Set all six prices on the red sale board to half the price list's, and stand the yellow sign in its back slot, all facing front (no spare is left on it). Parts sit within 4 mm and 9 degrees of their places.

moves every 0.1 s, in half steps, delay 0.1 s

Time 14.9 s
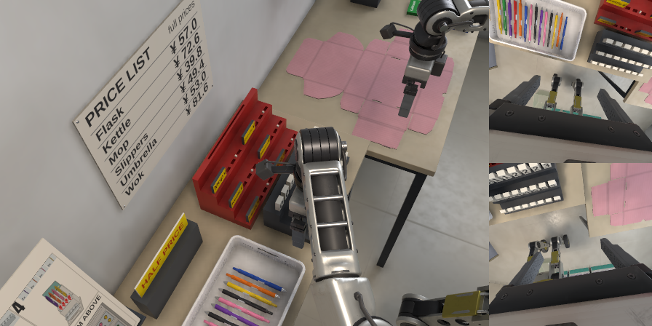C554 R581691432500600500542500591110e653640431 L519692357500600500542500591110e528654287

hold
B504500497
B513500489
B526499478
B539499468
R498502504 L498502504 B549499460
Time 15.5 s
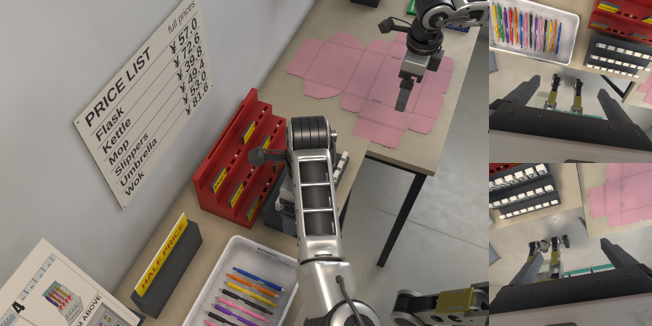C554 R579691439500600500548500588110e651640434 L512692368500600500547500588110e517654298

B556498454
R501500502 B560497450
B561497449
L501500502 B559497451
B555497455
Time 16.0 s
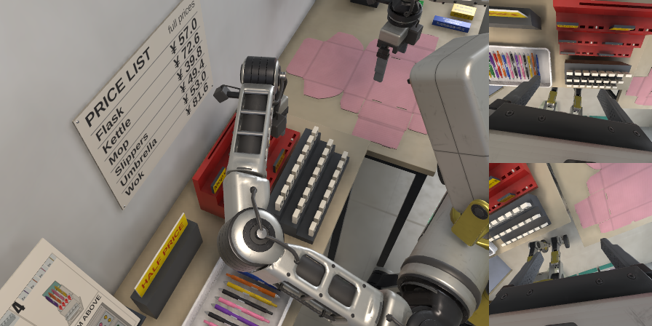C554 R575691463500600500563500577110e644640444 L495692405500600500563500578110e487654336

B547498461
B537499468
B525500478
R501498497 L501498497 B513500489
hold
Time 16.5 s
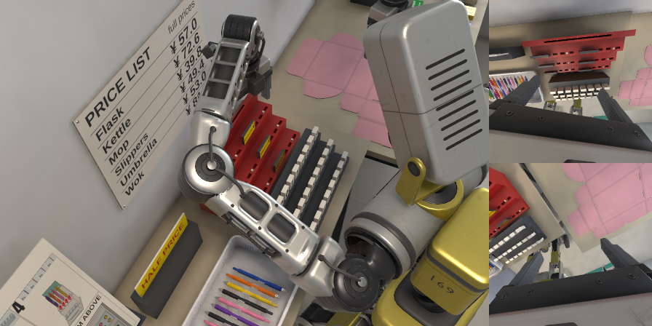C554 R574691476500600500571500570110e641640450 L489692428500600500571500571110e473654359

hold
R499500498 L501500497
hold
hold
hold
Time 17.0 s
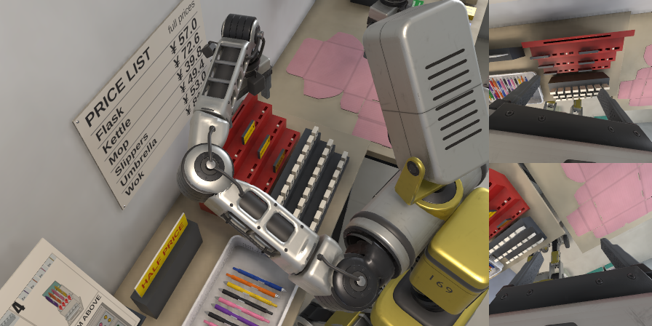C554 R574691476500600500571500570110e641640450 L489692427500600500571500571110e473654359

hold
hold
R504502500498504501500
R513504501497510502500
R522508500494516502500
R528514499492522503500
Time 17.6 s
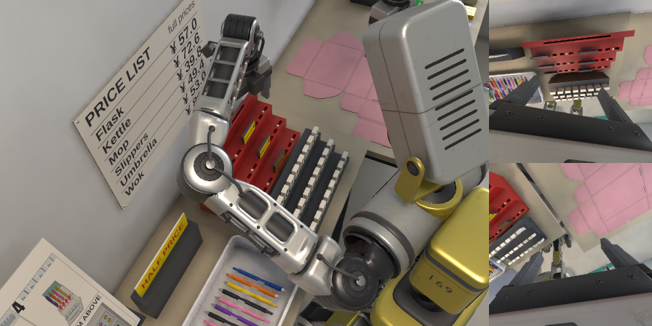C554 R576692476499600497576503565110e644642450 L489692427500600500571500571110e473654359

R533518495489528502500
R536522493488532503500
R536526493486536504500
R535528492483538504500
R528530489482538505500
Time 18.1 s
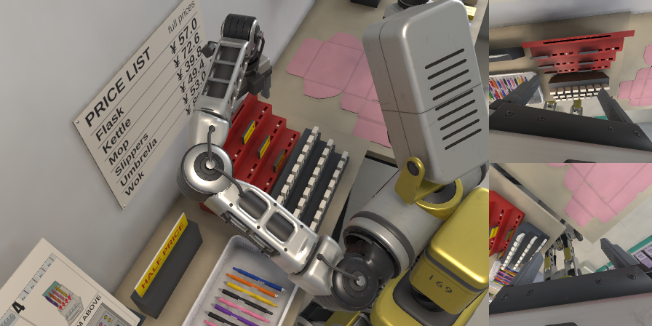C554 R586698474492599486592512537110e654652450 L489692427500600500571500571110e473654359

R521532489482538505500e534560504
R513532491482536505500e529566508
R505532490483534506500e523570509
R495530489483532506500e515572512
R485528488482528505500e504570517
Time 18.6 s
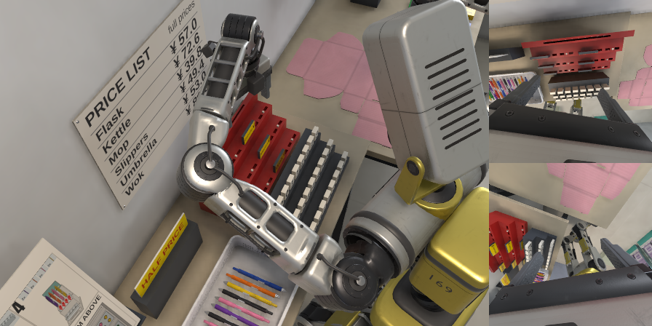C554 R589707471479594474598522501110e661671452 L489692427500600500571500571110e473654359

R475528487482526505500e496568519
R465526482481524503500e486566523
R454522477481520500500e475564528
R448520474483516499500e462560534
R441512471486512497500e456548535
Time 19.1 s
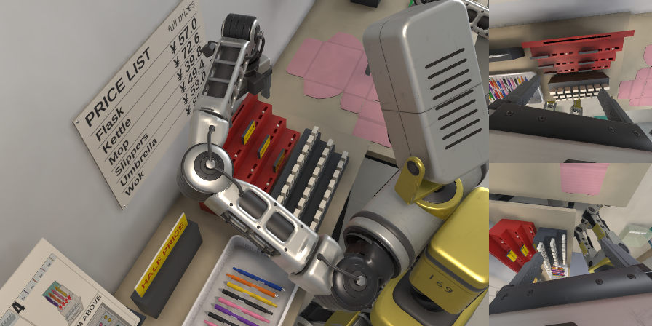C554 R578714466471588463595521477110e656689459 L489692427500600500571500571110e473653359

R436506467488510493500e446536538
R434500464492508491500e437528539
R435498461495504489500e431518537
R438494459499504487500e427506535
R441490460503504486500e425494532
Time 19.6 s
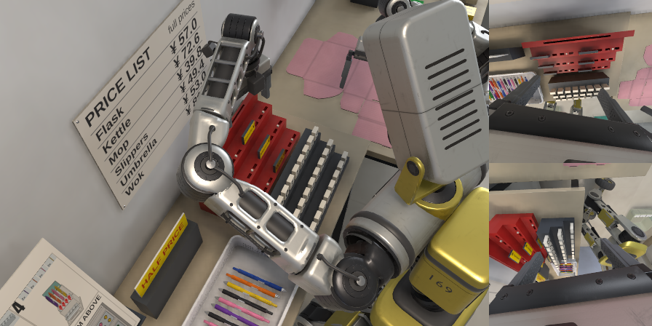C554 R560714456478588459595510469110e638695469 L489692427500600500571500571110e473654359

R448488460507504486500e429484527
R453486461512504485500e429472522
R458486465515504486500e435466518
R463488469517504486500e437462512 Le499502498
R470488472520506487500e441460507 Le500500500
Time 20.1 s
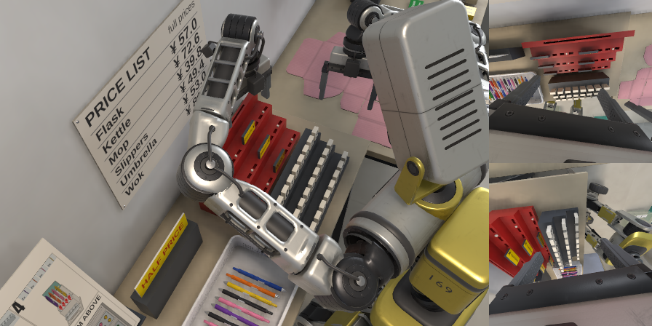C554 R548711446490595471594500466110e618688475 L489692427500600500571500571110e473654359

R474488474521506489500e446460504
R479490478521506491500e455460500
R482490483519508492500e463460498
R487492487519508492500e465458494
R489492490517506494500e472464494
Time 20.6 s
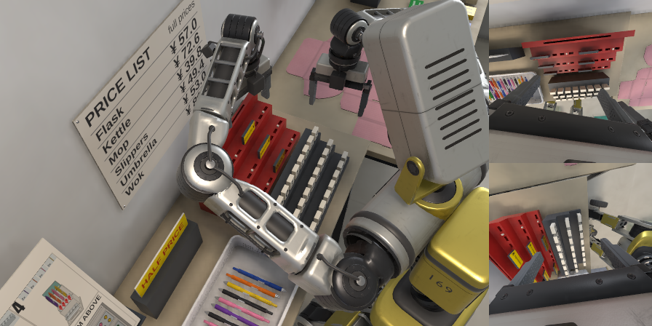C554 R542708440498599490591498459110e605676475 L489692427500600500571500571110e473654359

R491494494514504496500e480470494
R495496496511504498500
R496496498509504499500
hold
hold
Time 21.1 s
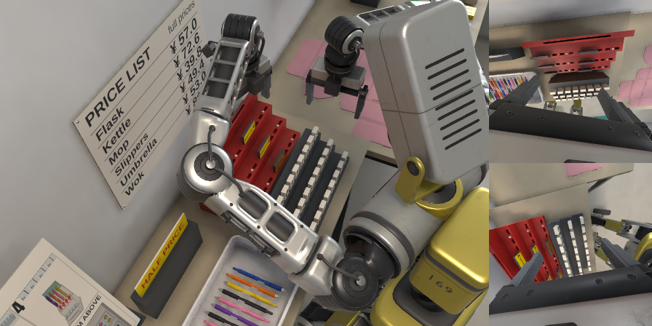C554 R541707439500600500590500456110e601671473 L489692427500600500571500571110e473654359

R500500500
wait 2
R493506490500500500460e495486496 L493500490500490500460
R483516480500500500460e486476493 L485502476500480500460
R467530464500500500460 L470504457500472500460
R456542450500500500460 L458506439500466500460
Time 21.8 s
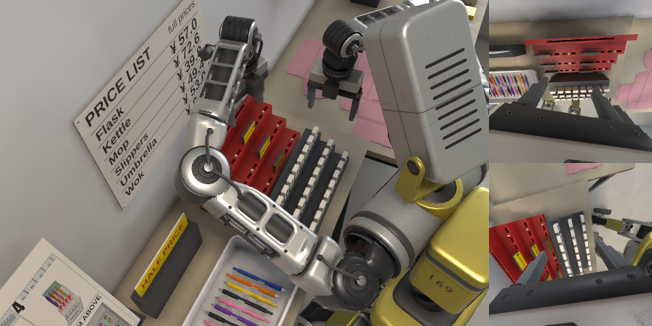C554 R538709436500600500590500456069e597668472 L487692424500600500563500577059e470654354

R448550441500500500460 L451506427500464500467
R444552436500500500487 L446506420500464500500
R443552434 L445506419500464500500
R444552436 L446506420499464498500e481508415
R449548443 L446506420499464498500
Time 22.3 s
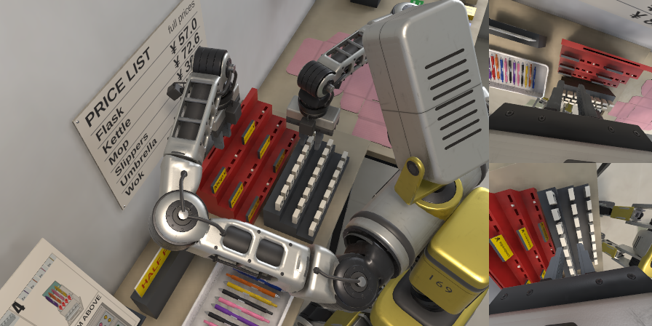C554 R523723419500600500590500456025e575673466 L473694403500600501533499594025e462656331

R457540452 L446506420498464501500
R470528465 L445506419498464501500
R480518477 L448506419500464500500
R488510489 L448506419500464500500
R495504496 L447506422498464501500
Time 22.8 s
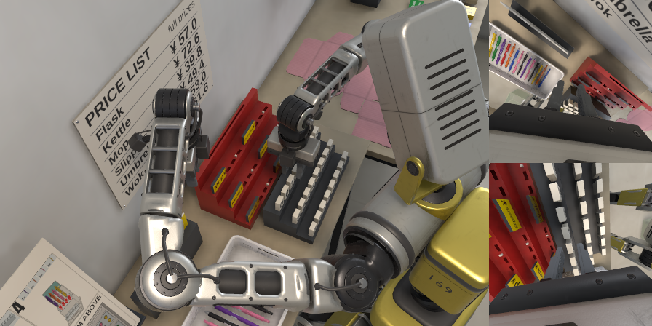C554 R514732409500600500590500456025e565676460 L458696380500600501499499600025e461663309

R499502498 L455504434498464501500e509514447
L464504447500466500500
L474502464500472500500
L483502478497480499500
L493500490498490501500
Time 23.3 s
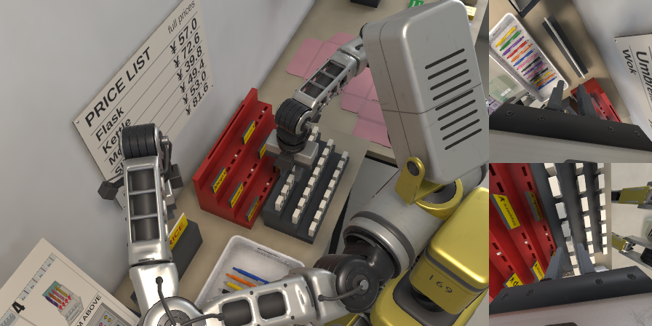C554 R514732408500600500590500456025e564676460 L448697365500600500469500595025e462666299

L499500498500496500500
hold
hold
R500512500
R501526502
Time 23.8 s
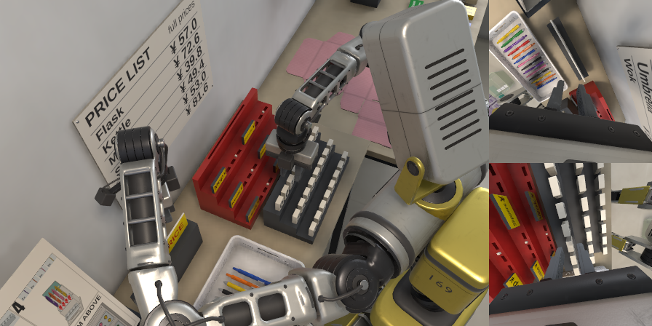C554 R514732408500600500590500456025e564677460 L448697365500600500465500594025e462666299

R501534502
R500530500 L500500500
R500520500e500500500
R500508500e499496498
hold
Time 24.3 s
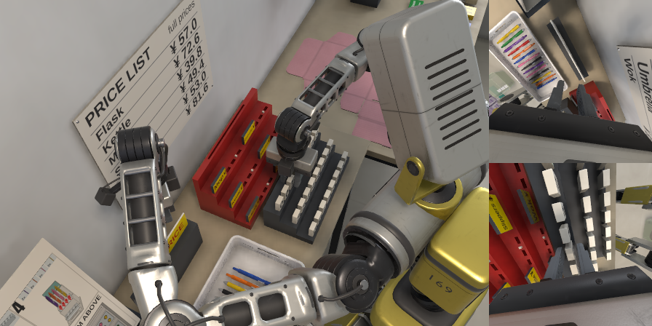C554 R514739409500600500590500456025e564679460 L448697365500600500466500594025e462667299

R500500500500500500481
hold
hold
hold
R500498500
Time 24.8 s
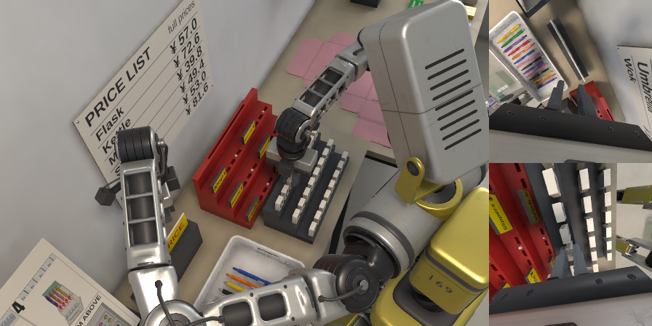C554 R514739409500600500590500456011e564679460 L448697365500600500466500594025e462666299

R500490500500500500495
R500478500
R496458500
R489442502
R471442507
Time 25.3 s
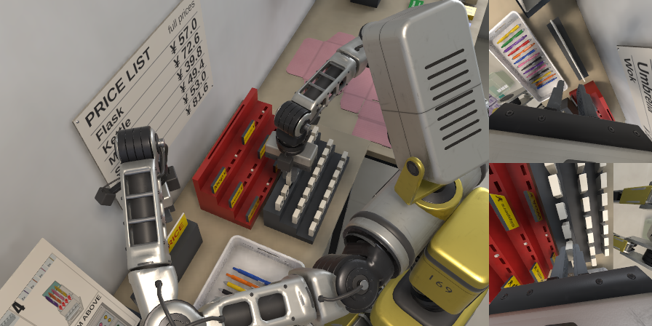C554 R513731409500600500590500456011e564675459 L448697365500600500466500594025e462666299

R449450514
R428464521
R411478524
R404490524500502500500
R402498525
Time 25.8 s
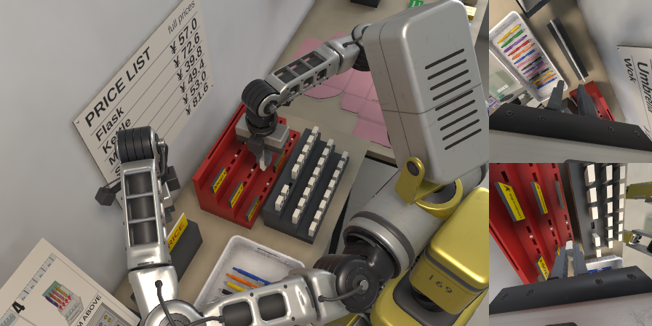C554 R493722414501600500590499456011e555672450 L448697365500600500466500594025e462666299

R409508525
R423516521
R448528515
R472536508
R489532505
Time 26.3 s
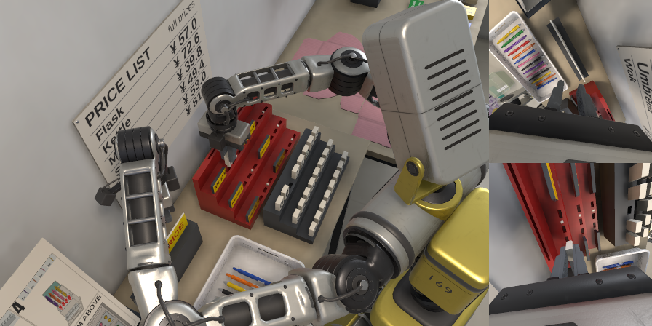C554 R475727419501600500589499455011e545676437 L448697365500600500466500594025e462666299

R497518502
R497508499
R500504500
hold
R500500500
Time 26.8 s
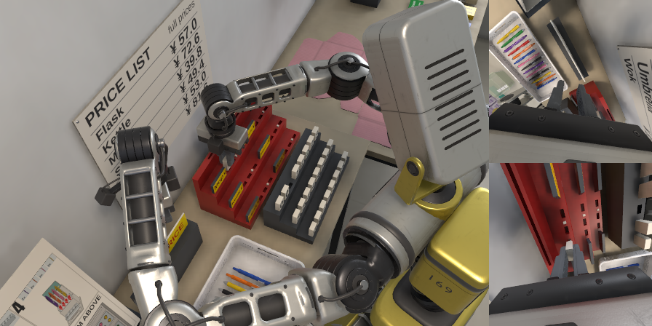C554 R475730419500600500590500455011e544678437 L448697365500600500466500594025e462666299

hold
hold
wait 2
R500506500
R498510501
R498514501
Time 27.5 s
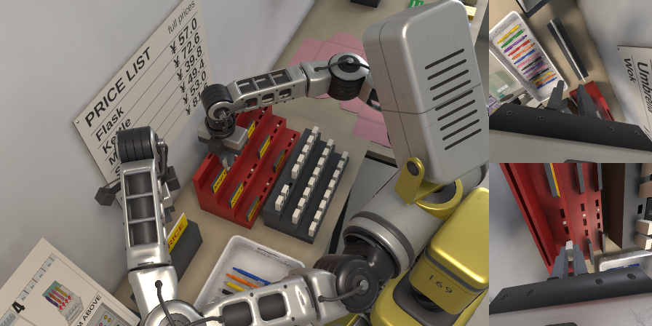C554 R475731419500600500589500455011e544678437 L448697365500600500466500594025e462667299

R500516500
R500518500
R500516500
R500510500
hold
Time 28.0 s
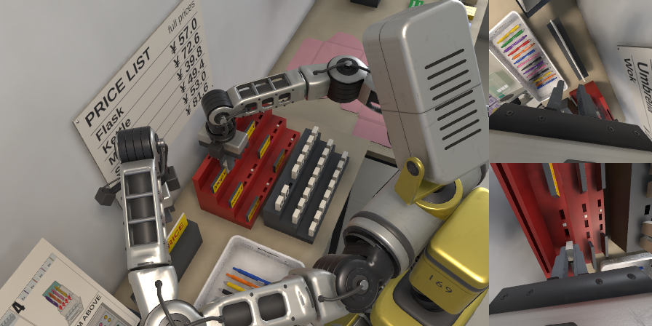C554 R475734419500600500589500455011e544680437 L448697365500600500466500594025e462666299

hold
R500502500500500500515
hold
R500502500
hold
R500496500
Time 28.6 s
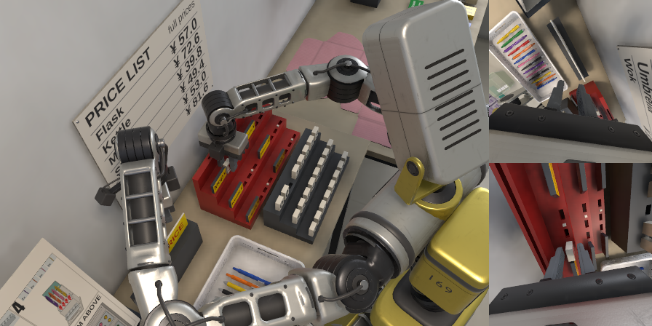C554 R475735419500600500590500455026e544680437 L448697365500600500466500594025e462667299

R500484500
R503470501
R521458503
R545454507
R574466512
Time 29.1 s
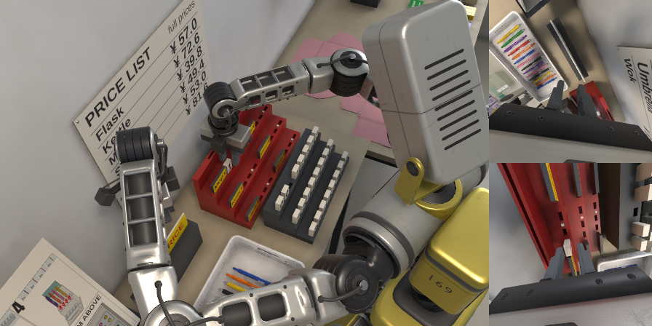C554 R479726420500600500590500455026e548675442 L448697365500600500466500594025e462666299

R597484514
R609498513
R610504512
R609508513
R607510514
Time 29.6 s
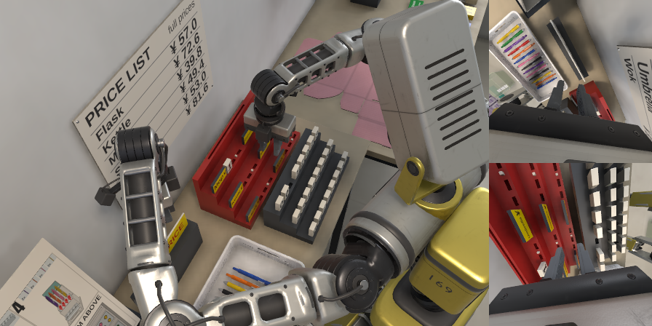C554 R508725423499600501590501455026e569674462 L448697365500600500466500594025e462667299

R609514513
R609518513
R607524514e589510535
R604530514e589512528
R593540511e582520521
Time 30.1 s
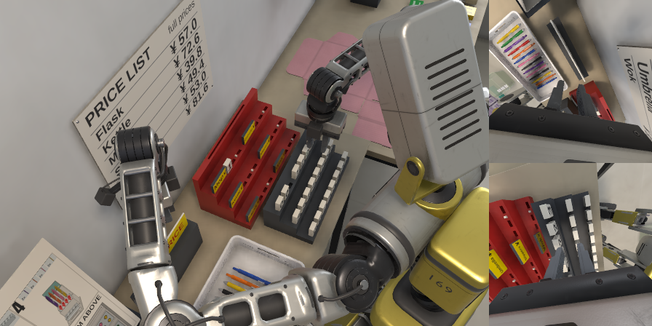C554 R537730427499600501590501455026e593676473 L448697365500600500466500594025e462666299

R578548509e571524514
R549544506499498498500
R525536503
R510524501
R503512501
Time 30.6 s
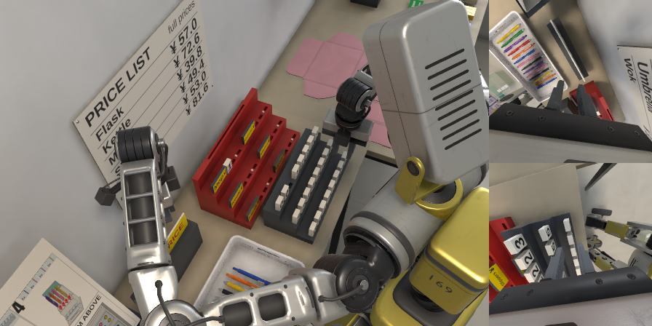C554 R549741429500600500590500456026e604682475 L448697365500600500466500594025e462666299

hold
hold
hold
R500512500
R500528500
R500544500
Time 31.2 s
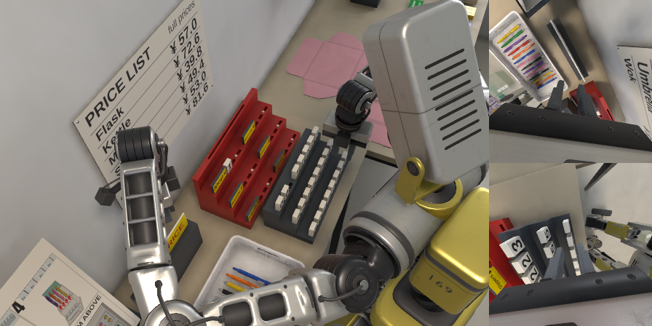C554 R549743429500600500590500456026e604684475 L448697365500600500466500594025e462666299

R500552500
R500546500
R500536500
R500520500
R500508500
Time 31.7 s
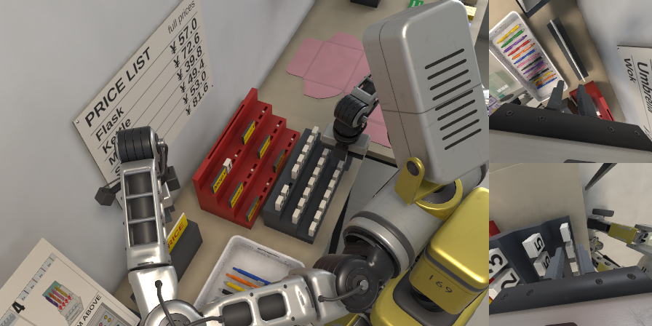C554 R549755429501600500590499456026e603689475 L448697365500600500466500594025e462666299

hold
hold
R500500500500500500481
hold
hold
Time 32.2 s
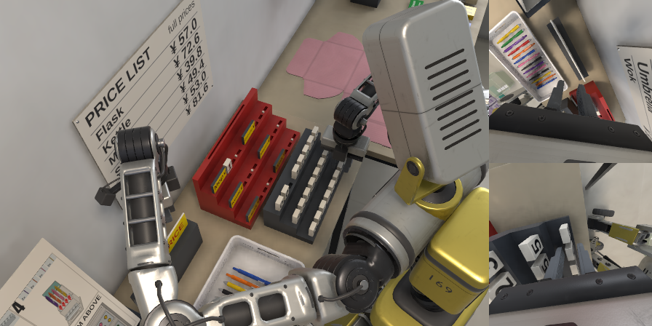C554 R549755429500600500590500456011e603690475 L448697365500600500466500594025e462666299

hold
R500498500
R500488500500500500495
R500472500
R496448500
R487426499
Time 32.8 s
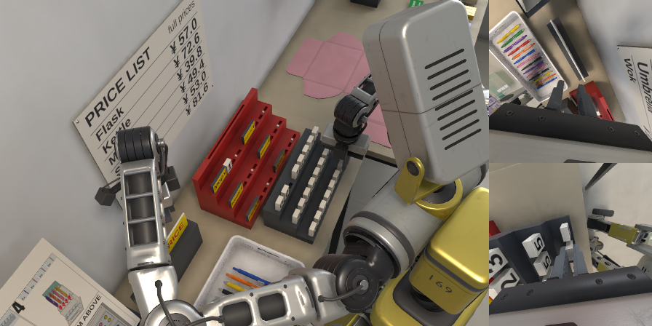C554 R549751429500600500590500456011e604686475 L448697365500600500466500594025e462666299

R470412498e472446494
R451410498
R430420495
R414434496
R402452496
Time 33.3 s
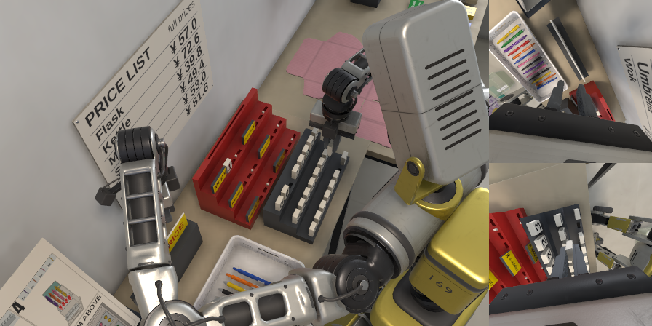C554 R536728428501600500590499456011e590674472 L448697365500600500466500594025e462666299

R394468495
R391484494
R390494495501502502500
R390504495
R390510495
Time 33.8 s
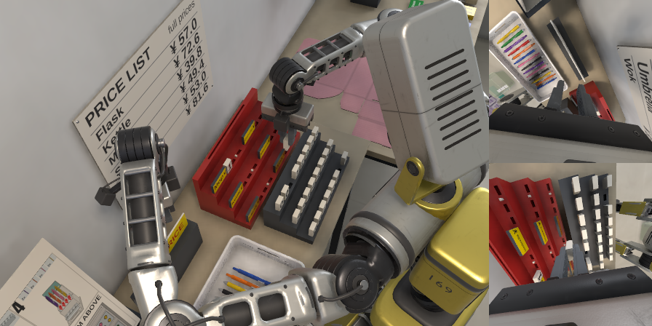C554 R507721427501600500590499455011e566672460 L448697365500600500466500594025e462666299

R391516497
R395520496
R415526498
R442530499
R469526501
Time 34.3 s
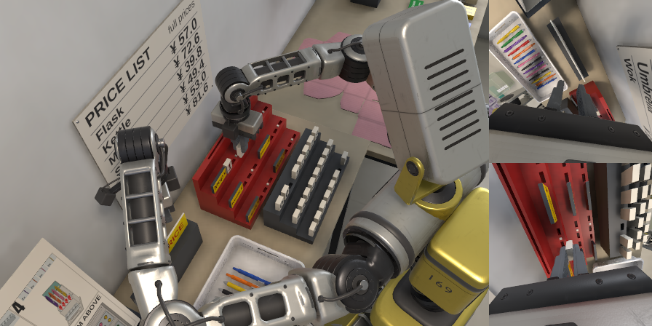C554 R480726425501600499589499455011e549676443 L448697365500600500466500594025e462666299

R489518502
hold
R499504503
hold
R500502500
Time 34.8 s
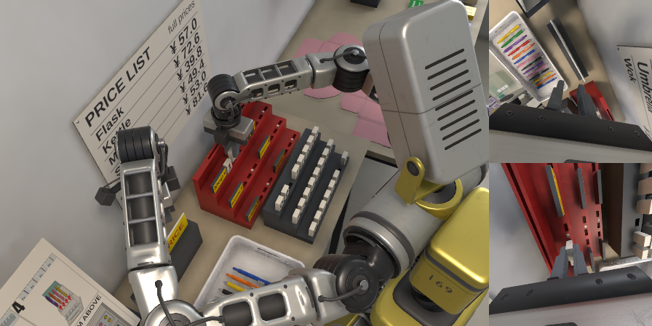C554 R478729425500600500589500455011e548677442 L448697365500600500466500594025e462666299

hold
hold
R500504500
R500510500
R500516500
R500516500
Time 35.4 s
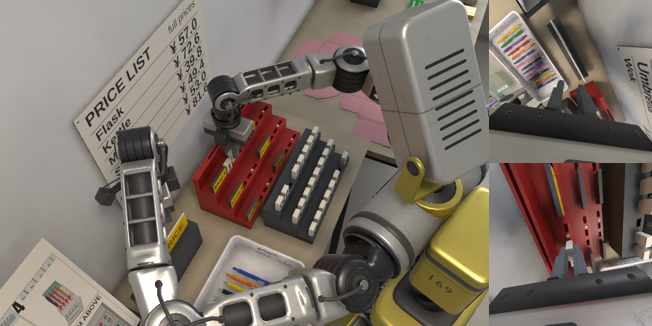C554 R478731425500600500590500455011e548679442 L448697365500600500466500594025e462667299

R500516500
R500518500
hold
hold
hold
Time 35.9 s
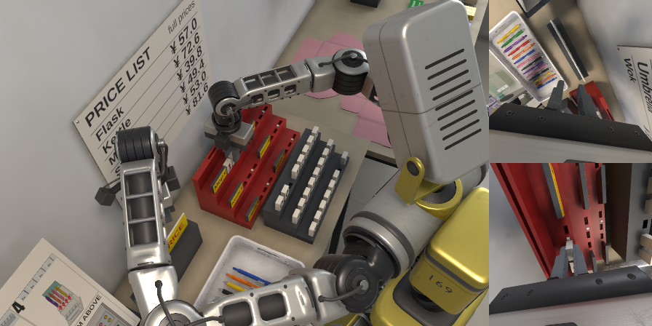C554 R478734425500600500589500455011e548680442 L448697365500600500466500594025e462666299

R500502500500500500515
hold
hold
hold
R500492500
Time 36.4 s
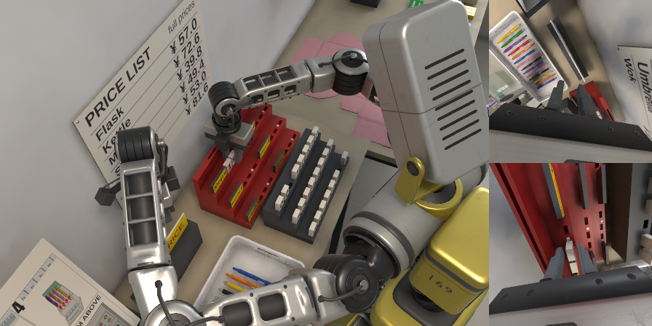C554 R478734425500600500589500455026e548680443 L448697365500600500466500594025e462667299

R500476500
R510464501
R528462503
R556470509
R584486512
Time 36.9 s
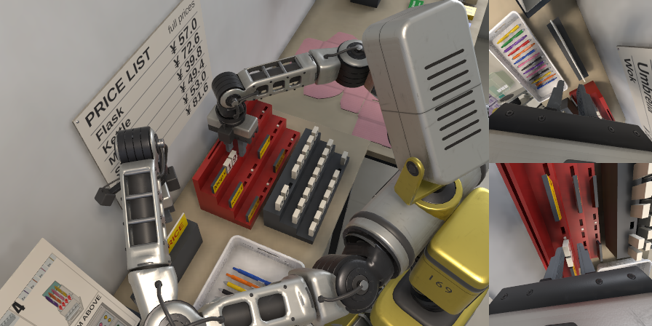C554 R484726426500600500590500455026e553676448 L448697365500600500466500594025e462667299

R601496516
R608500516
R611504517
R611508517e589496552
R608510516
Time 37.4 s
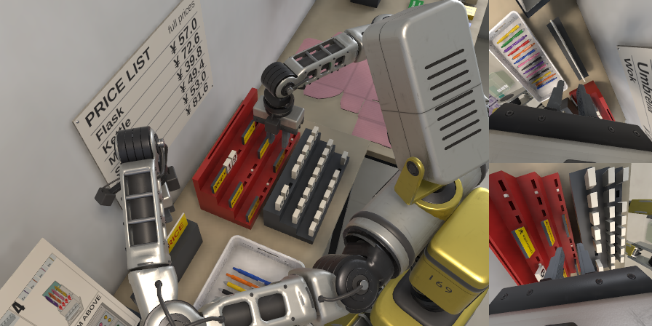C554 R513727431499600500590501455026e576674467 L448697365500600500466500594025e462666299

R608514516
R608520516
R608524516
R602530515
R591538512
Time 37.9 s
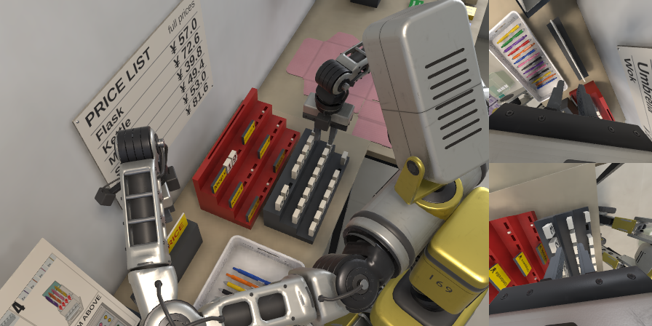C554 R542732435499600500589501455026e603678475 L448697365500600500466500594025e462666298

R570542509
R542540506
R518530502
R506516501
hold
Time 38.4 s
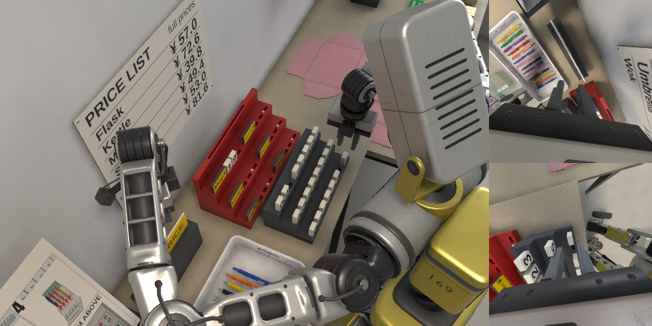C554 R553741436500600500589500455026e614683475 L448697365500600500466500594025e462666298

R500502500
hold
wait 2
R500514500
R500528500500498500500
R500544500e498514501
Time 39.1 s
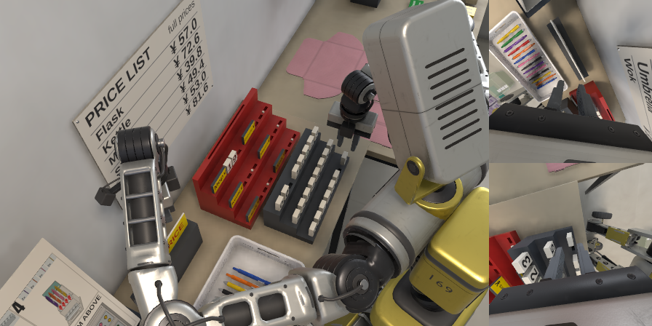C554 R553743436500600500590500455026e613685475 L448697365500600500466500594025e462666298

R500552500500500500500
R500546500
R500534500
R500520500
R500508500
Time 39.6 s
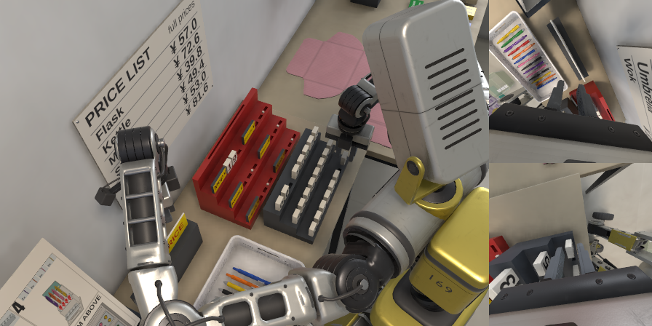C554 R553755436501600500590500456026e613689475 L448697365500600500466500594025e462666299

hold
hold
R500500500500500500481
hold
hold
hold
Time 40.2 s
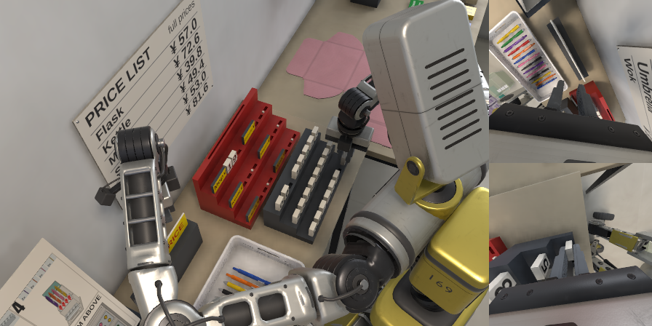C554 R553755436500600500590500456011e613689475 L448697365500600500466500594025e462666299

R500498500
R500488500500500500495
R500476500
R496456500
R490436499
R473422499
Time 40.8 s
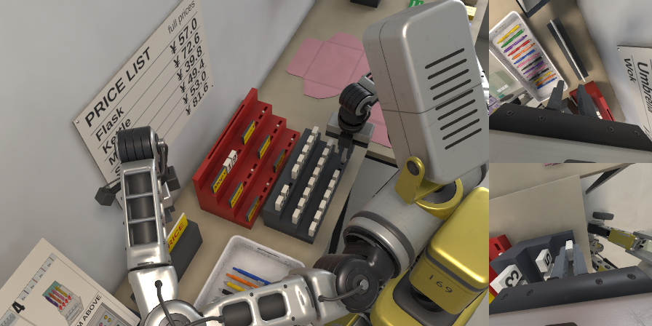C554 R552748437500600500590500456011e612685475 L448697365500600500466500594025e462666299

R456416498e456456498
R437422498e439454494
R423432495
R413446494
R407458496
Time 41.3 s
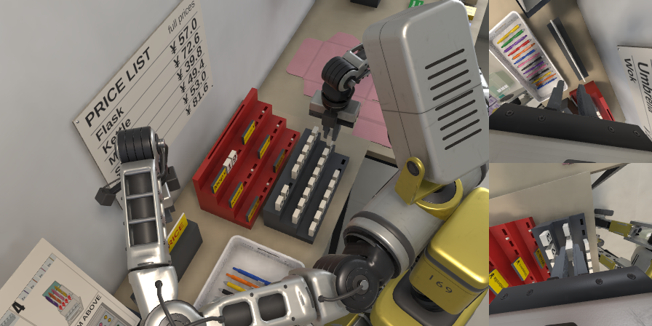C554 R536727436501600500590499456011e595674473 L448697365500600500466500594025e462666299

R402468496
R400476496
R397486495
R395492496
R395500496
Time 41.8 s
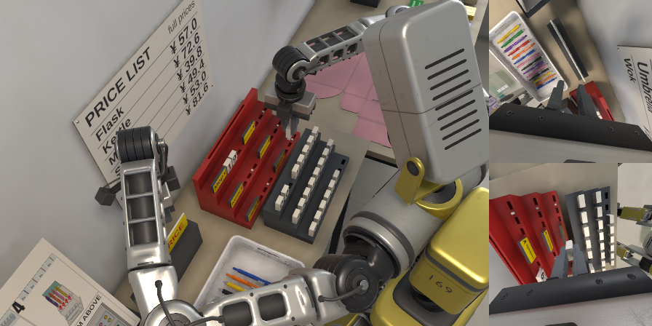C554 R509720434501600500590499456011e571671463 L448697365500600500466500594025e462666299

R398506497
R405516497
R417526497
R445538500
R472544501
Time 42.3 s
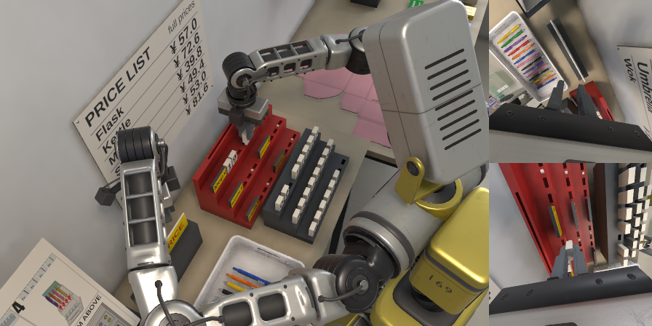C554 R484723432501600500590499456011e553675448 L448697365500600500466500594025e462666299

R491534504
R498516501
R500506500
R500504500
hold
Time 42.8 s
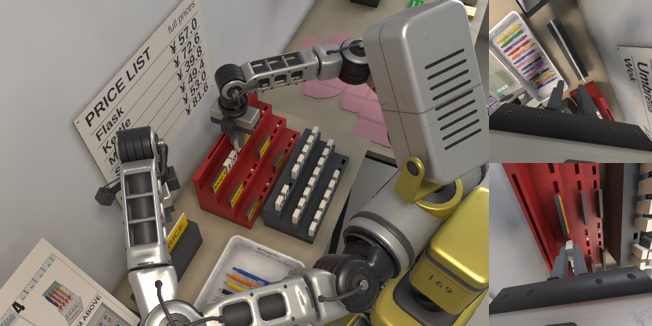C554 R482729433500600500590500456011e552677448 L448697365500600500466500594025e462666299

hold
hold
R498506501
R499510503
R500514500
R500516500
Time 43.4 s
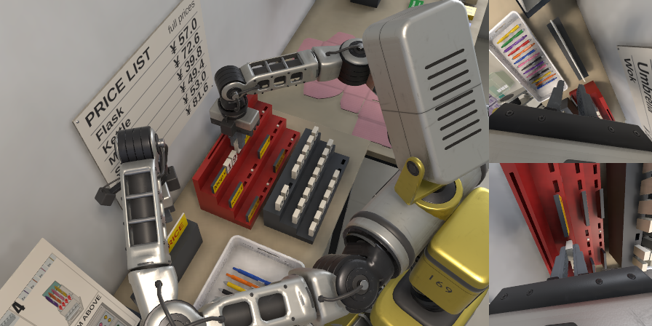C554 R481731433500600500590500456011e552678448 L448697365500600500466500594025e462666299

R500518500
R500516500
R500510500
hold
hold
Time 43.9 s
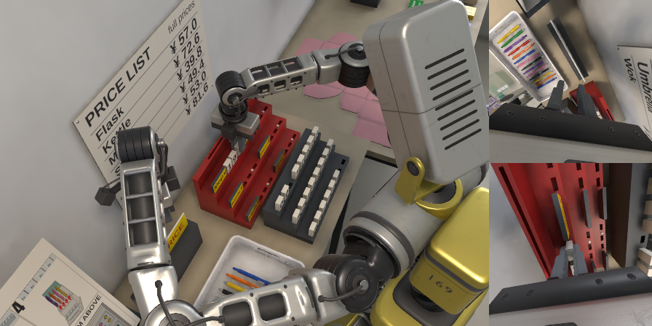C554 R481734433500600500590500456011e552680448 L448697365500600500466500594025e462666299

R500502500500500500515
hold
hold
hold
R500496500
R500484500
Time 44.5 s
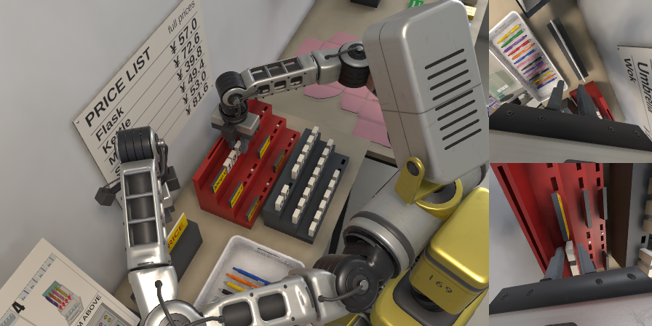C554 R481734433500600500590500456026e552680448 L448697365500600500466500594025e462666299

R503470501
R521464499
R542464499
R571476499
R595492496
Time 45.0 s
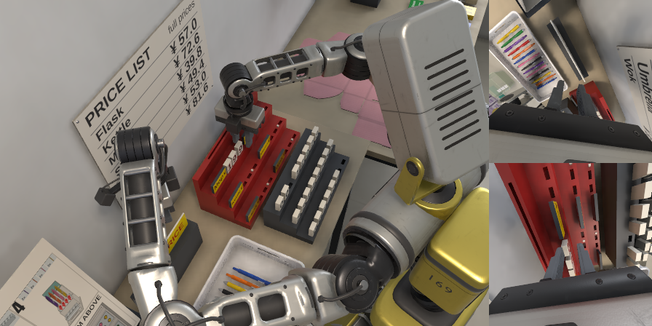C554 R488726433500600500590500456026e559675455 L448697365500600500466500594025e462666299

R607502495e579488559
R607506495e581492552
R604512495
R595516496
R572518497
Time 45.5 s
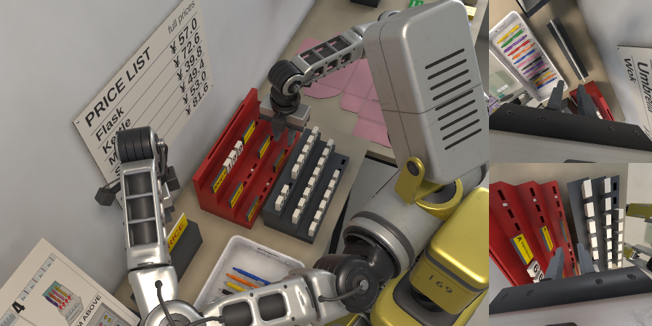C554 R516728432499600501590501456026e581675469 L448697365500600500466500594025e462666299

R547520498
R523518499
R507512500
hold
R500502500
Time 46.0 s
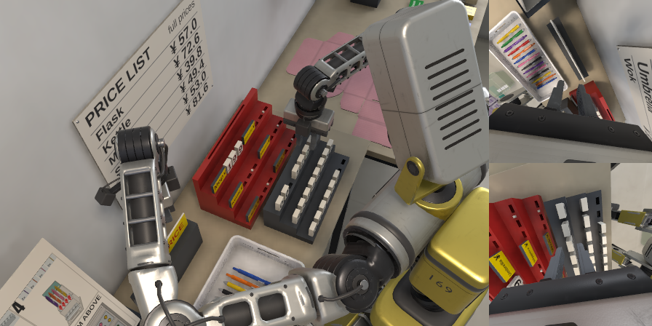C554 R525732431500600500590500456026e585676471 L448697365500600500466500594025e462666299

hold
hold
R500512500
R500526500
R500532500
R500530500
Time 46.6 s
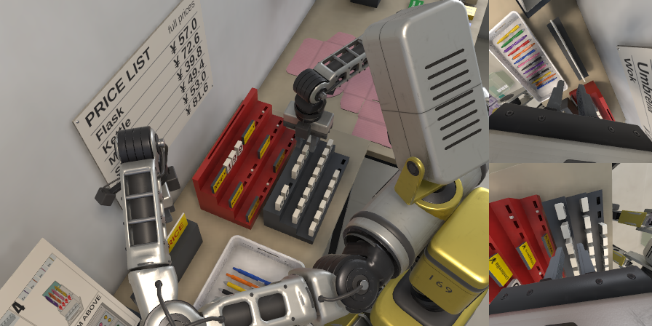C554 R525736431500600500590500456026e585679471 L448697365500600500466500594025e462666299

R500520500
R500510500
hold
hold
R500498500500500500481
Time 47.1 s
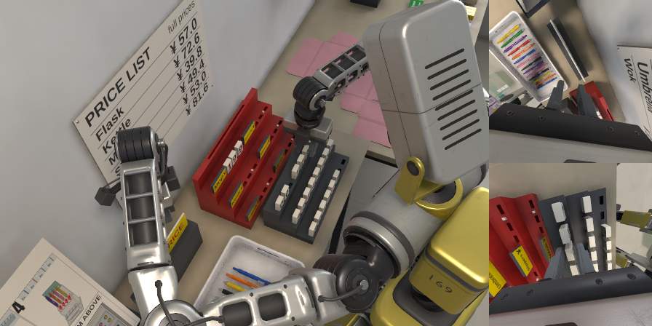C554 R525739431500600500590500456026e585680471 L448697365500600500466500594025e462666299

hold
hold
hold
hold
R500490500500500500495
R500474500
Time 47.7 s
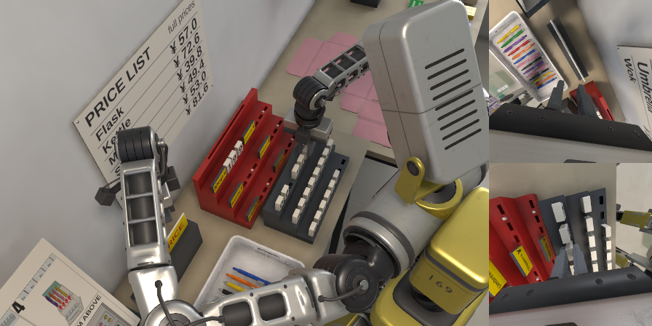C554 R525739431500600500590500456011e585680471 L448697365500600500466500594025e462666299

R495452503
R489436509
R471436521
R453444538
R434462552
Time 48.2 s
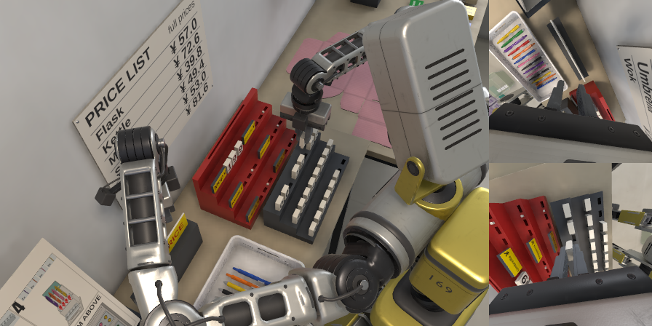C554 R521724435500600500590500456011e583673469 L448697365500600500466500594025e462666299

R421476563
R416490566
R418498565
R432508556
R447518544
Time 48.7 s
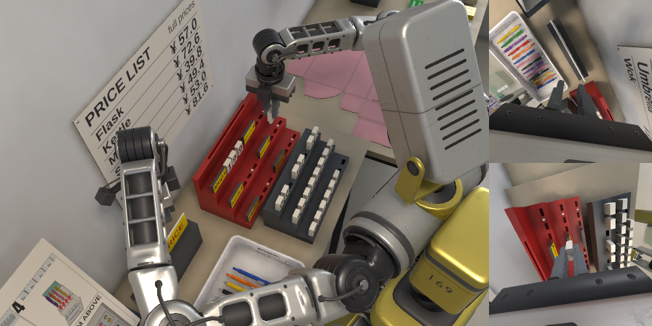C554 R500720452501600499590499456011e569673462 L448697365500600500466500594025e462666299

R467536526
R484548513
R496538505
R499520503
R500510500
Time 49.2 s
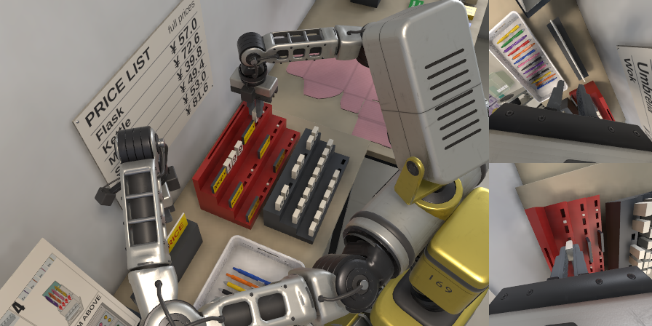C554 R493728457500600500590500456011e565678461 L448697365500600500466500594025e462666299

hold
hold
R500500500
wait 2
R500506500
R498512501
R498516501
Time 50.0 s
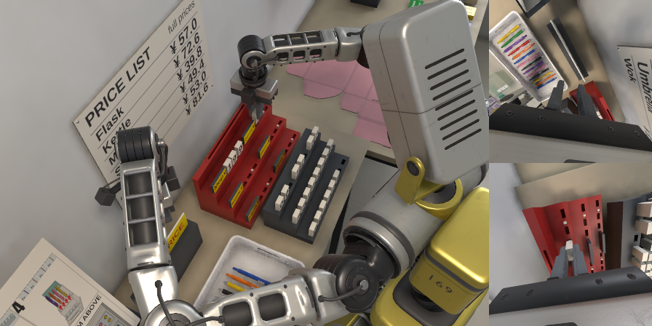C554 R493730457500600500590500456011e565679461 L448697365500600500466500594025e462666299

R500516500
R502516499
R500516500
hold
R500502500
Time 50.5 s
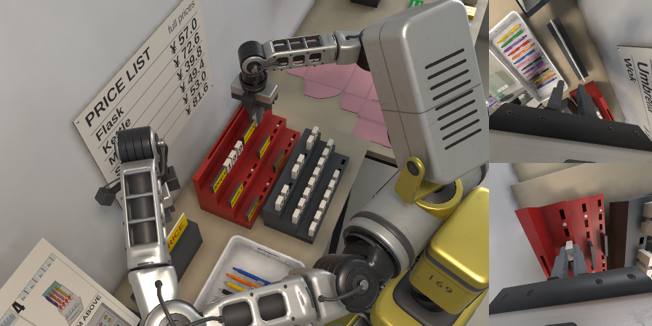C554 R493734457500600500590500456011e565680461 L448697365500600500466500594025e462666299

hold
hold
R500502500500502500515
hold
hold
hold
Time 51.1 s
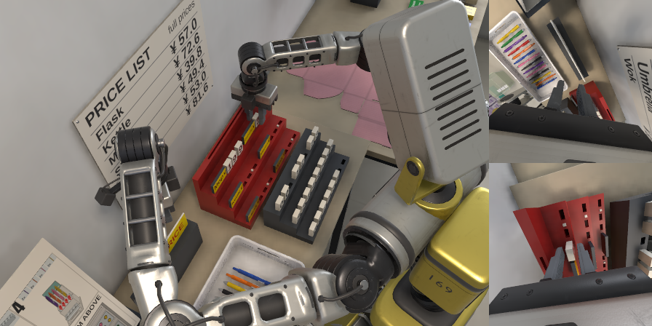C554 R493734457500600500589500455026e565681461 L448697365500600500466500594025e462666299

R500492500
R500478500
R505462490e504472500
R516452470
R530458447
R543476422
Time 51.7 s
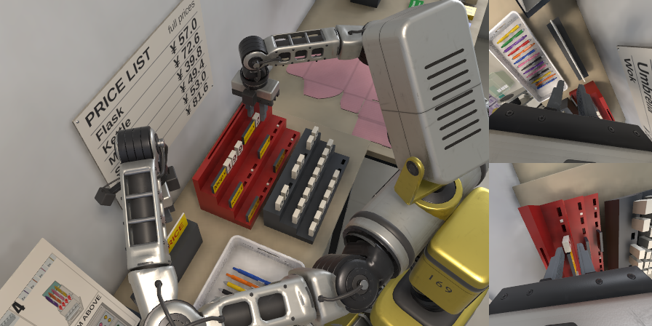C554 R496726452500600501589500455026e568674462 L448697365500600500466500594025e462666299

R551494410
R553502406
R552504404
R552508404
R552512404497498499500
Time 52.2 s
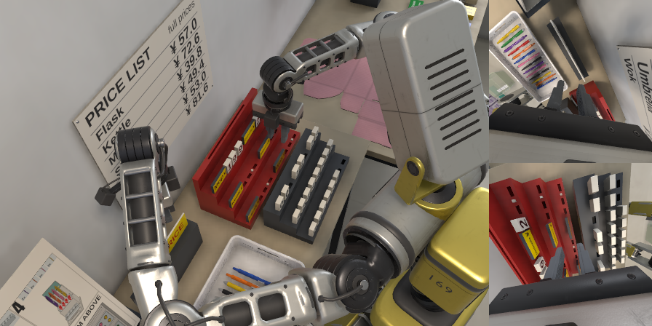C554 R510725427500600501589501455026e572673464 L448697365500600500466500594025e462666299

R553516406
R553522406499500498500
R551526405
R546534413
R542544425e465508475
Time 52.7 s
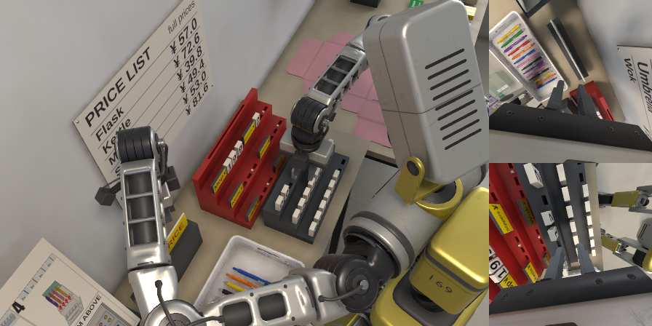C554 R524731401500600501590500456026e565674459 L448697365500600500466500594025e462666299

R533546445
R517540468
R507530486
R502516496
R500506500
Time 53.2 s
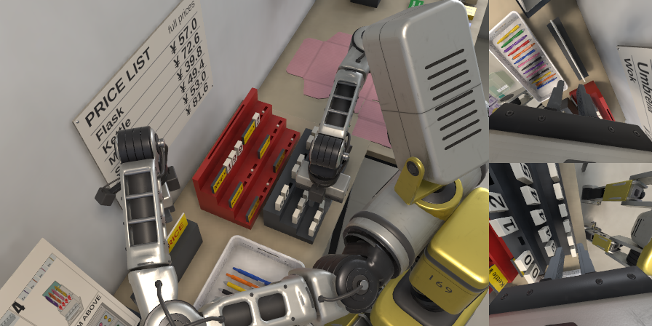C554 R531741391501600500590500456026e560677456 L448697365500600500466500594025e462666299

hold
hold
hold
R500512500
R500528500
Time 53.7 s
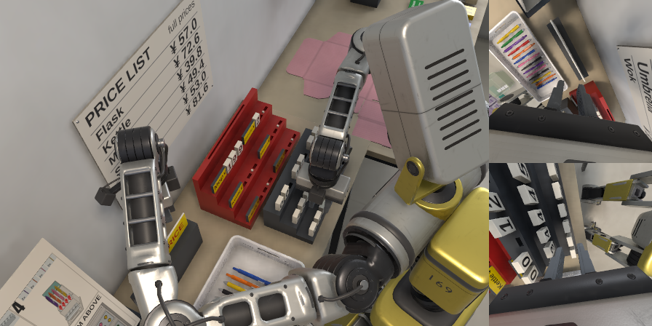C554 R530742391500600500590500456026e560678456 L448697365500600500466500594025e462666299

R500544500
R498552501
R500546500
R500534500
R500520500
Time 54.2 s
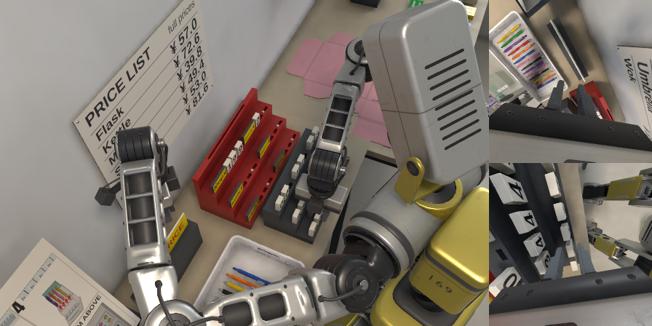C554 R530754391501600500590499456026e558684456 L448697365500600500466500594025e462666299

R500508500
hold
hold
R500500500500500500481
hold
hold
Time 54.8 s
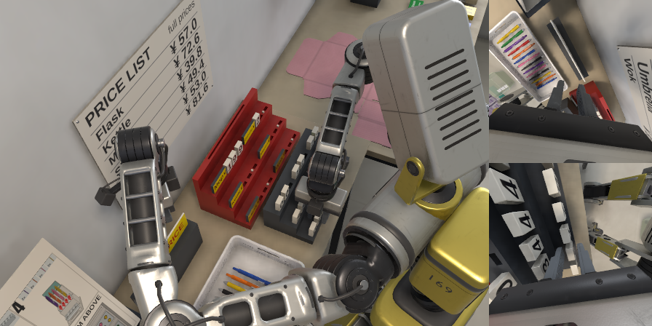C554 R530755391501600500590500456011e558685455 L448697365500600500466500594025e462666299

hold
R500498500
R500488500500500500495
R500474500
R499450503
R497428509
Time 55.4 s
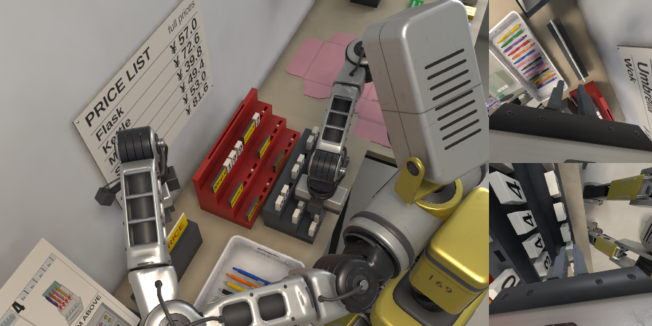C554 R530751391501600500590499456011e559682456 L448697365500600500466500594025e462667299

R488414522
R480410539
R474414555
R470424567
R465438578
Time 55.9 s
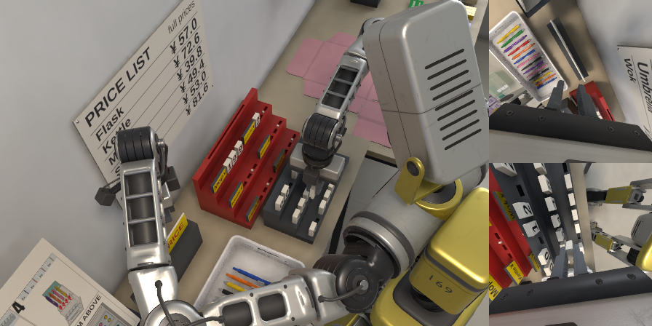C554 R525727401500600500590500456011e568671461 L448697365500600500466500594025e462667299

R459448584
R458458589
R457468592
R455478596
R453484597e507496503
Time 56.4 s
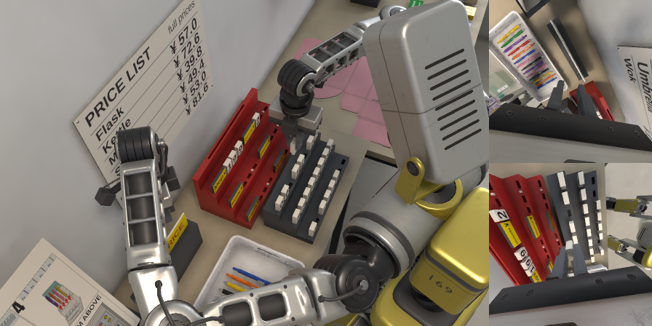C554 R514715425501600500590499456011e574669464 L448697365500600500466500594025e462666299

R456492598
R456498598
R453510597
R455520593
R463540576
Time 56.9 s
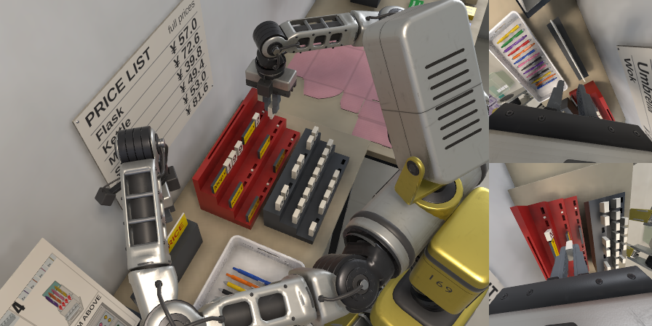C554 R501715452501600499590499456011e571671463 L448697365500600500466500594025e462666299

R474556555
R484560530
R493552512
R497534502
R498516501
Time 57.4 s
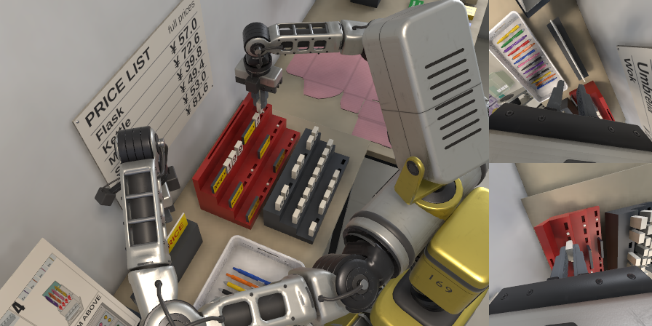C554 R497728463501600500590499456011e568678463 L448697365500600500466500594025e462666299

hold
R502502499
hold
hold
hold
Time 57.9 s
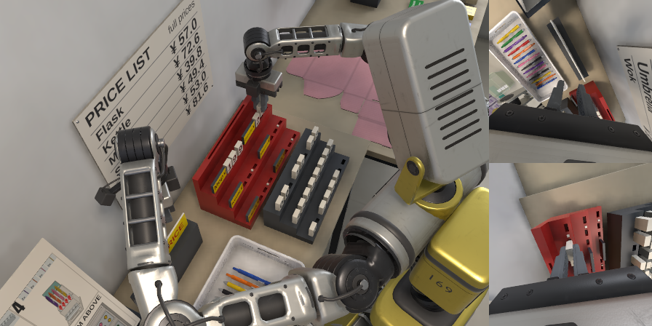C554 R497729463501600500590500456011e568678463 L448697365500600500466500594025e462666299

R499506498
R500510500
R500514500
R500518500
R500518500
R502518499
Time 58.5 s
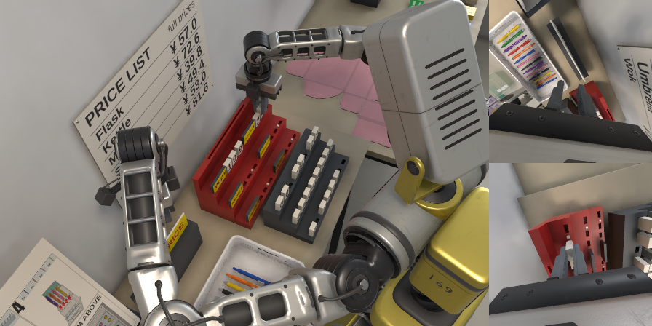C554 R496733463500600500590500456011e568680463 L448697365500600500466500594025e462666299

hold
hold
R502502499499500498515
hold
R500502500500500500500
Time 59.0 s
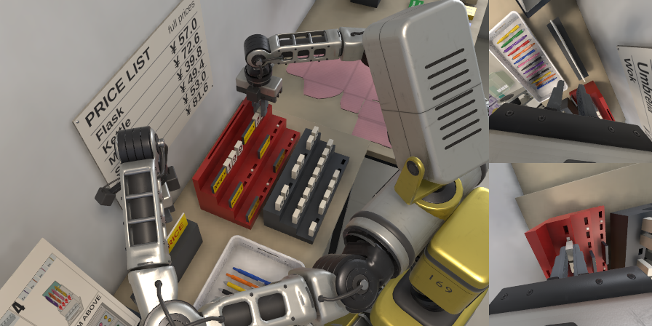C554 R497734463501600500590499456025e568681463 L448697365500600500466500594025e462666299

hold
R500496500
R500484500
R502472499
R513464494
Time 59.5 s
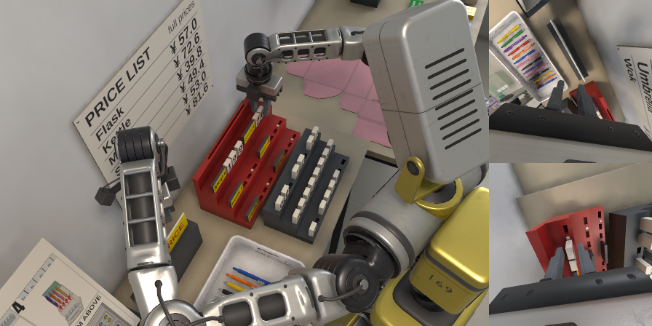C554 R497731463500600500590500456026e569679463 L448697365500600500466500594025e462666299

R529462486
R555476474
R579492463
R593500459
R598504456e580494527
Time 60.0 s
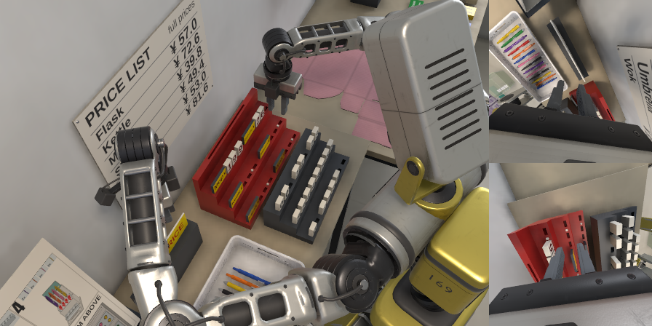C554 R513726455500600501590500456026e584677470 L448697365500600500466500594025e462666299

R597508454
R597510454
R590516459
R579520463
R555522474
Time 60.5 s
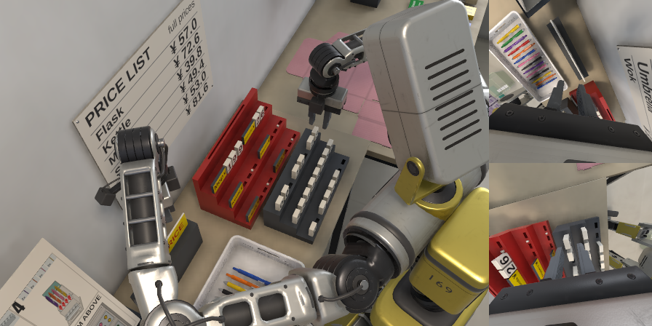C554 R538729444500600501590501456026e603677475 L448697365500600500466500594025e462667299

R532522484
R516518492
R505510497
R500504500
R498502501
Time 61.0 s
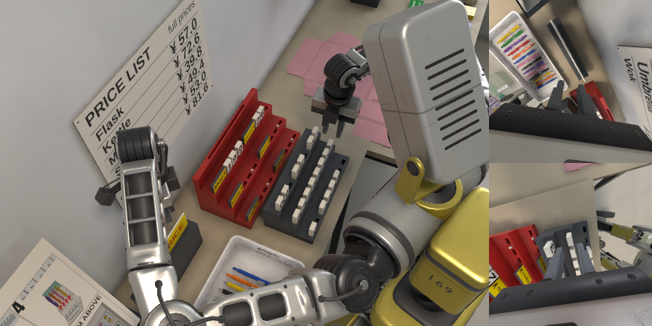C554 R543733441500600500590500456026e607679475 L448697365500600500466500594025e462666299

hold
hold
R500514500
R500528500
R500544500
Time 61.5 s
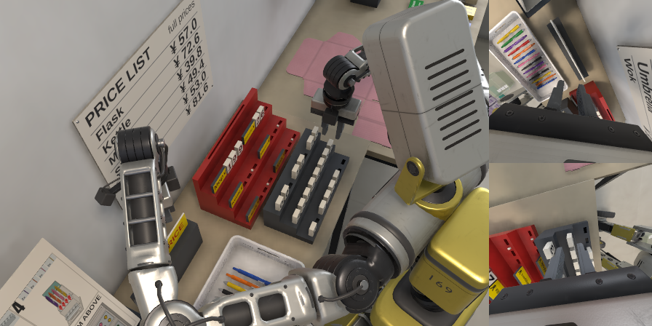C554 R543736441500600500590500456026e606681475 L448697365500600500466500594025e462667299

R501552502
R500546500
R500534500
R500520500
R500508500
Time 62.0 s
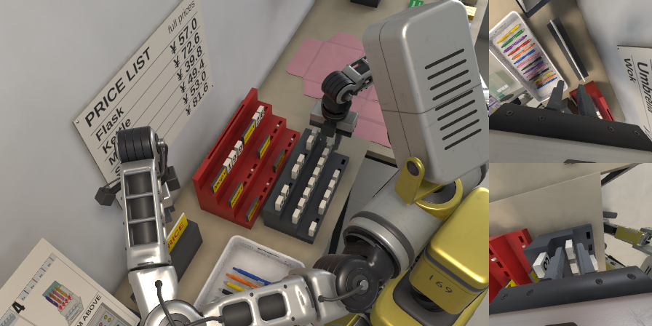C554 R543747442500600500590500456026e606686475 L448697365500600500466500594025e462666299

hold
hold
R500500500500500500481
hold
hold
hold
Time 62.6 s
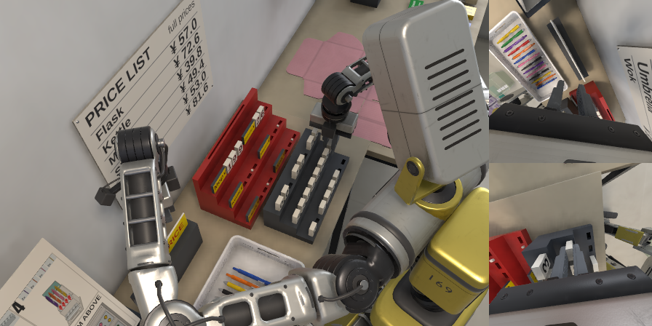C554 R543747442500600500590500456011e606686475 L448697365500600500466500594025e462666299

R500498500
R500490500500500500495e503488501
R498474501
R497450502
R493432504
R480420513
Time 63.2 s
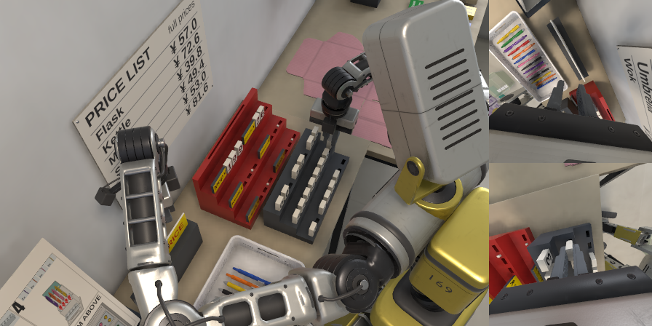C554 R542739442500600500590500455011e606681475 L448697365500600500466500594025e462666299

R465420523
R446434538
R427452549
R417470556e439480487
R414484558
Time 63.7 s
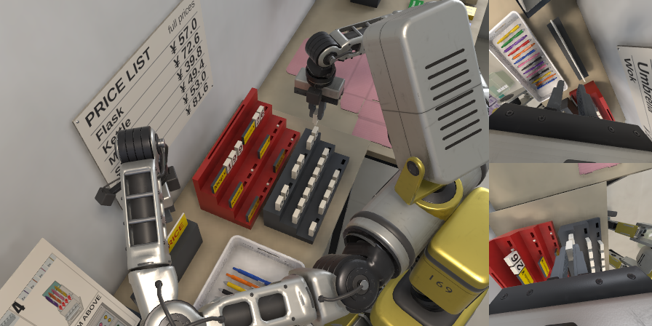C554 R528721451501600499590499456011e594674473 L448697365500600500466500594025e462666299

R412492559
R413498561
R422508556
R434520545
R454536532
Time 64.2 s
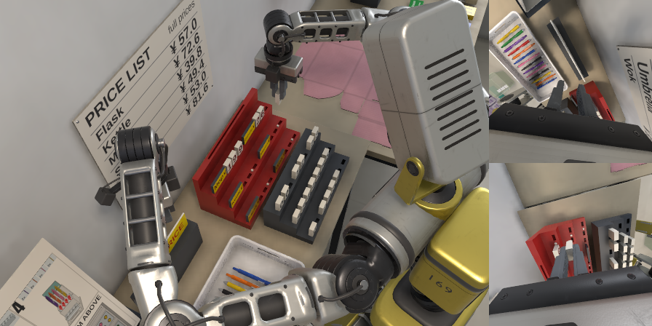C554 R506720467501600499590499456011e575674466 L448697365500600500466500594025e462666299

R473548520
R488540510
R498522504
R500510500
hold
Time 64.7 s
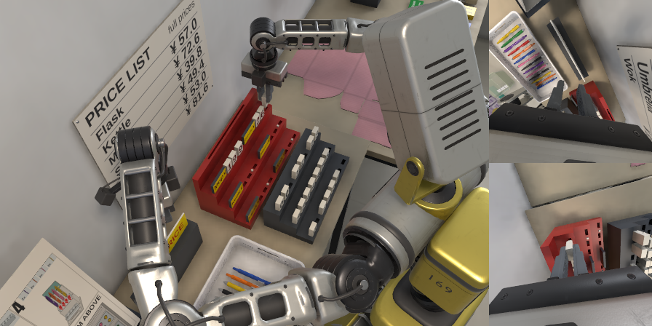C554 R500729470500600500590500456011e572678465 L448697365500600500466500594025e462667299

hold
hold
R500506500
R500512500
R500516500
R500518500
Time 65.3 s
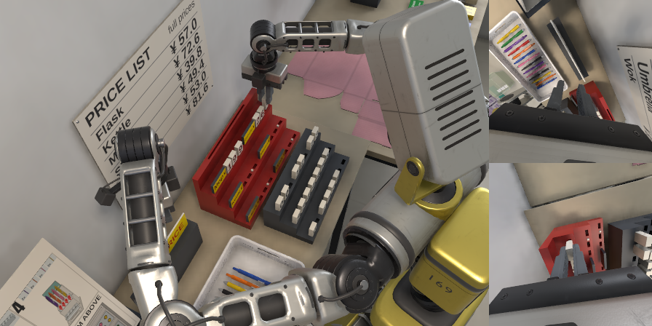C554 R500731470500600500590500456011e572679465 L448697365500600500466500594025e462667299

R500518500
R500516500
hold
hold
hold
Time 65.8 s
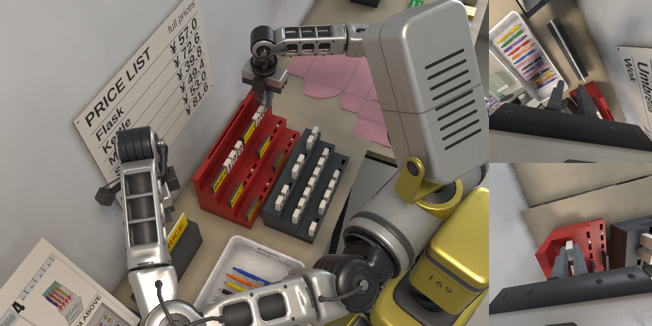C554 R500734470500600500590500456011e572681465 L448697365500600500466500594025e462667299

hold
R500502500500500500515
hold
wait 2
R501492502
R500480500
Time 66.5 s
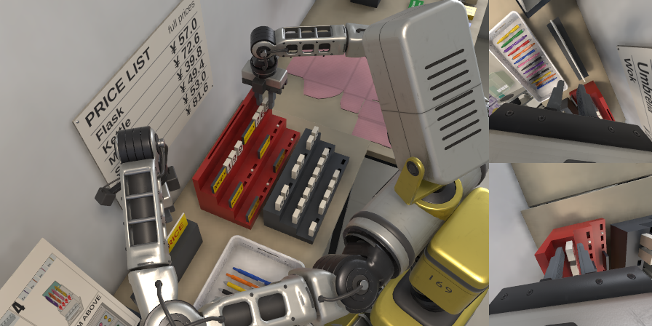C554 R500734470500600500590500456026e572681465 L448697365500600500466500594025e462667299

R501466490
R506454472
R511458447
R516474421
R518490403
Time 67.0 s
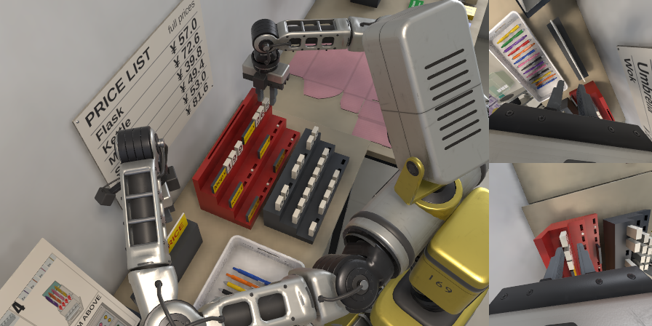C554 R502725462500600500590500456026e574676466 L448697365500600500466500594025e462667299

R520496399
R520500399
R517504398e487490492
R517506398
R520506399
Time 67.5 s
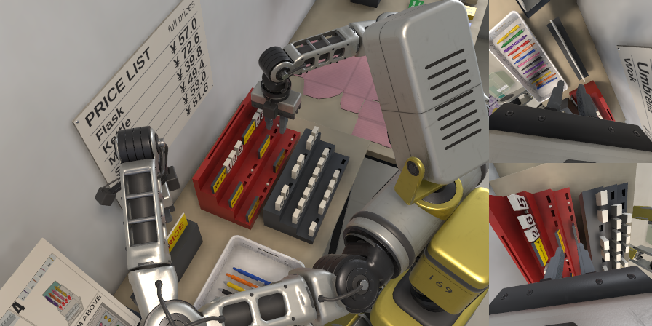C554 R507724434500600501590500456026e572674464 L448697365500600500466500594025e462666299

R520506399
R519506400
R519510400
R520514399
R519516404
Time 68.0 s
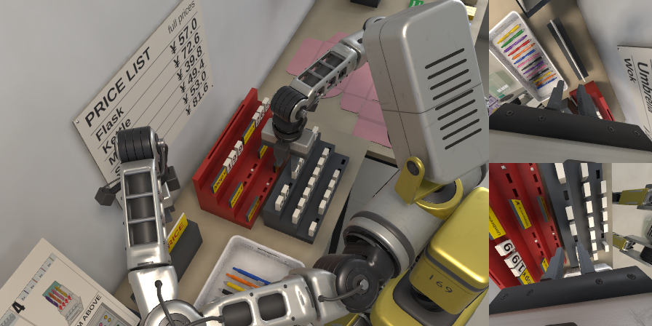C554 R513727406500600501590500456026e561673457 L448697365500600500466500594025e462666299

R515520416
R512522437
R508522461
R504518481
R501512494
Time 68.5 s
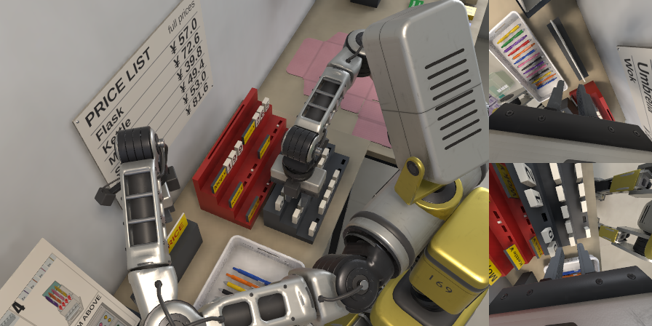C554 R516732389500600501590500455026e554675450 L448697365500600500466500594025e462666299

hold
R500502500
hold
hold
hold
R500512500
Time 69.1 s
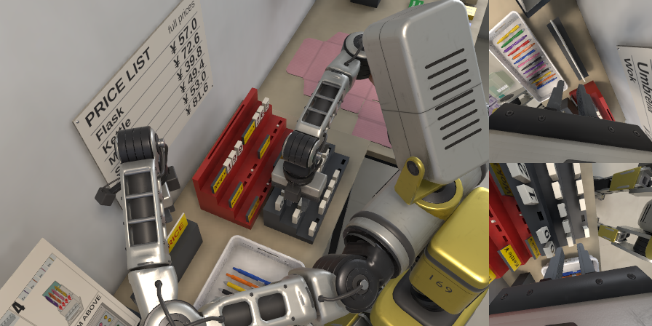C554 R517733388500600500590500456026e554675450 L448697365500600500466500594025e462666299

R500528500
R500542500
R500552500
R500546500
R500534500
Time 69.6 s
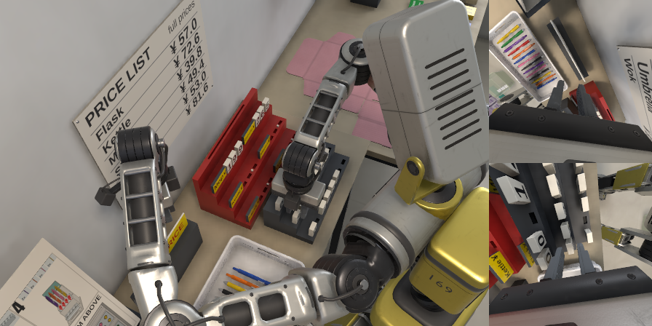C554 R517744388500600500590500456026e553681450 L448697365500600500466500594025e462666299

R500520500
R500508500
R500502500
R500500500500500500481
hold
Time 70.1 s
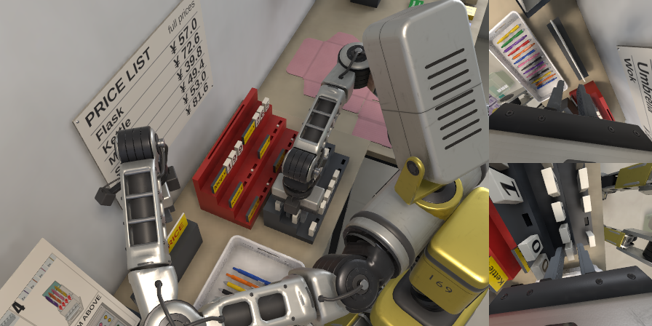C554 R517747388500600500590500456011e553682449 L448697365500600500466500594025e462666299

R500500500
hold
R500498500500500500495
R500490500
R500478500
R498458501
R496438505
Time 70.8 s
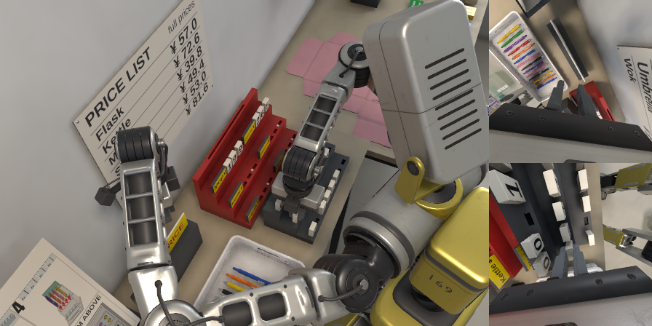C554 R517744388500600500590500456011e553680450 L448697365500600500466500594025e462666299

R484424513
R472418523
R458436534
R447460544
R435484554
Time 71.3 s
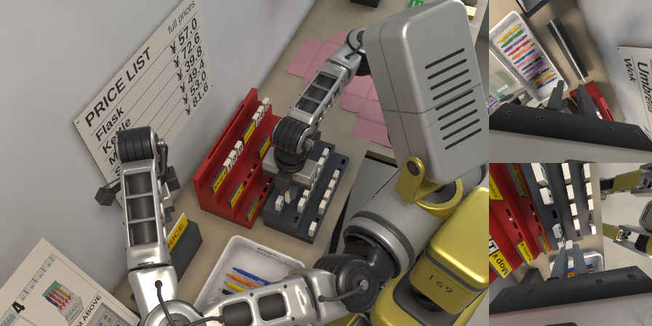C554 R509725394500600500590500456011e555672450 L448697365500600500466500594025e462666299

R425500561
R423514562
R428524558
R441540548
R456554535
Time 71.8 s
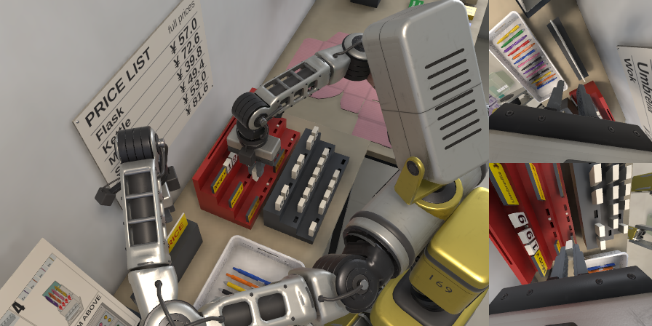C554 R490727410501600500590499455011e551676446 L448697365500600500466500594025e462666299

R475554521
R490548507
R498532501
R500514500
R500506500
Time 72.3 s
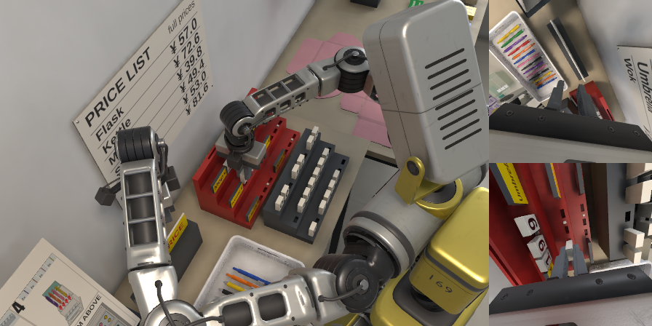C554 R485739414500600500590500456011e550682445 L448697365500600500466500594025e462666299

R500504500
hold
hold
R500506500
R498512501
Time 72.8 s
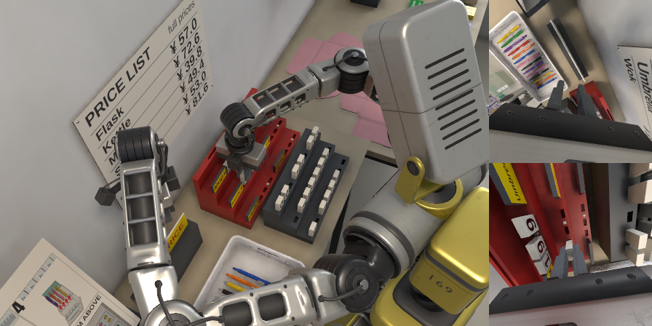C554 R485740414500600500590500456011e549682445 L448697365500600500466500594025e462666299

R498514501
R500516500
R500516500
R500516500
hold
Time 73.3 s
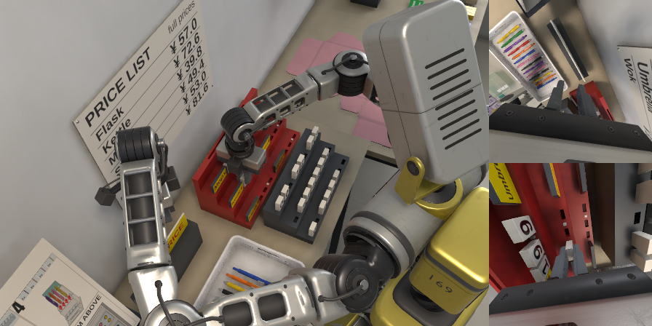C554 R485744414500600500590500456011e549684445 L448697365500600500466500594025e462666299

hold
hold
R500502500500500500515
hold
hold
hold
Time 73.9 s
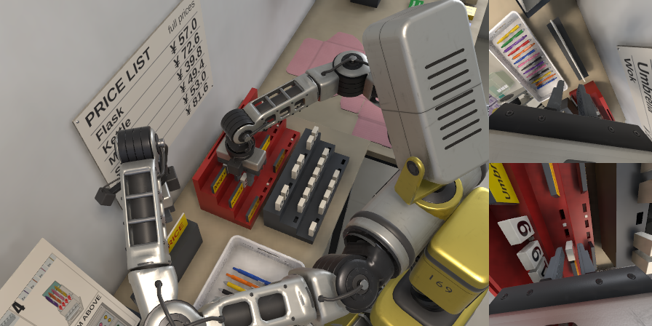C554 R485745414500600500590500456026e549684445 L448697365500600500466500594025e462666299

R500492500
R500478500
R512460492
R529446479
R548446464
R569458448
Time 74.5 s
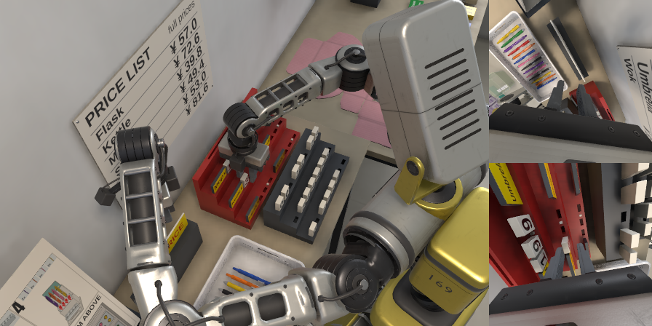C554 R489735411500600500590500456026e552678448 L448697365500600500466500594025e462666299

R584474438e522472519
R589488435499500498500
R588502434
R588510434
R582522440
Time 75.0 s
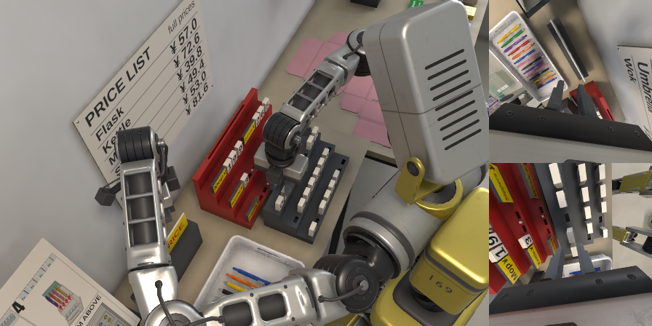C554 R512731394500600500590500456026e556674451 L448697365500600500466500594025e462667299

R572536446
R552542459
R529538479
R513528491
R505516497
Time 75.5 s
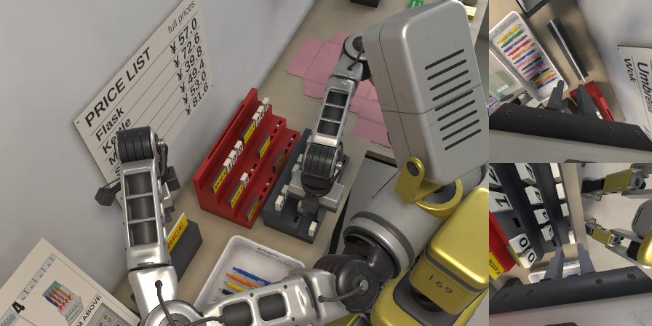C554 R526740384500600500590500456026e554677450 L448697365500600500466500594025e462667299

R501508497
hold
hold
hold
R498514501
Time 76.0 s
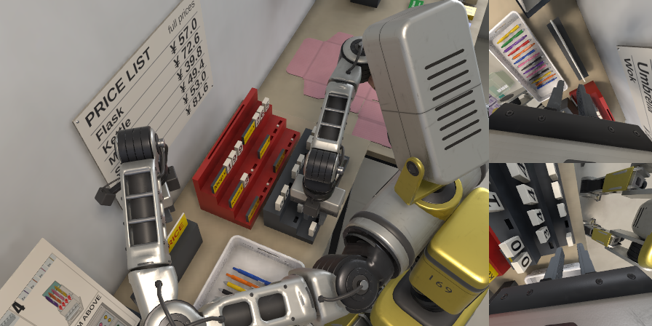C554 R527741383500600500590500456026e553678450 L448697365500600500466500594025e462667299

R498528501
R500542500
R500552500
R500548500
R500534500
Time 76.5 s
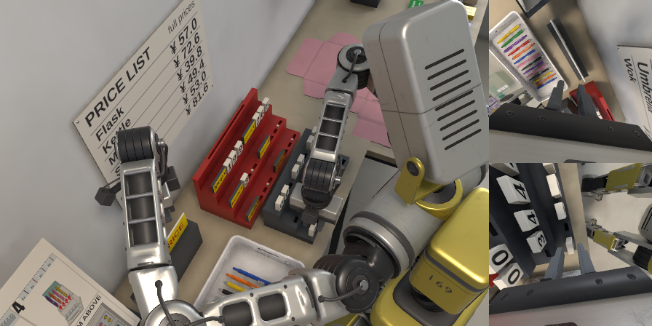C554 R527753383501600500590499456026e552684449 L448697365500600500466500594025e462667299

R500518500
R500508500
hold
hold
R500500500500500500481
hold
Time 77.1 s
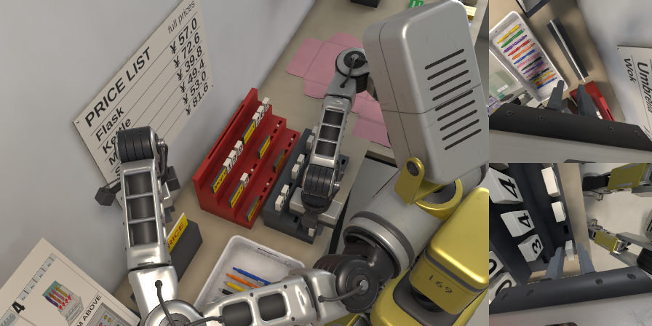C554 R527755383500600500590500456026e552685449 L448697365500600500466500594025e462667299

hold
hold
R500498500
R500490500500500500495
R500476500
R498454501
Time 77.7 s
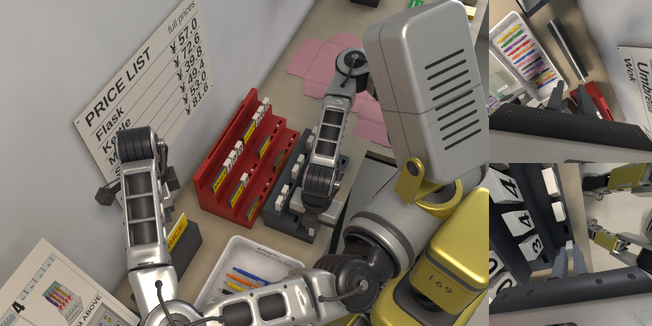C554 R527754383500600500590500456011e552684449 L448697365500600500466500594025e462667299

R494434506
R485420514
R474414526
R460420538
R449432550
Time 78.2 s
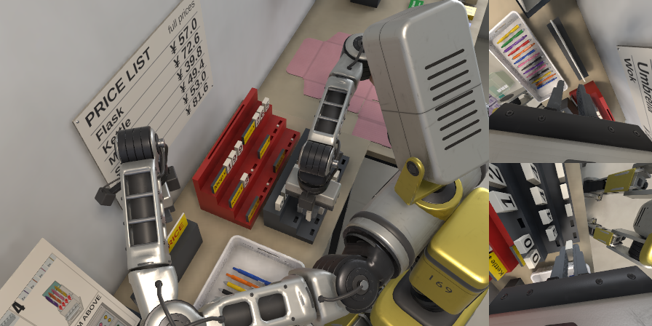C554 R522734387500600500590500456011e556674452 L448697365500600500466500594025e462667299

R440452558
R433468565
R427486568
R427498571
R429510570
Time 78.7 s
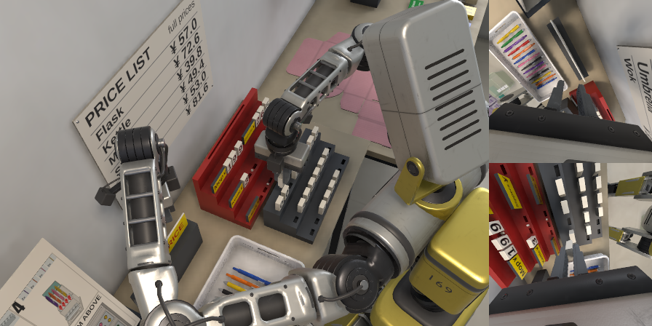C554 R504724405501600499590499456011e557673453 L448697365500600500466500594025e462667299

R431520566
R440538555
R456552543
R475556524
R489552509
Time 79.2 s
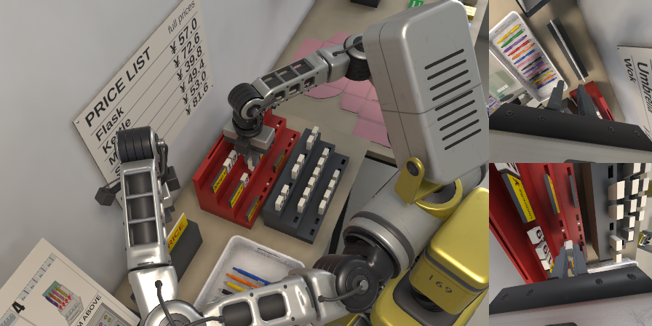C554 R489733420501600500590499456011e554679450 L448697365500600500466500594025e462667299

R497536502
R500518500
R500506500
R500504500
hold
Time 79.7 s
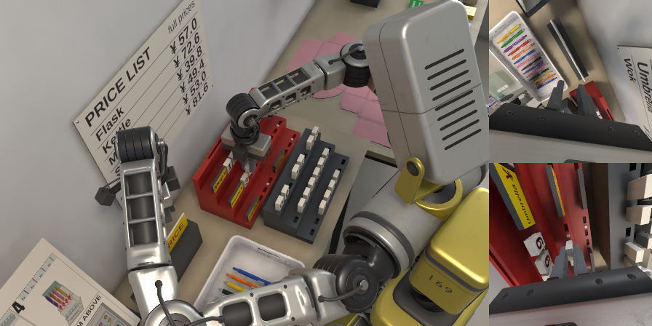C554 R488739420500600500590500456011e553682450 L448697365500600500466500594025e462667299

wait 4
R501498497
hold
hold
hold
R500506500
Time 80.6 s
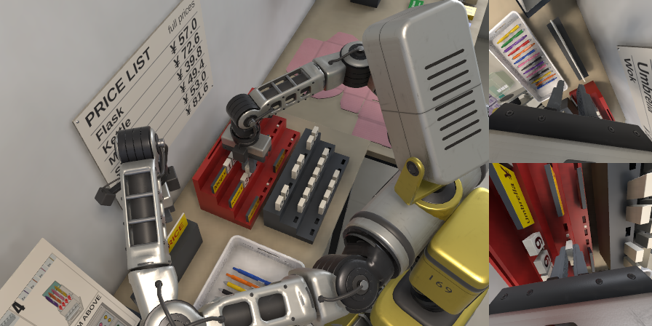C554 R488739420500600500590500456011e553682450 L448697365500600500466500594025e462667299

R500512500
R500516500
R500518500
R500518500
R500524500
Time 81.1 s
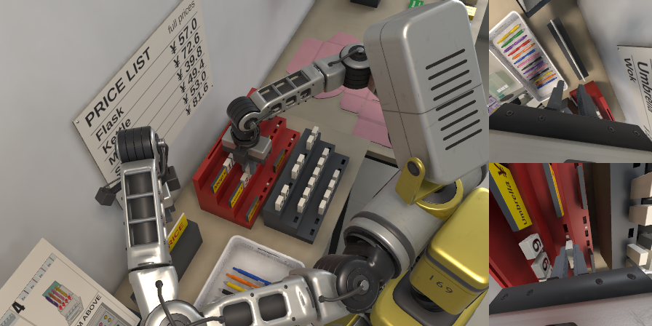C554 R488741420500600500590500456011e553683450 L448696365500600500466500594025e462666299

R500526500
hold
hold
hold
R502502499499500498515
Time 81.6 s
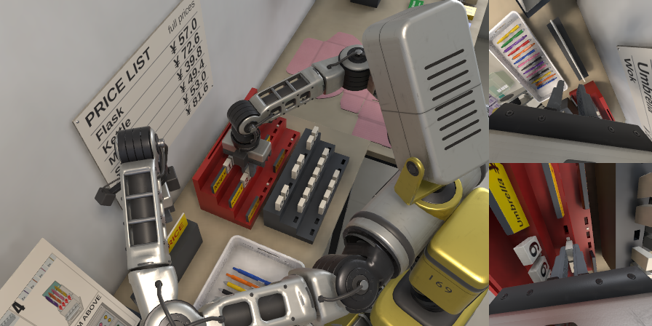C554 R488744420500600500590500456011e553684450 L448697365500600500466500594025e462667299

hold
R502502499500500500500
hold
R500496500
R500486500
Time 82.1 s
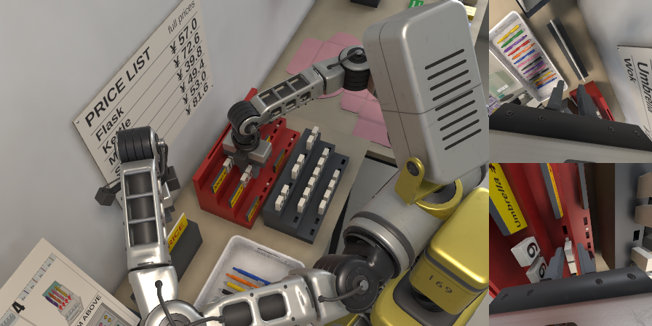C554 R488744420500600500590500456026e553685450 L448697365500600500466500594025e462667299

R502472499
R512454490
R526444478
R550448463
R567462449
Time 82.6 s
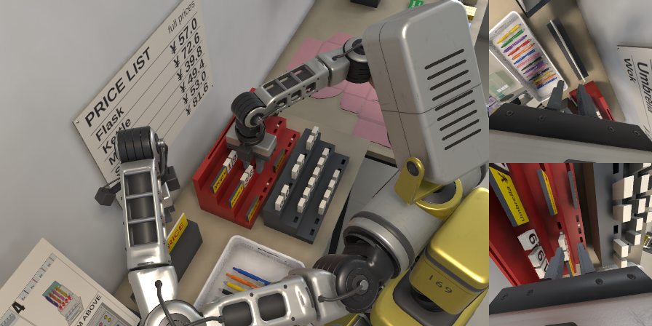C554 R494733415500600500590500456026e556678452 L448697365500600500466500594025e462667299

R579480442e520478516
R581494438e519480514
R579502442e514490510
R572508446
R554512458
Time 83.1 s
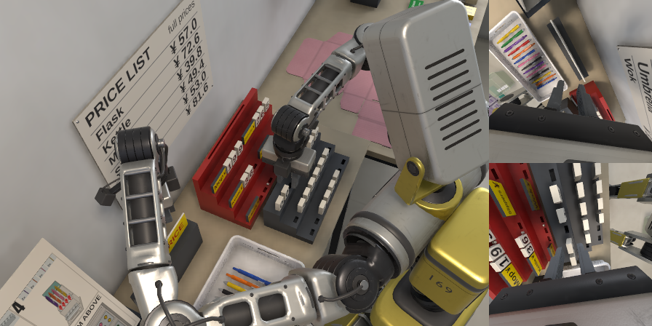C554 R515731399500600500590500456026e560674456 L448697365500600500466500594025e462667299

R536514472
R519514485
R507510496
hold
hold
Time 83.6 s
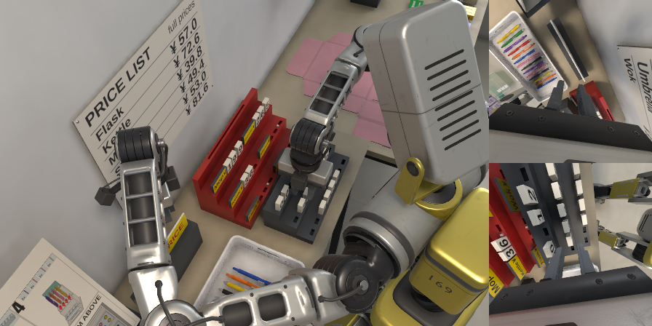C554 R521733396500600500590500456026e560675456 L448697365500600500466500594025e462667299

hold
R500514500
R500530500
R500544500
R500550500
R500546500
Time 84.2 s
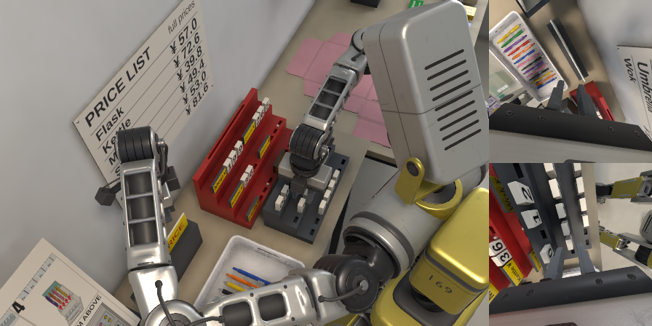C554 R521741396500600500590500456026e559680456 L448697365500600500466500594025e462667299

R500536500
R500520500
R500508500
R500502500
hold
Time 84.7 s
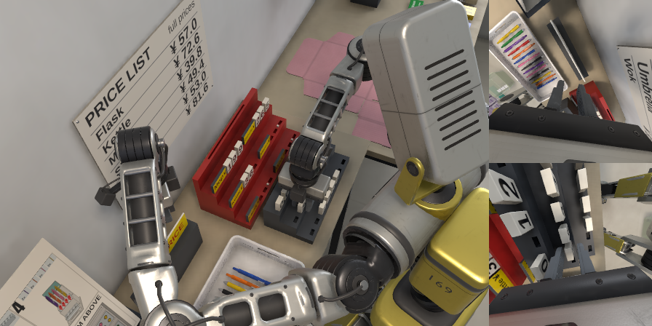C554 R521747396500600500590500456026e559683456 L448697365500600500466500594025e462667299

R500500500500500500481
hold
hold
hold
R502498499
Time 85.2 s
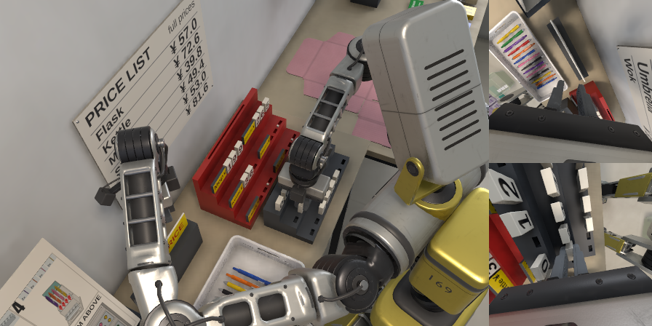C554 R520747396500600500590500455011e559683456 L448697365500600500466500594025e462667299

R502488499500500500495
R502476499
R500456500
R496438505
R485422517
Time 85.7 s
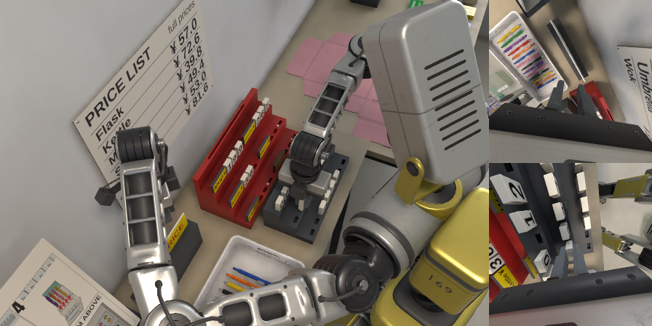C554 R520740396500600500590500456011e560678456 L448697365500600500466500594025e462667299

R474418529
R461436542
R450462556
R441486567
R434500574
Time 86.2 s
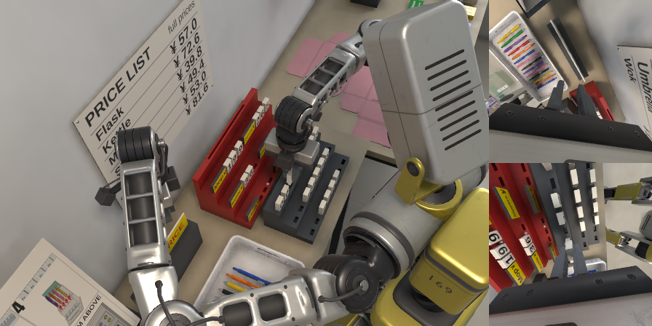C554 R510724407500600500590500456011e562672457 L448697365500600500466500594025e462667299

R432512575
R437522572
R448540560
R461554542
R476554525
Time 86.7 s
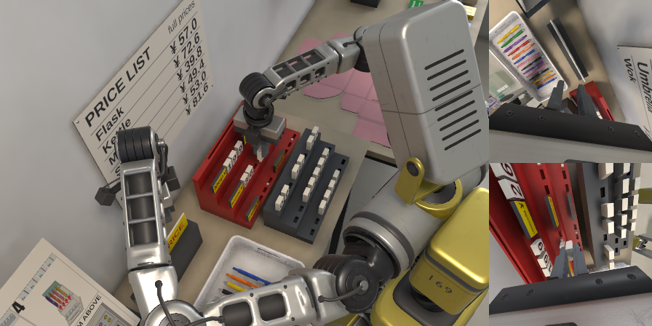C554 R494730425501600500590499455011e559678455 L448697365500600500466500594025e462667299

R490548511
R498532501
R499516498500500500500
R500506500
R500502500
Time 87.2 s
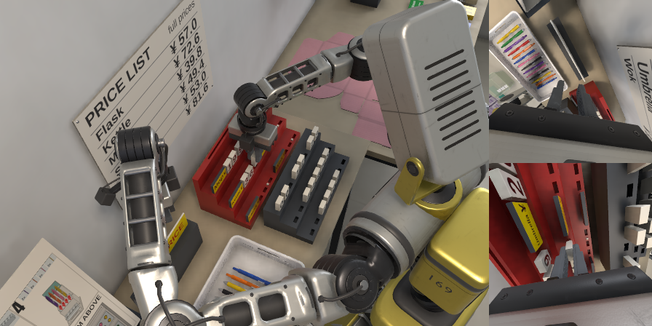C554 R492739428500600500590500455011e558682455 L448697365500600500466500594025e462667299

hold
hold
R500506500
R498512501
R498516501
R499516498
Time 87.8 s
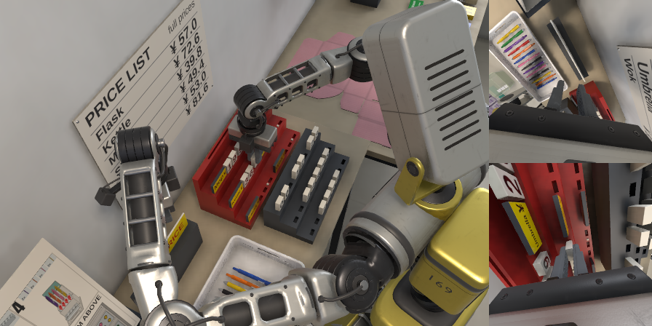C554 R492741428500600500590500455011e558683455 L448697365500600500466500594025e462667299

R500518500
R500516500
R502510499
hold
hold
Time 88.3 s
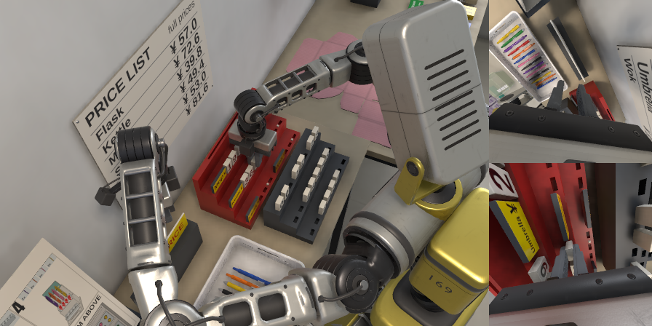C554 R492744428500600500590500455011e558685455 L448697365500600500466500594025e462667299

R500500500
hold
hold
hold
R500500500500500500515
hold
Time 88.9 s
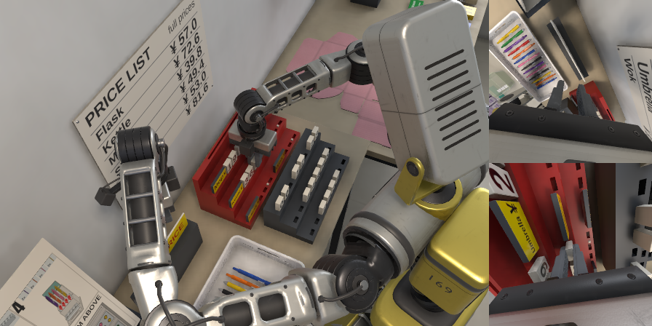C554 R492744428500600500590500455012e558685455 L448697365500600500466500594025e462667299

hold
hold
R500496500
R502484499
R507468500
R522458505
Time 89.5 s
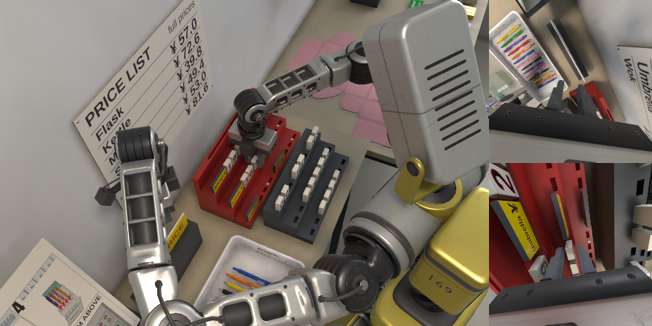C554 R492742428500600500590500455026e559683456 L448697365500600500466500594025e462667299

R544454512
R569458522
R588468526
R597480528
R594488527
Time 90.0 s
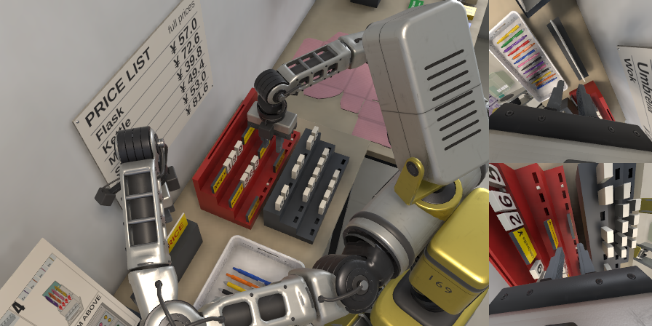C554 R509731433500600500590500455026e576678467 L448697365500600500466500594025e462667299

R587494525
R573500522
R552504514
R532508508
R514508503
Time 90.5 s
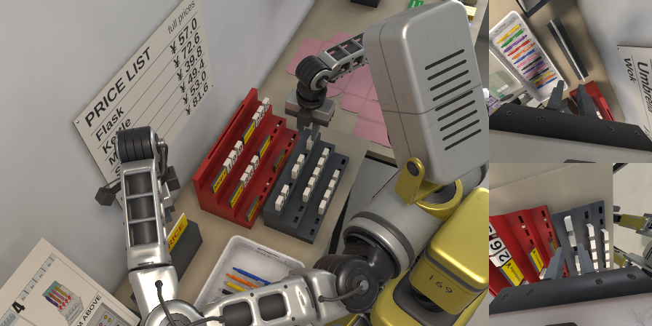C554 R528731438500600500590500455026e592679473 L448697365500600500466500594025e462667299

R504506502
hold
hold
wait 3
R498500501
hold
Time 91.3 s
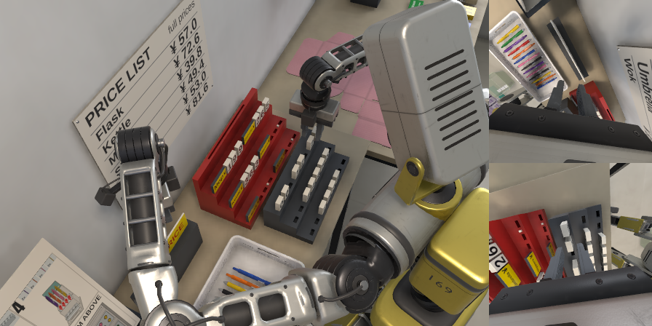C554 R529732439500600500590500455026e592679473 L448697365500600500466500594025e462667299

hold
R498514501
R498528501
R498534501
R500530500
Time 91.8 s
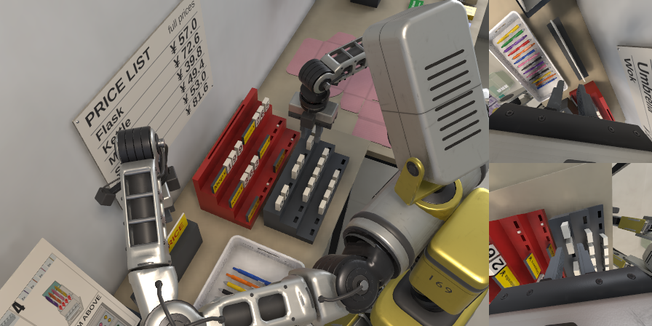C554 R529736439501600500590500455026e592681473 L448697365500600500466500594025e462667299

R500518500
R500508500
R500504500
hold
hold
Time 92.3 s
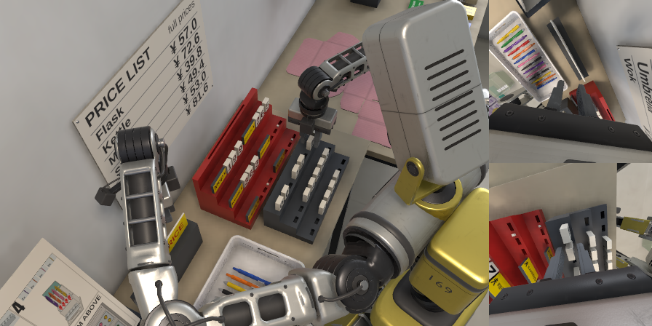C554 R529739439500600500590500455026e592683473 L448697365500600500466500594025e462667299

R500500500500500500481
hold
hold
hold
R500498500
R500488500500498500495
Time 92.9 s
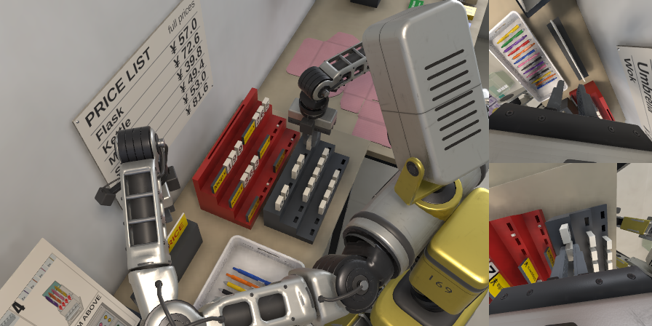C554 R529739439500600500590500455011e592683473 L448697365500600500466500594025e462667299

R500474500
R497454502500500500500
R489440505
R473452513e480470491
R455474522
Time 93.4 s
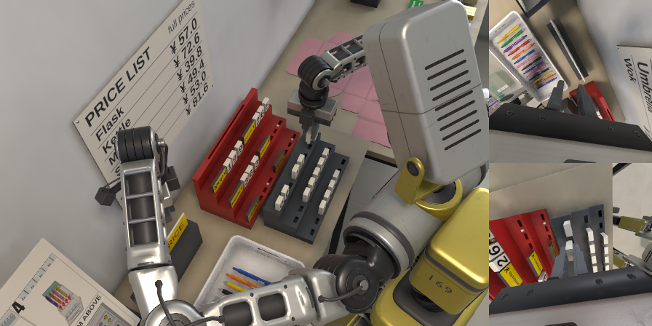C554 R527729440500600500590500456011e590677472 L448697365500600500466500594025e462667299

R434492533
R419506540
R421522539
R434536533501502502500
R456548521
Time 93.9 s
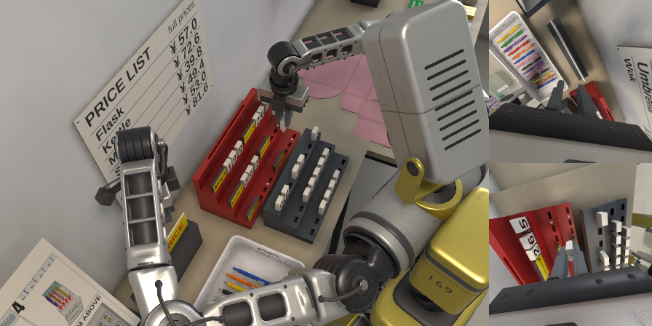C554 R508730449501600499590499456011e576679467 L448697365500600500466500594025e462667299

R479550511
R493538504
R498520501
R500510500
hold
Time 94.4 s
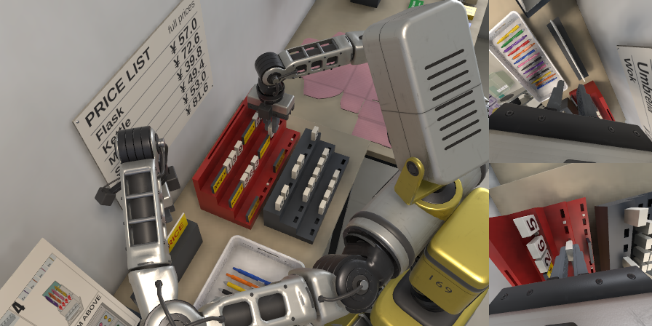C554 R504739451500600500589500455011e574683467 L448697365500600500466500594025e462667299

R500502500
hold
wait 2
R498504501
R498510501
R498516501
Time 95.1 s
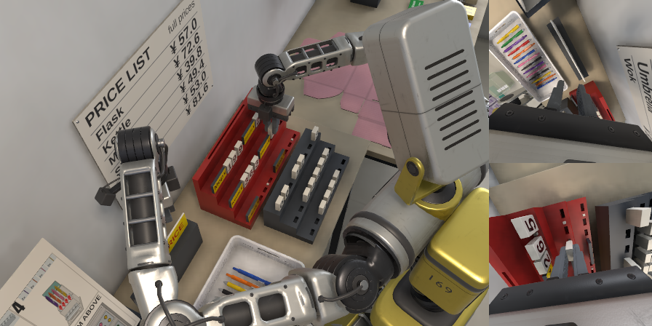C554 R503740452500600500589500455011e574684466 L448697365500600500466500594025e462667299

R500518500
R500516500
R500514500
R500508500
hold
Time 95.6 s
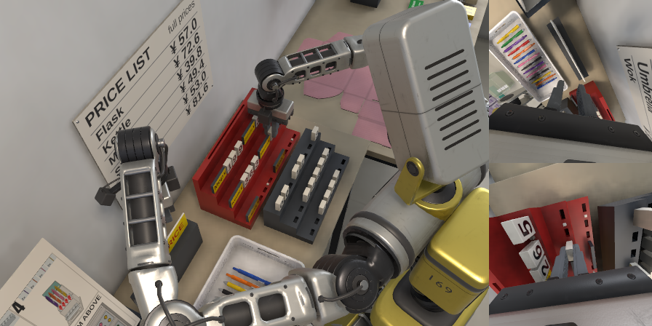C554 R503744452500600500589500455011e574686466 L448697365500600500466500594025e462667299

hold
R500500500500500500515
hold
hold
hold
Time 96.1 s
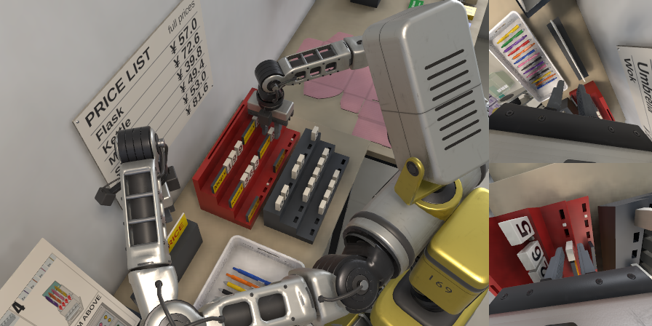C554 R503744452500600500589500455026e574686466 L448697365500600500466500594025e462667299

R500492500
R500478500
R508464490
R521454474
R538452456
R554460436
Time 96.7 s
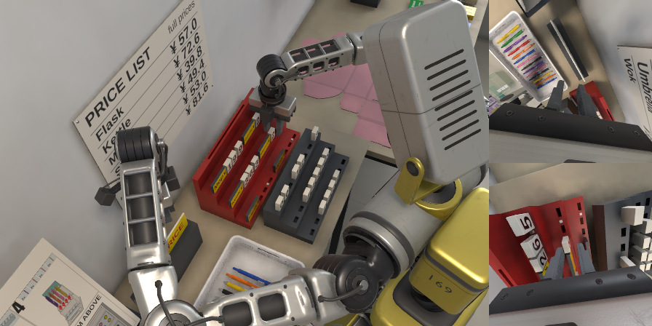C554 R507736448500600500589500455026e577681468 L448697365500600500466500594025e462667299

R565472424
R569482419e524480508
R568490420
R565496424499498498500
R554506436
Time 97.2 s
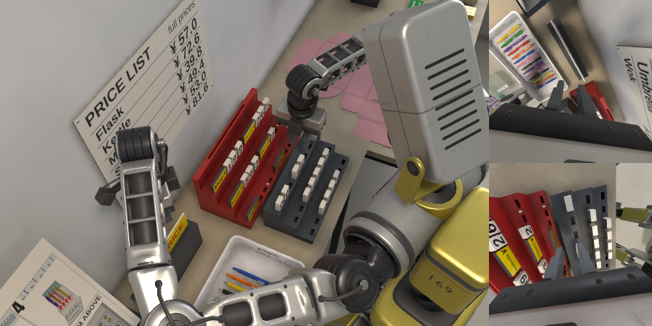C554 R524730427500600500590500455026e583677470 L448697365500600500466500594025e462666299

R537516454
R520518473
R508514490
R502508499
hold
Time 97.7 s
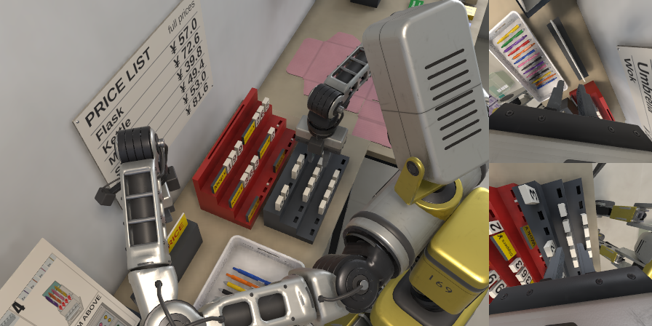C554 R532733419500600500590500456026e582678470 L448697365500600500466500594025e462666299

hold
R500514500
R500528500
R500544500
R500552500
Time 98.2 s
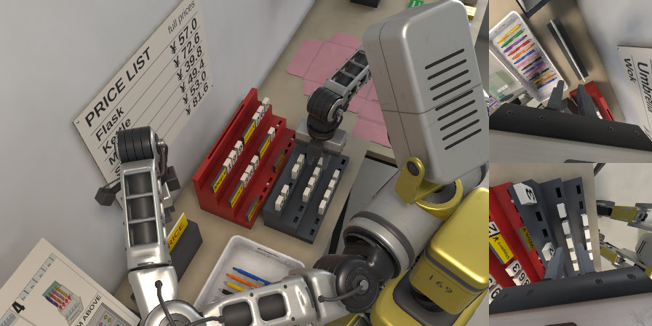C554 R532737419501600500590499456026e582681470 L448697365500600500466500594025e462666299

R500546500
R500534500
R500520500
R500508500
hold
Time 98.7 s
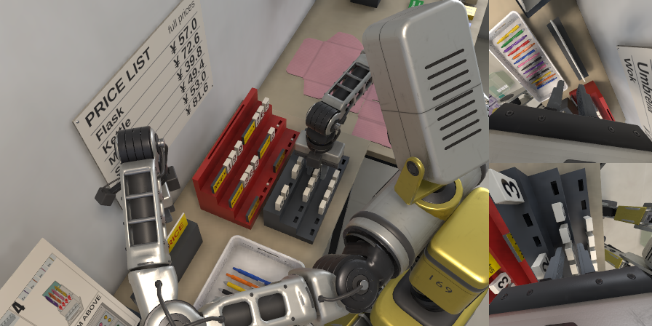C554 R532747419501600500590499456026e582686470 L448697365500600500466500594025e462666299

hold
R500500500500500500481
hold
hold
hold
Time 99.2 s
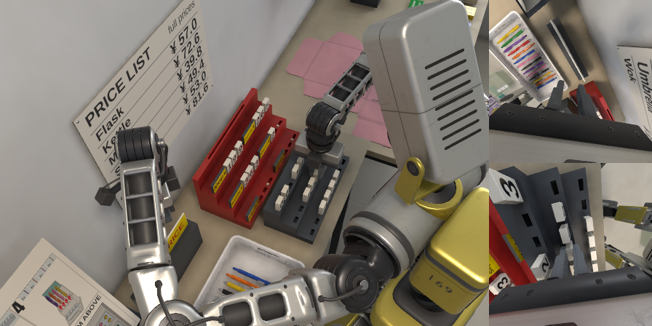C554 R532747419500600500590499456011e582686470 L448697365500600500466500594025e462666299

R500498500500500500495
R500488500
R500474500
R499452503
R497432507
R486422519e505452497
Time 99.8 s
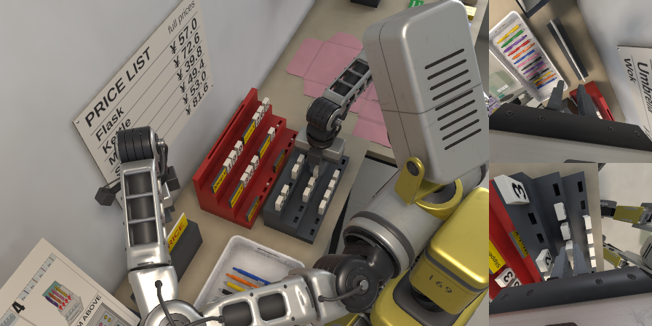C554 R532739419500600500590500456011e582681470 L448697365500600500466500594025e462666299

R476424537
R464442559
R452466576
R444486586
R443498589
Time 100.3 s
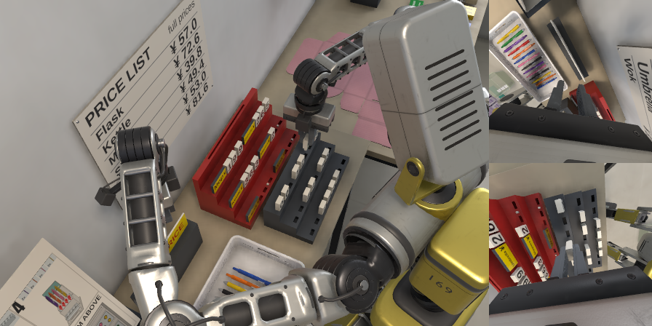C554 R522724434501600499590499456011e584675470 L448697365500600500466500594025e462667299

R443508589
R446520585
R456540569503502501500
R469556548
R483558525
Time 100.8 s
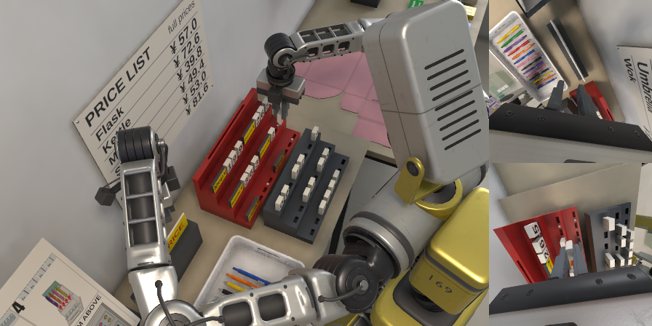C554 R508730455501600500589499455011e578680468 L448697365500600500466500594025e462667299

R492550510
R497534502
R500518500
R500506500
R500502500
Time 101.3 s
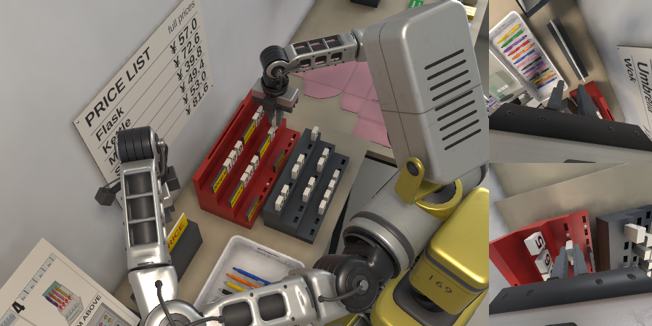C554 R507739458500600500589500455011e578684468 L448697365500600500466500594025e462667299

R500502500
hold
hold
hold
R500506500
R498510501
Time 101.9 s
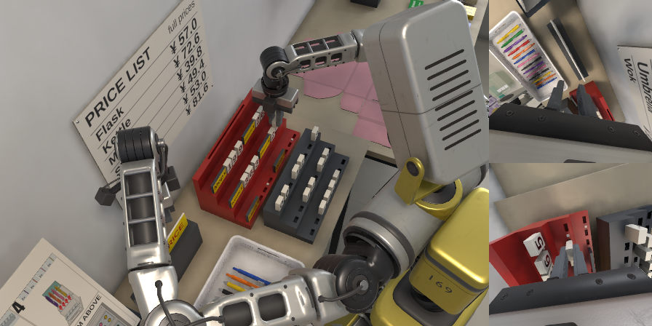C554 R507740458500600500589500455011e578684468 L448697365500600500466500594025e462667299

R498514501
R500518500
R502518499
R500514500
R500508500
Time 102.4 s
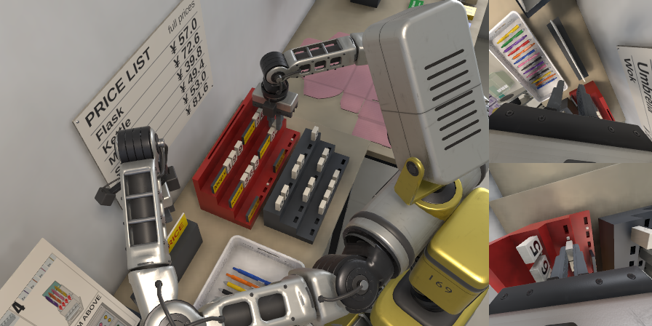C554 R507744458500600500589500455011e578686468 L448697365500600500466500594025e462667299

hold
hold
R500502500500500500515
hold
hold
hold
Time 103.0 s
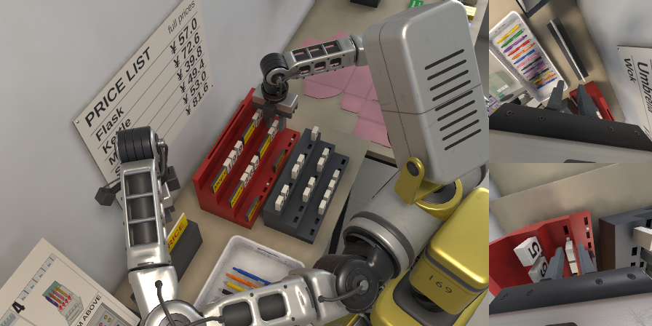C554 R507745458501600500589500455026e578686468 L448697365500600500466500594025e462667299

R500492500
R500478500
R505462490
R518448472
R531448449
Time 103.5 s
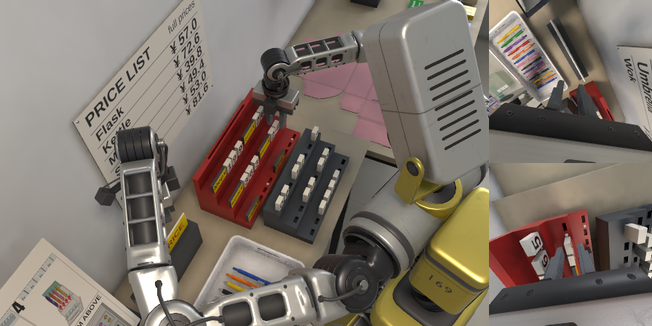C554 R508737455500600500589500455026e579683469 L448697365500600500466500594025e462667299

R544458428e520470506
R552474414
R554486410
R555494408
R556500406
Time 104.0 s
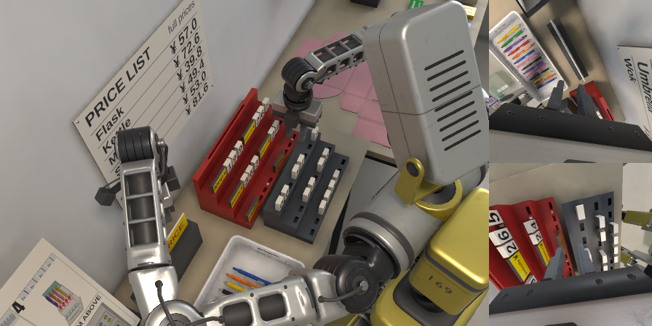C554 R522730432500600501589500455026e583677470 L448697365500600500466500594025e462667299

R555508408
R554518410497498499500
R549528418
R541536431
R528538451
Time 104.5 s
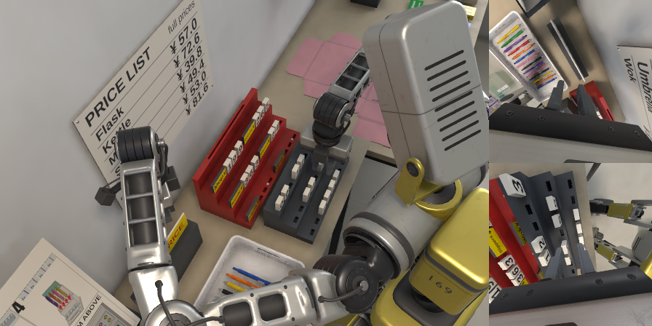C554 R536736409500600500590500456026e578679468 L448697365500600500466500594025e462667299

R514532474e483512492
R506524491e492508495
R503514498500500500500e500504500
R500506500
hold
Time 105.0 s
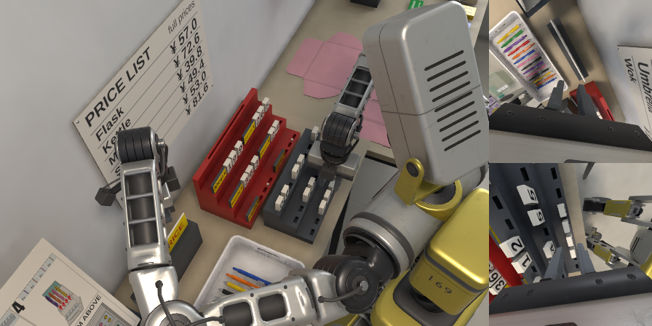C554 R538741406500600500590500456026e576681467 L448697365500600500466500594025e462667299

hold
hold
R500514500
R498530501
R498544501
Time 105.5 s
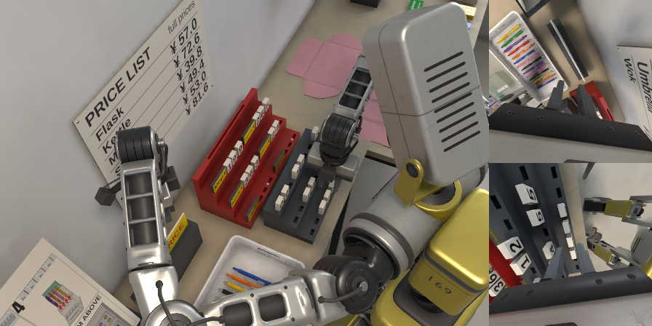C554 R538744406500600500590500456026e575683467 L448697365500600500466500594025e462667299

R499552498
R500546500
R500534500
R500520500
R500508500
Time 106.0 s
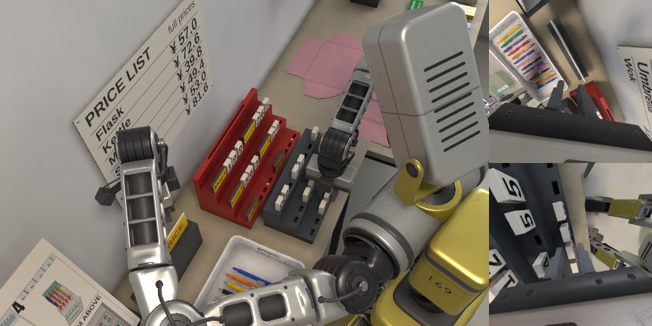C554 R538755406500600500590500456026e575689467 L448697365500600500466500594025e462667299

hold
hold
R500500500500500500481
hold
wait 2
R500494500
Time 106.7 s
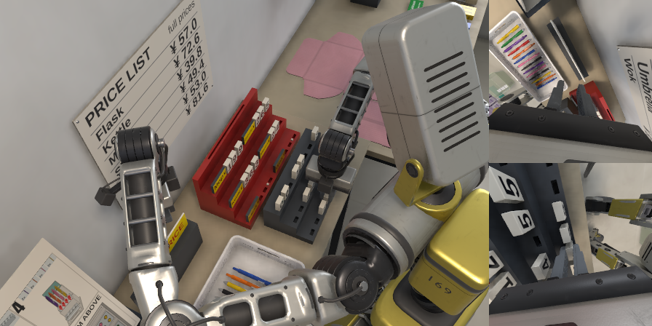C554 R538755406500600500590500456011e575690467 L448697365500600500466500594025e462667299

R500484500500500500495
R501468502
R499448506
R494430513
R487418528
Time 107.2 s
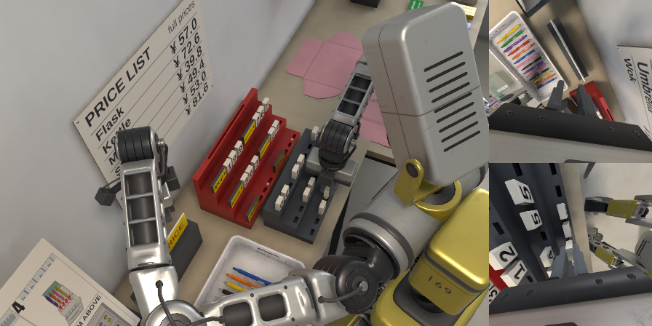C554 R537744407500600500590500456011e576683468 L448697365500600500466500594025e462667299

R478418543
R471428559
R468442573e532470508
R464456580
R459472588
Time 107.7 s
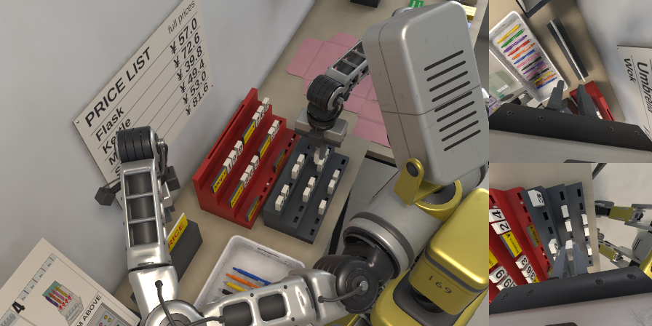C554 R529725424501600500590499456011e585674470 L448697365500600500466500594025e462667299

R457486592
R459496591
R459502591
R457508592
R459516591
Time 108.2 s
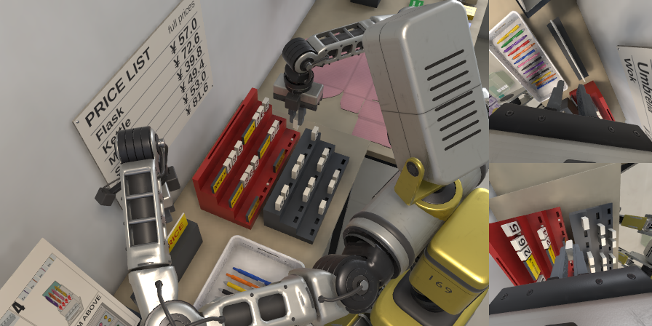C554 R518724450501600499590499456011e586677471 L448697365500600500466500594025e462667299

R464530580
R470546564
R478554543
R488554522
R495542508
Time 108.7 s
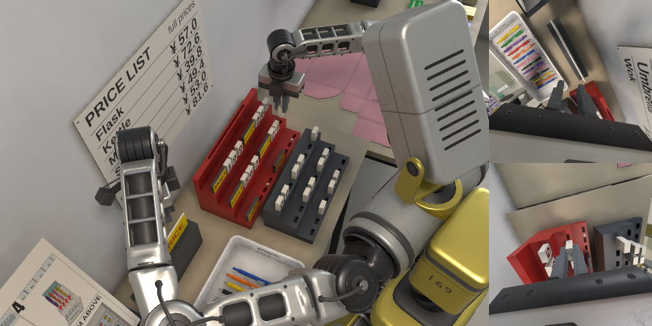C554 R511736465501600500590499456011e582683470 L448697365500600500466500594025e462667299

R498524501
R499510498
hold
hold
hold
R499506498
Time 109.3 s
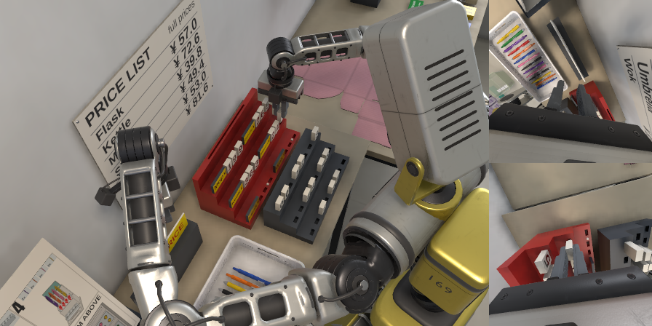C554 R510739465500600500590500456011e582684470 L448697365500600500466500594025e462667299

R499512498
R502516499
R500518500
R500518500
R502518499
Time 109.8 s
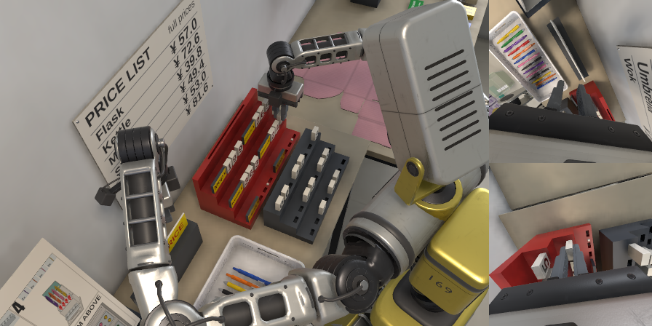C554 R510743465500600500590500456011e582686470 L448697365500600500466500594025e462667299

R502510499
hold
hold
R502502499499502498515
hold
R500502500500500500500
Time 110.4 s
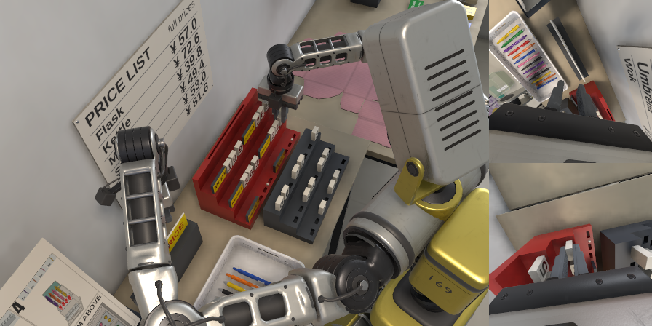C554 R510744465500600500589500455026e582687470 L448697365500600500466500594025e462667299

hold
R500498500
R500484500
R501468497e500478500
R504454481
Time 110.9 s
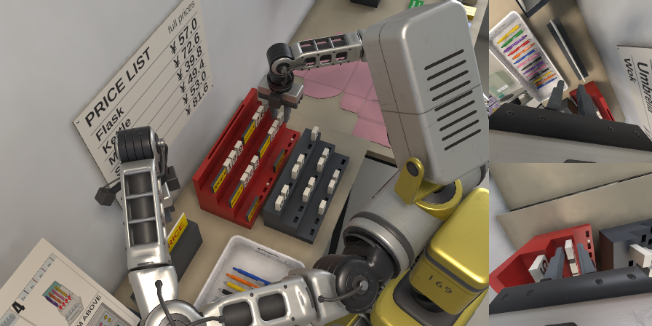C554 R510741465500600500589500455026e582685470 L448697365500600500466500594025e462666299

R509446463
R518454436
R523464414
R527480402
R525492398
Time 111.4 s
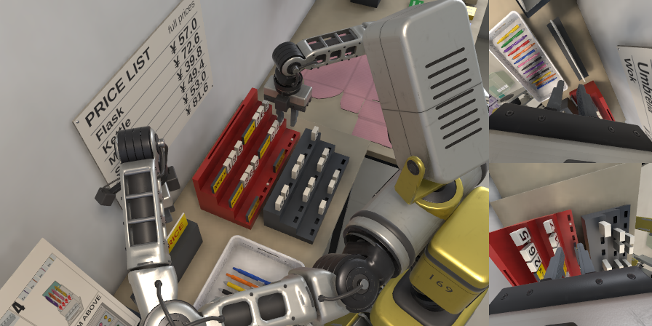C554 R516730446500600501589500455026e583679470 L448697365500600500466500594025e462666298

R525500403
R523504411e479492490
R519504430
R512504452
R505504475
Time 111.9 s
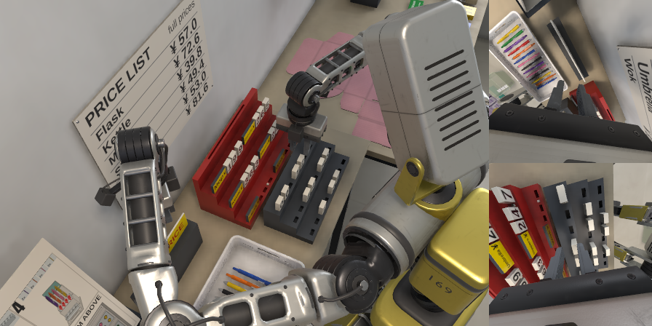C554 R521731425500600501589500455026e578678468 L448697365500600500466500594025e462667299

R502506492
hold
R500502500
R500500500500498500500
R500500500
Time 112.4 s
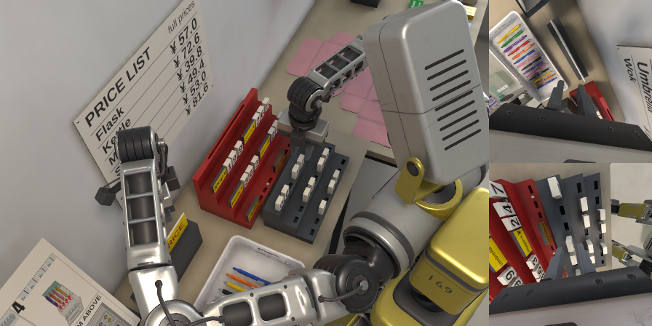C554 R522732424500600500590500456026e578678468 L448697365500600500466500594025e462667299

hold
R500502500
R500514500
R500526500
R500532500
R500530500
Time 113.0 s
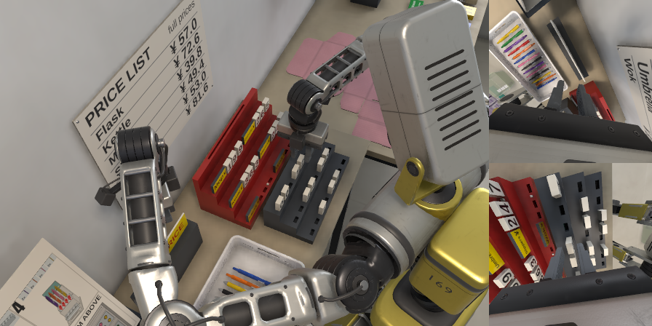C554 R521736424500600500590500456026e578681468 L448697365500600500466500594025e462667299

R500520500
hold
hold
R500500500500500500481
hold
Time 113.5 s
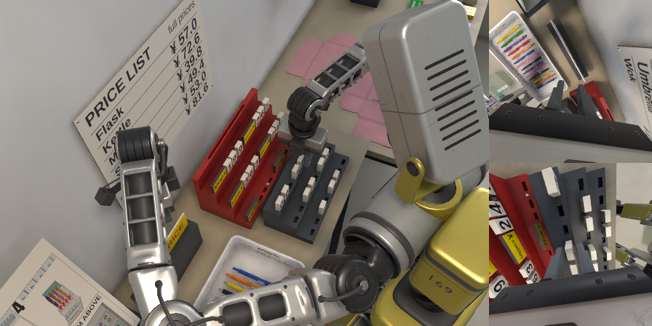C554 R522739423500600500590500456026e578682468 L448697365500600500466500594025e462667299

hold
hold
hold
R500490500500500500495
R500476500
R500454500
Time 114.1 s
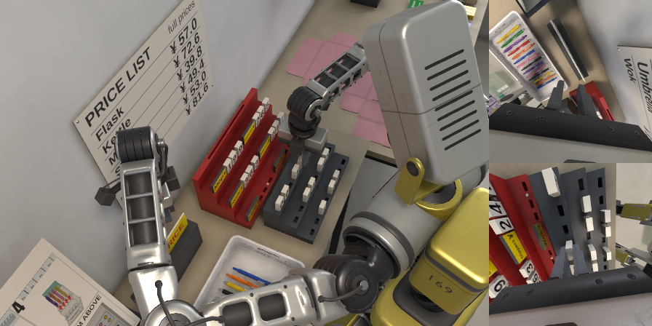C554 R522738423500600500590500456011e578681468 L448697365500600500466500594025e462667299

R496440498
R485444491
R470458484
R448484472
R428508463
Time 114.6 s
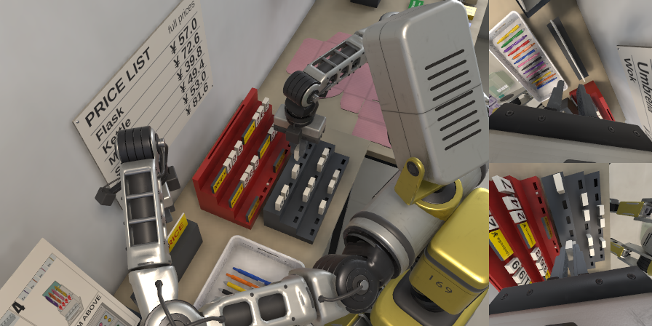C554 R517725421500600500590500456011e571675464 L448697365500600500466500594025e462667299

R422532457
R425550458
R437570465
R453580475
R472574487
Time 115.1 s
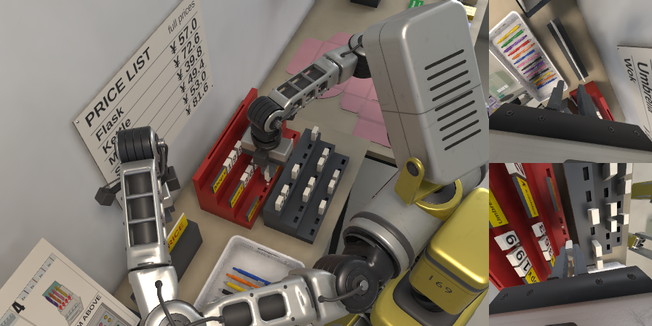C554 R498737410501600500590499456011e555682452 L448697365500600500466500594025e462667299

R488560493
R496540498
R499520498500502500500
R500508500
R500504500
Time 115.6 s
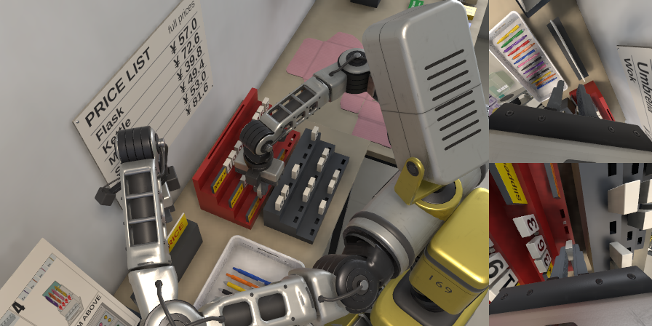C554 R495749409501600500589500455011e553687450 L448697365500600500466500594025e462667299

hold
hold
hold
R498506501
R498510501
R498514501
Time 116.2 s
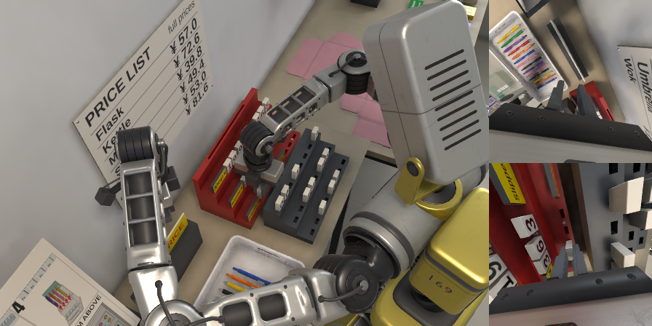C554 R495750409501600500589499455011e553688450 L448697365500600500466500594025e462667299

R500518500
R500518500
R500516500
hold
hold
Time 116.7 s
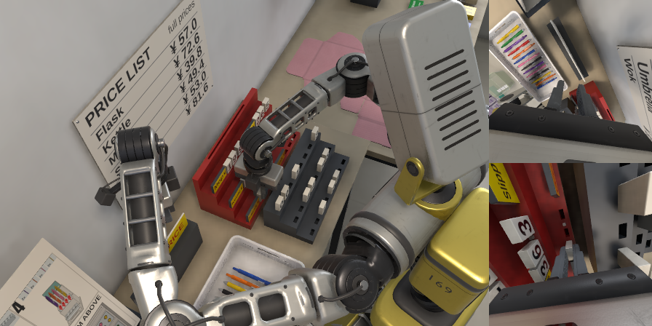C554 R495754409501600500589500455011e553690450 L448697365500600500466500594025e462667299

hold
R500500500
hold
hold
hold
R500500500500500500515
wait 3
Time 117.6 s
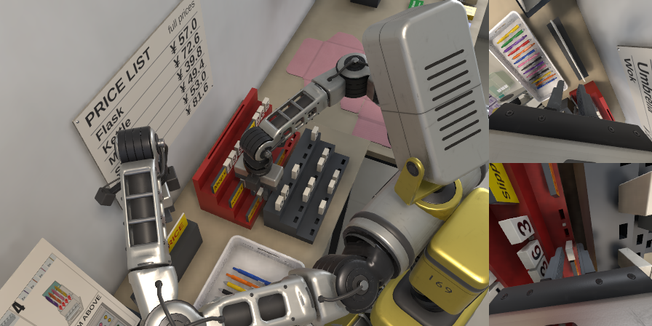C554 R495754409501600500589500455026e553690450 L448697365500600500466500594025e462667299

R500496500
R500484500
R501464502
R506436501
R516420502
R533420503
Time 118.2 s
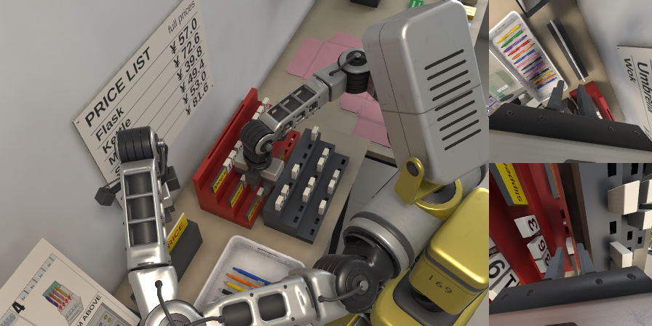C554 R496744409500600500589500455026e554683451 L448697365500600500466500594025e462667299

R553432504
R575454506
R594474509
R602490510
R605502511499498498500
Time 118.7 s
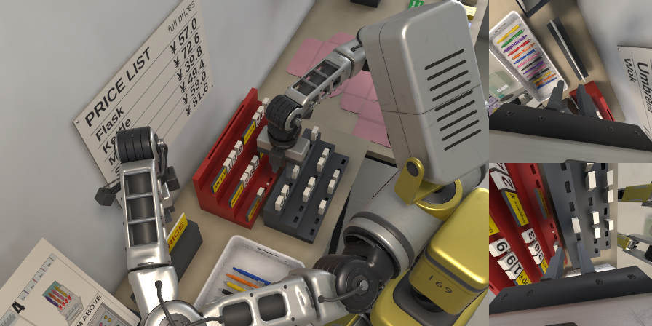C554 R515730411500600500589500455026e568677462 L448697365500600500466500594025e462667299

R602514510
R594526509
R578538507
R555542505
R530536502
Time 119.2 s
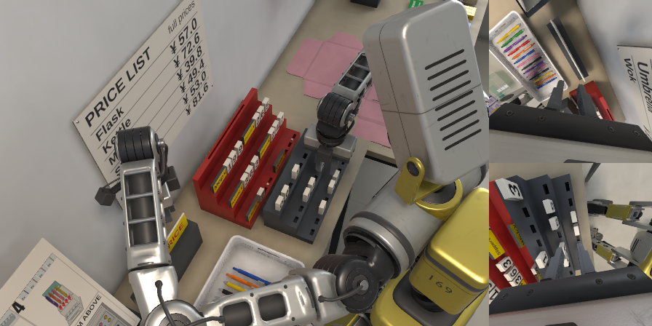C554 R539736413500600500590500456026e584682471 L448697365500600500466500594025e462667299

R510526501
R503516501500500500500
hold
R500502500
hold
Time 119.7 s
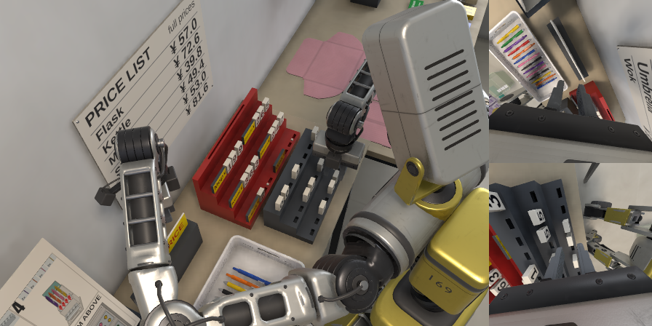C554 R542741414500600500590500456026e585684471 L448697365500600500466500594025e462667299

hold
R500514500
R500530500
R500544500
R500550500
R500546500
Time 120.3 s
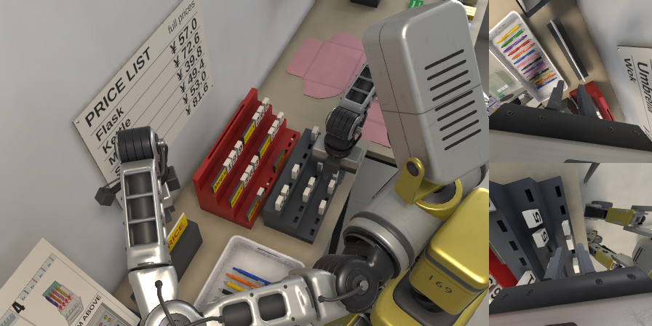C554 R542749414500600500590500456026e585689471 L448697365500600500466500594025e462667299

R500536500e500516500
R500520500e500504500
R500508500
hold
hold
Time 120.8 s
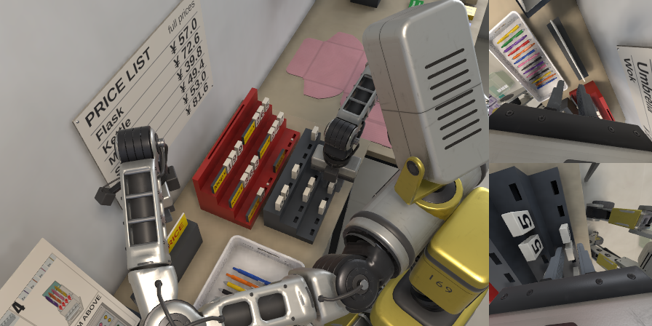C554 R542755414500600500590500456026e584691471 L448697365500600500466500594025e462666299

R500500500500500500481
hold
hold
hold
R500498500
R500488500500500500495
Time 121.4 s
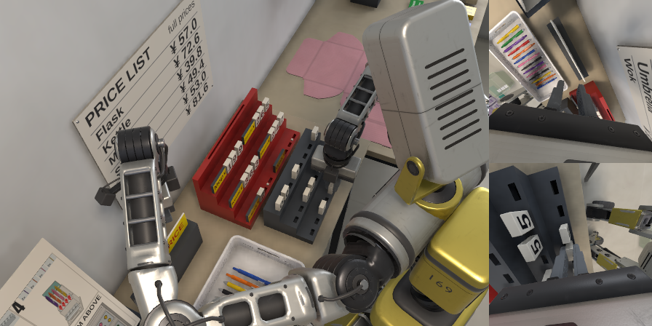C554 R542755414500600500590500456011e584691471 L448697365500600500466500594025e462666299

R500472500
R497450499
R491428501
R478412500
R461406502
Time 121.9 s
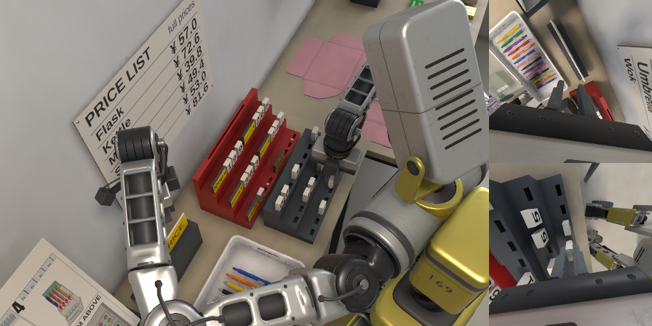C554 R540742414500600500590500456011e583683471 L448697365500600500466500594025e462666299

R440416503
R421432503
R404460503
R397488502
R398520504
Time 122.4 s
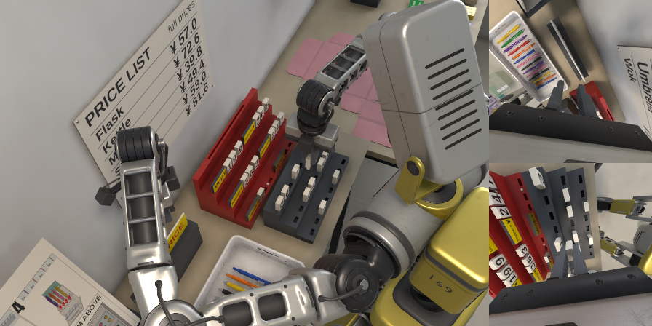C554 R520724414501600500590499456011e569675463 L448697365500600500466500594025e462666299

R405548504
R424574504
R446588504501502502500
R469584503
R487570501
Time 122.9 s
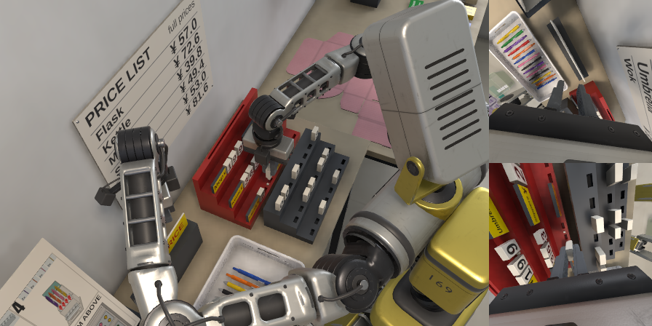C554 R499740415501600500589499455011e558685455 L448697365500600500466500594025e462666299

R496546500
R497524499
R500510500
R501506502
hold
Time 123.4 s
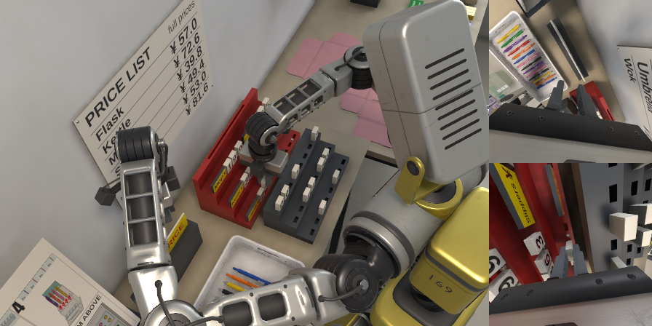C554 R498749415501600500589500455011e558688455 L448697365500600500466500594025e462666299

R500500500
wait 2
R500506500
R500512500
R500516500
R500516500
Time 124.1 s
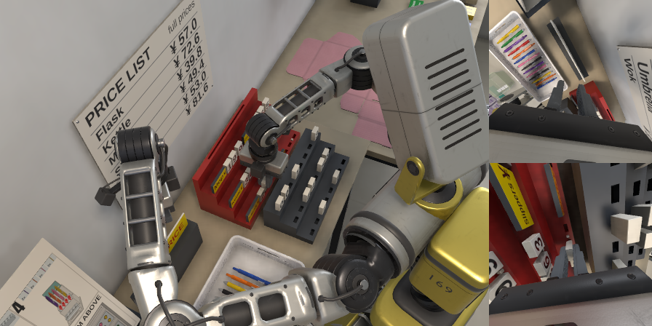C554 R498751415501600500589500455011e558690455 L448697365500600500466500594025e462666299

R500516500
R500516500
R500510500
hold
hold
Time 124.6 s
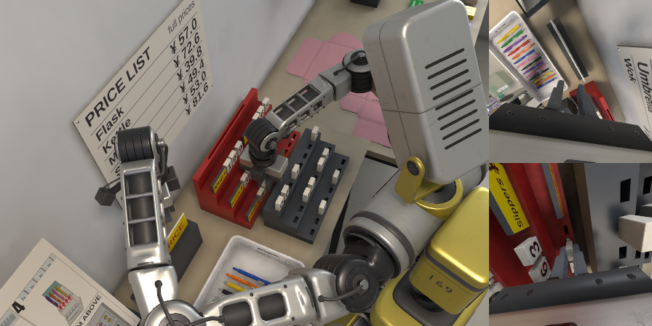C554 R498754415501600500589500455011e557691454 L448697365500600500466500594025e462666299

R502502499500500500515
hold
R500500500
hold
R498492501
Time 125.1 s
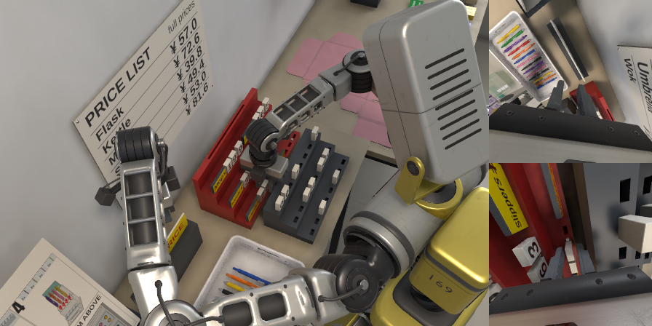C554 R498755415501600500589500455026e558691454 L448697365500600500466500594025e462666299

R500480500
R503458501
R506432501
R515420505
R530424509
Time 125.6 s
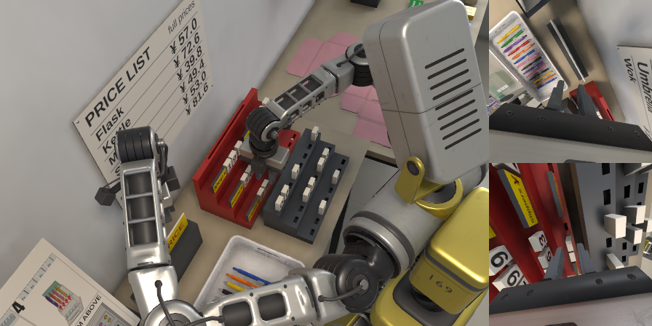C554 R500741416500600500589500455026e559684456 L448697365500600500466500594025e462666299

R550440515e541460531
R573456522500498500500
R587474525
R594486527
R591496527
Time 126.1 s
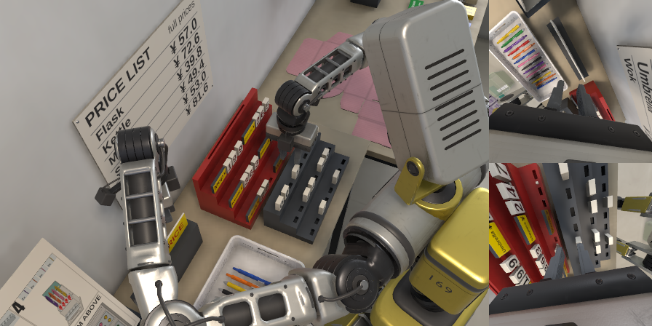C554 R520730422499600500590501456026e576677467 L448697365500600500466500594025e462667299

R585504524
R567512519
R544516512
R523516506
R509512503
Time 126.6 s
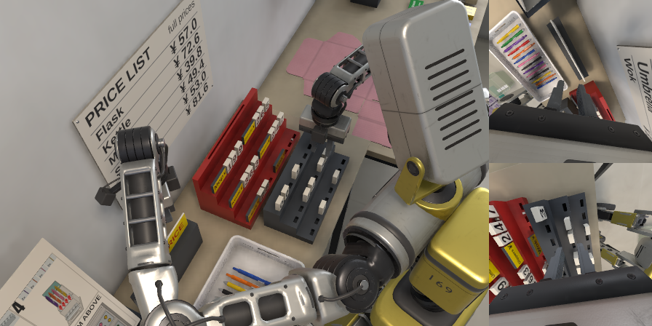C554 R535732426500600500590500456026e590679473 L448697365500600500466500594025e462667299

hold
R500502500
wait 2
R500514500
R500530500
R500544500
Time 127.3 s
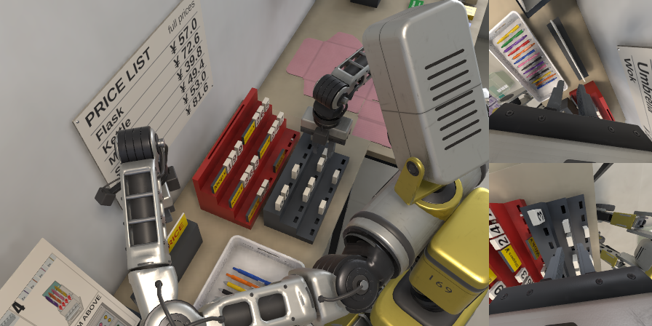C554 R535735426500600500590500456026e590682473 L448697365500600500466500594025e462667299

R501552502
R501546502
R500534500
R498520501
R500508500
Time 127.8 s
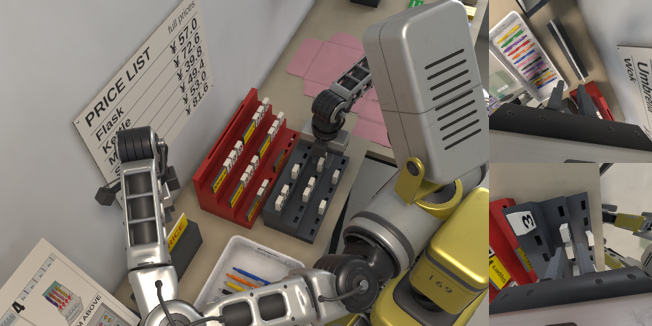C554 R536747426500600500590500456026e590687473 L448697365500600500466500594025e462667299

R500502500
R500500500500500500481
hold
hold
hold
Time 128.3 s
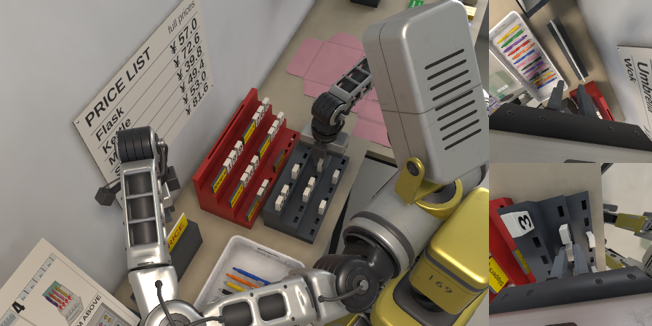C554 R535747426500600500590500456011e590688473 L448697365500600500466500594025e462667299

R500498500
R500488500500500500495
R499474498
R494454499
R486434497
R465428497e472458490
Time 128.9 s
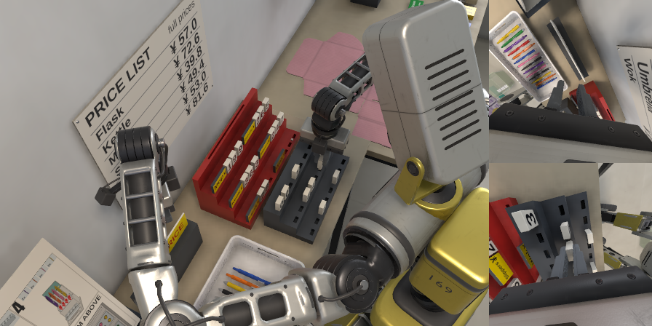C554 R535739426500600500590500456011e589683473 L448697365500600500466500594025e462667299

R442434495e452460481
R421454492e434472471
R408480490
R408514490
R418542491
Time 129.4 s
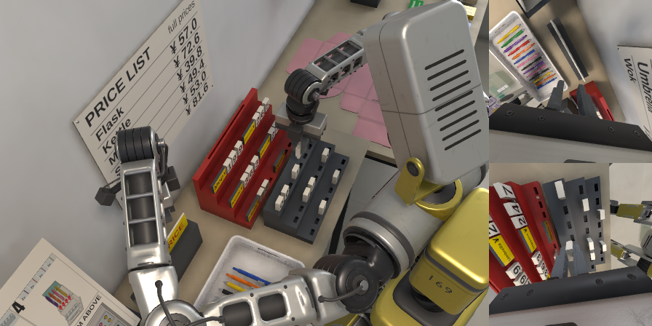C554 R515727424501600500590499456011e572677465 L448697365500600500466500594025e462667299

R436568494
R455582496
R476576499
R490560499
R497538499
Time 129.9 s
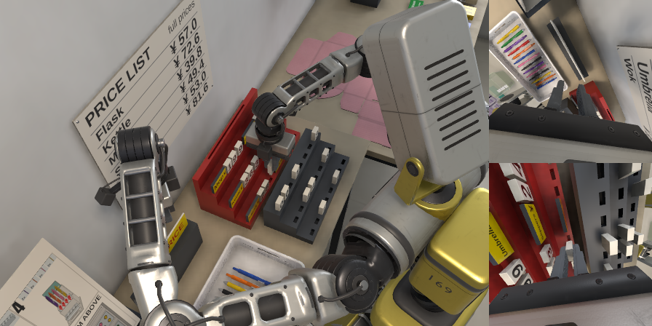C554 R502745423501600500590499456011e563687460 L448697365500600500466500594025e462667299

R500520500
hold
R500504500500502500500
hold
hold
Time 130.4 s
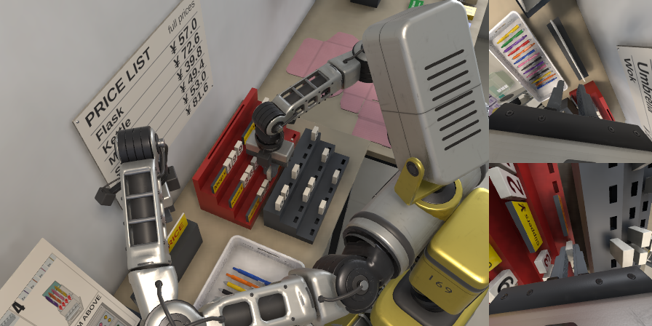C554 R502749423500600500589500455011e563688460 L448697365500600500466500594025e462667299

hold
R501506502
R499512503
R498514501
R500516500
R500518500
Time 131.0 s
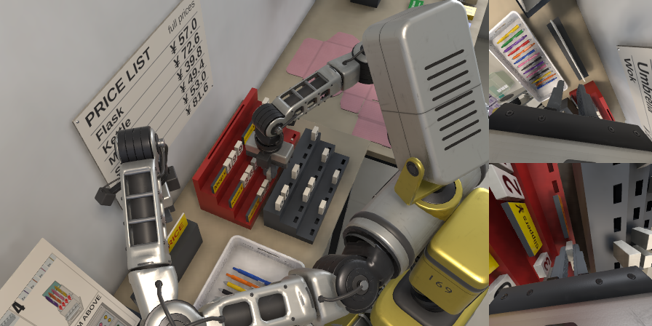C554 R502752423500600500589500455011e563690459 L448697365500600500466500594025e462667299

R500516500
R500508500
hold
hold
R500502500500500500515
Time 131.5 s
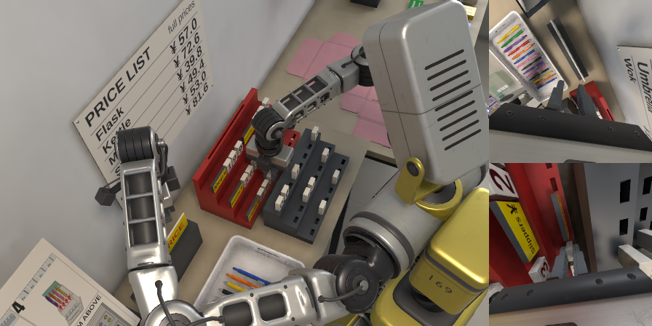C554 R502754423500600500589500455011e563691459 L448697365500600500466500594025e462667299

hold
hold
hold
R500492500
R500478500
R502452499
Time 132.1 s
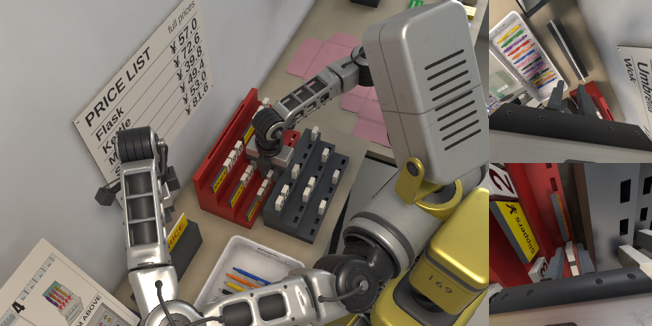C554 R502753423500600500589500455026e563690459 L448697365500600500466500594025e462667299

R505426497
R515416493
R529422486
R550440477
R570460469
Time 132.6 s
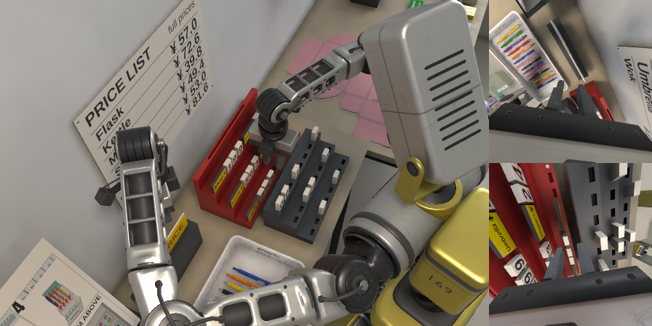C554 R506734421500600500589500455026e567680462 L448697365500600500466500594025e462667299

R581480464
R581496464
R566508469499498498500e522494512
R544516479
R521516489
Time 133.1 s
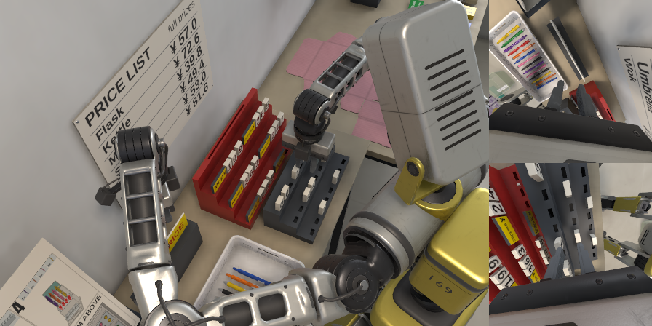C554 R526731412500600500590500456026e574677466 L448697365500600500466500594025e462666299

R508512495
R502506499
hold
hold
hold
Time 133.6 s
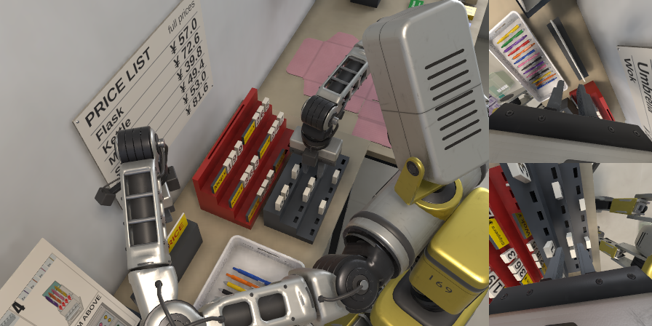C554 R528733411501600500590499456026e574678466 L448697365500600500466500594025e462667299

R500514500
R500530500
R500544500
R500552500
R500546500
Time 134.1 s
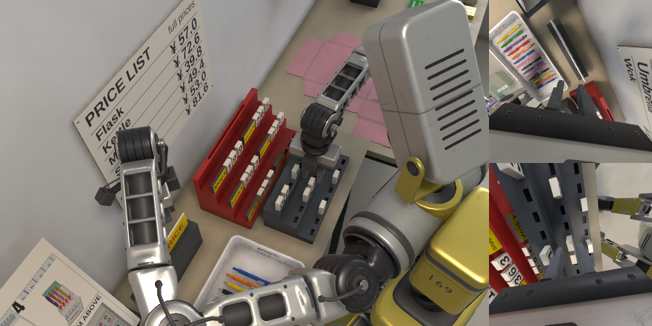C554 R528742411501600500590499456026e574683466 L448697365500600500466500594025e462667299

R500536500
R502520499
R500508500
hold
hold
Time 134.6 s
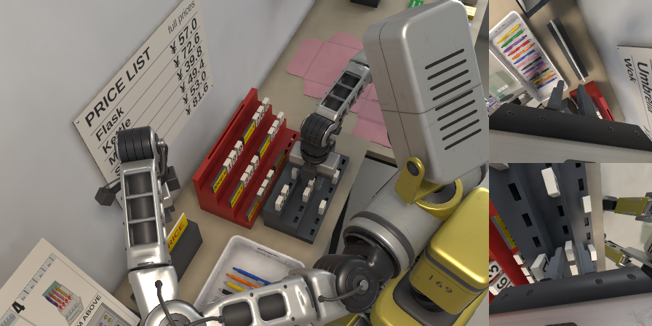C554 R528747411501600500590499456026e573686466 L448697365500600500466500594025e462667299

R500500500500500500481
hold
hold
hold
R500498500
R500488500500500500495
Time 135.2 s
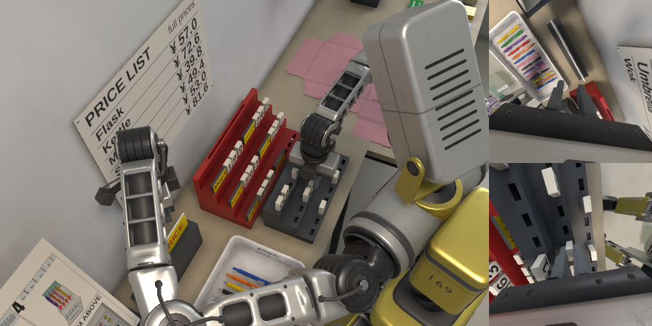C554 R528747411501600500590499456011e573686466 L448697365500600500466500594025e462667299

R500476500
R499456503
R497438507
R493424519
R487420535
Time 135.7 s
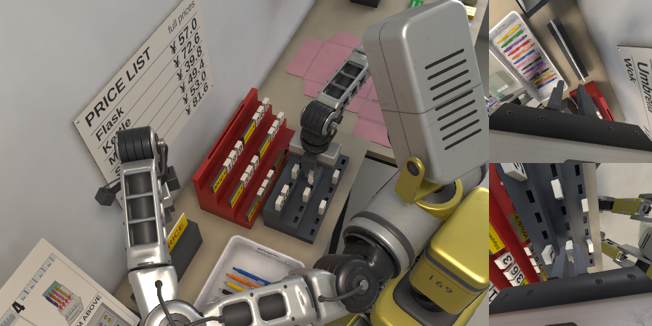C554 R527734413500600500590500456011e575679467 L448697365500600500466500594025e462667299

R479440552
R473468565
R467496578
R466516587
R467540586501502502500
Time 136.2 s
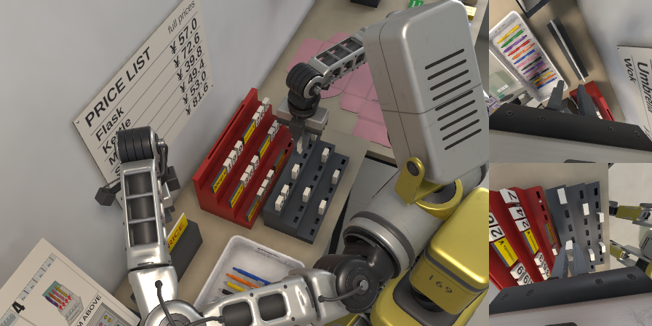C554 R519726432501600499590499456011e580678469 L448697365500600500466500594025e462667299

R471558576
R478572557
R483578540
R491568523
R497552509
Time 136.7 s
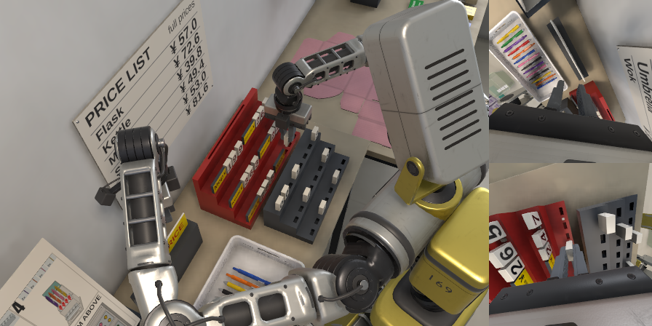C554 R514745446500600500589499455011e582687470 L448697365500600500466500594025e462667299

R499530503
R500514500e497496499
R499506498e500494500
R499502498
hold
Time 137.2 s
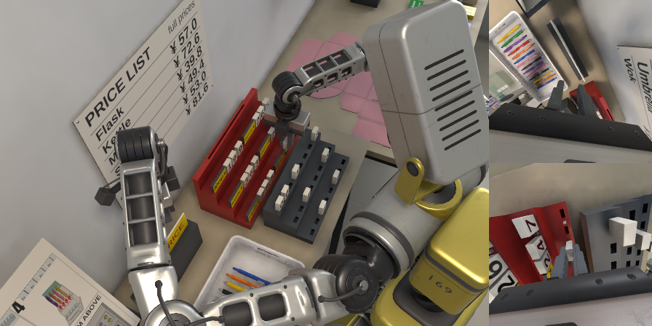C554 R514749446500600500589500455011e581688470 L448697365500600500466500594025e462666299

hold
hold
R500506500
R498512501
R498516501
R500516500
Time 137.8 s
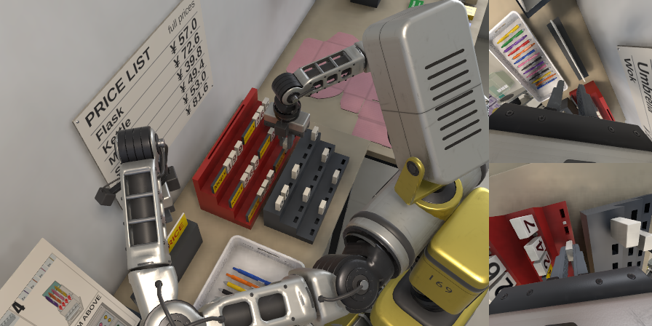C554 R513751446500600500589500455011e581689470 L448697365500600500466500594025e462667299

R501516502
R500516500
R500510500
hold
hold
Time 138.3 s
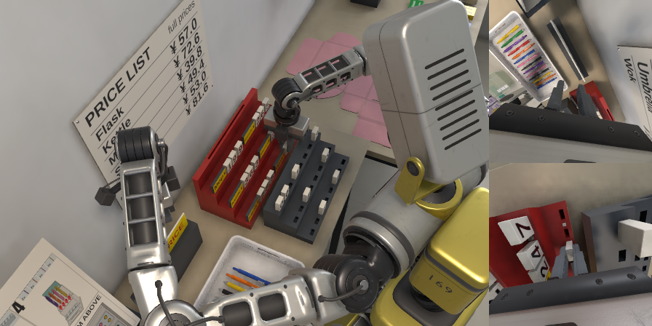C554 R513754447500600500589500455011e581691470 L448697365500600500466500594025e462666299

R500500500500500500515
hold
hold
hold
R500492500
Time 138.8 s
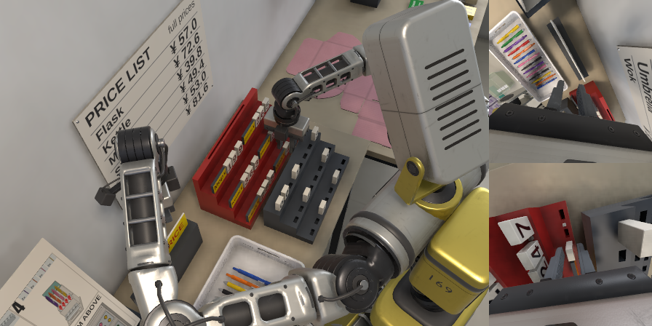C554 R513754447500600500589500455026e581691470 L448697365500600500466500594025e462667299

R500478500
R500456496
R498430489
R497420473
R497428452
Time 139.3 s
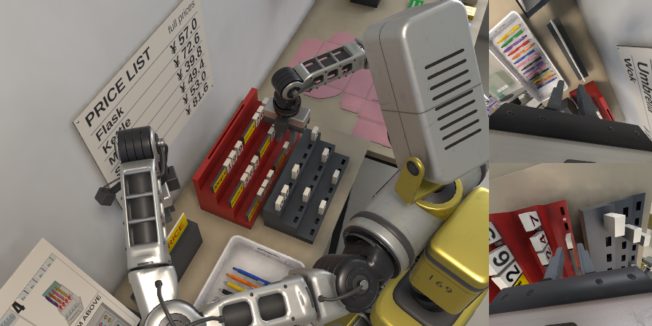C554 R513740444500600500589500455026e580684470 L448697365500600500466500594025e462666299

R495444429
R492462410
R491478398
R494488395
R494494399
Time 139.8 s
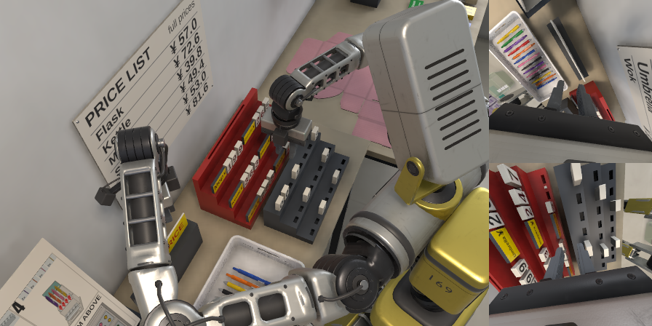C554 R512731419500600500589500455026e568679463 L448697365500600500466500594025e462666299

R492498407
R493502423
R496504446
R498506471
R498508489
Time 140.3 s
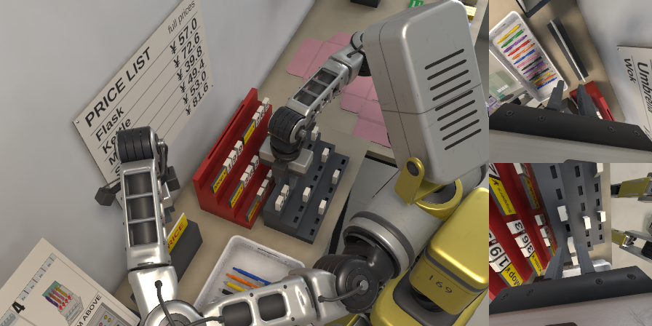C554 R510731401500600500589500455026e558678455 L448697365500600500466500594025e462666299

hold
hold
hold
R500514500
R500528500
R502534499
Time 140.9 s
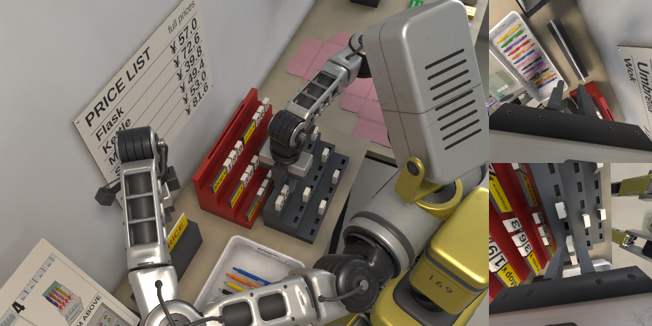C554 R510734401500600500589500455026e558680455 L448697365500600500466500594025e462667299

R500530500500498500500
R500520500
hold
hold
R500500500500500500481
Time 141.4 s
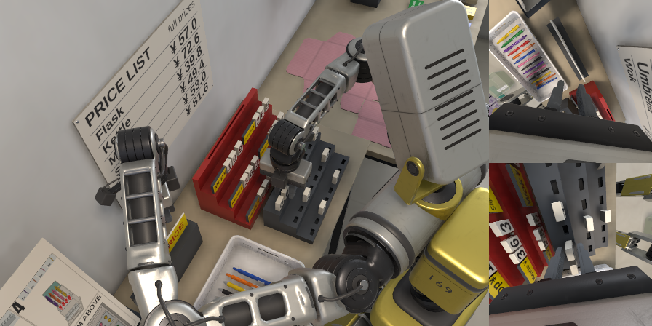C554 R510739401500600500590500456026e558683455 L448697365500600500466500594025e462666299

hold
hold
hold
R500498500500500500495
R500488500
R500474500
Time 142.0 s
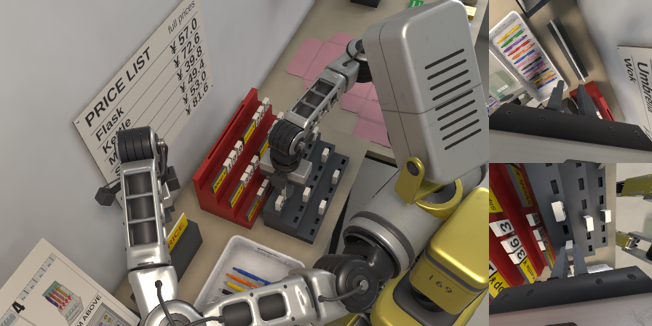C554 R510738401500600500590500456011e558682455 L448697365500600500466500594025e462667299

R502456511
R503444527
R506444553
R510452582
R514468598
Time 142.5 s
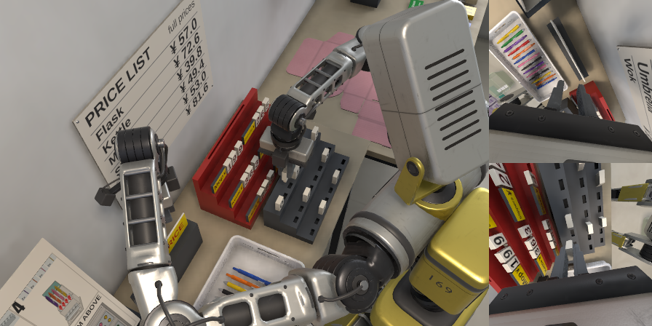C554 R511725412500600500590500456011e565676460 L448697365500600500466500594025e462667299

R514482603
R514498603
R514514603
R513536597
R512556588500502500500e541522519
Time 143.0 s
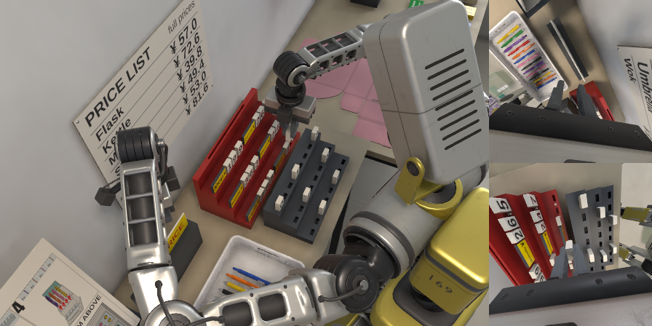C554 R515726440501600500590499456011e580679469 L448697365500600500466500594025e462667299

R507574569
R507582551
R503576531
R503562515
R500540504
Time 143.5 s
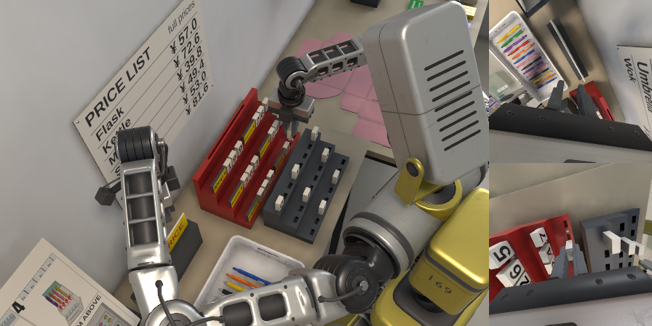C554 R517746452500600499589499455011e586688472 L448697365500600500466500594025e462667299

R501520502
R500508500
R499504498
hold
R500500500
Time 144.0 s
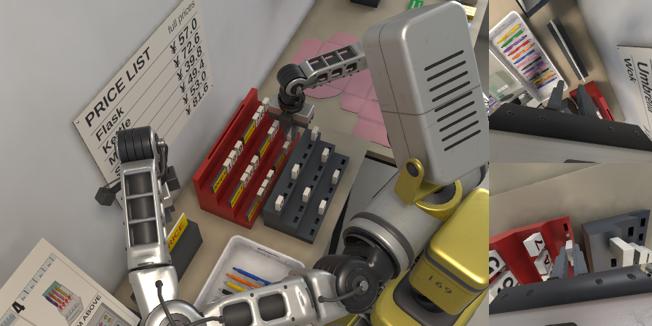C554 R517749453500600500589500455011e586689472 L448697365500600500466500594025e462667299

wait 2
R500504500
R500510500
R500516500
R500518500
R500518500
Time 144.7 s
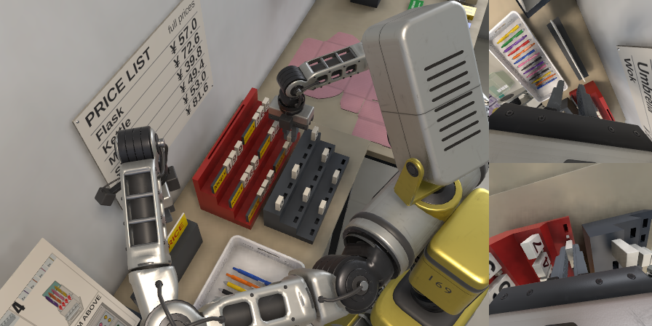C554 R517752453500600500589500455011e586691472 L448697365500600500466500594025e462667299

R502518499
hold
hold
hold
R502502499500500500515
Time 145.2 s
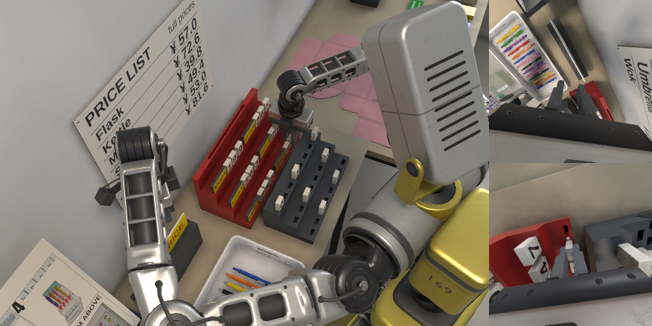C554 R517754453500600500589500455011e586692472 L448697365500600500466500594025e462667299

hold
hold
hold
R498492501
R498480501
R502458499
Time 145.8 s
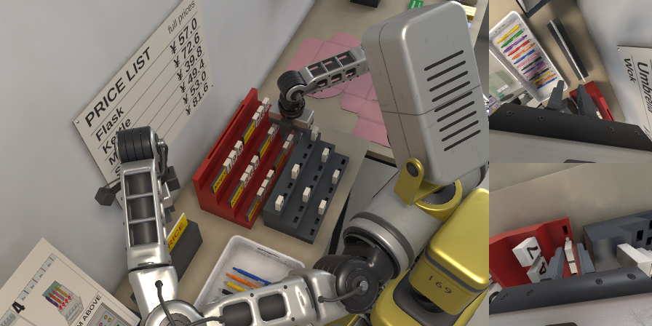C554 R517753453500600500589500455026e586691472 L448697365500600500466500594025e462667299

R502434496
R508420490
R519422478
R532434465
R547454448
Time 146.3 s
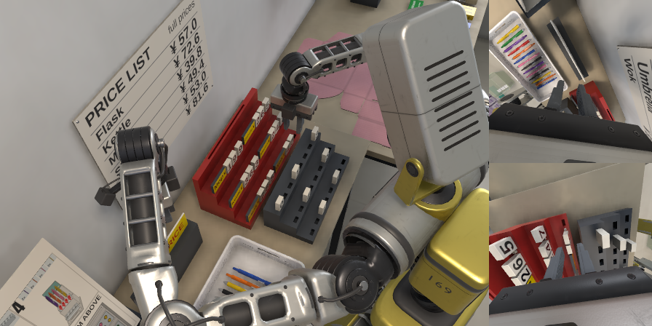C554 R520735449500600500589500455026e589682472 L448697365500600500466500594025e462667299

R559474436
R564490430
R565504427e516492502
R566518429499500498500
R559530436
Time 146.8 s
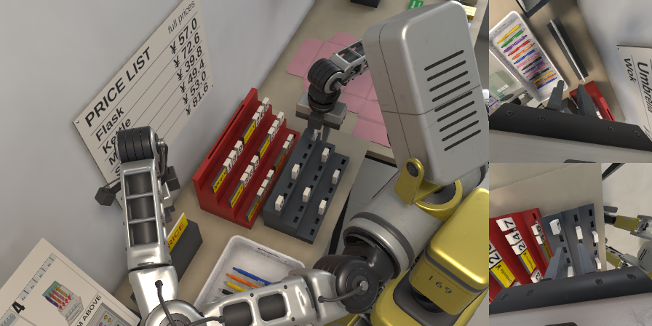C554 R536731431500600501590501455026e595680474 L448697365500600500466500594025e462666299

R544540450
R529540467
R515534483
R506522494
R502512499
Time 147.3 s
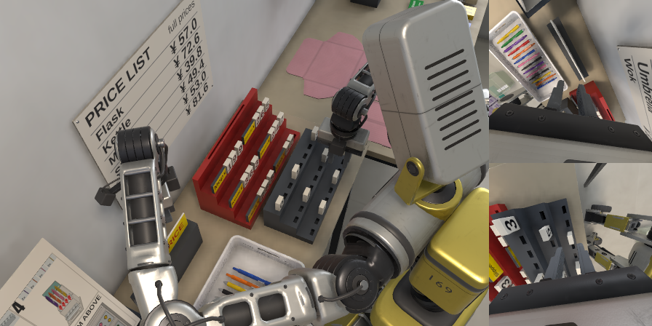C554 R545740421500600500589500455026e594685474 L448697365500600500466500594025e462667299

R500506500
hold
hold
hold
R498514501
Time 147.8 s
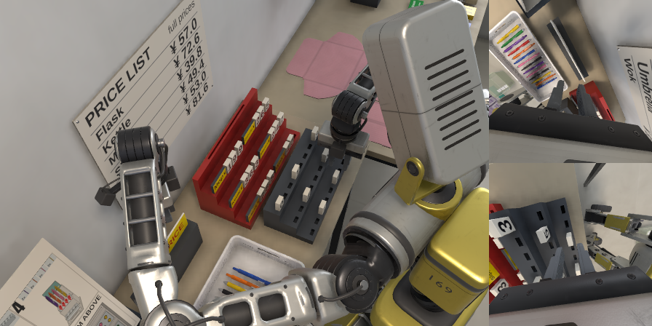C554 R546741421500600500590500455026e595685474 L448697365500600500466500594025e462667299

R498528501
R500544500
R502552499
R501546502
R500534500
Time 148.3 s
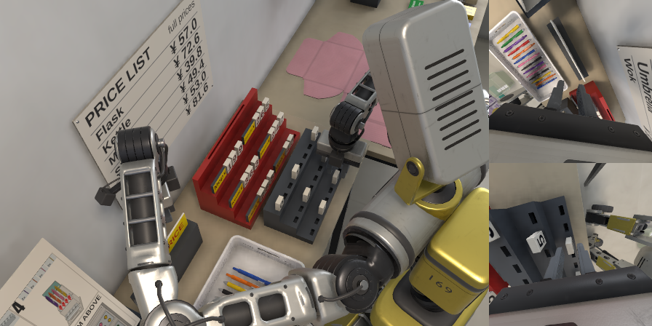C554 R545752421500600500590499456026e594692474 L448697365500600500466500594025e462667299

R500520500
R500508500
hold
hold
R500500500500500500481
hold
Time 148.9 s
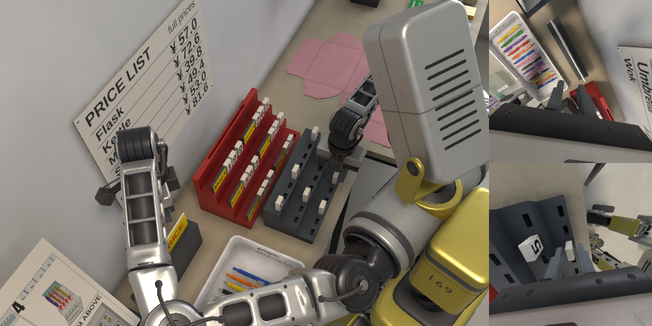C554 R545755421500600500590500455026e595693474 L448697365500600500466500594025e462667299

hold
hold
R500498500
R500488500500500500495
R500472500
R498446504e502462503
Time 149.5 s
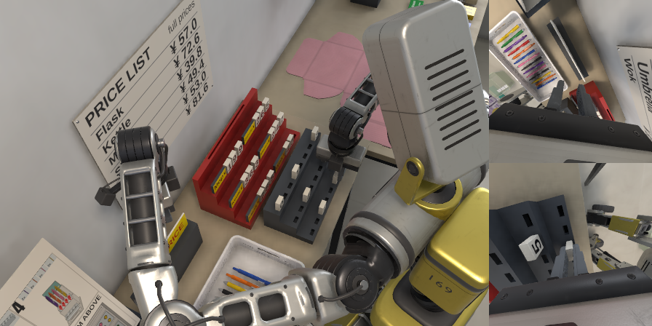C554 R545753421500600500590500455011e595692474 L448697365500600500466500594025e462667299

R494422509
R485408521
R476406537
R465418556
R456438572
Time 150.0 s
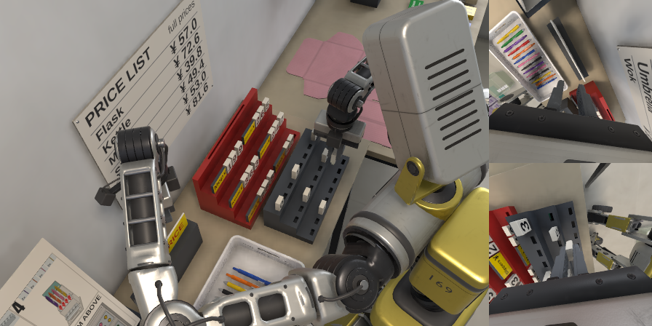C554 R541731428500600500590500456011e597679474 L448697365500600500466500594025e462666299

R447466584
R443492589
R444522586
R448548581
R458572568
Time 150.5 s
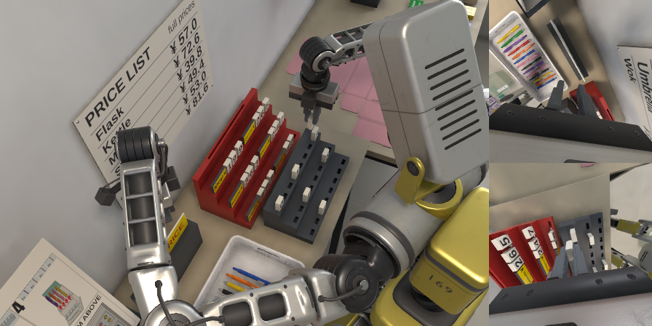C554 R527727451501600499589499455011e594681474 L448697365500600500466500594025e462666299

R469586548e484534498
R482584528e489530498
R492570513
R496546505
R498524501
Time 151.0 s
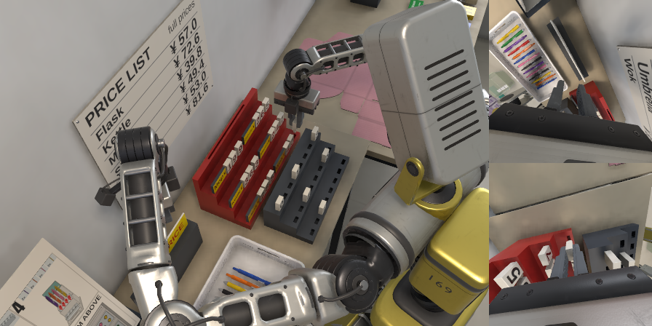C554 R521747460501600500590499455011e591689473 L448697365500600500466500594025e462667299

hold
R501504497
R500502500
hold
hold
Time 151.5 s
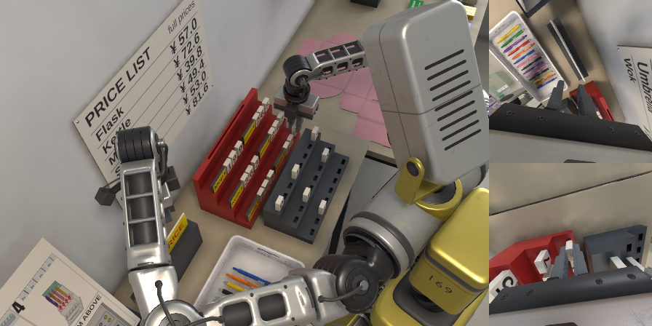C554 R521749460500600500590500455011e591689473 L448697365500600500466500594025e462667299

hold
R500506500
R501512502
R501514502
R500516500
R500518500
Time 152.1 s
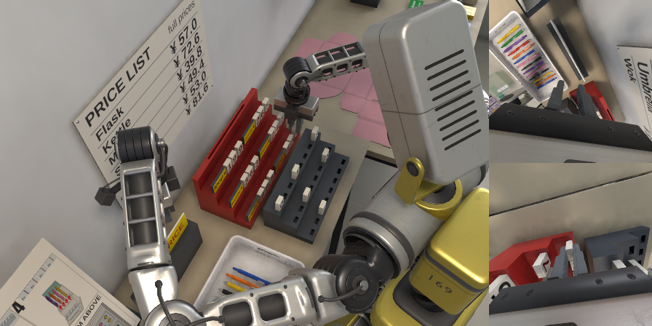C554 R521752461500600500590500455011e591691473 L448697365500600500466500594025e462667299

R500518500
hold
hold
R502502499500500500515 L500506500500492500500
R502500499 L497512499500482500500
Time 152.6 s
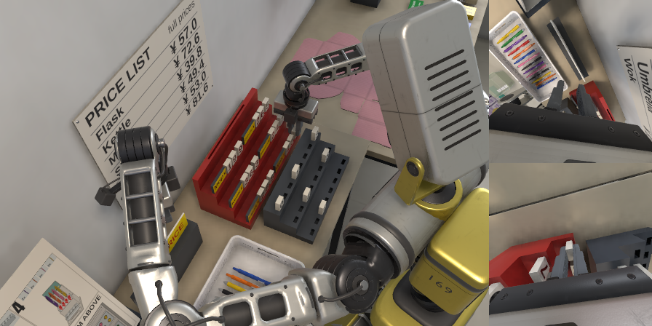C554 R520754461500600500590500455011e591692473 L448697365500600500465500594025e462667299

R500488500 L496522500500472500500
R498472501500498500500 L496532500500468500500
R500450500500492500500 L493544500500466500500
R502430499500482500500 L489552502500466500500
R503418501500474500500 L488556503500466500500
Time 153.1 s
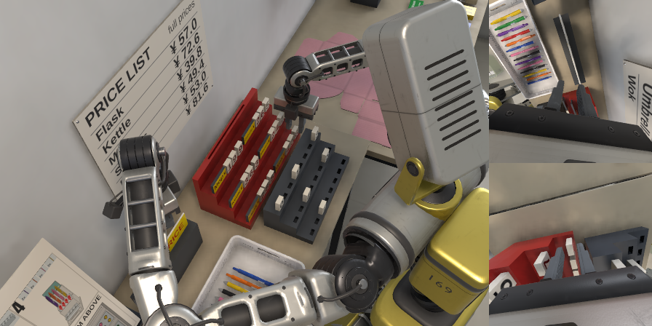C554 R521746460500600500591500460026e592687473 L446706365500600500440500580025e462670297

R507414503500470500500 L491556504501466502500
R511414502499468498500 L492550503501466502500
R516414502499466498500 L491542501500466500500
R521416503500466500500 L494534502500468500500
R528424506500468500500 L497526502500474500500
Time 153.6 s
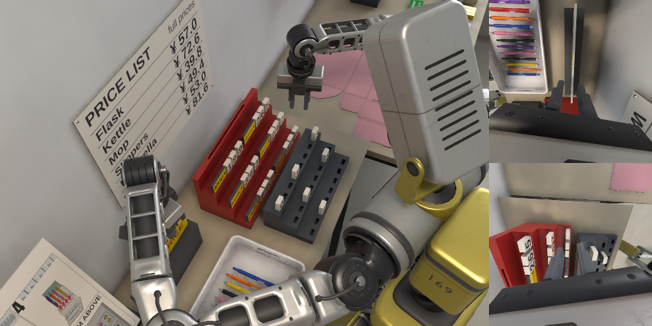C554 R524722461500600500599500489026e594677473 L443719366500600500417500556025e461674296

R535442506500478500500 L498516501500482500500e500500500
R539462506500488500500 L497510499500488500500e502494499
R534486504 L498506501500494500500
R521502503
R509506503499500498500 L500502500
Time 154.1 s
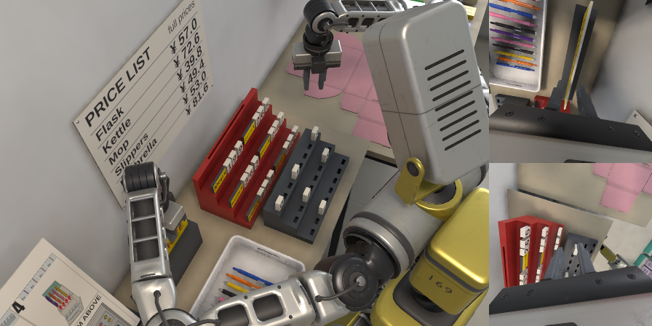C554 R533711462500600500600500504026e602675474 L443723366500600500411500545025e461674297

hold
hold
hold
L500516500
L497532499
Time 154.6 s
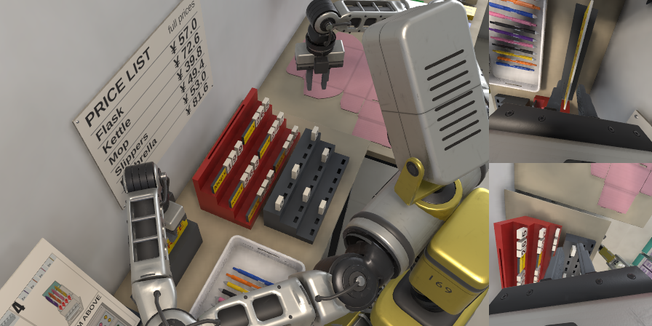C554 R533712463500600500600500504026e602675474 L443724366500600500411500545025e461674296

L499538498500498500500
L500532500
L500522500
L500510500
hold
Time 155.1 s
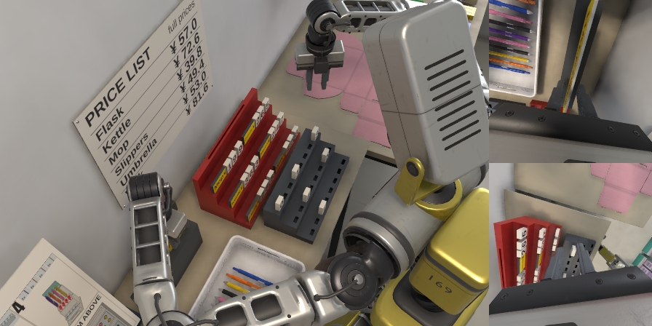C554 R533712463500600500600500504026e602675474 L443732366500600500410500544025e461676296

L500500500
L500500500500500500475
hold
hold
hold
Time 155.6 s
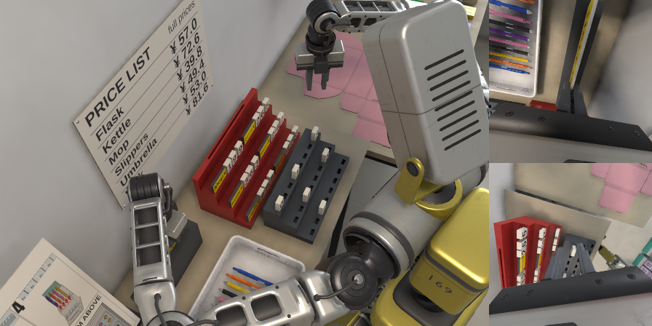C554 R533712463500600500600500504026e602675474 L443732366500600500410500544003e461677296

L500498500
L500490500
L500478500
L501464502
L503452508
L511442528
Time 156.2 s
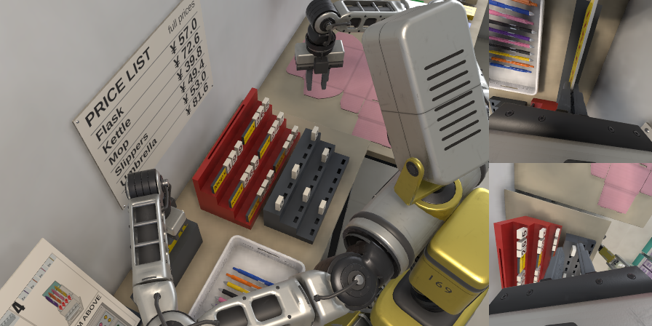C554 R533712463500600500600500504026e602675474 L443726366500600500410500544003e461675297

L522438552
R500500500 L531446570
L537458583e493460574
L539470589e497462580
L538480592e501470583
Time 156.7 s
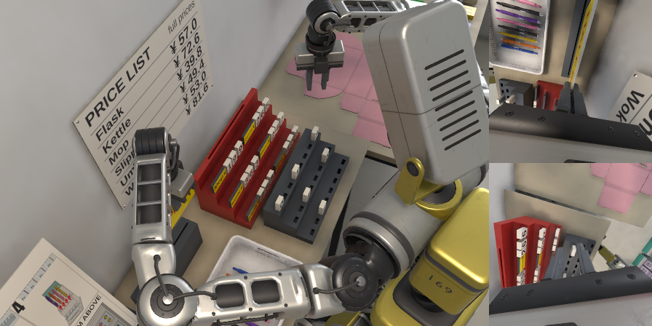C554 R533712463500600500600500504026e602675474 L450712383500600499410500544003e459665315

L539488594
L539492594
L539496594
L539498594
L541500593
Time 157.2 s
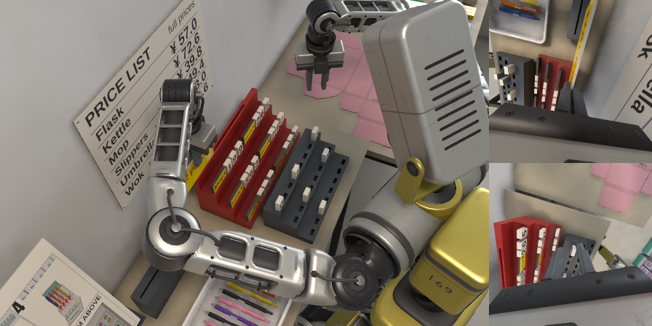C554 R533712463500600500600500504026e602675474 L461709409500600499410501544003e462661341

L542502594
L540502595
L539504594
L538506588
L534508583
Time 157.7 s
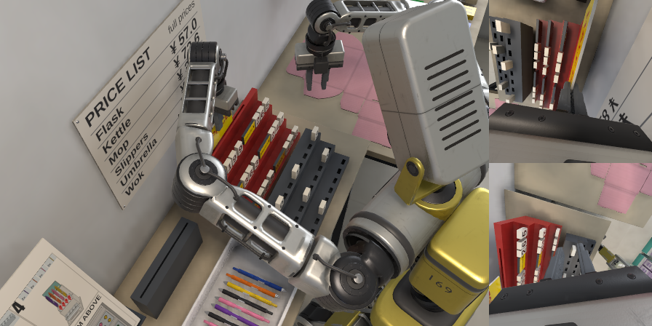C554 R533712463500600500600500504026e602675474 L472710435500600499410501544003e474662366

L528508565
L518510546
L508510523
L501506509
L498504501
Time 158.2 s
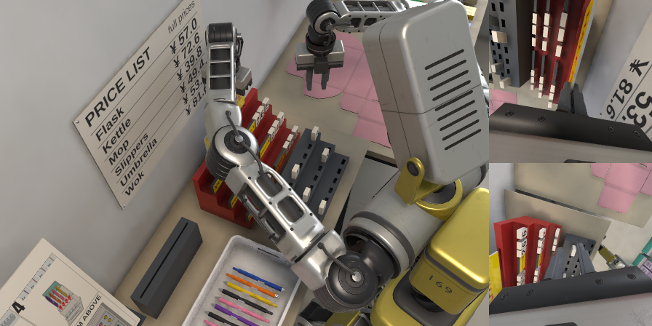C554 R533712463500600500600500504026e602675474 L478712449500600500410500544003e484666377

hold
hold
hold
L499504498
L499510498
L499512498
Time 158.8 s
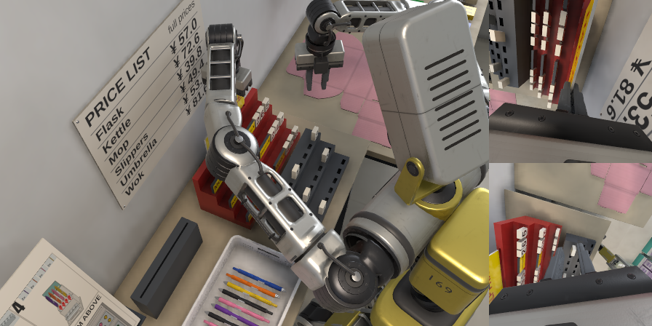C554 R533712463500600500600500504026e602675474 L478713448500600500410500544003e483666377

L499512498
L500514500
L500516500
L500520500
L500518500
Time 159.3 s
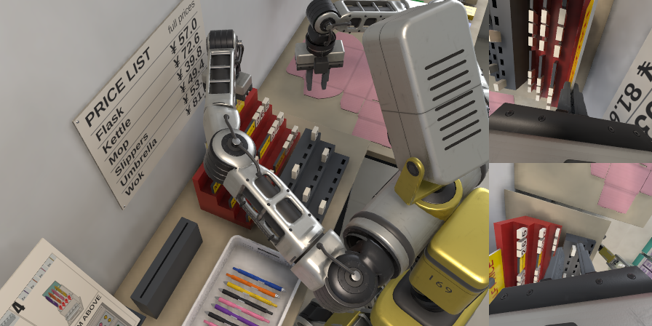C554 R533712463500600500600500504026e602675474 L478717448500600500410500544003e482668377

L500512500
hold
hold
L500502500500500500523
hold
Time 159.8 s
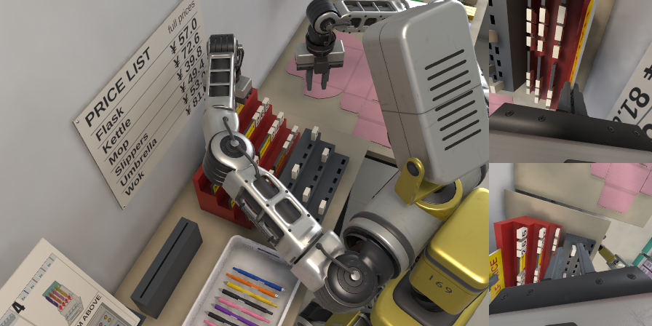C554 R533712463500600500600500504026e602675474 L478719448500600500410500544011e482669377

hold
hold
L500492500
L500480500
L500460496
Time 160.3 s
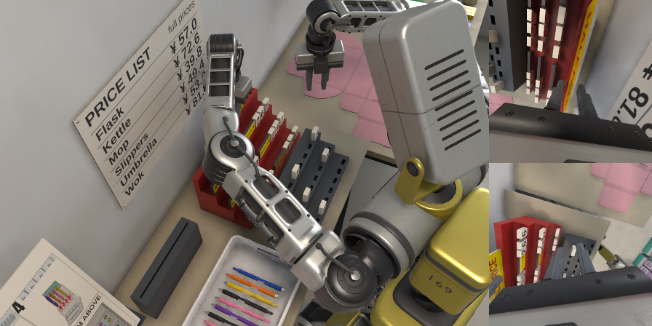C554 R533712463500600500600500504026e602675474 L477718448500600500410500544026e482668377

L501440487
L501428468e490454470
L502432444
L502448425
L504466414
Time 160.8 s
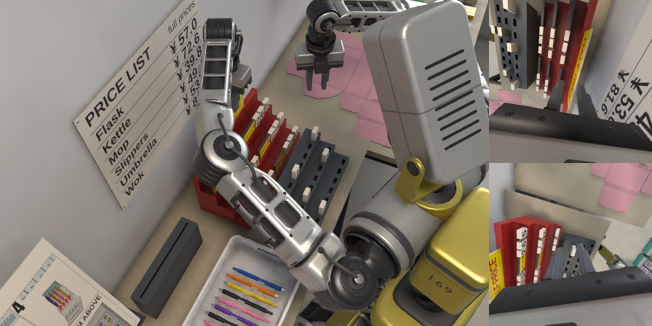C554 R533712463500600500600500504026e602675474 L478701437500600500410500544026e476657366

L504482419
L503494434
L502502456
L503506475
L501506487
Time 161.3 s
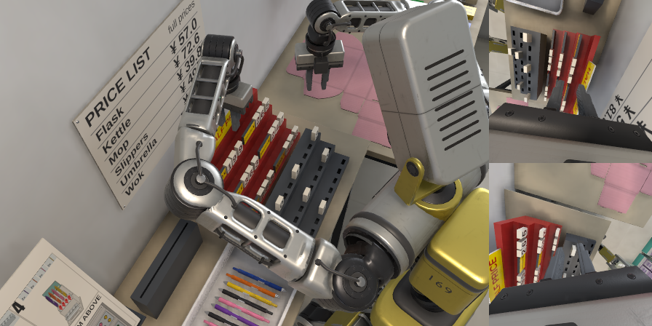C554 R533712463500600500600500504026e602675474 L479699421500600500410500544026e469655351

hold
hold
hold
hold
hold
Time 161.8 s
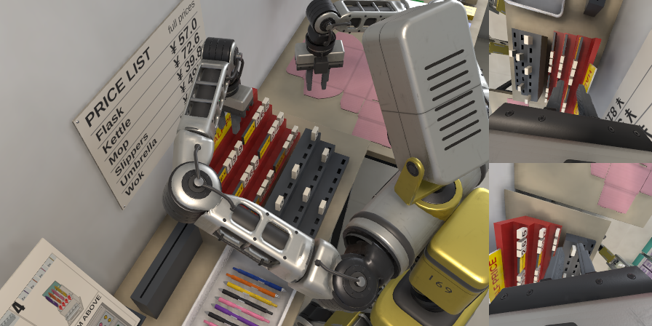C554 R533712463500600500600500504026e602675474 L479699421500600500410500544026e468655350

hold
hold
hold
hold
hold
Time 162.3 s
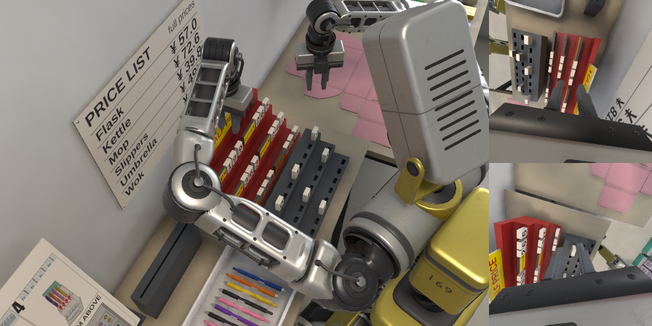C554 R533712463500600500600500504026e602675474 L479700421500600500410500544026e468655350

done
